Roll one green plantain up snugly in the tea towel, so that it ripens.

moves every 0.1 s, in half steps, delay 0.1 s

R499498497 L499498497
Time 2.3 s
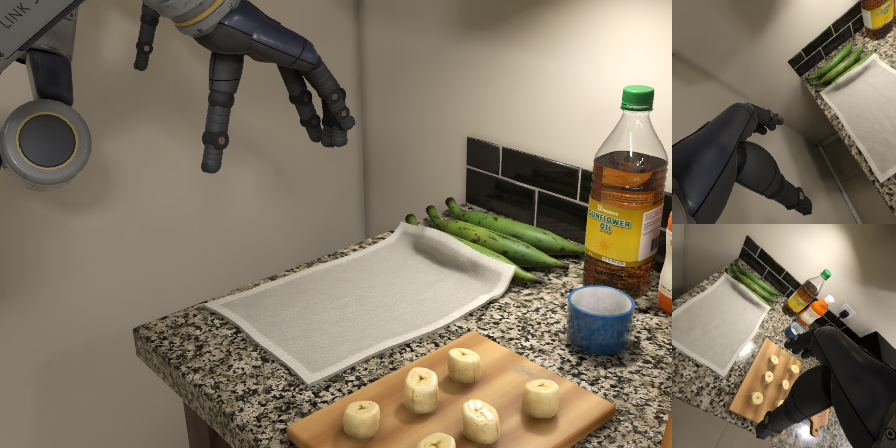C524 R480557416500600500579500562096t515488623i521606624m504606625r487607622l472604602e399543418 L446552501500600500421500438096t515512623i521394624m504394625r487393622l472396602e415565450

B503497500
B512490500
B524480500
B534472499
B540466499
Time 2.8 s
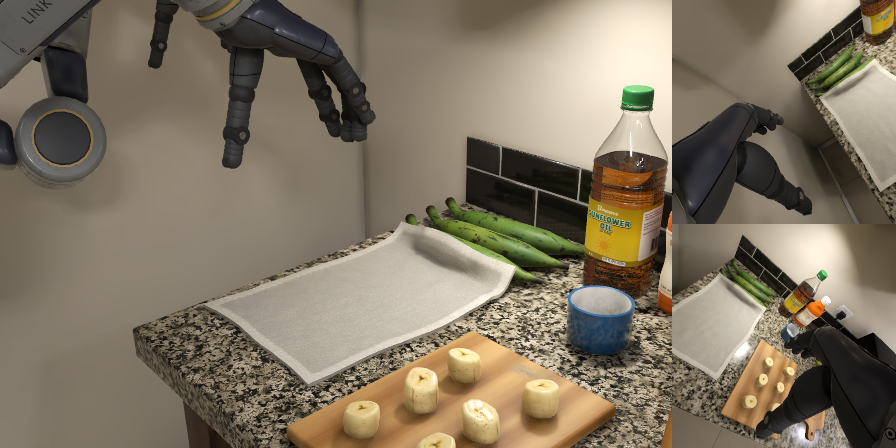C524 R491556415501600500579500562096t515488623i521606624m504606625r487607622l472604602e412543417 L457551501501600500421500438096t515512623i521394624m504394625r487393622l472396602e427565449

B543463499
B542464499
R488496497 L488496497 B538468499
B530474499
B520483500
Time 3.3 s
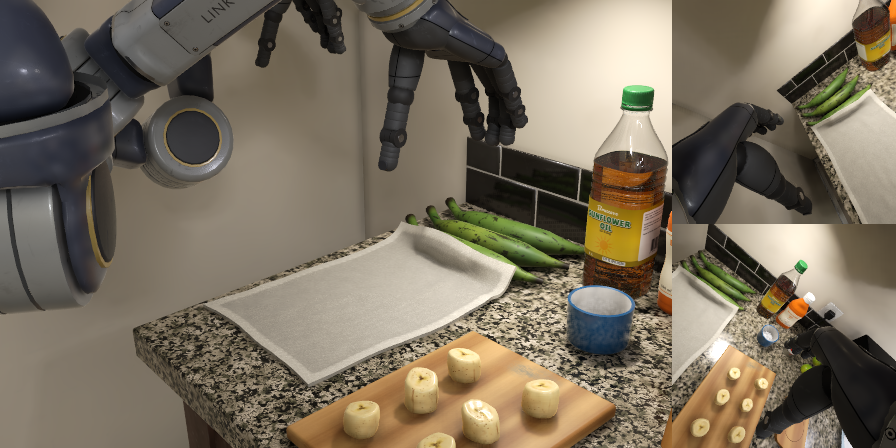C524 R522557413499600500579501561096t515488623i521606624m504606625r487607622l472604602e440543416 L488552499500600500421500439096t515512623i521394624m504394625r487393622l472396602e456565448

B509493500
hold
hold
hold
hold
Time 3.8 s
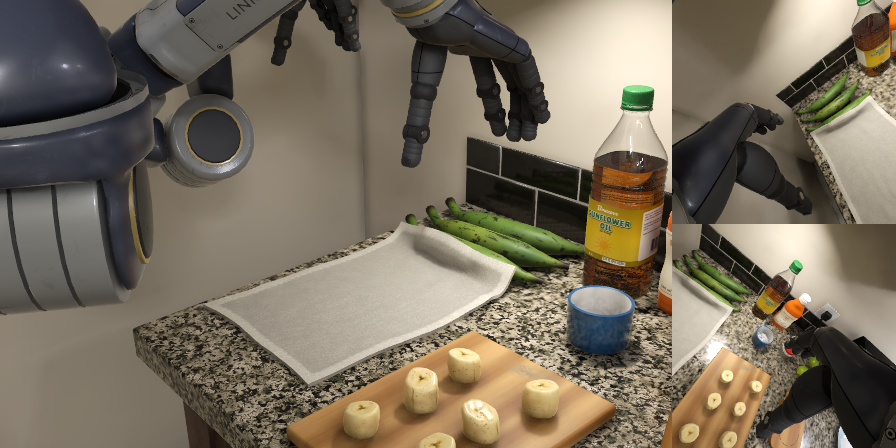C524 R522556414500600500579500562096t515488623i521606624m504606625r487607622l472604602e442543416 L488551499500600500421500438096t515512623i521394624m504394625r487393622l472396602e458565448

hold
hold
hold
hold
hold
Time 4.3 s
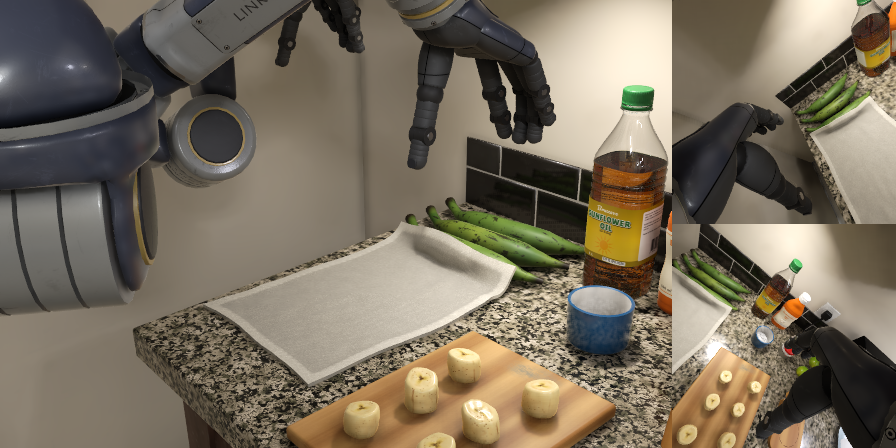C524 R524557414500600500579500561096t515488623i521606624m504606625r487607622l472604602e443543416 L490552499500600500421500439096t515512623i521394624m504394625r487393622l472396602e459565448

R498508499500498500500t500502501i500498501m500498500r500498500l500498501 L500516493t500498501i500502501m500502500r500503500l500502501
R502520501500496500500t500510501i500490501m500489500r500489500l500492504 L507538485t500490501i500510501m500511500r500511500l500508504
R503534502500492500500t500511501i500489501m500488500r500488500l500492504 L514566478500502500500t500489501i500511501m500512500r500512500l500508504
R504548505500490500500t500513500i500488500m500488500r500489500 L517590470t500487500i500512500m500512500r500512500
R503554507500488500500t500512500i500489500m500488500r500489500l501494503 L517602466500502500500t500488500i500511500m500512500r500512500l501506503
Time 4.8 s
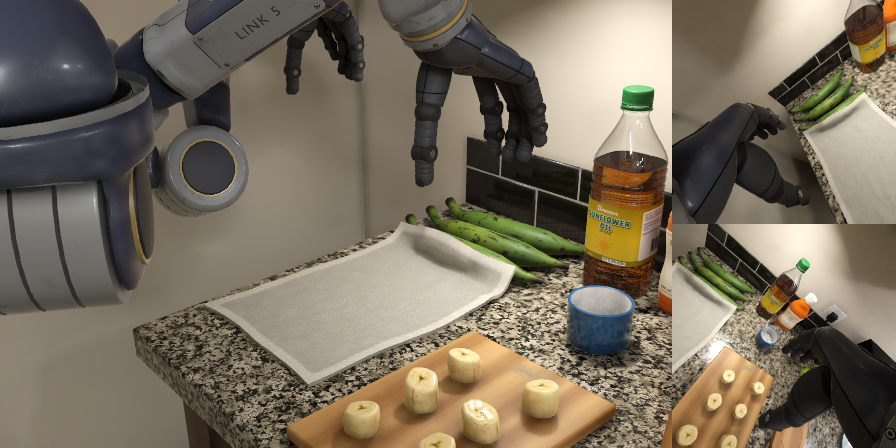C524 R524564415500600499575501566079t515500624i521593626m504594625r488594622l472596606e443548416 L493566495500600500421500439079t515500624i521407625m504406625r488406622l472404606e455577442

R500554507500488500500t500509501i500496500m500497500r500494500l501494503e498526496 L517606463500502500500t500496500i500501500m500501500r500506500l501506503
R501554506501488498500t500504500i500498500m500498500r500498500l500493502e496522495 L518606464t500484500i500508500m500505500r500506500l500509502
R501554506501486498500t500507500i500498500m500498500r500498500 L517606466500502500500t500496500i500504500m500505500l500504501
R503556507500486500500t501518498i500491500m500494499 L517606466i500504500m500505500l500503500
R505556508502488501500t500502500i500498500m500499500 L518608464501502498500t500497500i500502500l500499499
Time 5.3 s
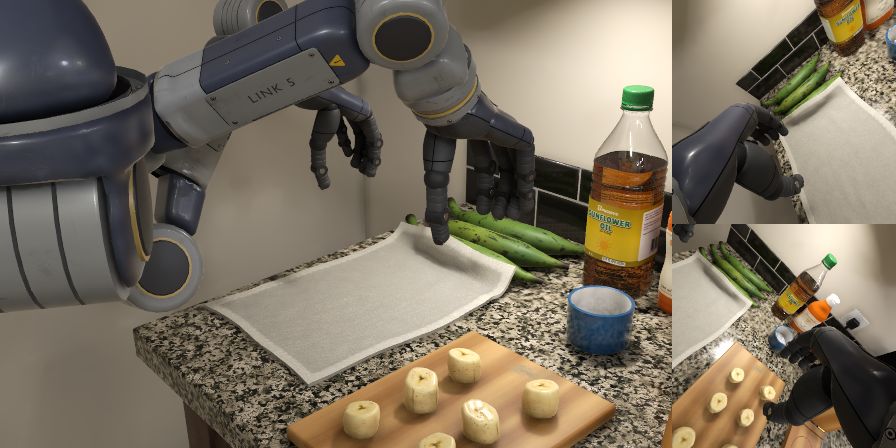C524 R525580417500600499566501575055t515515624i521585626m504586625r488587622l473585610e442555414 L498596486500600500420500441058t515488624i521416626m504415625r488415622l473416610e441597429

R502554508502488501500t500493500m500499500l500500499 L519606467501502498500t500502500i500501500m500501500l499498499e443550466
R502554508500488500500 L516604468500502500500e447540471
R503554507501488498500l500500499 L512592474500502500500t500503500
R503554507501488498500l499506498e502522494 L507580481
R501550506500488500500 L504562491
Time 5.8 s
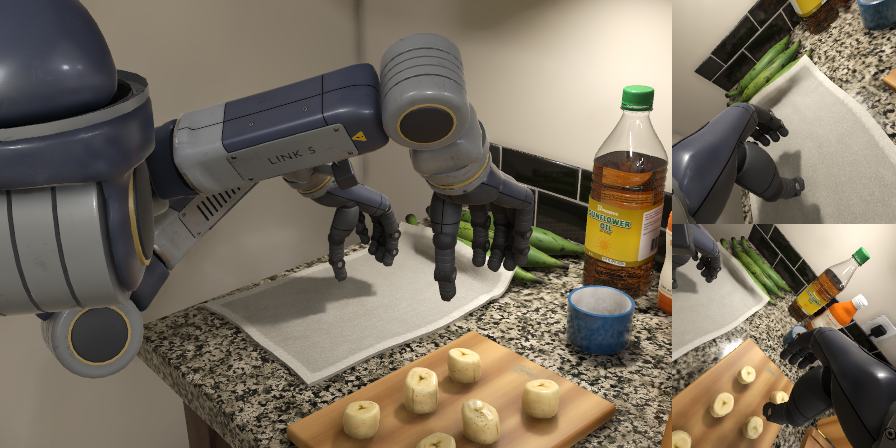C524 R526597420500600500556500583062t515508624i521585626m504585625r488586622l474583611e443563413 L502625478500600500418500442058t515489624i521417626m504416625r488416622l473417611e426608423

R501540506500490500500 L500544496
R501526503 L499528497
R499512502501498498500l500499500 L498516499
R498504499l500499500 L497512498
Rl499504499
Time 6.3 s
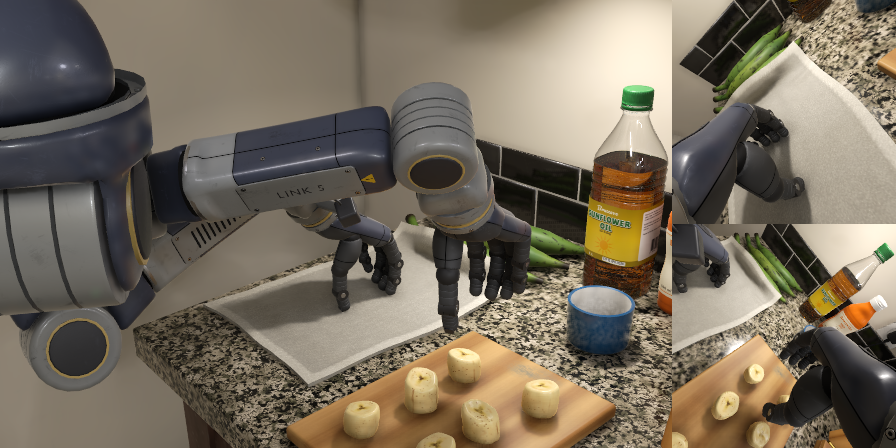C524 R526602421500600500553500585062t515508624i521585626m504585625r488586622l474581611e443566411 L502629478501600501419501442058t515490624i521417626m504417625r488416622l473417611e423610422

Rl498507498
Li500499500
L495512497
Rl500500499 L484510487
Rl499504499 L469508475i501499500
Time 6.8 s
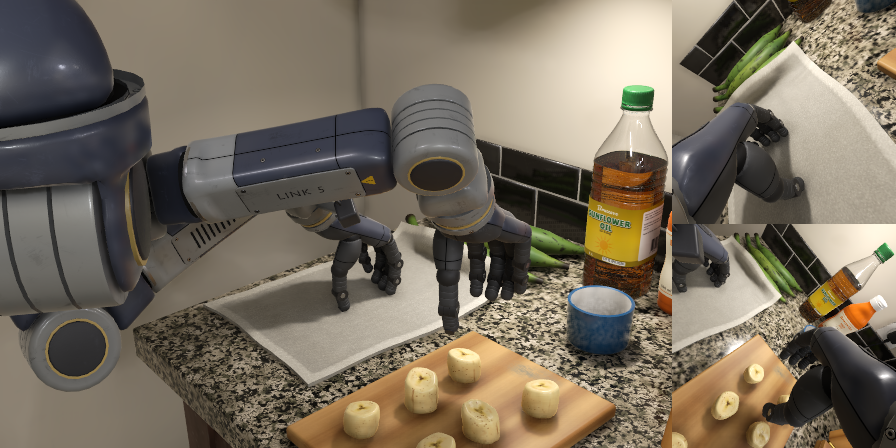C524 R527602421500600500553500585062t515508624i521585626m504585625r488586622l473583611e443567411 L502629477501600500419501442057t515488624i521416625m504416625r488416622l473417611e422610422

L447508461
L434508451
Rl500501499 L436508452t501503500i500501500m500501500
Rl500501499 L447504461t501504500i500502500
Rl500500499 L470482476m500502500
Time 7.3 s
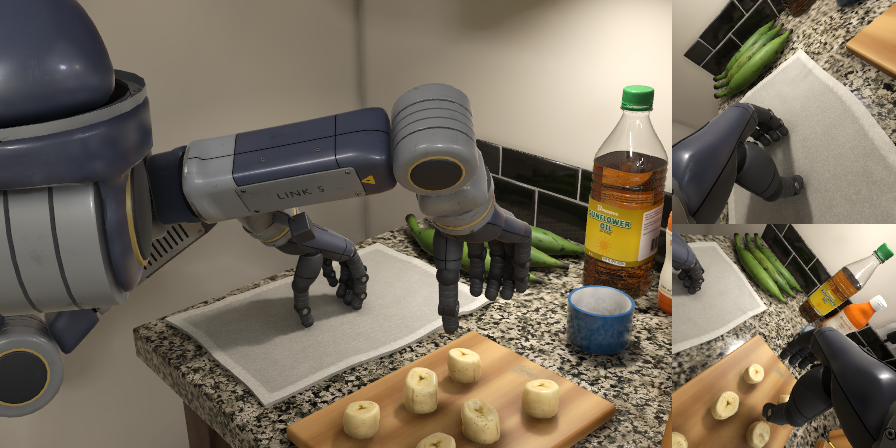C524 R526602421500600500553500585062t515508624i521585626m504585625r488586622l473584611e443566411 L488629467501600501419501442058t515488624i521416625m504416625r488416622l473417611e405615420

Rl500500499 L498460496
Rl499504499 L536454521t500501500
L567464541t500499500m500499500
L587472554m500499500e611456509
Rl500500499 L594478561
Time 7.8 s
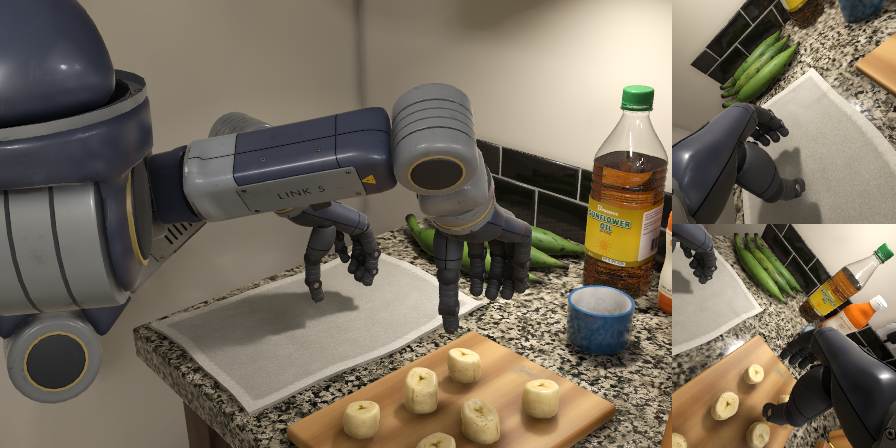C524 R527602421500600500553500585062t515508624i521585626m504585625r488586622l473586610e443566411 L500620474500600500419500442059t515490624i521417625m504417625r488416622l473417611e424609421

Rl500501499 L598480563
Rl500500499 L596480564
Rl499505498 L596480564
L596480562
L589480557
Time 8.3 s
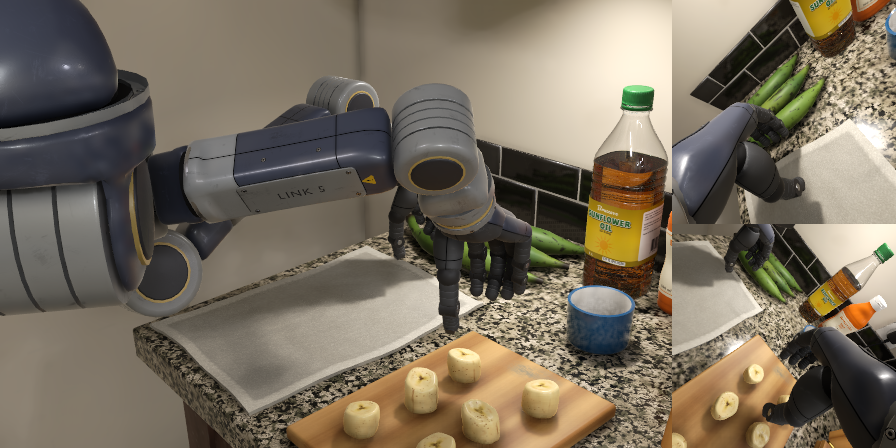C524 R527602421500600500553500585062t515508624i521585626m504585625r488586622l474584611e443566411 L527615492499600499418499442058t516490624i521417625m504417625r488416622l473417611e448590434

L576484549
L544490528
Rl500499500
Rl499504499
hold
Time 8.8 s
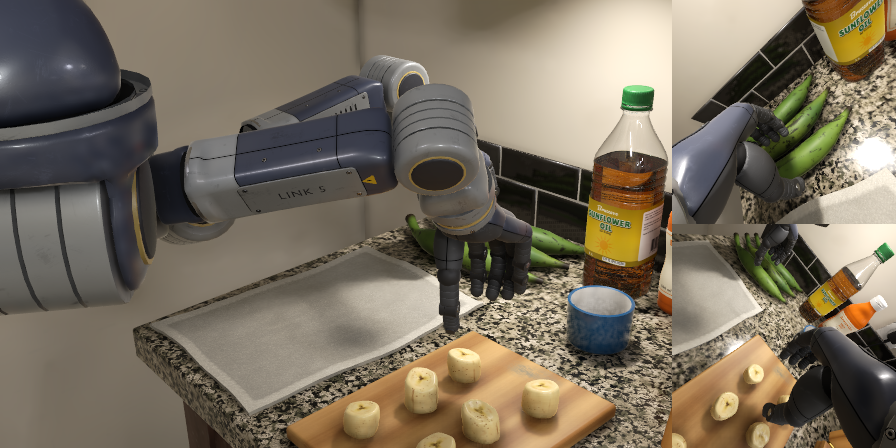C524 R527602421500600500553500585062t515508624i521585626m504585625r488586622l474582611e443566411 L538613499500600500418500442058t516490624i521417625m504417625r488416622l473417611e454580441

hold
Rl500501499
Rl500501499 L499500497
Rl500500499
Rl500499500
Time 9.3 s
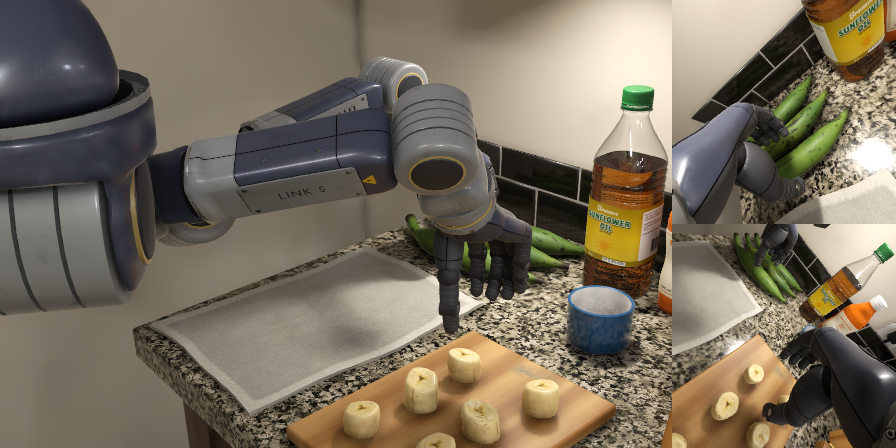C524 R527602421500600500553500585062t515508624i521585626m504585625r488586622l474583611e443566411 L538613499500600500418500442058t516490624i521417625m504417625r488416622l473417611e454580441

Rl499504499 L498498496
hold
hold
Rl500500499 L493514503500506500500
Rl500500499 L487530509500512500500
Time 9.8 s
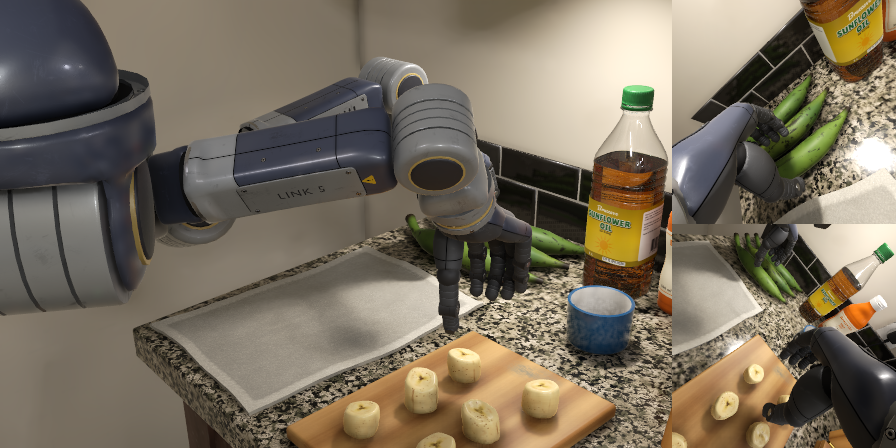C524 R527602421500600500553500585062t515508624i521585626m504585625r488586622l473584610e443566411 L537614499500600500417500444058t516490624i521417625m504417625r488416622l473417611e453581441

Rl500500499 L487536509
Rl499506498 L488534504
L489524498
L492514495
L488506490
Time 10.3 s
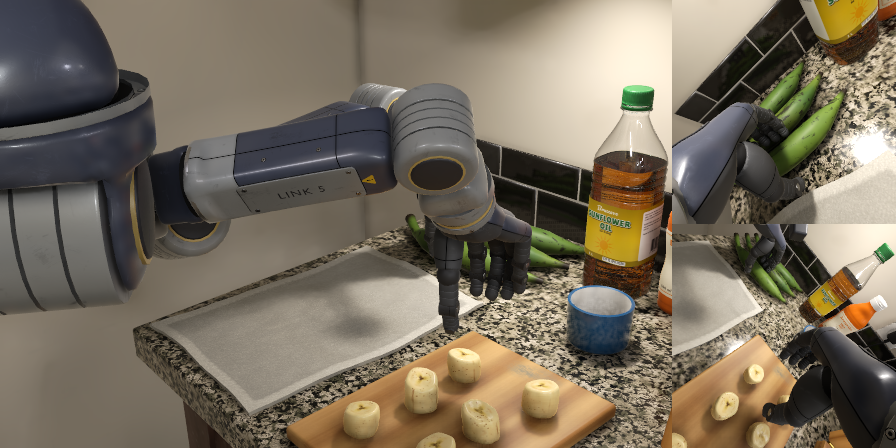C524 R527602421500600500553500585062t515508624i521585626m504585625r488586622l474584611e443566411 L535622500500600500416500446058t516490624i521417625m504417625r488416622l473417611e451585441

Rl500499500 L482502484500502500500
Rl499504499 L477502480e492516478
L477504480
L491512485
Rl500501499 L506518490
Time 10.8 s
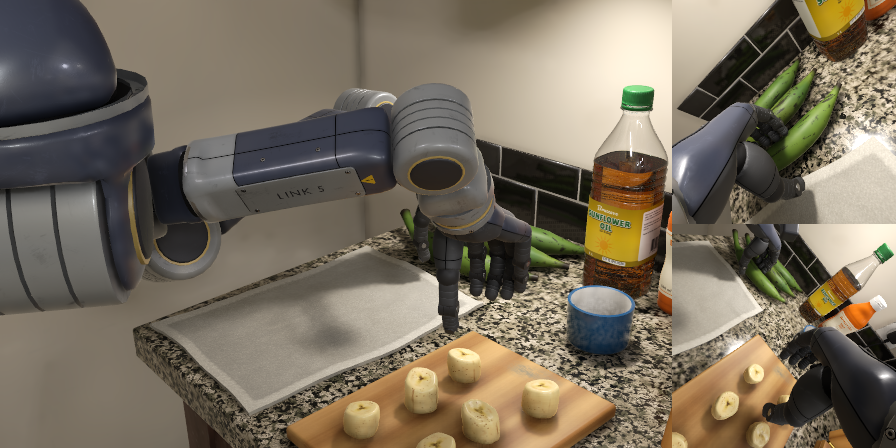C524 R527602421500600500553500585062t515508624i521585626m504585625r488586622l473587610e443566411 L531622497502600501415502447059t516490624i521415625m504416625r488416622l473417611e448589437

Rl500501499 L511526490i500502500
Rl500500499 L508534491t499495500i500501500r500504500l499496498
Rl499500500 L505526496r500505500l499497498
Rl499504499 L501512498t500495500r500505500l499497498
Lt500496500r500501500l499497498
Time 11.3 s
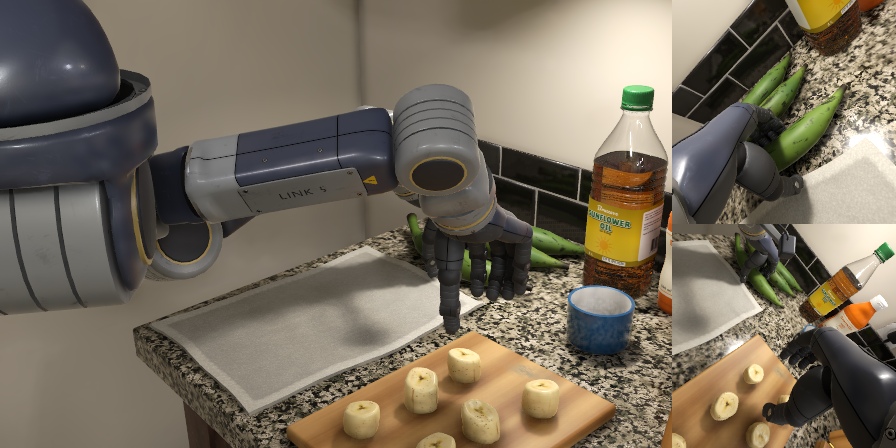C524 R527602421500600500553500585062t515508624i521585626m504585625r488586622l474583611e443566411 L534628496500600500415500447054t515486624i521416625m504416625r488420622l473417611e449588438

L497500498t500496500r500499500l499497498
Rl500500499 Lt500496500l499497498
Rl500500499 Lt500496500l499492498
Lt500497500
Rl499505498 Lt500497500
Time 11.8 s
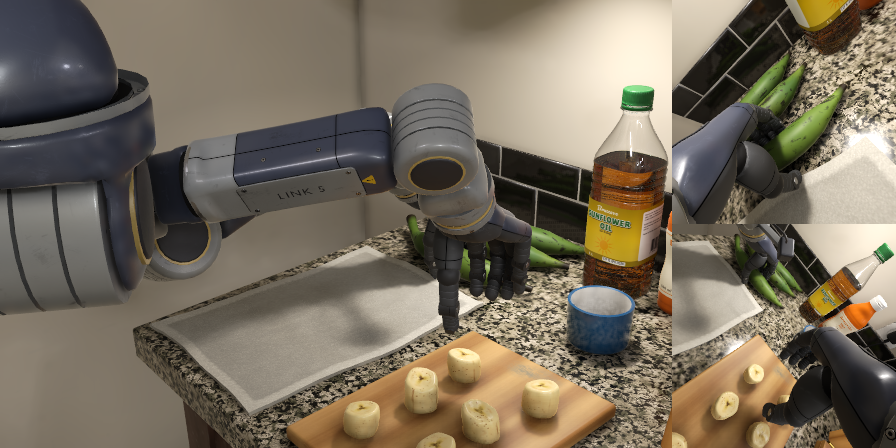C524 R527602421500600500553500585062t515508624i521585626m504585625r488586622l474582611e443566411 L534628496500600500415500447049t515480624i521416625m504416625r488419622l472412610e448588438

Lt500497500
Lt500497500
Lt500497500
Rl500499500 L497496498
Rl499504499 L494490494t500498500
L489480491t500498500
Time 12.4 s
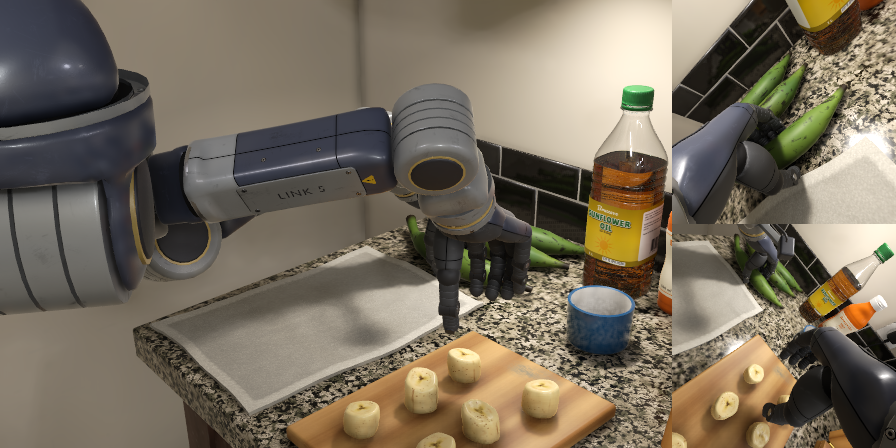C524 R527602421500600500553500585062t515508624i521585626m504585625r488586622l474583611e443566411 L533627495500600500415500447044t515475624i521416625m504416625r488419622l472410609e448589437

L476470482t500498500
Rl500500499 L462466471t500498500
Rl500501499 L443476459500498500500t500498500
Rl500500499 L426492448t499498500
Rl499505499 L415504443t499498500
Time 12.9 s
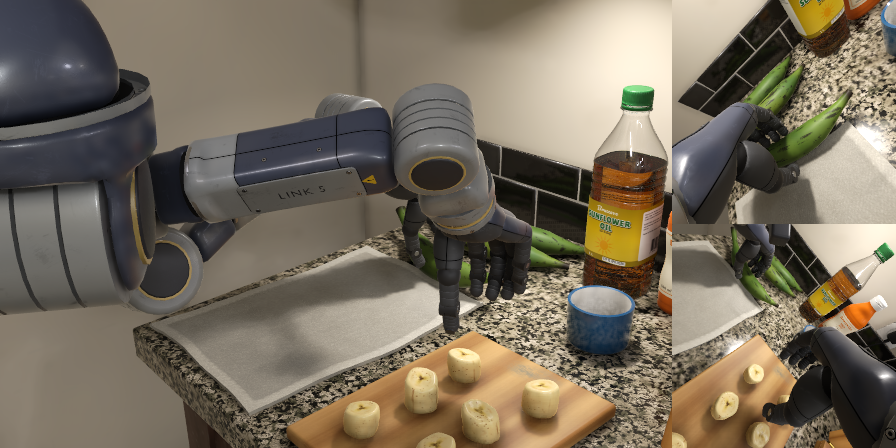C524 R527602421500600500553500585062t515508624i521585626m504585625r488586622l474583611e443566411 L519621485501600501416501446041t515472624i521416625m504416625r488418622l472410609e441598429

L412510441t500498500
L415512443498498503500t500498500
Rl499501499 L422514447t500498500r500501500
L443512463t500498500r500501500
Rl500501499 L468508479t500498500r500501500
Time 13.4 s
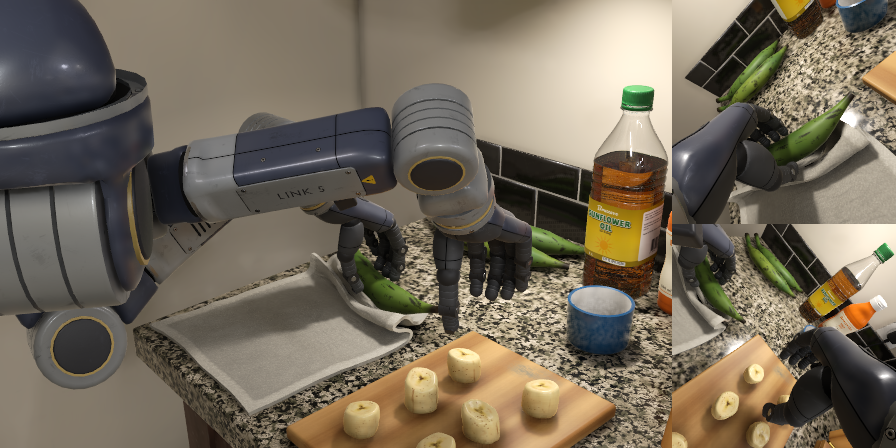C524 R527602421500600500553500585062t515508624i521585626m504585625r488586622l473587609e443566411 L500623473501600501416501446039t515470624i521416625m504416625r488417622l472410609e422610422

Rl500501500 L487504491
Lt500499500
Lt500502500i500501500
Lt500496498i500505500m500502500
hold
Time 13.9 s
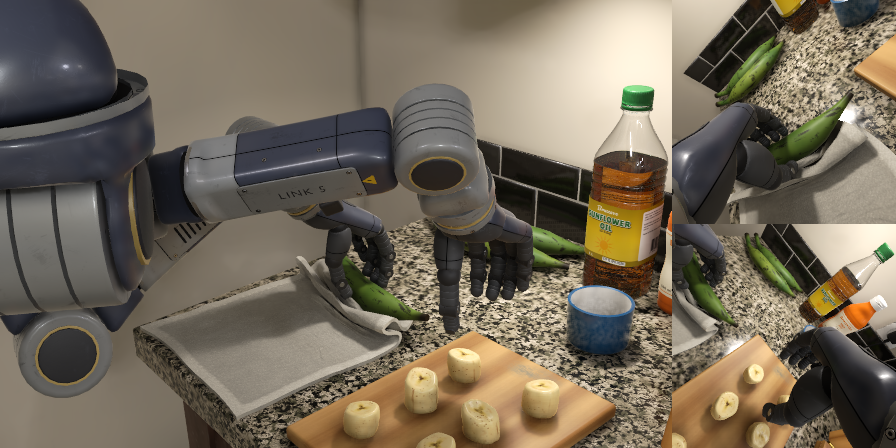C524 R527602421500600500553500585062t515508624i521585626m504585625r488586622l473588609e443566411 L499623472500600501416500446037t515468624i521416625m504416625r488417621l472410609e421610421

Li500504500
Lt500499500r500501500
Rt500504500i500497500m500497500r500497500l500497500 L498502496500496500500m500501500
R500500507t500512500i500489500m500488500r500488500l500489500 L494512494500478500500e495502485
R501502517t500512500i500488500m500488500r500488500l500489500 L492522490500460500500i500502500
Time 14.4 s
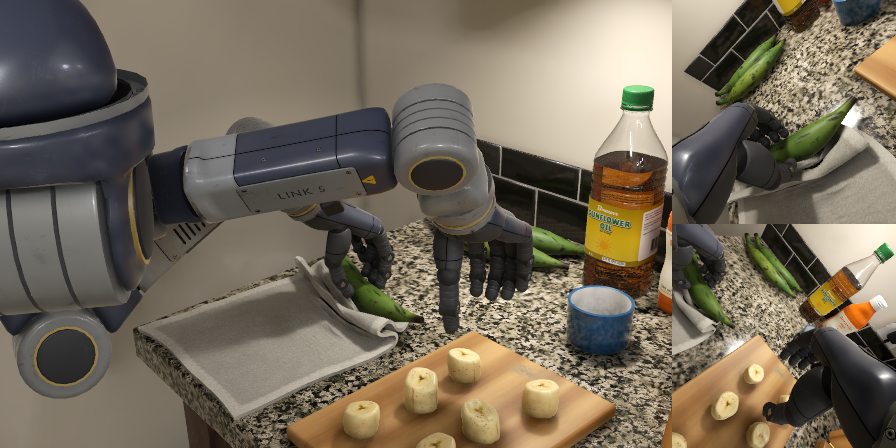C524 R527602422500600500553500585054t515512624i521581626m504581625r488582622l473583610e443566411 L499624472501600501420501440032t515465623i521419625m504417625r488417621l472410609e420611420

R502506530500498500500t500503500i500499500m500499500r500494500l500495499 L492524490499468502500t500503500m500502500r500502500l500502500
R505510541t501514498i500494499m500497499r500496500l500497500 L493524496t500512501m500503500r500503500l500504501
R508512550500498500500t500503500i500497500m500497500l500498500 L496520500t500517501m500504500r500504500l500504500
R509512553t500510498i500492499m500495499e503494502 Lt500515501r500504500l500506500
R505512551t499496500i500499500m500499500 Lt500513500
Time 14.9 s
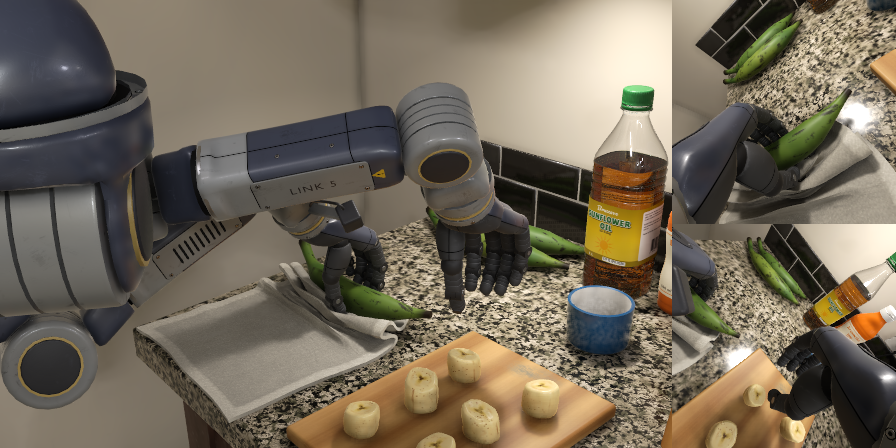C524 R529605434500600500552500586032t516525624i521571625m504572625r488573622l473575609e443566412 L498627471500600500429500430046t515482624i521420625m504420625r488419621l472416609e418611418

R505510548500498500500i500501500 Lt501509500r500503501
R506510549t500495501m500500501 L498496496
R507510552t500498501 L499492497
R507512552 L501478498t500501500
R506512549501498498500 L500460500t500497500
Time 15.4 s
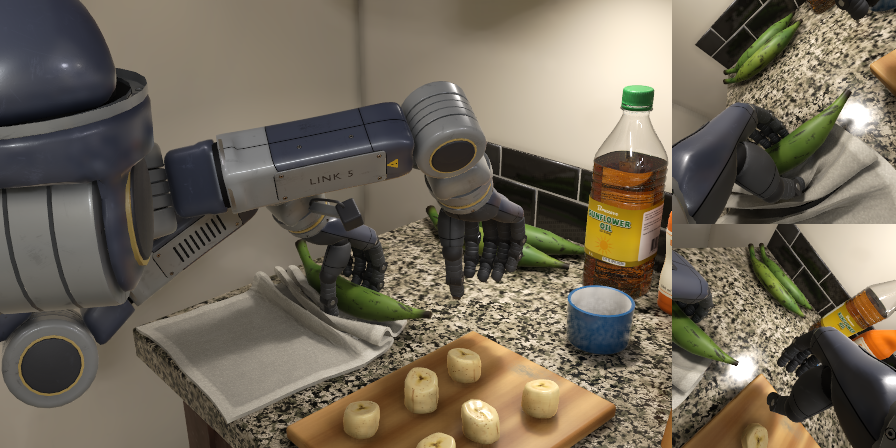C524 R531608449500600499551501586036t515521624i521572625m504572625r488573622l473575609e445566412 L498625471500600500429500429054t515490624i521421625m504421625r488421622l472418609e419611418

R506512549e516492505 L500452507500502500500t500496500r500499499
R504512550502498501500 L500452519500508500500i500503500m500503500r500504499l500503500
R499516549 L503468547500518500500t499495500i500505500m500505500r500505500l500505500
R494520546 L507488578500530500500t499495500m500505500
R488524545 L507502600500538500500t500495500i500504500m500504500r500503500l500504500
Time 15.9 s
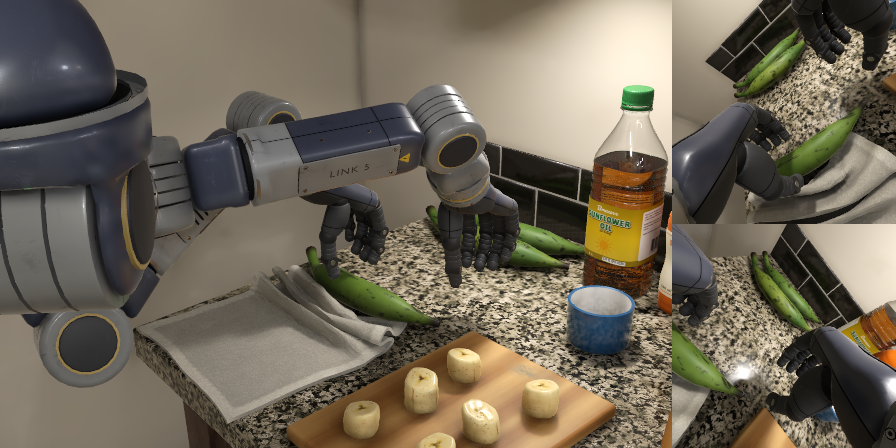C524 R531613463499600500549501587036t515521624i521572625m504572625r488573622l473575609e449565413 L499616481499600500420500440044t515484624i521425625m504425625r488426622l472422609e429606423

R486524543 L508508610501542498500t500496500i500503500
R487520539 L507510604501540498500t500499500i500501500
R490516530501500498500 L507508593501536498500t500493499i500503500m500502500
R493510515 L505506563501526498500t500498500i500501500m500501500
R495502504 L501502532501514498500t501492499i500504500m500502500
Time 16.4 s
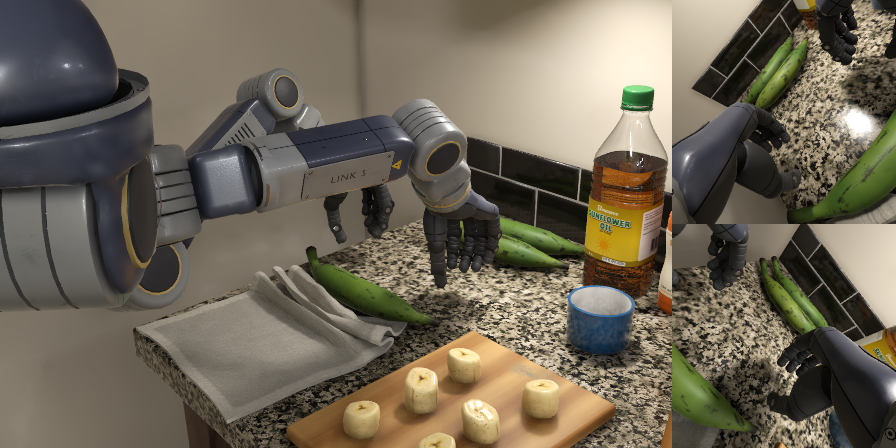C524 R529619472500600500549500587036t515521624i521572625m504572625r488573622l473575609e450567412 L501619508500600500405500470034t515477624i521429625m504428625r488427622l472425609e438597442

L499498509t500501500i500499500m500499500
hold
L500498496
hold
R501500498
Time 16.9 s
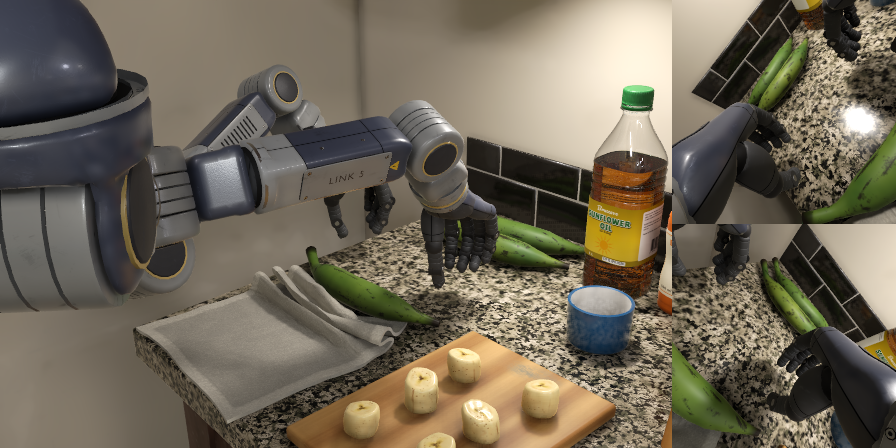C524 R528619473500600500549500587036t515521624i521572625m504572625r488573622l473575609e450567412 L501619509500600500404500472035t515478624i521428625m504427625r488427622l472425609e439596444

hold
R499494490t500497500i500503500m500503500r500503500l500503500 L499494494t500509500i500492500m500492500r500492500l501493500
R500480478e495488504 L499486487t500512500i500489500m500489500r500489500l500489500
R498466463 L498480473l500491500
R495456442500502500500 L498474458500496500500
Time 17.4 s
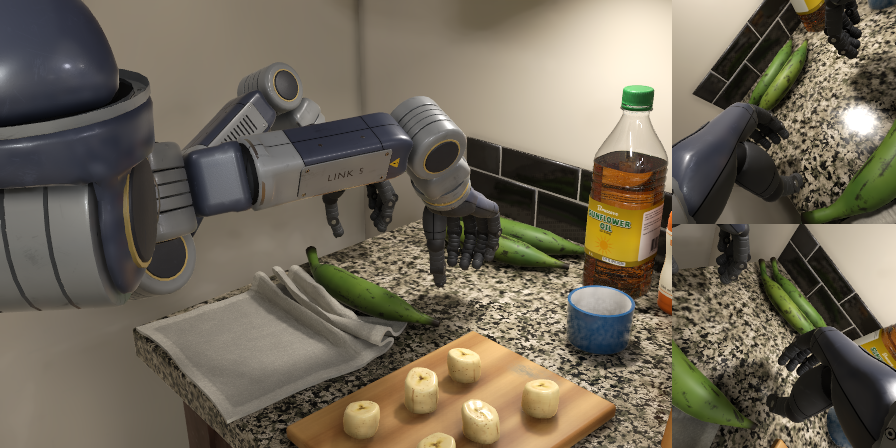C524 R529615469500600500549500587041t515519624i521575625m504575625r488575622l473578609e448566413 L501616507501600500404500472055t515488624i521418625m504418625r488417622l472415609e439597442

R488458419500504500500 L500474441500490500500e499510461
R478470398500506500500 L502486423500482500500e490520446
R471480386499508502500 L502496411501476503500
R469484382499510502500e458508487 L504500410501474503500
R470486388499510502500e463506488 L505500415500476500500
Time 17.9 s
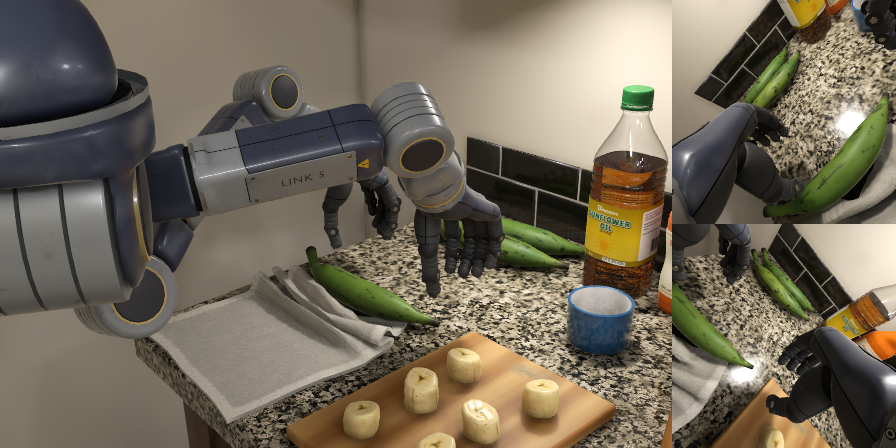C524 R523607441500600501555499583042t515518624i521575625m504575625r488576622l473578609e436567410 L502613486500600500410500455058t515490624i521417625m504416625r488416622l472414609e434603428

R472490396497508501500e474506488 L503500426500480500500
R478492419497506501500 L501500446500486500500
R487496454499504502500 L501500472498492499500
R494498480 L501500491
hold
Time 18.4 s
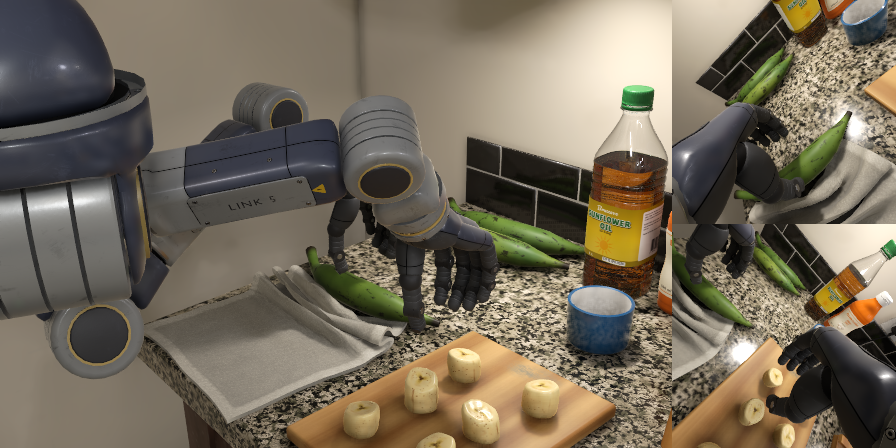C524 R518605424500600500559500580042t515518624i521575625m504575625r488576622l473578609e431568407 L503614474500600500416500445058t515490624i521417625m504416625r488416622l472414609e430606422

hold
hold
hold
hold
hold
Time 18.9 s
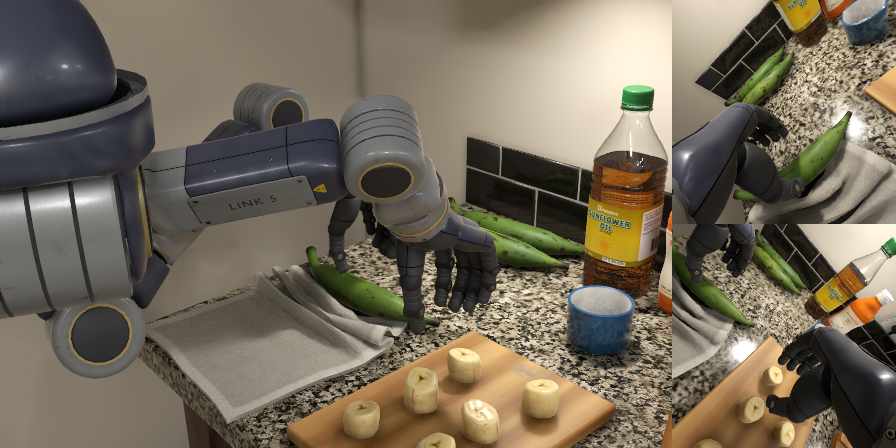C524 R518605424499600500559500580042t515518624i521575625m504575625r488576622l473578609e431568407 L503613474500600500416500445058t515490624i521417625m504416625r488416622l472414609e430606422

R498498496 L498498499
hold
hold
L497498498
hold
R498500499 L498500499
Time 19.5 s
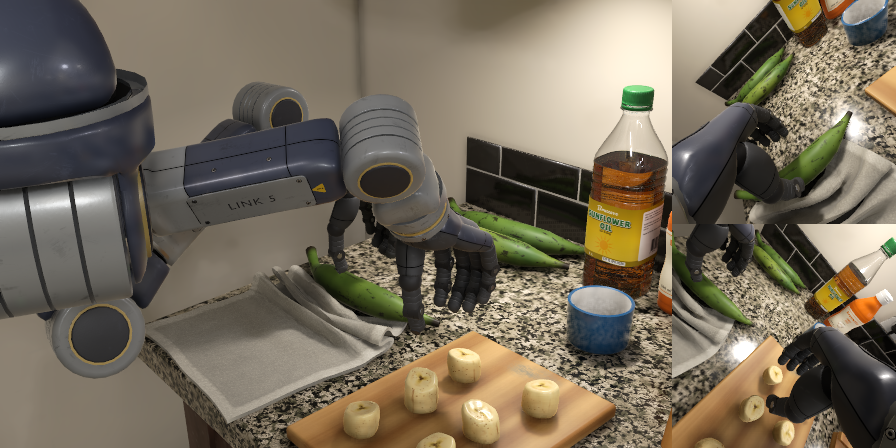C524 R518605423499600500559500580042t515518624i521575625m504575625r488576622l473578609e431568407 L502613474500600500416500445058t515490624i521417625m504416625r488416622l472414609e430606422

L498516503502502501500
L496532509500504500500
L498540511
L499540509500500500500
L505532508
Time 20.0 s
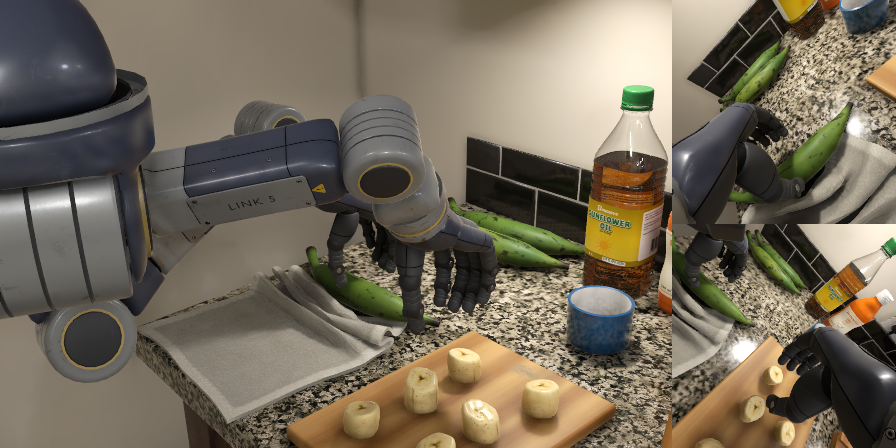C524 R518605424499600500559500580042t515518624i521575625m504575625r488576622l473578609e431568407 L502622477500600500415500447058t515490624i521417625m504416625r488416622l472414609e426608423

L511522509
L515516510t500499501
L517514511t500498500i500504500m500503500r500503500l500503500
L513514506t500498500i500505500m500505500r500505500l500504500
L507512500t500499500i500505500m500505500l500504500
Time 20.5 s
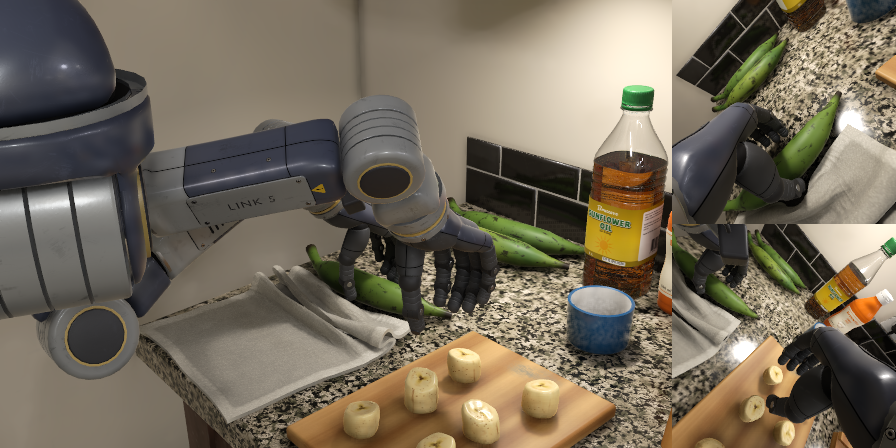C524 R518605424499600500559500580042t515518624i521575625m504575625r488576622l473578609e431568407 L506627480500600500415500447056t515491624i521420625m504419625r488419622l472417610e427607424

L504508498i500505500m500505500r500505500l500504500
Li500505500m500505500r500505500l500504500
L499498497i500505500m500505500r500505500l500504500
Li500505500m500505500r500505500l500504500
Li500505500m500505500r500505500l500504500
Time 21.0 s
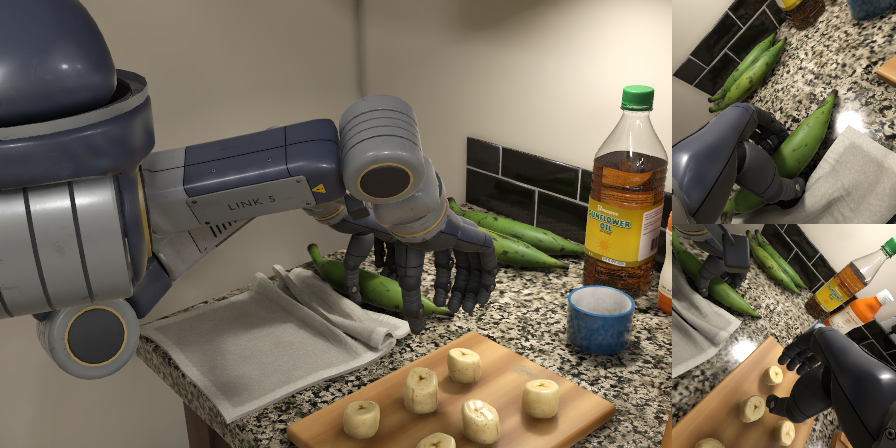C524 R518605424499600500559500580042t515518624i521575625m504575625r488576622l473578609e431568407 L507628479500600500415500447048t515490624i521428625m504427625r488426622l472423609e427607424

Li500504500m500505500r500505500l500504500
Li500504500m500505500r500505500l501504500
Li500504500m500505500r500505500l501505500
Li500505500m500505500r500505500l500505500
L499496497i500499500m500505500r500505500l500505500
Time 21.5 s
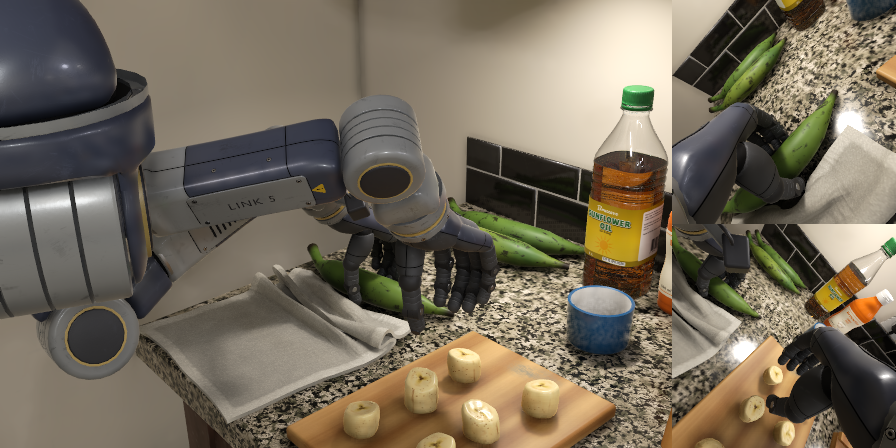C524 R518605424499600500559500580042t515518624i521575625m504575625r488576622l473578609e431568407 L507628479500600500415500447041t515491624i521434626m504436625r488435622l472431610e427607424

L500476500i500499500m500505500r500505500l500505500
L503452502m500505500r500505500l500506500
L502432508m500505500r500505500l500506500
L499422513m500505500r500505500l500506500e547470509
L499446509m500505500r500505500l500506500
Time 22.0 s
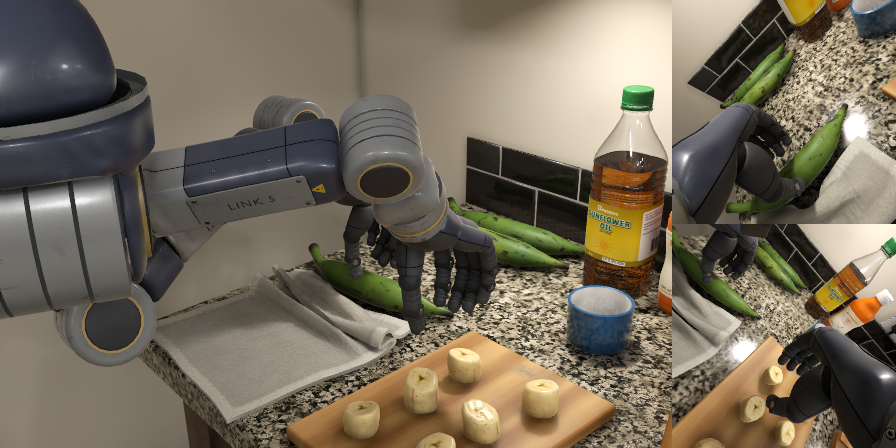C524 R518605424499600500559500580042t515518624i521575625m504575625r488576622l473578609e431568407 L507615482500600500415500447038t515490624i521432626m504443626r488442622l472439610e435603425

Lm500505500r500505500l500506500
L498498499m500505500r500505500l500506500
Lt500487499i500505499m500501499r500499500l500500499
Lt500491500i500504500m500502500r500502500l501502500
Lt500489500i500505500
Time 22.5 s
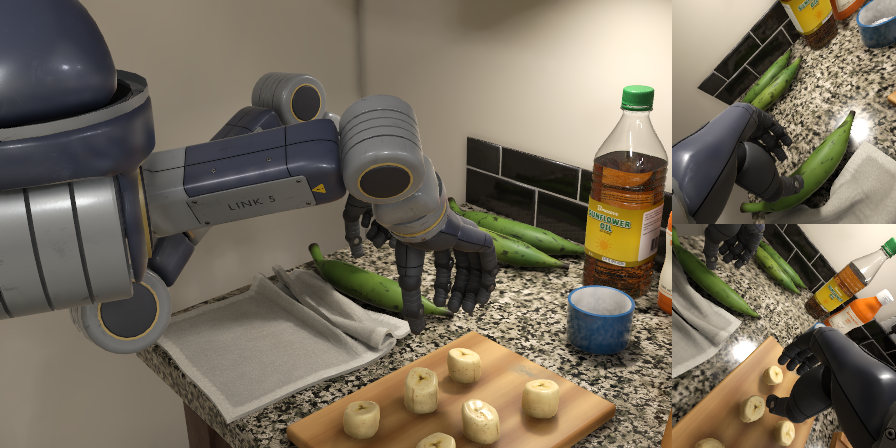C524 R518605424499600500559500580042t515518624i521575625m504575625r488576622l473578609e431568407 L507612482500600500415500447025t515482624i521436625m504448625r488447622l472445609e436602425

Lt500492500i500504500l500502500
Lt500492500i500505500
Lt500492500i500505500
Lt500493500i500505500
Lt500493500i500505500
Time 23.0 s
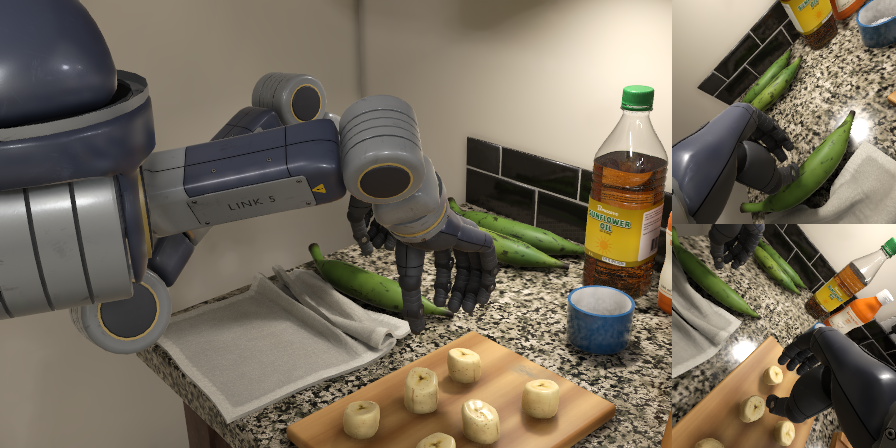C524 R518605424499600500559500580042t515518624i521575625m504575625r488576622l473578609e431568407 L507612482500600500415500447010t515470624i521443625m504449626r488449622l472447609e436602425

Lt500494500i500505500
Lt500494500i500505500
L495502497t500505500i500489500m500490499r500485500l500486500
L492506495500498500500t500515500i500480500m500478500r500480500l501480500
L489510491500496500500t500523500i500470500m500476500r500477500l499477501
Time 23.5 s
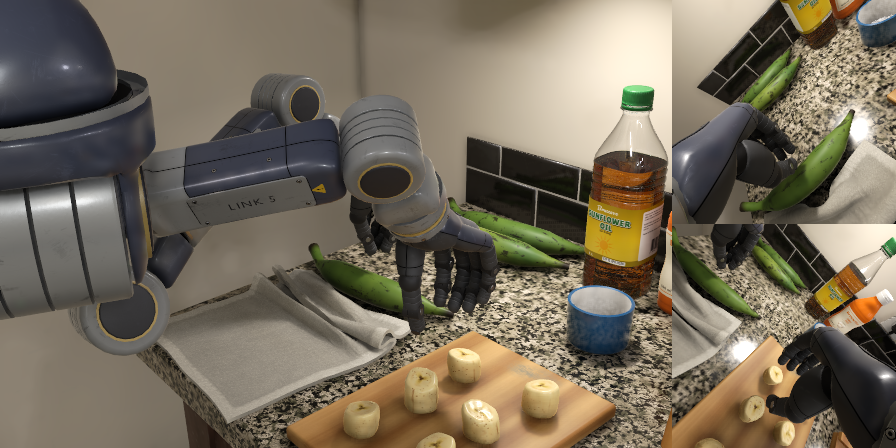C524 R518605424499600500559500580042t515518624i521575625m504575625r488576622l473578609e431568407 L506613481500600500416500446017t515471624i521437626m504439625r488437622l472435610e435603425

L489512491500496500500i500481500l499484501
L488512492500496500500m500488500r500489500l500488499
L487510491500494500500r500493500
L491508492
L496504495
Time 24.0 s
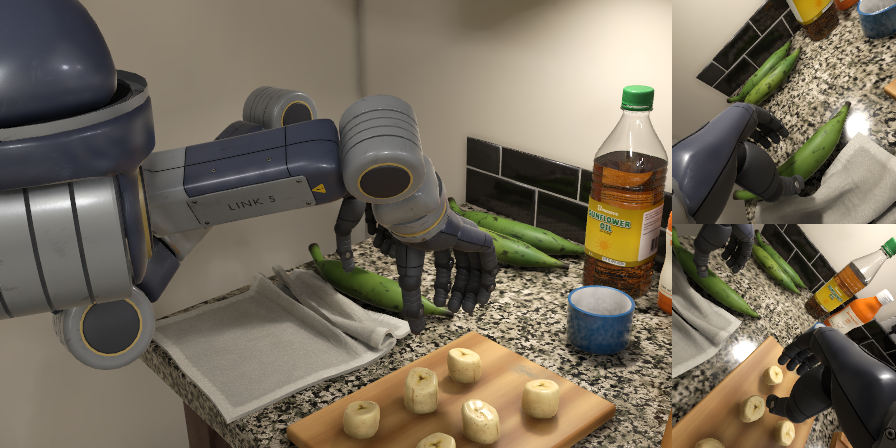C524 R518605424499600500559500580042t515518624i521575625m504575625r488576622l473578609e431568407 L504616480500600500418500443055t515488624i521418626m504419625r488419622l472416609e431605423

L499510497
L498528499
L498542499
L498542499
L498532496t500499500i500501500m500501500r500501500l500501500
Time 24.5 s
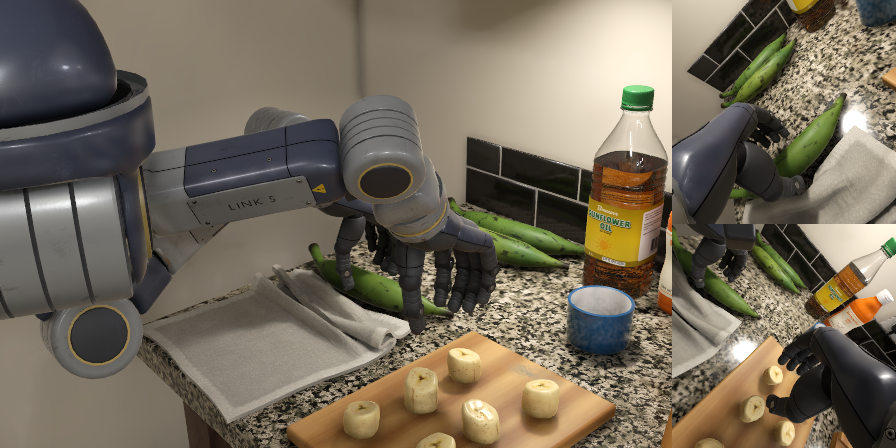C524 R518605424499600500559500580042t515518624i521575625m504575625r488576622l473578609e431568407 L504624480500600500418500443055t515488624i521418626m504418625r488418622l472416609e427607423

L498524496
L498514496
Lt500499500
hold
L498498499t500496500i500504500m500504500r500504500l500505500
Lt500495500i500505500m500505500r500505500l500506500
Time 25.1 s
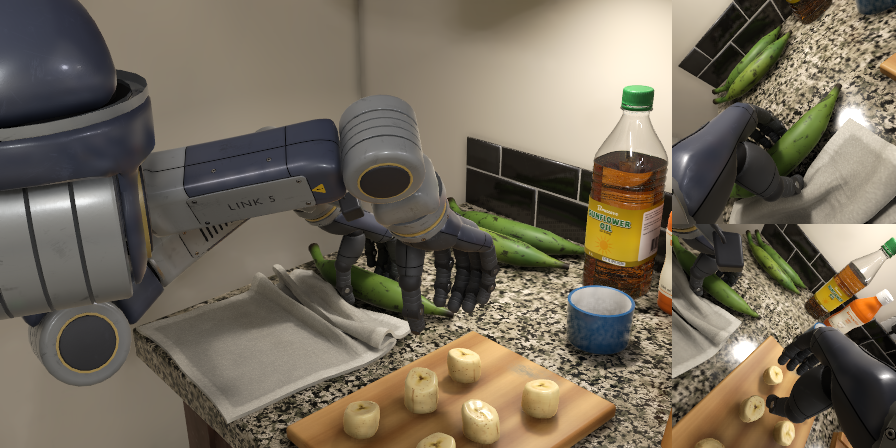C524 R518605424499600500559500580042t515518624i521575625m504575625r488576622l473578609e431568407 L503628479500600500418500443053t515487624i521419626m504419625r488419622l472417609e425609423

Li500506500m500505500r500505500l500506500
Lt500496500i500506500m500505500r500505500l500506500
Lt500496500i500506500m500505500r500506500l500506500
Lt500496500i500501500m500505500r500506500l500506500
Lt500501500m500505500r500506500l501506500
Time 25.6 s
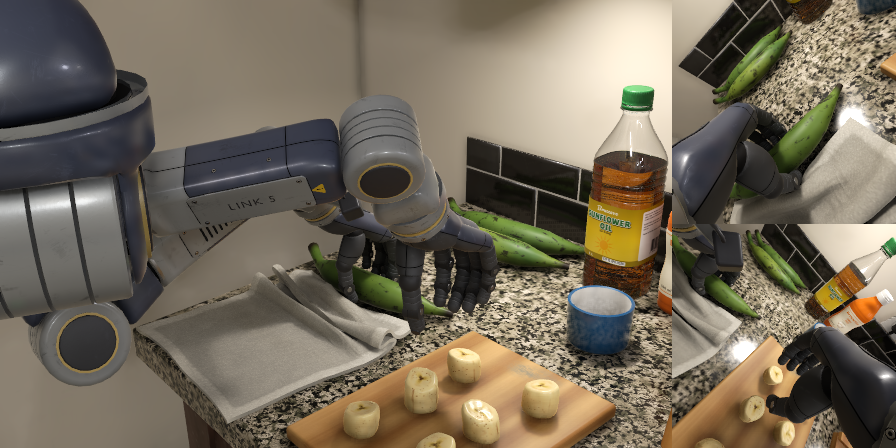C524 R518605424499600500559500580042t515518624i521575625m504575625r488576622l473578609e431568407 L503628479500600500418500443039t515481624i521427626m504428625r488428622l472427609e425609423

Lm500505500r500506500l501506500
Lm500505500r500506500l500505500
Lm500506500r500506500l500504500
Lt500491499i500506499m500502499r500502499l500500501
Lt501482497i500510498m500503498r500502499l500499500
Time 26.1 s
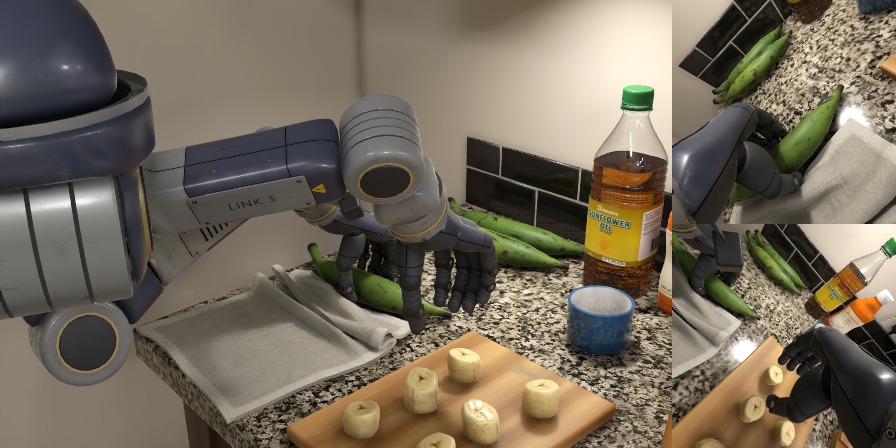C524 R518605424499600500559500580042t515518624i521575625m504575625r488576622l473578609e431568407 L503628479500600500418500443038t515484625i521426626m504434626r488436622l472435609e425609423

L498496499t501476495i500513497m500504498r500502499
L502484501t501477495l500501500
L507464504m500506498
L513440513r500504499
L514424519
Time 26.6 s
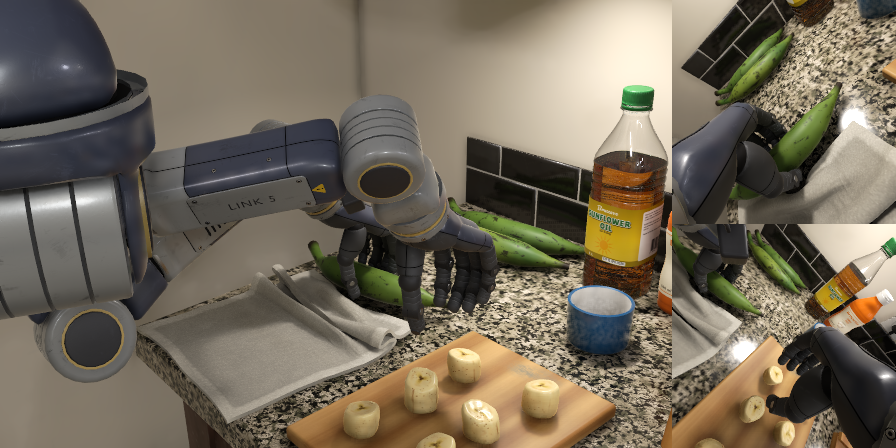C524 R518605424499600500559500580042t515518624i521575625m504575625r488576622l473578609e431568407 L504623480500600500418500443034t516480624i521429625m504433625r487435622l472435609e430606424

L509446513
hold
L499498497
hold
hold
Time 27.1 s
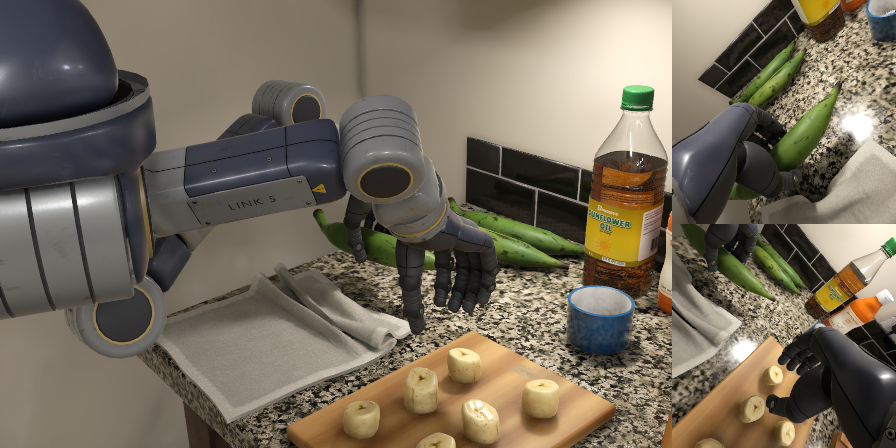C524 R518605424499600500559500580042t515518624i521575625m504575625r488576622l473578609e431568407 L506615483500600500418500443034t516480624i521429625m504434625r487435622l472435610e434603426

hold
Rt500510500i500492500m500491500r500491500l500492500 L489494510
R496500502t500513500i500488500m500488500r500488500l500489500 L477488525
R488504518t500513500i500488500m500487500r500487500l500489500 L461482546500504500500
R480510539t500503500i500496500m500498500r500494500l500493500 L447478564500506500500e509492527
R471516564t501506498i500497499m500498499r500495500l500493500 L439476573501506498500e512488534
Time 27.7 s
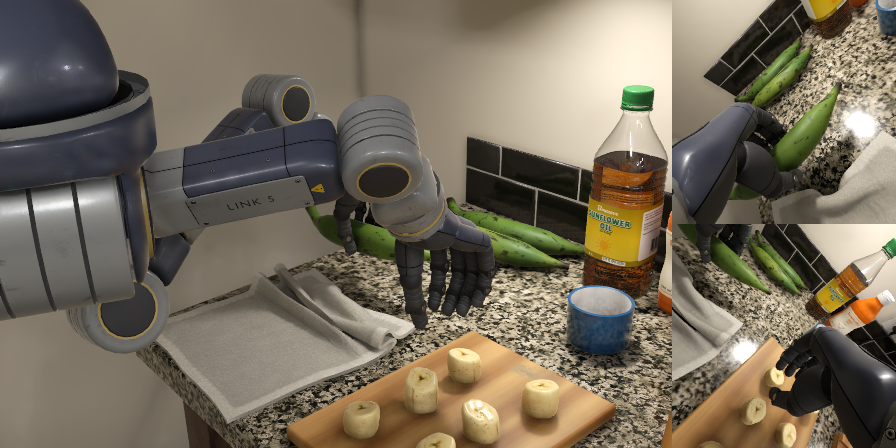C524 R517606427499600500559500580017t515531625i521563625m504563626r488563622l472566609e428569406 L500613491500600500417500444034t516480624i521429625m504434625r487435622l472435610e435602430

R461520582t500502500i500497500m500496500l500497500 L440474575501506498500
R458524587t500504499i500498499m500497499l500497500e469498485 L440476575502506501500
R460524588t501509498i500495499m500497499e476494489 L439476573
R460524588t500501500i500498500m500498500e485498493 L448478562500504500500
R460524584t500502499i500500501m500499500e493502496 L460480548500504500500
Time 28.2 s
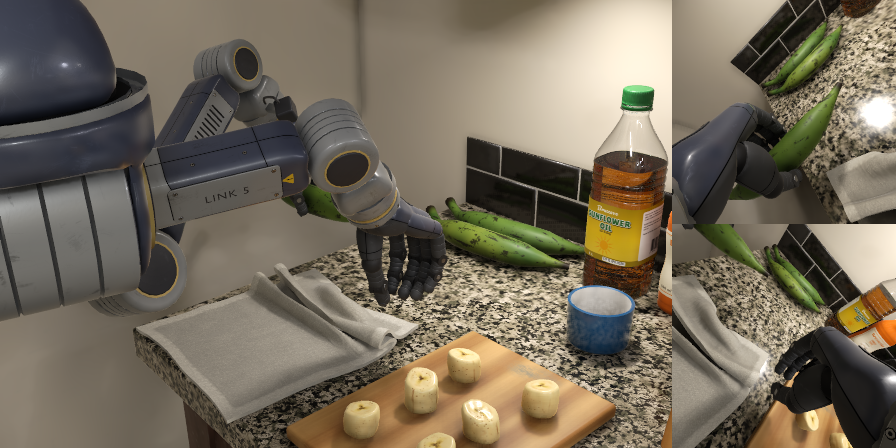C524 R505613453499600499559501580005t516539623i521558624m504559625r488559622l472561609e421568403 L483606513500600500414500449034t516480624i521429625m504434625r487435622l472435610e438598443

R470526569t500507498i500497499m500497499e501506498 L477488525
R479528551t500499500i500501500m500499500e504506500 L491492506
R489522528t500504499i500497499m500499500 L498494499
R496514509t501509497i499495498m500498499
R498506499t501512496i499493498m500497499
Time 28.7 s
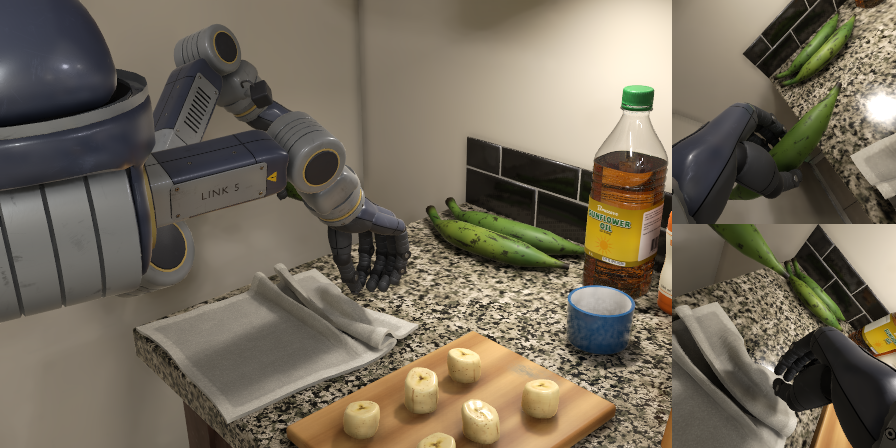C524 R500619466499600500559501580001t516541622i521557624m504557625r488559622l472561609e421570402 L479605517500600500414500450034t516480624i521429625m504434625r487435622l472435610e438596446

Rt499494502i500503501m500501500
Rt500493502i500502501m500502501
R499498497t500491503i501502501m500503501
hold
Rm500501501
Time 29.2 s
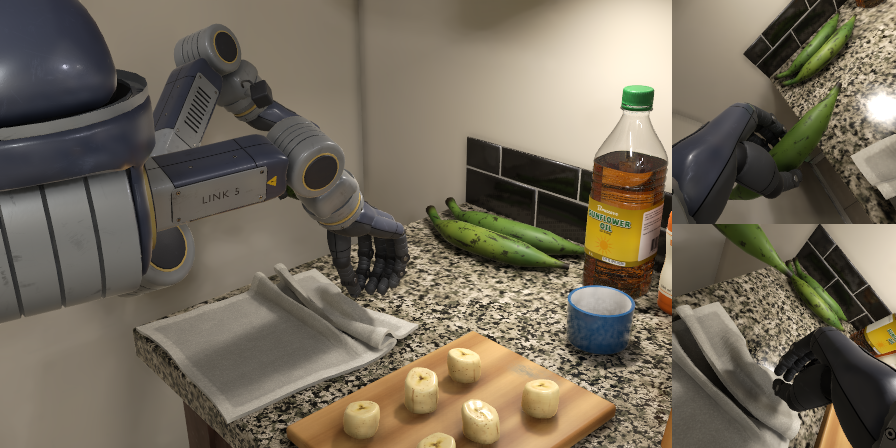C524 R500620466499600500559500580005t515538623i521558625m504558625r488559622l472561609e421570402 L479605518500600500414500450034t516480624i521429625m504434625r487435622l472435610e438596446

R500498496 L500496496
L502496494
R500498496
hold
hold
hold
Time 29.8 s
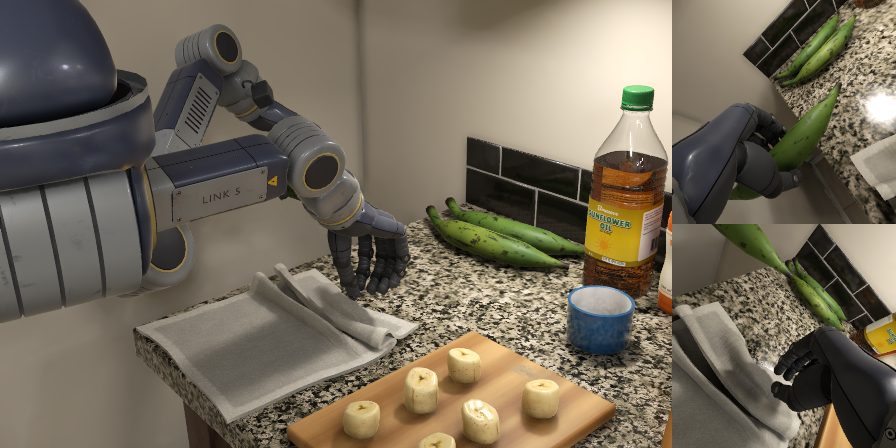C524 R500620466499600500559500580008t515536624i521558625m504559626r488559622l472561609e421570402 L480605517500600500414500450034t516480624i521429625m504434625r487435622l472435610e438596446

R501522498
R503544499
R503546499
R503534499
R505520503
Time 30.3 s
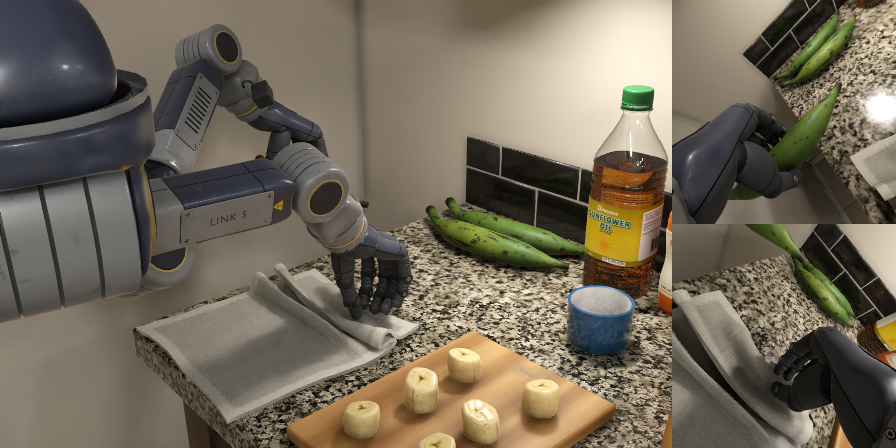C524 R501629466500600500559500580007t515536624i521558625m504558625r488559622l472561609e423574401 L480605517500600500414500450034t516480624i521429625m504434625r487435622l472435610e438596446

R512506508e517494511
R530504517e534490522
R546504528i500501501e551490528
R554504530t499500500e558492528 L501498498
R554504530i499502501m500502501e560492525
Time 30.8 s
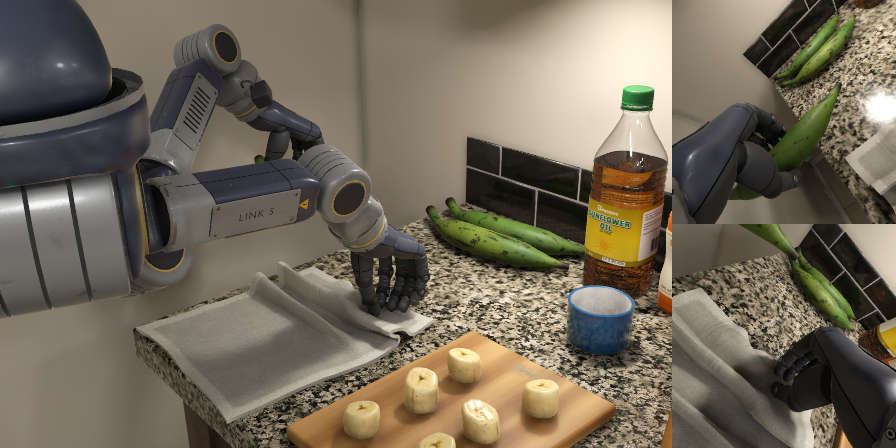C524 R510629472499600500559500580006t515536624i521557625m504557625r488559622l472561609e433572406 L479605517500600500414500450034t516480624i521429625m504434625r487435622l472435610e438596446

R552504531e561490523
R552504531i500503501
R552504531t500499501m500503501
R551504528i500504501
R541504522
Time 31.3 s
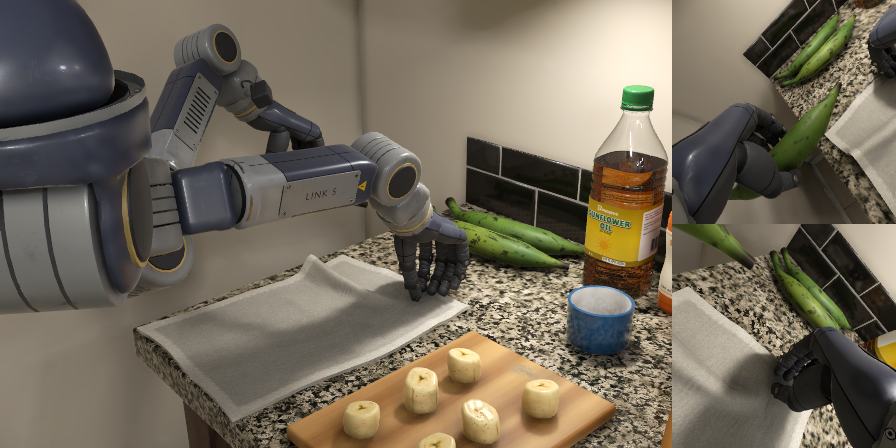C524 R524629482499600500559501580009t515534625i521558625m504558625r488559622l472561609e450569411 L479605517500600500414500450034t516480624i521429625m504434625r487435622l472435610e438596446

R529504514t500501500i500503501
R516504505
Rt500501499m499502501
Ri501502500
hold
R498500496 Lt499478495
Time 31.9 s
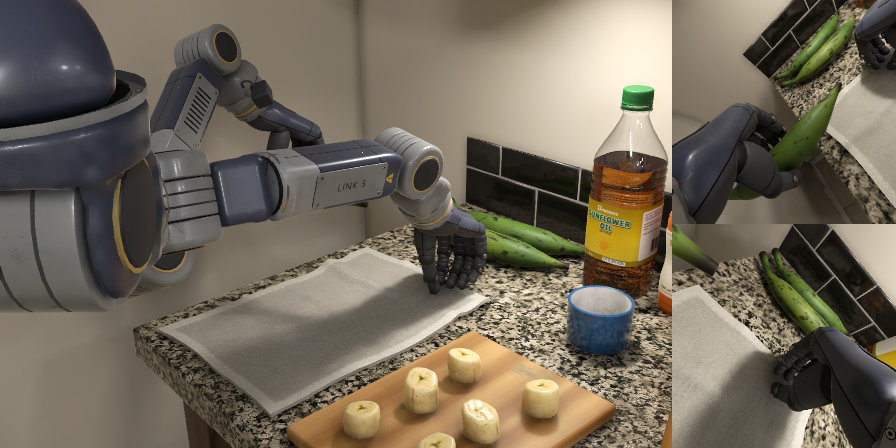C524 R528629484499600500560500580009t515535624i521559625m503559625r488559622l472561609e455568412 L479605517500600500414500450034t516480624i521429625m504434625r487435622l472435610e438596446

R499476494m500501501
R501452491t499495500i500506500m500506501r500504500l500505500e493476507
R509444479t500487500i500513500m501513500r500512500l500512500e492472509 L501496491
R516452460t500487500i500511500r500512500l500512500e490478505 L507500478
R525456428500498500500m500507499r500509500l500509500 L521506449
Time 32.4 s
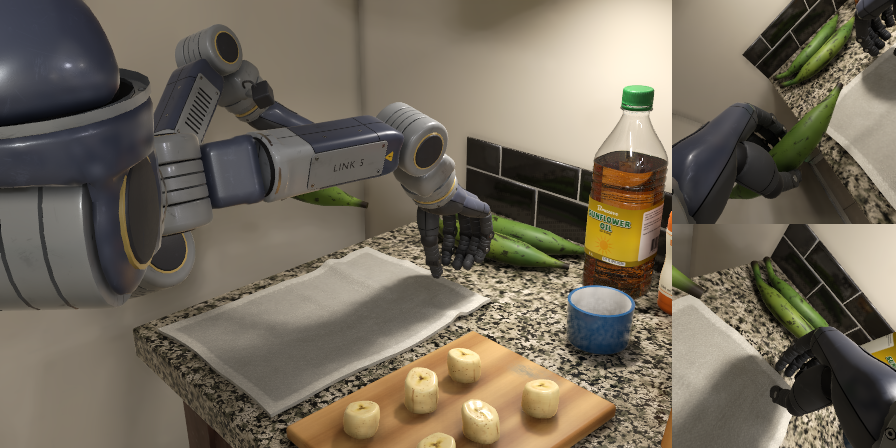C524 R529619480500600500559500580031t515525624i521571626m504570626r488569622l472571610e452564414 L480605516500600500414500450034t515480624i521429625m504433625r487435622l472435610e438597444

R535458401500496500500 L535512420
R539464385500492500500 L544516398
R540468378500492500500e515494503 L549520391
R539472380499492502500e526488505 L548522393
R533476393499492502500e533490504 L544526398t501478495r501505498
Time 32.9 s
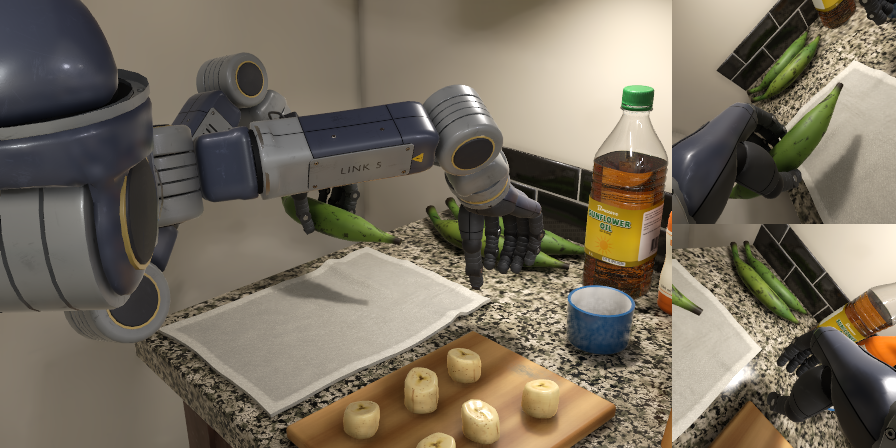C524 R540609450500600500554500584036t515521624i522572626m504572625r487573622l472575610e453562414 L492611489500600500414500450034t515480624i521429625m504433625r487435622l472435610e432605429

R522484429e528496501 L536538414
R508492465498498499500e516496501 L530546431
R501496487e507500500 L521544449
L511534464r500503499
L505516482
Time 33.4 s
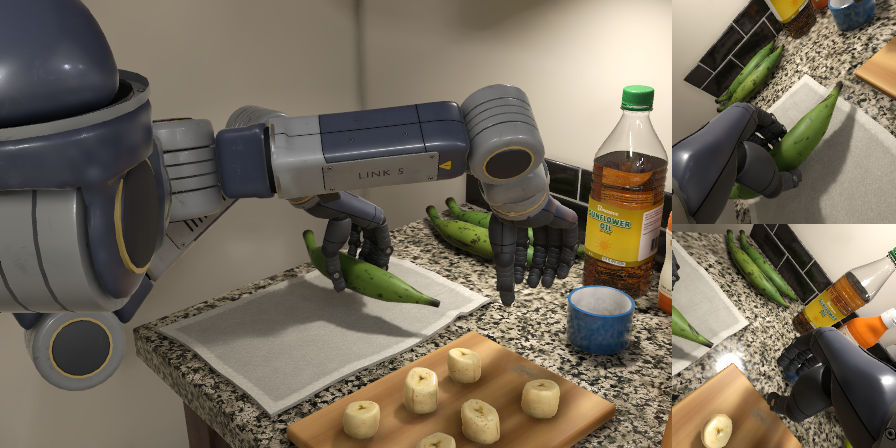C524 R543607440500600500552500585036t515521624i522572626m504572625r487573622l472575610e456561414 L500622472500600500414500450034t516480624i521429625m504434625r488435622l472435610e423610421

hold
hold
hold
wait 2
L497498501
R496500500
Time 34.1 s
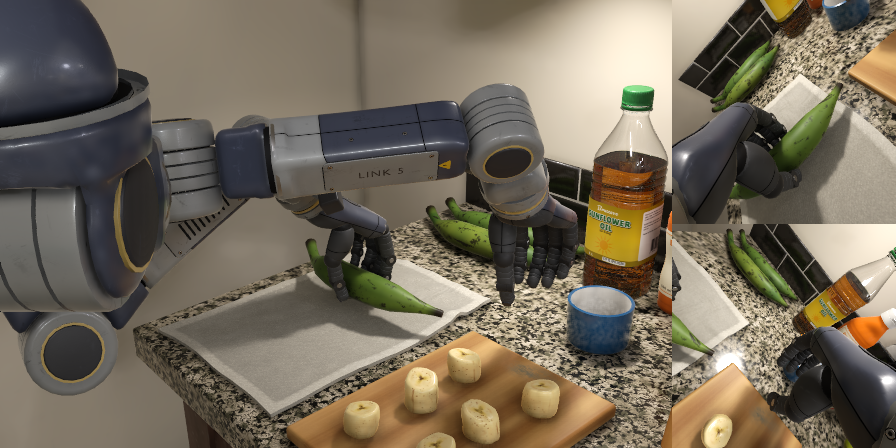C524 R543607440500600500552500585036t515521624i522572626m504572625r487573622l472575610e456561414 L500623472500600500414500450033t516480624i521429625m504433625r487434622l472435610e422610421

hold
R498498499 L498496499
hold
L498498499
R496500502 L500510500
R495500508 L502522501t501484497i499509499m500504499r500503499
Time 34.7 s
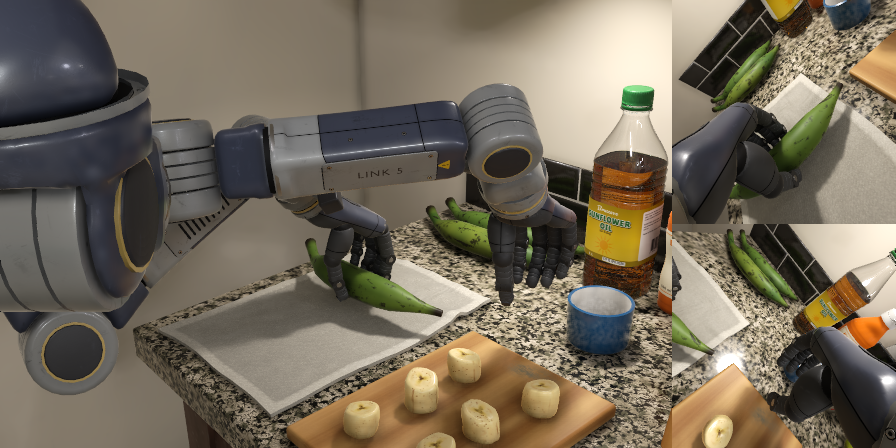C524 R543607440500600500552500585036t515521624i522572626m504572625r487573622l472575610e456561414 L500624472500600500414500450033t516480624i521429625m504433625r487434622l472435610e422610421

R492502516500498500500 L500520500t500494499i500503499m500501499r500501500
R490504522 L498510499t500501500i500499500m500499500r500499500l500499500
R491504525 L499502497t500502500i500498500m500498500r500498500l500497500
R490502527 Lt500503500i500497500m500497500r500496500l500496500
R490502527500498500500 L499498497t500503500i500496500m500496500r500495500l500495500
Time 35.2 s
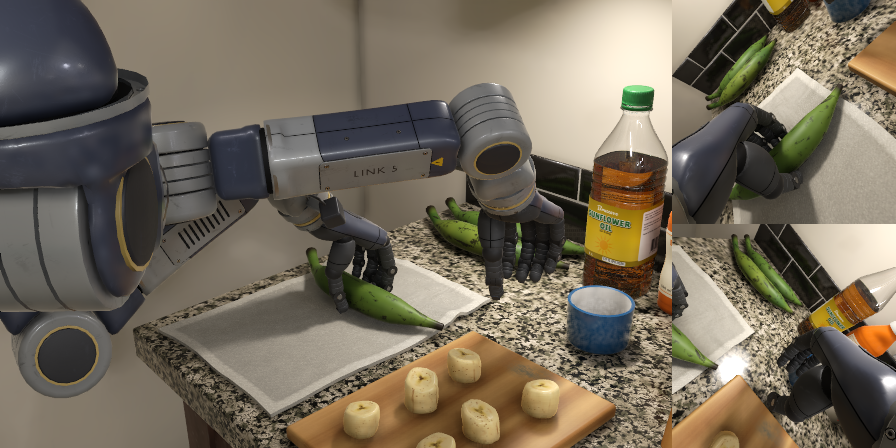C524 R541609447500600500552500586036t515521624i522572626m504572625r487573622l472575610e454562414 L501627472500600500414500449039t516483625i521426626m504431626r487432622l472433610e420611421

R490504527 Lt499506500i500493500m500490500r500489500l500486500
R490506527e499494502 L498496499t499503500i500496500m500491500r500489499
R489504528 L498490499r500493499l500491499
R489502528502498501500 L498476499t500499500
R490504527 L498462499
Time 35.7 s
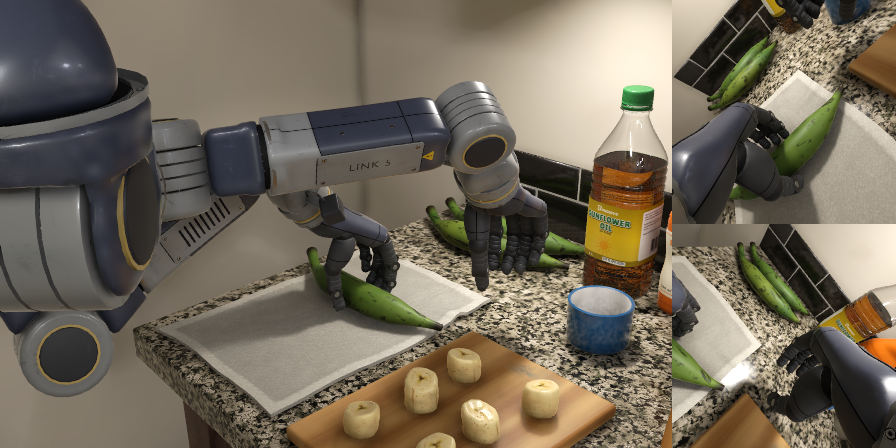C524 R538610455499600500550501586036t515521624i522572626m504572625r487573622l472575610e453561414 L501625472500600500414500450051t515487625i521421626m504421626r487420621l472419609e422610421

R492504528501498498500 L498452506
R490506530 L501452520500504500500t500495500i500504500m500505500r500504500l500505500
R488512533 L502470549500510500500t500494500i500505500r500505500l500506500
R485518538 L505490577500516500500i500505500m500505500r500505500l500506500e547472535
R485522542 L505504599500518500500t500498500i500502500m500501500r500504500
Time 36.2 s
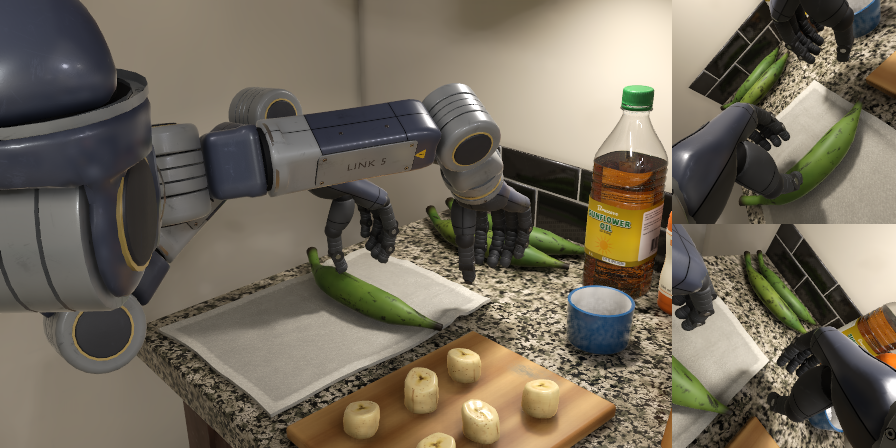C524 R535613465500600500550500587036t515521624i522572626m504572625r487573622l472575610e453563414 L501616483500600500410500456041t515481625i521426626m504426625r487425621l472424609e432605426

R485524542 L506510606500520500500t500492498i500505499m500503499
R489522536 L504510600500520500500t500498500i500502500m500501500
R490514527 L506508587501518498500t500492498i500505499m500503499
R493506515e508496503 L504504557501512498500t500502500i500499500m500500501
R498502503 L499500528
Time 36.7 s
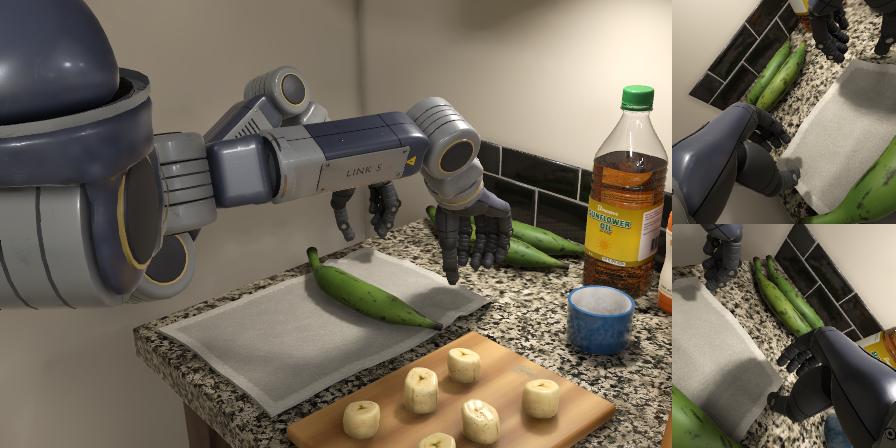C524 R533619474500600500550500587036t515521624i522572626m504572625r487573622l472575610e454564413 L503619508500600499404499472030t515475623i521430625m504428625r487427621l472425609e440596443

R499498497 L499498509503502499500t500504501m500499500
hold
hold
hold
hold
hold
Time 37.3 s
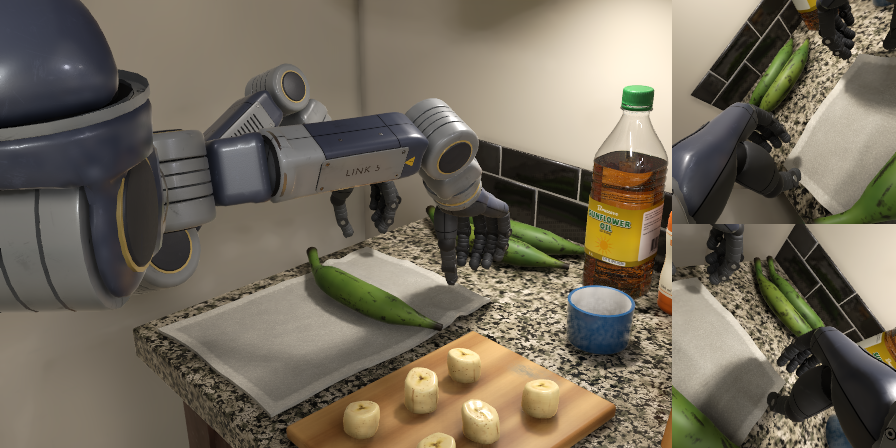C524 R533619474500600500550500587036t515521624i522572626m504572625r487573622l472575610e454564414 L503619510500600500404500472036t515479624i521428625m504427625r487427621l472425609e440595444

hold
L500498496
hold
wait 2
R499522497 L498522496
R498546499 L497546498
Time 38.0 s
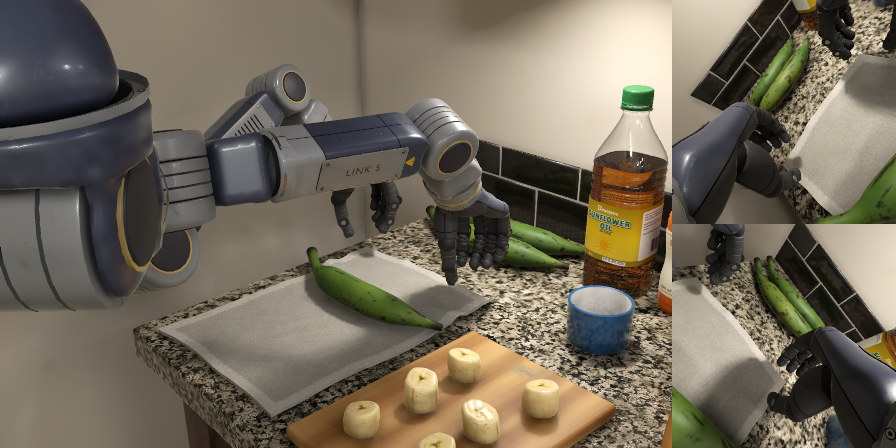C524 R533622474500600500549500587036t515521624i522572626m504572625r487573622l472575610e454565413 L503622509500600500404500472036t515479624i521428625m504427625r487427621l472425609e440596444

R498546499 L497546498
R498532499 L497532498
R498522499 L497522498
R499516497t500504500i499495500m500496500r500495500l500497500 L499516497t500496500i500503500m500504500r500504500l500505500
R501508498t500505500i500494500m500495500r500494500l500496500 L501508498t500495500i500504500l501506500
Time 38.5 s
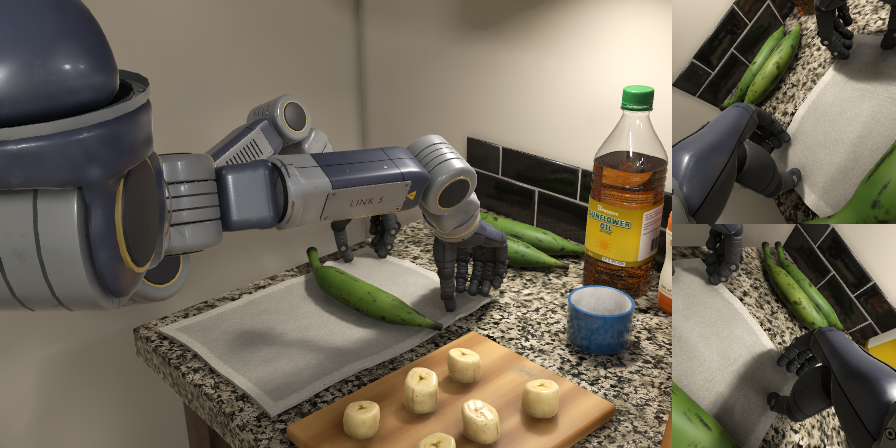C524 R533629475500600500550500587035t515522624i521571626m504571625r488572622l472574610e456569412 L503629510500600500404500472035t515478624i521429625m504428625r487428621l472426609e437598443

R502506501i500494500m500495500r500494500l500495500 L503506499m500504500r500504500l501506500
R502506504t500504500i500494500m500495500r500494500l500495500 L504506500t500496500i500504500m500504500r500504500l500505500
R502506504t500504500i500494500m500495500r500494500l501494500 L507506500t500496500i500504500m500504500r500504500l500505500
R503506502t500504500i500494500m500495500r500494500l501494500 L507506500t500495500i500504500m500504500r500504500l500504500
R502506501t500505500i500493500m500495500r500494500l500494500 L504506500t500495500i500503501m500504501r500504500l500505500
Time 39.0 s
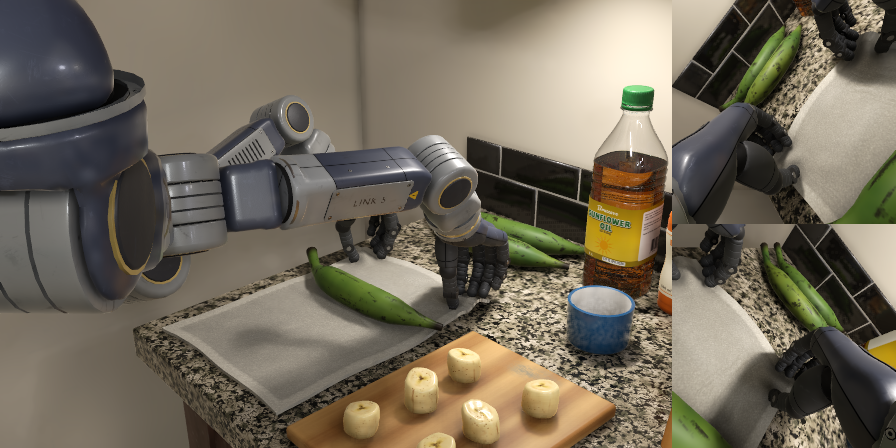C524 R533629476500600500550499587021t515527624i521562626m504563625r487562622l473565610e457569412 L504629510500600500404500472023t515474625i521436625m504436625r487435621l472435609e438597444

R502506501t500505500i500493500m500495500r500494500l500494500 L504506500t500495500i500503501m500503501r500504500l500504500
R502508504t500506500i500493499m500495500r500494499l500494500 L506506499t500494500i500504501m500504501r500504500l500504500
R502508504t500506499i500493499m500495500r500494499l500494500 L506506499t500494500i500505500m500505500r500504500l500505500
R502506501t500507499i500494499m500495500r500494500l500494500 L506506499t500494500i500506500m500505500r500504500
R503506502i500495500m500495500r500495500l500494499 L504508500t500494500i500506500m500505500r500505500l500505500
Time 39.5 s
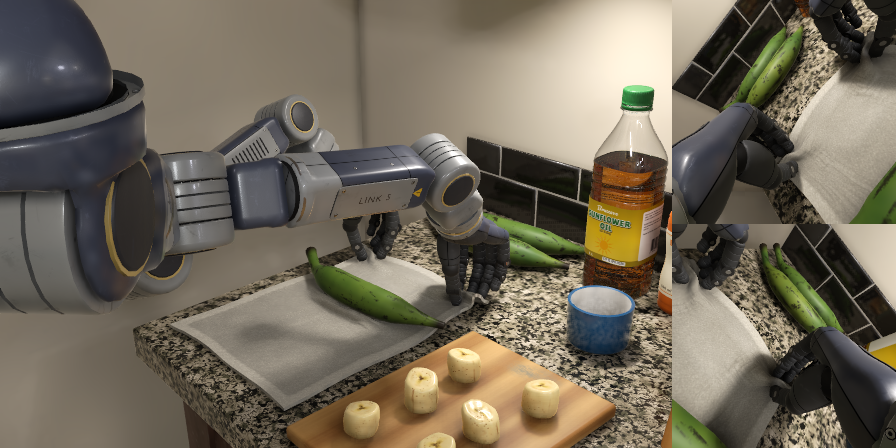C524 R534629477500600500550500587006t515532624i521552625m504555625r487552622l472556610e459568412 L506629510500600501404501472009t515467625i521443626m504443625r487441621l472443609e439597444

R503506502t500505500i500496499m500495500r500495500l500494499 L504508500t500493499i500506500m500505500r500505500l500505500
R502506504t500501500i500496499m500495500r500496500l500495500 L504508498t500492499i500506499m500505500r500505500l500505500
R502506504m500495500 L504508498t500492499i500507499m500505500r500505500l501505500
Rt500508498i499499499m501499499 L503506499t500497499m500505500r500505500l501504500
R502506501t501517495i499495498m501498498 L503506499m500506500r500505500
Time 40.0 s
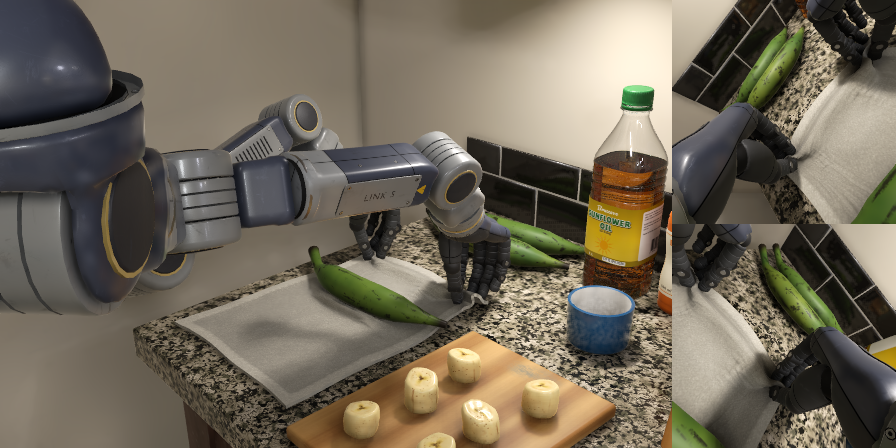C524 R535629478500600500550500587004t515530625i521549625m504549625r487547622l472549610e461568412 L507629511500600500404500472002t515465626i521449626m504449626r487449622l473450609e439596445

Rt502524492i499492496m501497497 Lt501486496i499505498m500502498r500504500l500501500
R501504498t502525492i499489496m500495498 Lt502477493i499508497m500503497
R500496500 L499498497t502472490i499511495m501504496
R500486500e501486506 L499486497m501505497
R498470496t502524491i498488495m501494497 L498470496
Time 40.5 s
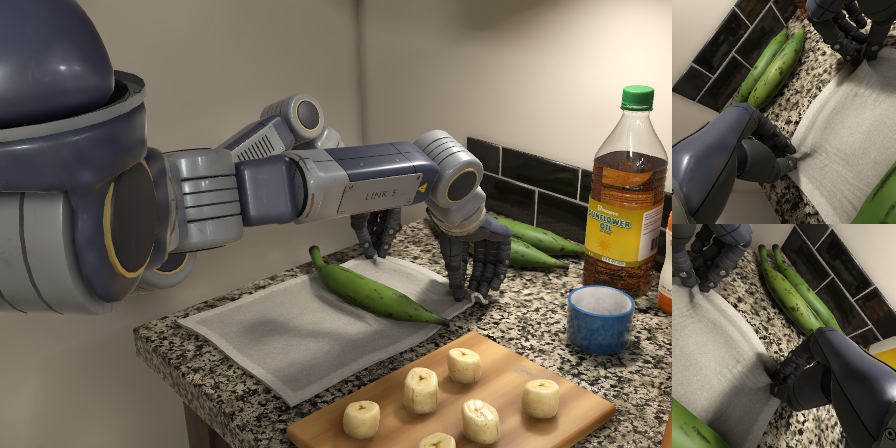C524 R535628479500600500550500587001t515534625i521550626m504550625r487547622l472549609e460567412 L508628511500600500404500472000t515463625i521448626m504449625r487453622l473451609e440596445

R491458492 L493458493
R491468492 L494468491
Rt503524491
L499498497
R501500498
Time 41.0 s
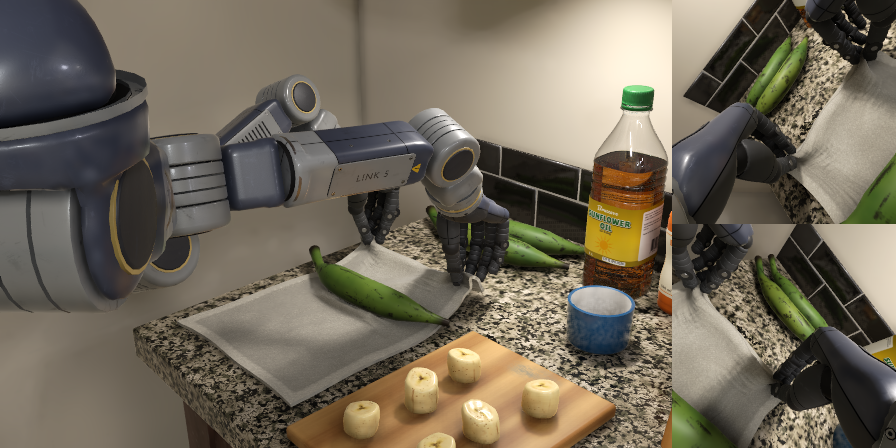C524 R534622478500600500549500587001t514534625i519550625m505550625r487547622l472549609e458565413 L507622510500600500404500472000t515463625i521448626m505449625r487453622l472451609e440595445

hold
hold
R496494495 L496494495
R485482486 L486482489e504498491
R471466472 L472466477
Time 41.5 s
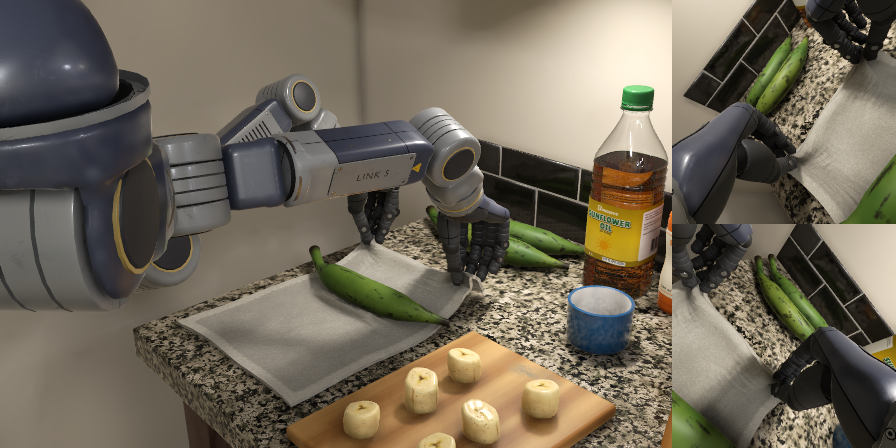C524 R533621477500600500549500587001t514534625i519550625m505550625r487547622l472549609e456564413 L506621509500600500404500472000t515463625i521448626m505449625r487453622l472451609e440595444

R451450454 L452450464
R433446442e422490495 L435446453
R424464434e416496486 L424464444
R421492430e418508476 L420492439
R425524435e425524466 L422524440
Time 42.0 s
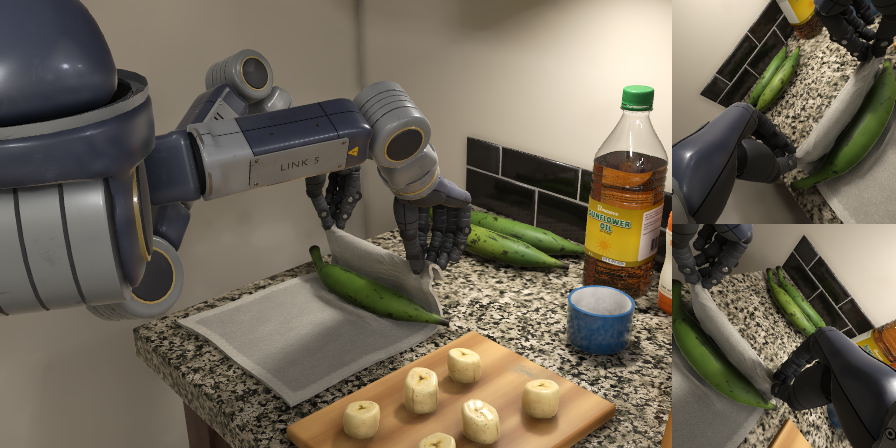C524 R515611462500600501550499587001t515534625i519550625m505550625r487547622l472549609e433564410 L488611497501600501404501472000t515463625i521448626m505449625r487453622l472451609e433603436

R433546442e435532461 L430544446
R453540458 L451538461
R473524475 L472524477
R489518488t502516494i502495498m499501499r499506501l499506501 L489520488t501485494i499505497m500499498r500494501l498494501
R494520494t501500498i502510500m499512500r499515501l498515501 L494520491t500503498i500491500m499488500r499484501l498486501
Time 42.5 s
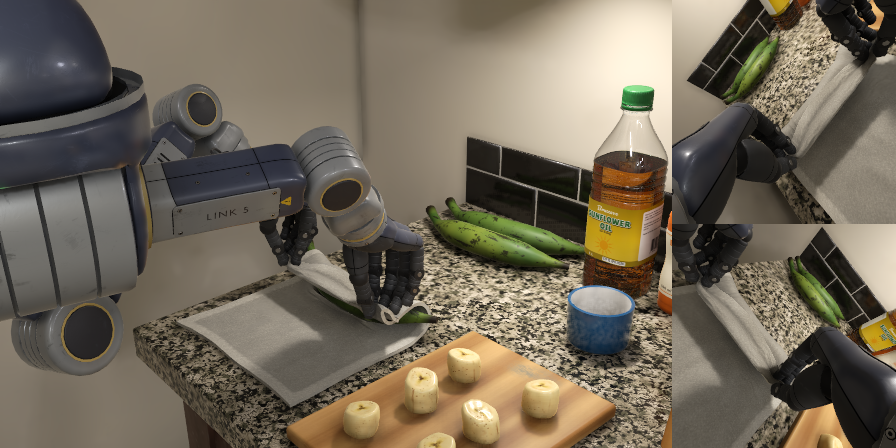C524 R504620453500600500550500587001t515534625i519551626m504550625r487548622l472550610e421570402 L477620488500600501404500472000t515462625i521447626m504448625r487452622l472450609e419611428

R490518494t500488499i502519500m500516500r500523500l500521500 L493518488t500515499i499484500m499481500r500477500l500478500
R483518489t500485500i500521499m500519500r500517500l501520499 L489516484t500519500i499485499m500483500r500483500l501484500
R476518485i500518499r501508499l502512499 L482518479i500487499m500489500r501491499
R474516481t500495500i500512499r501505499 L476518478t500505500i500494499r501495499l501494499
R470512476t500499500i500502500 L471512474i500498500
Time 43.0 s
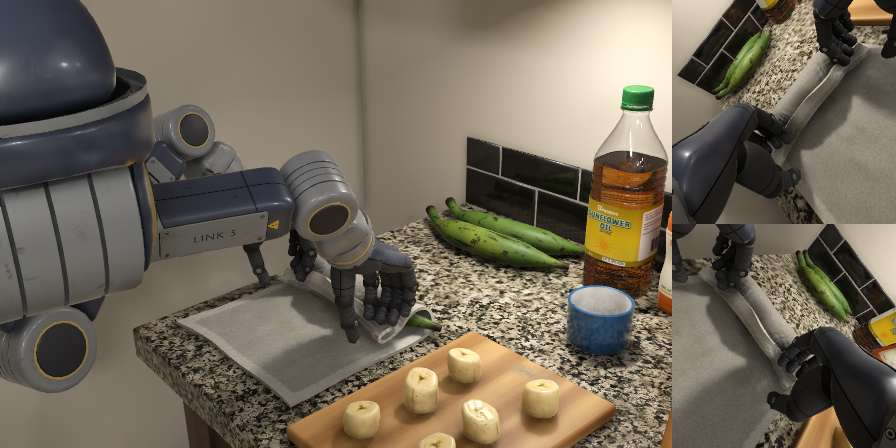C524 R499625450500600500549500587038t515521624i521576625m504572625r487570622l472574609e417574398 L473625484500600500404500472037t515479624i521428625m504428625r487429621l472428610e411614425

R465508470i500497500e472502477 L465506470r500498500
R457500463i500496501m500499500e462496471 L455500466
R453492455 L448492462
R454478456i500499500 L449478465
R459468460i500499500 L452468467
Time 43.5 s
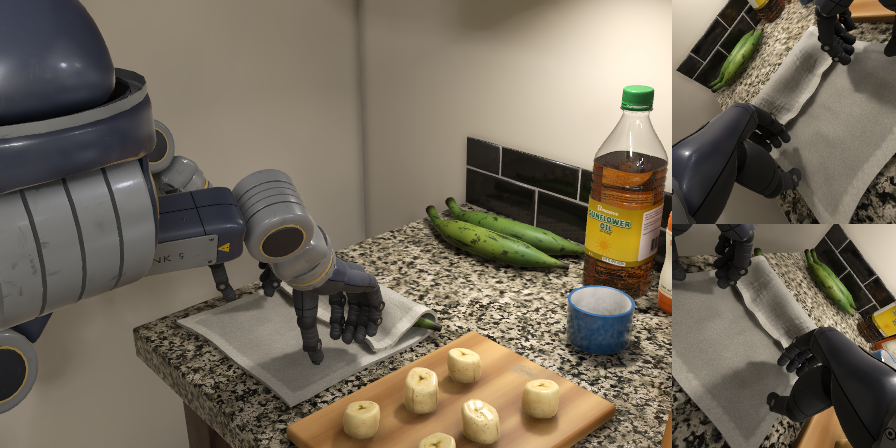C524 R488624440500600500550499587036t515521624i521573625m504572625r488573621l473574609e406574388 L460624475500600501404500472036t515479624i521428625m504427625r488427621l472425609e395616422

R463474465499500502500 L458474468
R467484469 L463484472m500501500
R480492480 L479490481
L493496493
hold
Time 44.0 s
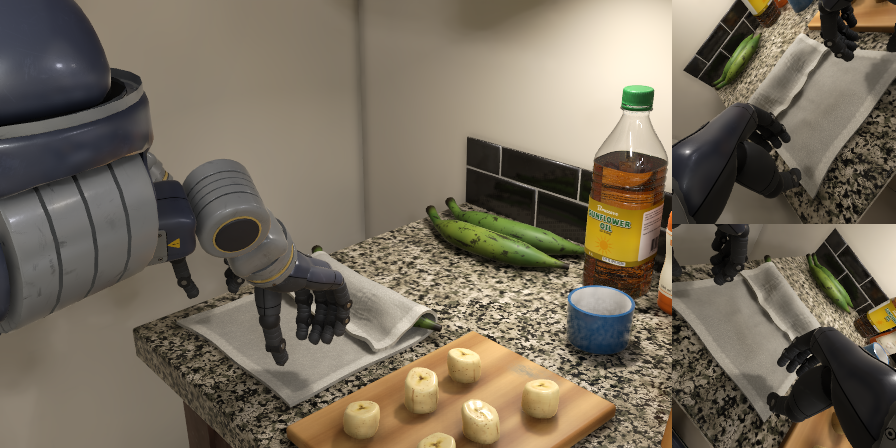C524 R481620434500600500550500587036t515521624i521572625m504572625r488573621l473574609e400572381 L453620470500600501404500472036t515479624i521428625m504428625r487427621l472425609e388616421

R501498498
hold
hold
R498518492e499504497 L497518491
R499538487 L493536486
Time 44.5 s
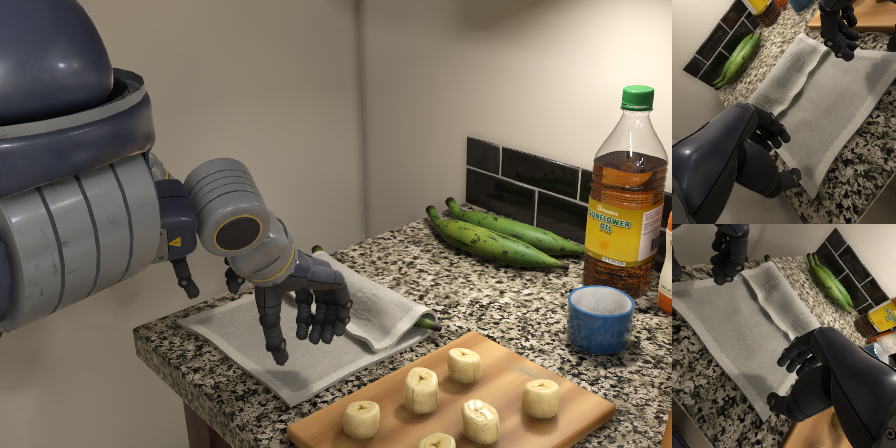C524 R481621434500600500550500587036t515521624i521572625m504572625r488573621l473574609e399572381 L453621469500600500404500472036t515479624i521428625m504428625r487427621l472425609e385616420

R499538490 L494538487
R500530493 L498530492
R500524496 L499524494
R501518498t500504500i500496500m500497500r500496500l500497500 L499518497t500497500i500503500m500503500r500504500l500505500
R500510500i500495500m500496500l500496500 L501508498t500496500i500504500m500504500r500505500
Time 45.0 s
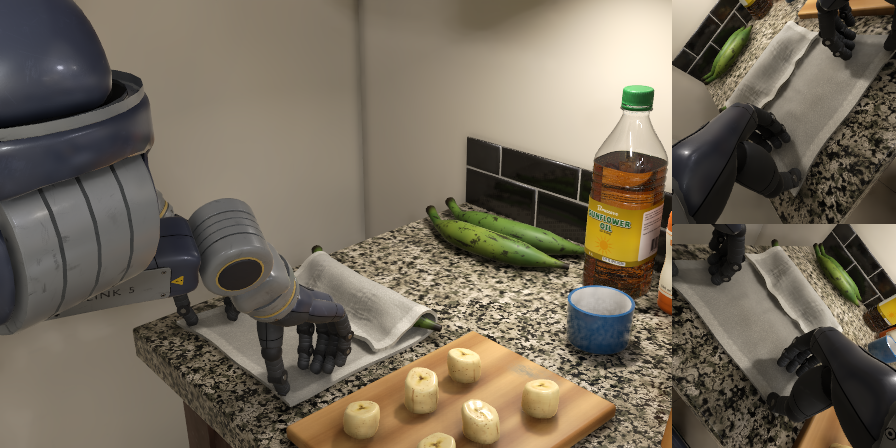C524 R481629433500600500550500587035t515521624i521571625m504571625r488572621l473574609e400576379 L452629468500600501404501472035t515479624i521429625m504429625r487428621l472426609e375615419

R502506501t500505500i500495500m500496500r500495500l500496500 L503506499m500504500r500505500l500505500
R503506502t500504500i500495500m500496500r500496500l500495500 L506506502t500496500i500504500m500504500r500505500l500505500
R503506502t500504500i500495500m500496500r500495500l500495500 L506506502t500496500i500504500m500504500r500505500l500505500
R503506502t500504500i500495500m500496501r500496500l500495500 L506506502m500504500r500505500l500505500
R503506502t500504500i500495500m500496501r500495500l500494500 L504506500t500496500i500503500m500504500r500505500l500505500
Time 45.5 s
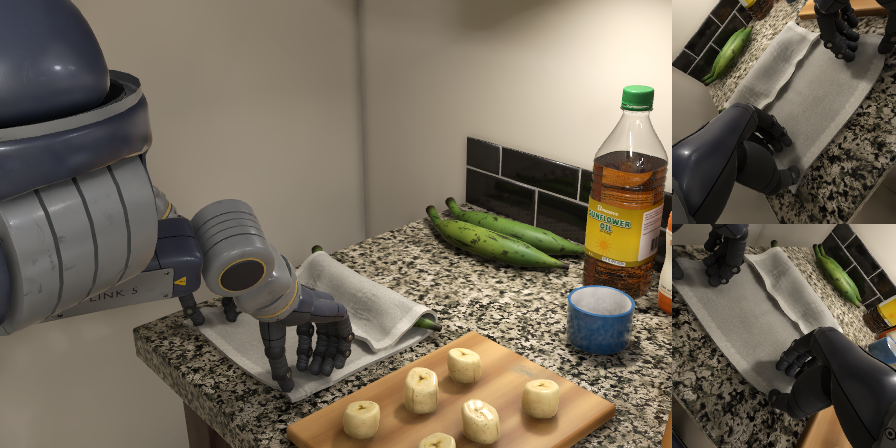C524 R481629434500600500550500587023t515526624i521565626m504565625r488564621l472566610e401576380 L453629468500600501404500472024t515475624i521435625m504436625r488437621l472435609e377615420

R503506502t500505500i500494500m500496500r500496500l500494500 L504506500t500496500i500503501m500504501r500505500l500505500
R505506503t500505500i500494500m500495500r500495500l500494500 L506506502t500495500m500504501r500505500l500505500
R504506505t500505500i500494500m500495500r500495500l500494500 L506506502t501495500i500504500m500504500r500505500l500505500
R503506502t500505500i500494500m500496500r500495500l500494500 L506506502t501495500i500505500m500505500r500505500l500505500
R503506502t500505500i500494500m500495500r500495500l500494500 L506506502t500495500m500505500r500505500l501505500
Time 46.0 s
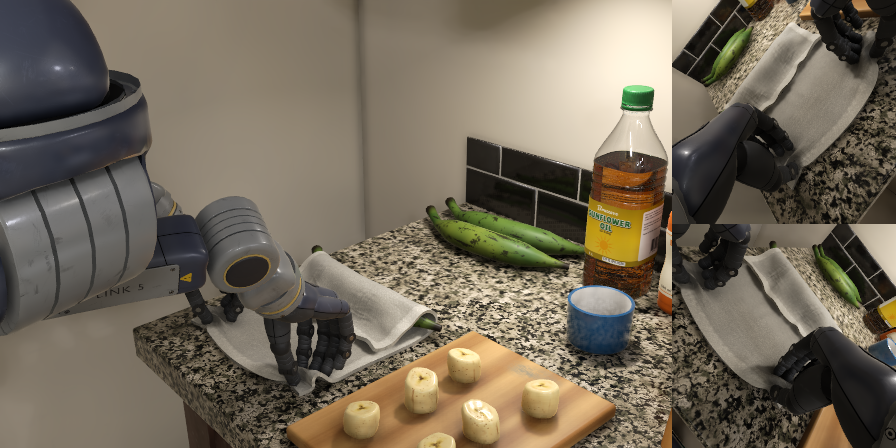C524 R482629435500600500550500587009t515533624i521556626m504557625r488557622l472557610e402576381 L455629469500600500404501472012t515469624i521442625m504442625r487444622l472443609e379616420

R503506502t500505500i500493499m500495500r500495500l500494500 L504506500t500495500i500504500m500504500r500505500l501505500
R503506502t500506500i500493499m500496500r500495500l501494500 L504506500t500494500i501504500m500505500r500505500l500505500
R503506502t500505499i500493498m500495500r500495500 L506506502t500494500i501504500m500505500r500505500l500505500
Rt500502499m500495500r500495500 Lt501494500i500504500m500505500r500504500l500504500
R502506501i500498499m500494500 Lt501498499i500504500m500505500
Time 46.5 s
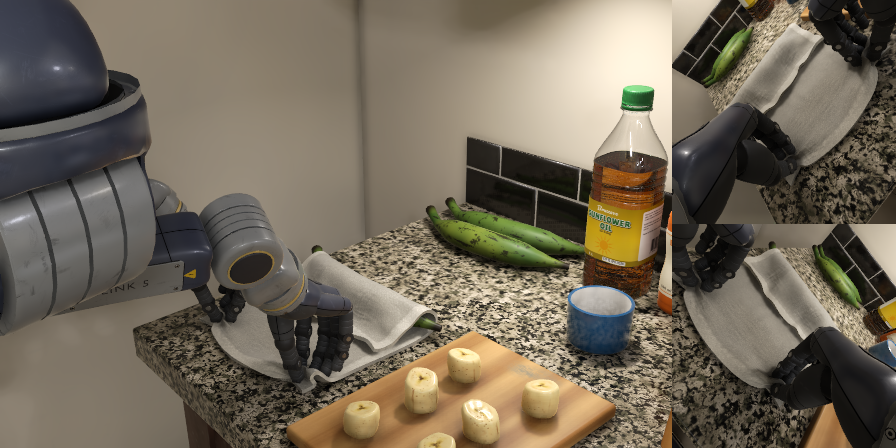C524 R483629436500600500550500587003t515533625i521551626m504551626r488549622l473549610e403576382 L456629469500600501404500472002t514465625i521448625m504448626r487452622l472450609e381616420

Rt501509498i499497499m500499499 L502506501i500505499m500505499
R501504498t502518495i499493497m501498498 L502504501t501494498i500502499m500501499
R501496498t502525492i499489496m501497497 L500498500t501485496i499503498m500502498
R502486501t503525491i499488495m501495497 L500486500t502477493i499507497m501504498
R505470503e500482514 L503470502t503474491i499510496m501506497
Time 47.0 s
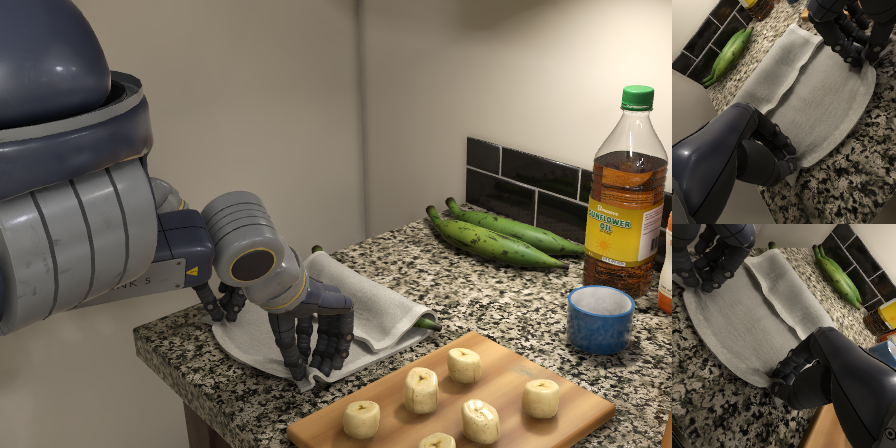C524 R483628437500600500550500587001t515536625i522551626m504552625r488547622l473549610e403576383 L457628469500600500404500472000t515464625i521448625m504450625r487453622l472451609e383616420

R508460503t502524491i498487495m500494497e501476520 L505460503t503476491
R506472499 L504472500
L501488498
hold
hold
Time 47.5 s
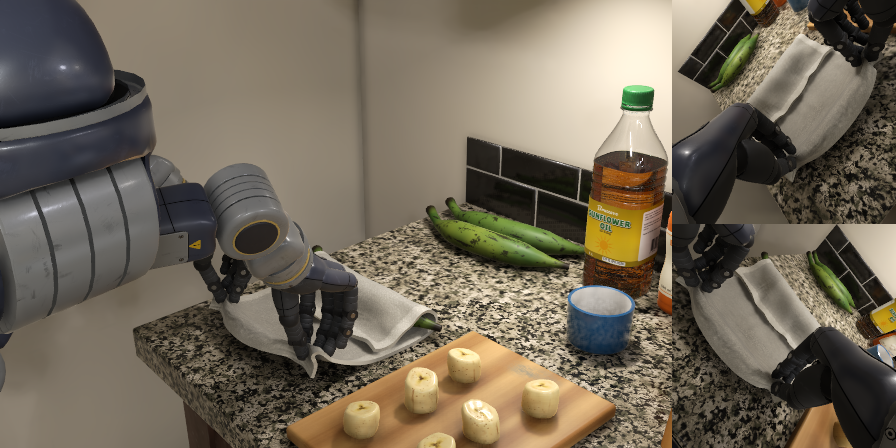C524 R484622437500600500550500587001t515535625i522551626m504552625r488547622l473549610e403572385 L458622470500600500404500472000t515463625i522448626m504449626r487453622l472451609e389617421

hold
hold
R500500500
L502500497
hold
hold
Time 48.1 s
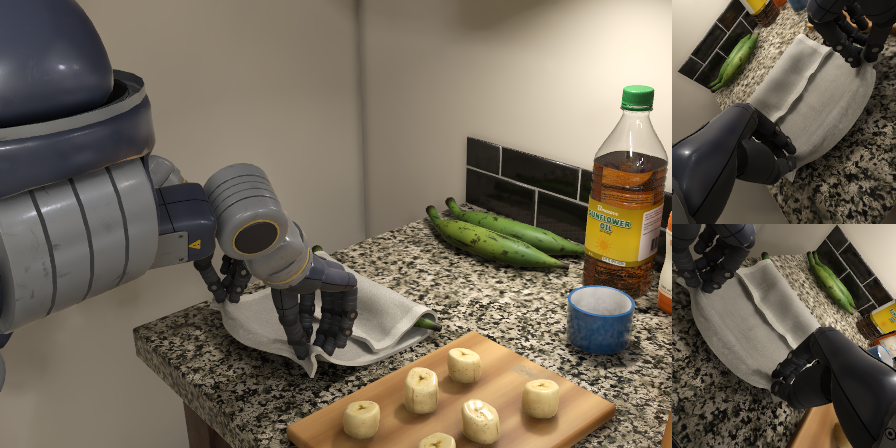C524 R484622438500600500550500587001t515535625i522551626m504552625r488547622l473549610e403572385 L458622470500600500404500472000t515463625i522448626m504449626r487453622l472451609e390617421

hold
R511484505 L511482509
R525464516 L525464521
R541446529 L542446534
R554436537 L553436546e642468530
R561442542 L560442548e628458535
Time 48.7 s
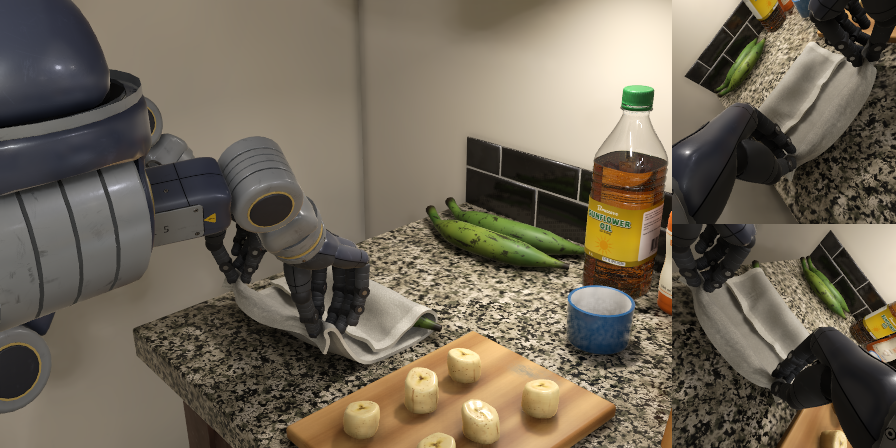C524 R491613443500600500550500587001t515535625i522551626m504552625r488547622l473549610e410567396 L465613476500600500404500472000t515463625i522448626m504449626r487453622l472451609e414613426

R563458543 L560456548e596458536
R562472545 L560470548
R562484545e566480542 L561484546
R562502545e565488535 L561504546
R561522546e568502527 L561522546
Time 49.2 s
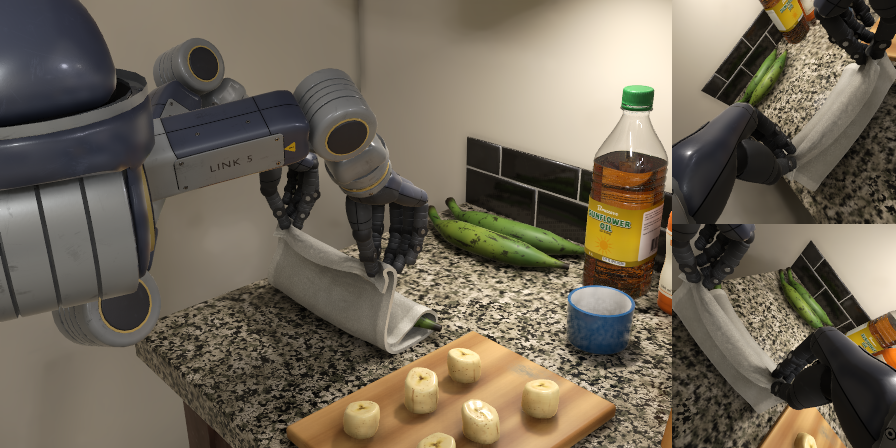C524 R509605456499600499549501587001t515535625i522551626m504552625r488547622l473549610e428561409 L482605491500600500404500472000t515463625i522448626m504449626r487453622l472451609e433603435

R557542544e566514519 L557542544
R550558537e559518512 L552556538
R538564527 L539562528
R526560519 L526558519
R513542509 L512542508
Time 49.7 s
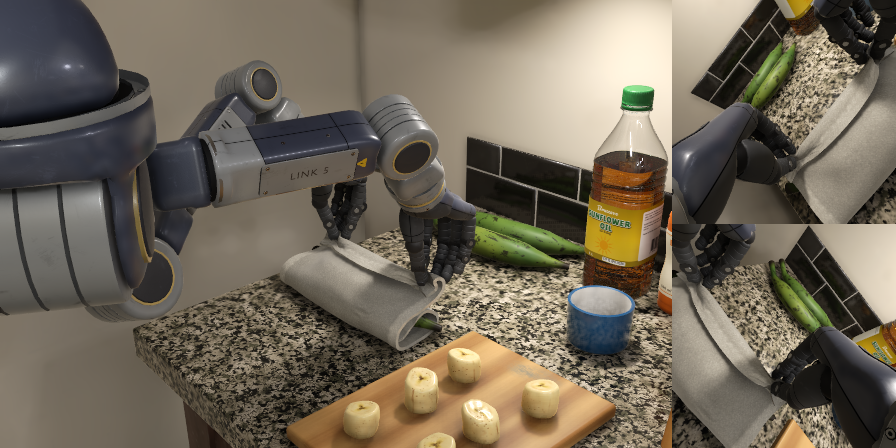C524 R523619467499600499549501587001t515535625i522551626m504552625r488547622l473549610e443566412 L496619501499600500404499473000t515463625i522448626m504449626r487453622l472451609e435601438

R504524500l499501500 L503524502m500506497l500499500
R501516498t501511496i499500499m500505500r498510502l497509502 L502514501t501491497i499499500m500495500r499490502l496490503
R503514499t500486501i500523503m500523502r498529503l496528503 L502512501t500516501i499483502m500474502r498471503l496471503
R507512504t500468500i500539501m500533501r498538501l499537500 L507514504t500533500i499465500m500463500r500458500l500460499
R512512508t500464499i500538498m500532499r500532498l503531496 L513514506t500536500m500472499r500471499l504471497
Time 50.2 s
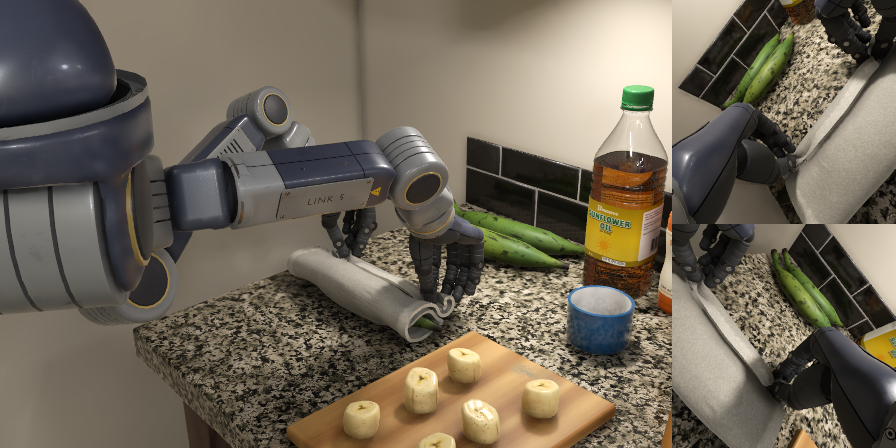C524 R524625469500600500550500587018t515531625i521560628m504566627r486566625l468568613e445569411 L498625503500600500404500472018t515468625i521438627m504434627r486434625l468431613e434602438

R517508511i500523497r502517497l503518496 L517508511t500525498i500480498m500486498r502486498l503485496
R520504513t499485497i500511497r502508498l502509497 L519502515t499516498i500490499m500492499r501493498l502493497
R524498515t499491498i500503499 L522496517t498511498
R521488516m500501500e535486508 L521488516l501498499
R511460505t499500500i500499499e515476510 L509460508t499501500l501501501
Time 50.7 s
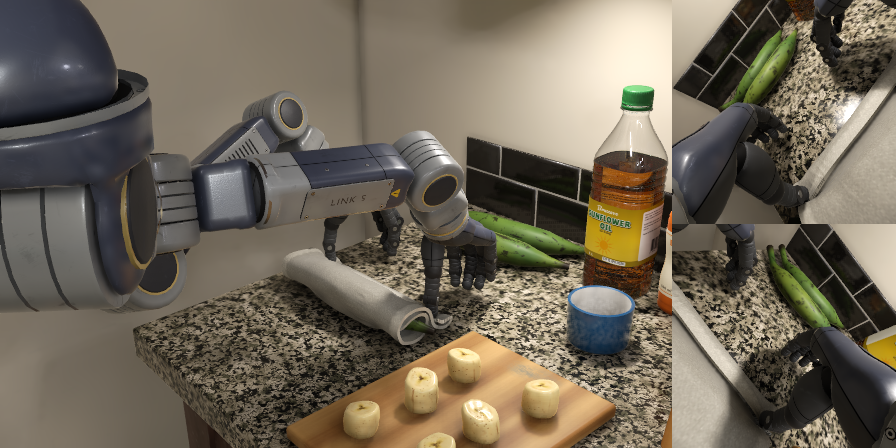C524 R530627473499600499550501587080t515497623i521592626m504591625r487592622l472593608e453567412 L503626507500600500404500472080t515504623i521409626m504409625r487408622l472407607e438598442

R502434489t500504501e496470509 L497436498t500495501
R509430475t500505501e499470509 L504434493t500494501l500500501
R521440456t500504501e509474508 L516448486l500499500
R518452428500502500500e495484504 L511468464500494500500
R503460402500506500500e476492501 L500484438500486500500
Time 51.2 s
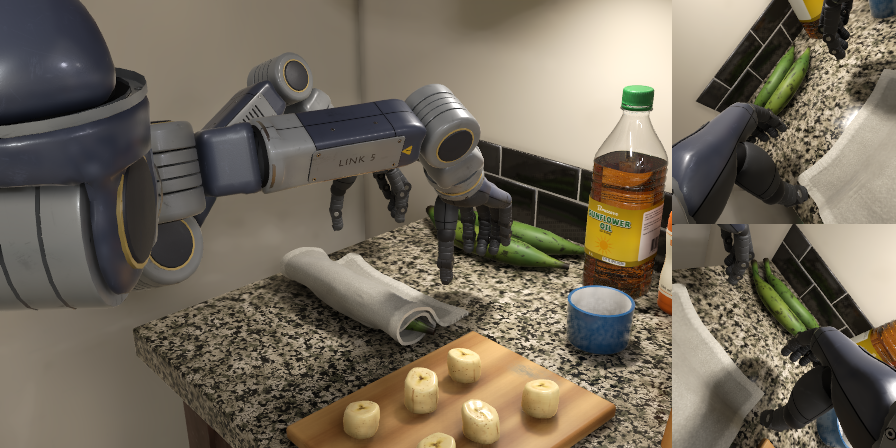C524 R534611467500600500550500587076t515501624i521591625m504592625r487592622l472594608e451560414 L506612506500600500404500472076t515499624i521408626m504408625r487408621l473407608e442594442

R487464384500508500500e463496498 L486492418500482500500
R479464377500508500500e469496497 L479494410500482500500
R477466376499508502500e478496498 L477498409500482500500
R480470380499508502500e488494500 L480502413499480502500
R483474394499508502500e494494501 L483500423499482502500
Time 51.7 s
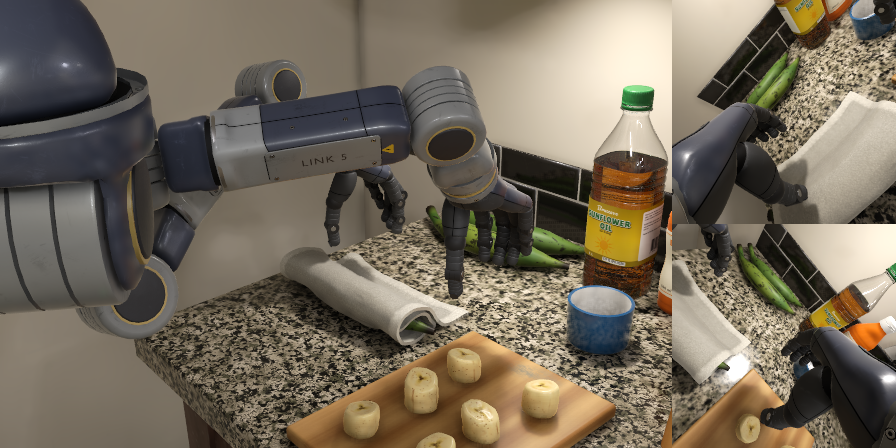C524 R530600432500600501557499582075t515501624i521592625m504592625r487592622l472594608e442559414 L501611482500600501411500454076t515499624i521408626m504408625r487408621l473407608e433604426

R487478413499506502500e501494503 L486500436500488500500
R492488450497504501500 L491500463500494500500
R496496483
hold
hold
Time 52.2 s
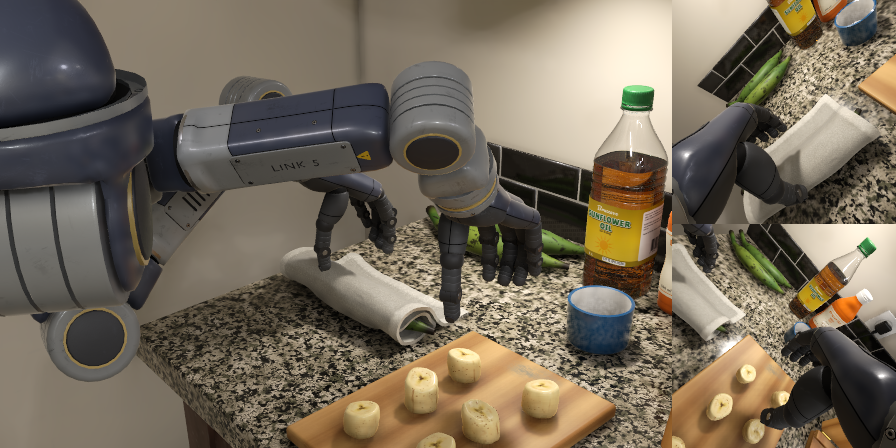C524 R528598420500600500560500580075t515501624i521592625m504592625r487592622l472594608e442559414 L499611473500600501414500448076t515499624i521408626m504408625r487408621l473407608e429606422

hold
L499498497
R498498496
L498498496
R498498499
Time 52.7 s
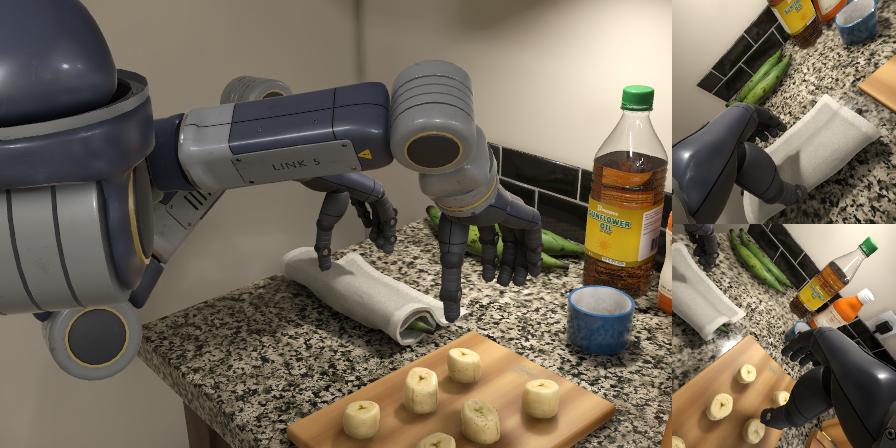C524 R528597420500600500560500580075t515501624i521592625m504592625r487592622l472594608e442559414 L499611473500600500414500449076t515499624i521408626m504408625r487408621l473407608e429606422

R498498499 L498498499
hold
hold
L493520493
L489544491t500497500i500502500m500502500r500503500l500502501
L490558494t500495501i500500499m500501500
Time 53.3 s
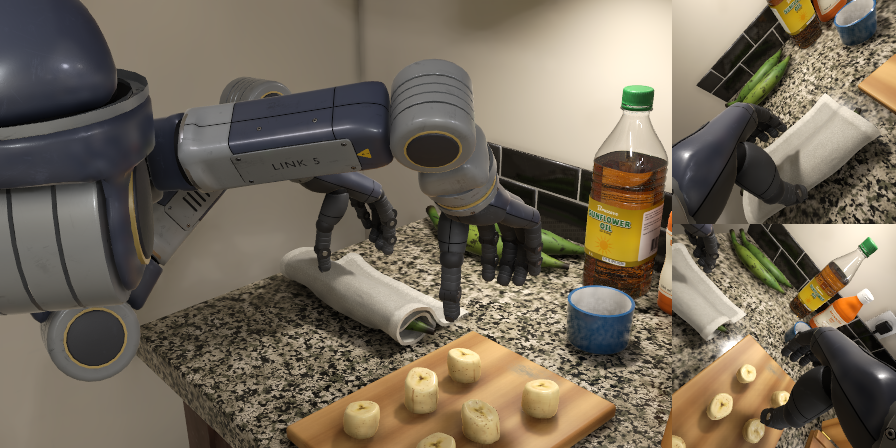C524 R528597420500600500560500580075t515501624i521592625m504592625r487592622l472594608e442558414 L499614472500600500414500449076t515499624i521408626m504408625r487408621l473407608e425609421

L496558495t500489501i500503500m500503500r500504500l500504501
L499548497t500497500i500504500m500504500r500503500
L498534499t500495500m500502500r500504500
L498518499t500502499m500502500r500501500
Lt500495500i500503500m500502500r500505500l500504500
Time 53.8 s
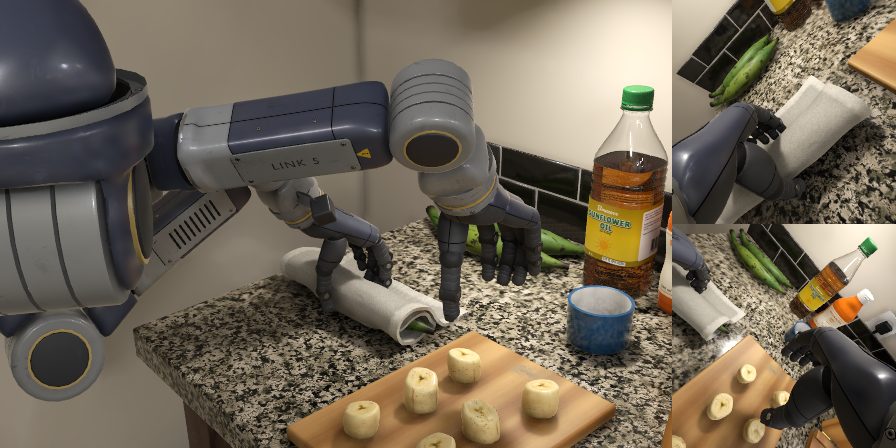C524 R528597420500600500560500580075t515501624i521592625m504592625r487592622l472594608e442558414 L498627472500600500414500449063t515491625i521413626m504412625r487413621l473411609e418612421

Lt500503500i501500500m500501500r500499500l500499500
Lt500497500i500503500m500504500r500504500l500504500
Lt500497500i500504500m500505500r500505500l500505500
Lt500497500m500505500r500505500l500505500
Lt500496500i500504500m500505500r500505500l500505500
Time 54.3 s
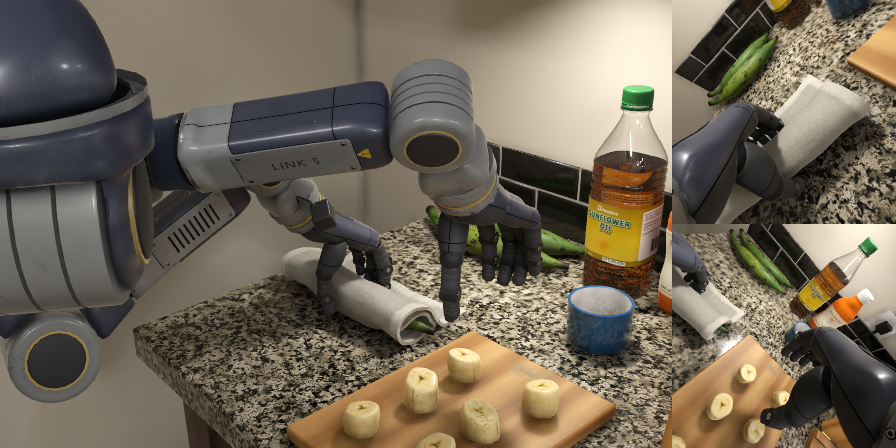C524 R528597420500600500560500580075t515501624i521592625m504592625r487592622l472594608e442558414 L498627472500600500414500449056t515488625i521417626m504417626r487419621l473417609e418612421

Li500505500m500505500r500505500l500505500
Lt500497500m500505500r500505500l500505500
Lt500496500i500505500m500505500r500505500l500505500
Li500505500m500506500r500505500l500505500
Lt500495500i500505500m500506500r500505500l500505500
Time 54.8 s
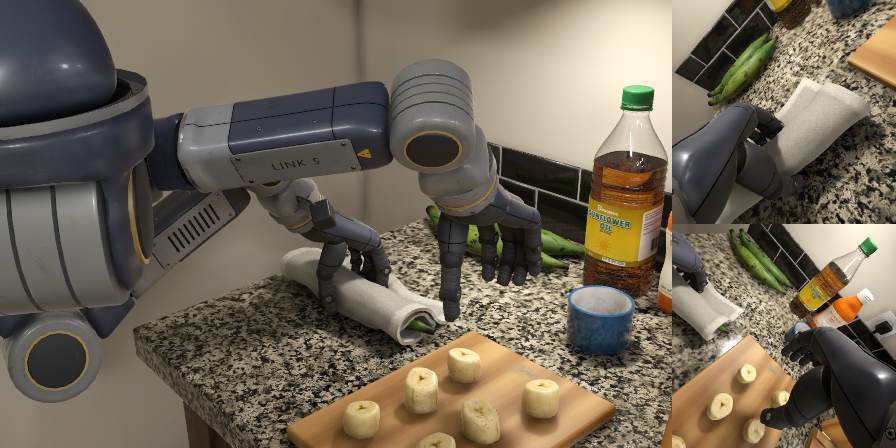C524 R528597420500600500560500580075t515501624i521592625m504592625r487592622l472594608e442558414 L498627472500600500414500449049t515486625i521421626m504424626r487425622l473424609e418612421

Li500506500m500506500r500505500l500505500
Lt500499499i500506499m500506499r500505500l500505500
Li500507499m500507499r500506500l500505500
Lm500507499r500506500l500505500
Lt500497500i500505500m500506500r500506500l500505500
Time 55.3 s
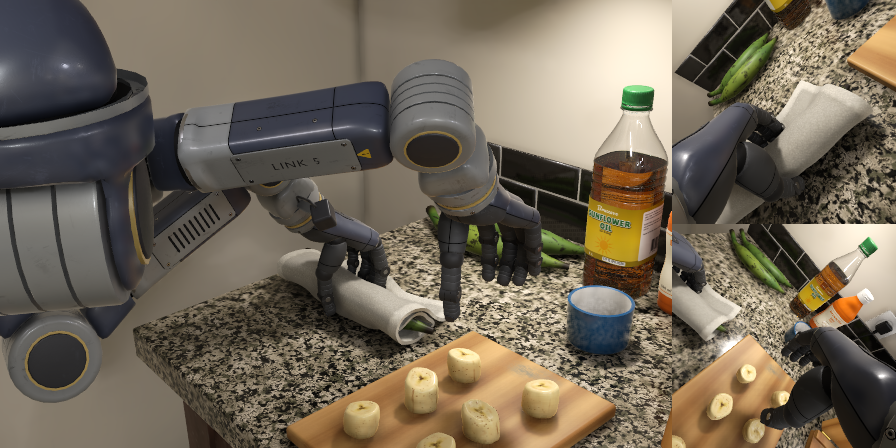C524 R528597420500600500560500580075t515501624i521592625m504592625r487592622l472594608e442558414 L498627472500600500414500449047t515490624i521427625m504430626r487431622l472432609e418612421

Lt500497500i500505500m500506499r500507499l500505500
Li500505500m500507499r500507499l500505500
Lt499496500i500506500m500507499r500507499l500506500
Li500506499m501506499r501506499l500506500
Lt499495500i500507499m501507499r501507499l501506500
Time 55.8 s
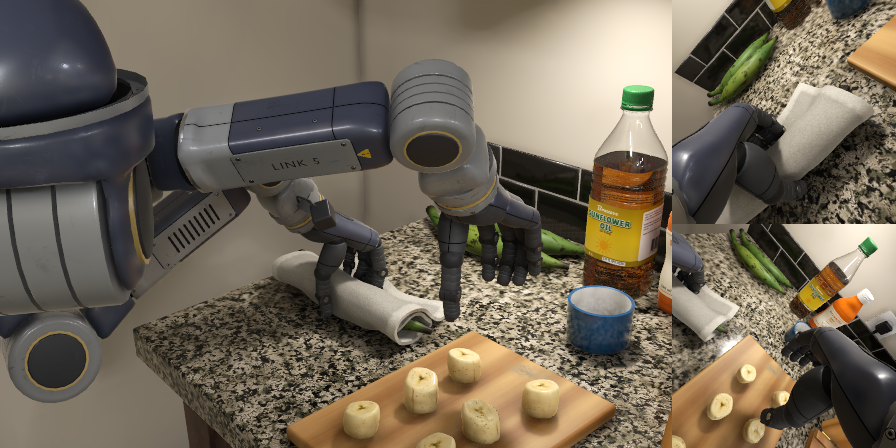C524 R528597420500600500560500580075t515501624i521592625m504592625r487592622l472594608e442558414 L498627472500600500414500449046t516496624i521432626m504436626r487438622l472440610e418612421

Lt499495500i500507499m500507499l501507500
Lt498495500r500506499l501507499
Lt498495500i500506500m500507499r500507499l500507499
Lt498489500i500504499m501503498r500503499l501497499
Lt498479499i500508497m501505497l501496499
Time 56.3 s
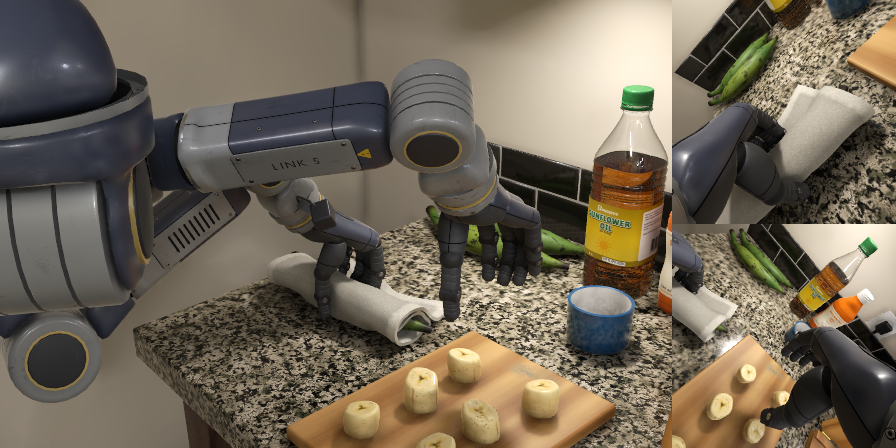C524 R528597420500600500560500580075t515501624i521592625m504592625r487592622l472594608e442558414 L498627472500600501414500449046t518498624i520435626m503440627r487442622l471446610e418612421

Lt498470497i500512495m501507496r501502499l501497499
Lt498469497i500514496m500509497r501505498l500501500
L499496497r501505498l500501500
L499490497t499469497i500515496m500510497
L498476499m501510496l501502500e519492496
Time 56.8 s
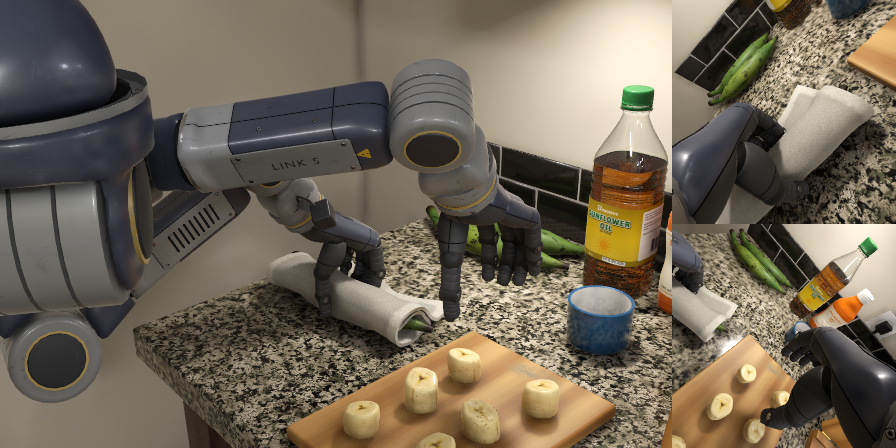C524 R528597420500600500560500580075t515501624i521592625m504592625r487592622l472594608e442558414 L498627472500600500414500449043t518496624i521435626m503440627r487440622l472442609e418612421

L498442499t499469496i499516495l501501500
L499410497500500500500m501511495l500502500
L499398497
L499406497r500505498
L498442499l501502499
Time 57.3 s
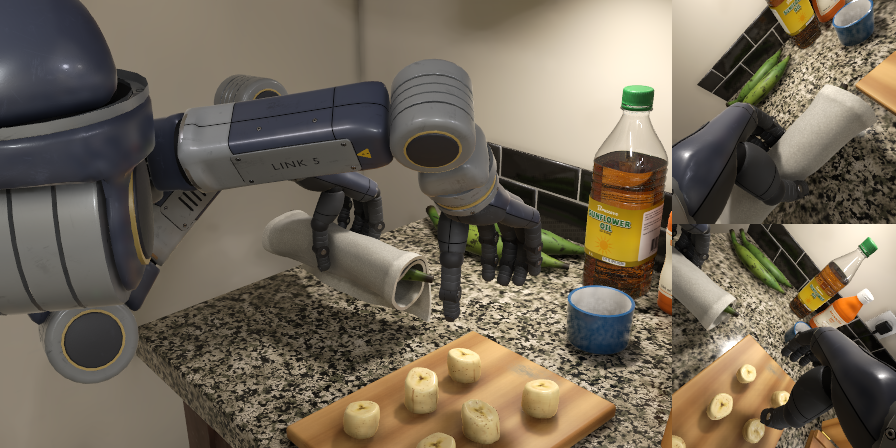C524 R528597420500600500560500580075t515501624i521592625m504592625r487592622l472594608e442558414 L498606472500600500414500449043t518495624i521435626m504440627r487440622l472443610e431605422

L498480499t499469496
hold
hold
Lm500511496l500501500
hold
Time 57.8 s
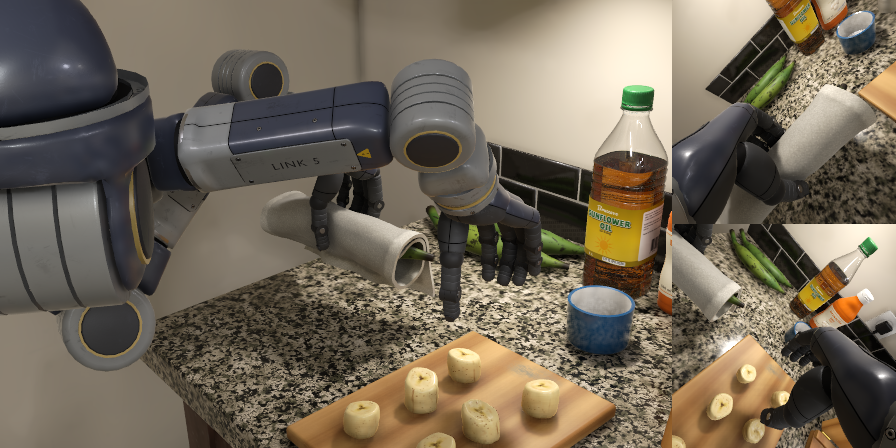C524 R528597420500600500560500580075t515501624i521592625m504592625r487592622l472594608e442558414 L498603472500600500414500449043t518495624i520435626m504440627r487441622l473443609e433604422

L498498499
Lt499468496
hold
hold
hold
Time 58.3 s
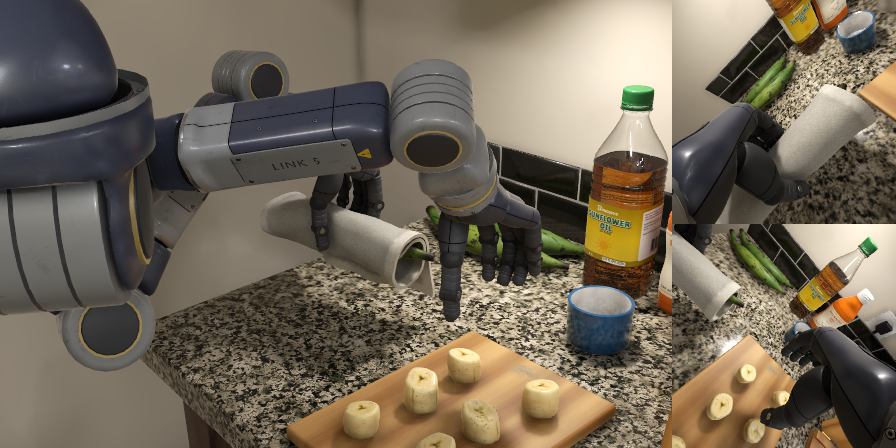C524 R528597420500600500560500580075t515501624i521592625m504592625r487592622l472594608e442558414 L498604472500600500414500449043t518495624i520435626m503440627r487440622l472443609e433604422

hold
hold
hold
L502510501
L507524504
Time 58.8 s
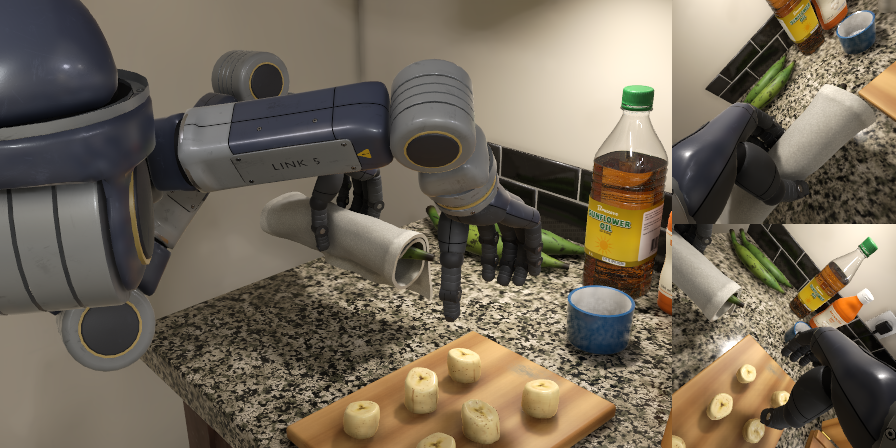C524 R528597420500600500560500580075t515501624i521592625m504592625r487592622l472594608e442558414 L498605472500600500414500449043t518495624i520435626m503440627r487441622l472443609e432604422

L516534513
L528538520
L538540529
L543538533
L543534533
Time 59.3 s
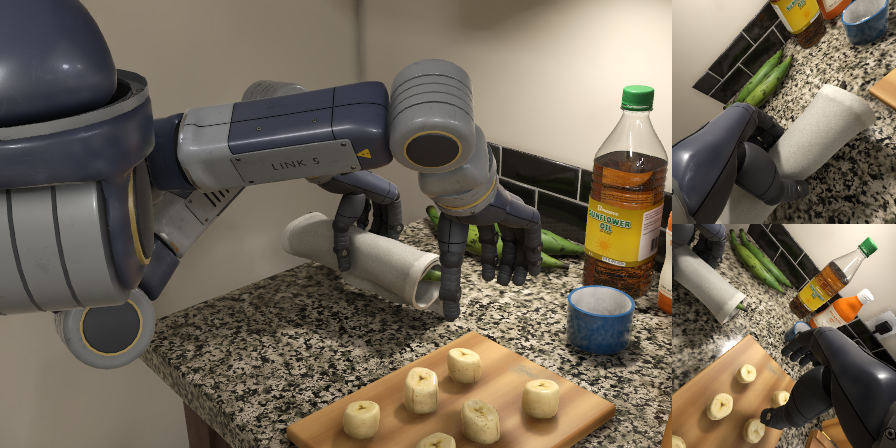C524 R528597420500600500560500580075t515501624i521592625m504592625r487592622l472594608e442558414 L507616479500600500414500449043t518495624i520435626m503440627r487440622l472443609e433604425

L540528530
L531526525e521486509
L521526516
L509524504
L497518498
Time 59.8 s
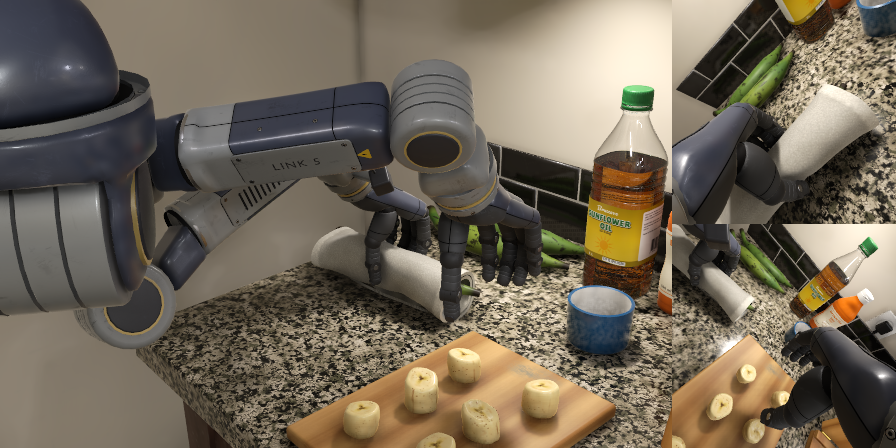C524 R528597420500600500560500580075t515501624i521592625m504592625r487592622l472594608e442559414 L515625485500600500414500449043t518495624i520435626m503440627r487440622l472443609e436602427

L493510496
hold
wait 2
L499500497t498471498i500512497m501507497r501501499l500498501
L498502496t497484500i501496500m501491500r500489501l498485502
Lt497499501i501479501m501478500r500475501l499470500
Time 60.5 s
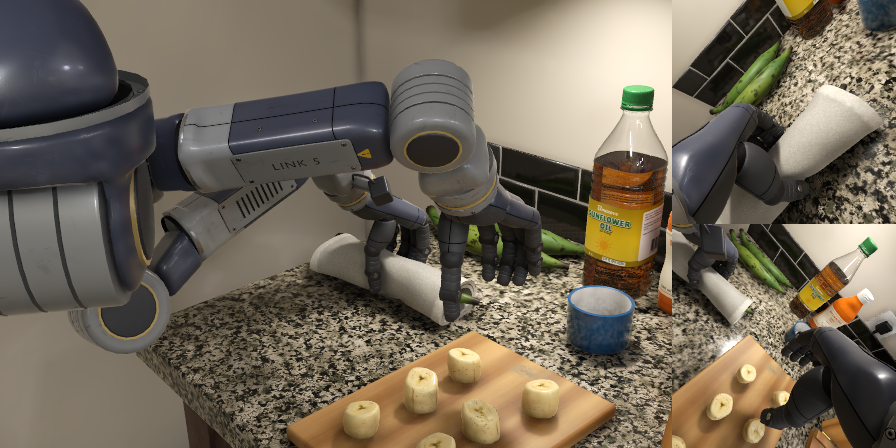C524 R528597420500600500560500580075t515501624i521592625m504592625r487592622l472594608e442559414 L514626485500600500414500449043t518495624i520434626m503439627r487439622l472441610e435603426

L496500495t497506500i500475499m501475499r500471499l500470497
L495500497t498510500i500477498m500480498r501478498l502480496
L493498496t499507499i500489498m500486498r501488498l502490497
L493496496t500502500i500497500r500496499
L494496494l500498499
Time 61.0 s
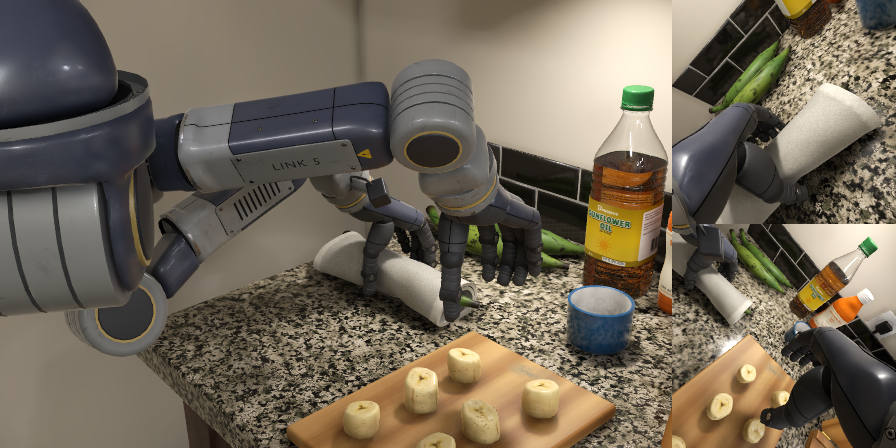C524 R528597420500600500560500580075t515501624i521592625m504592625r487592622l472594608e442559414 L513626484500600500414500449079t515500624i521405625m504408625r488406622l473406607e434603426

L493496493i500501500
L492494495i500501500
L493490496
L494486494l499497499
L496474495
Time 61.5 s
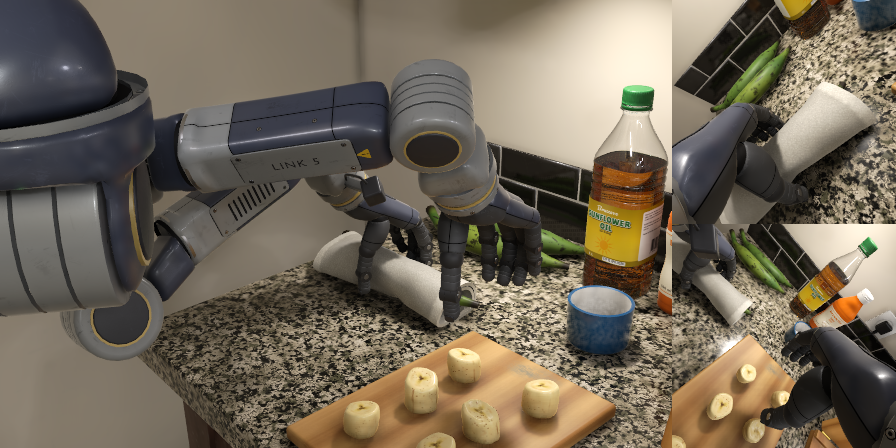C524 R528597420500600500560500580075t515501624i521592625m504592625r487592622l472594608e442559414 L512625483500600500414500449079t515500625i521406626m504406625r487406621l473408608e434604425

L498458499
L498436499
L495420497
L479418491
L462424485
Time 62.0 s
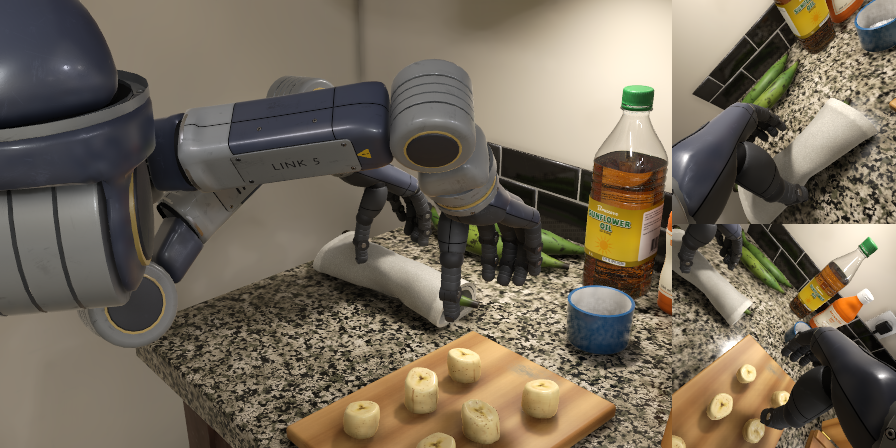C524 R528597420500600500560500580075t515501624i521592625m504592625r487592622l472594608e442559414 L511609482500600500414500449079t515500625i521407626m504406625r487406621l472405607e440599427

L446432480e512490493
L440440478
L453456481
L468472487
L484486492
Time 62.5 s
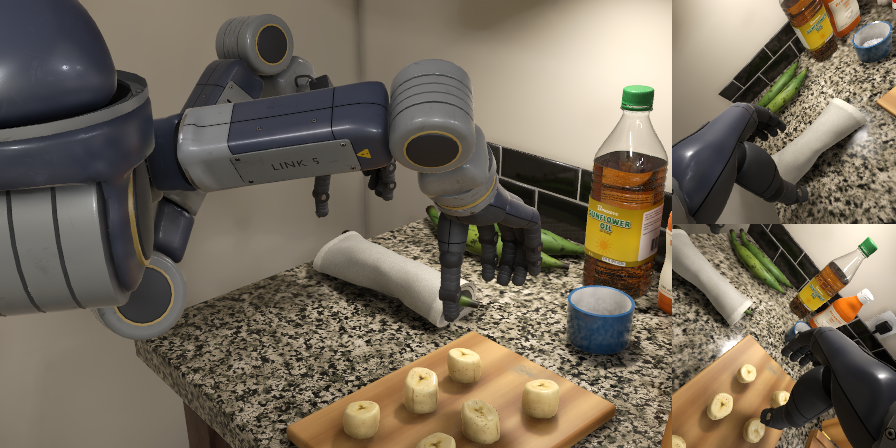C524 R528597420500600500560500580075t515501624i521592625m504592625r487592622l472594608e442559414 L498594478500600501414501448079t515500625i521407626m504406625r487406621l472405607e441598426

hold
hold
hold
L498498499
hold
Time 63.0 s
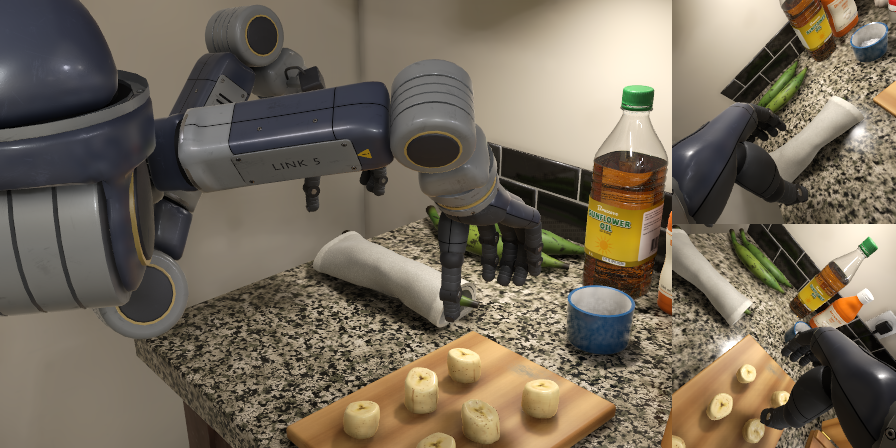C524 R528597420500600500560500580075t515501624i521592625m504592625r487592622l472594608e442559414 L497593477500600500414500449079t515500625i521407626m504406625r487406621l472405607e441598426

hold
hold
hold
hold
hold
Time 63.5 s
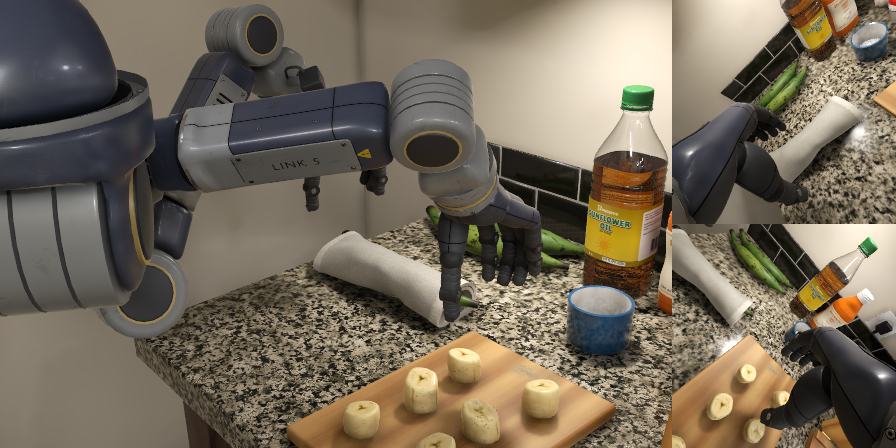C524 R528597420500600500560500580075t515501624i521592625m504592625r487592622l472594608e442559414 L497592477500600500414500449079t515500625i521407626m504406625r487406621l472405607e441598426

done
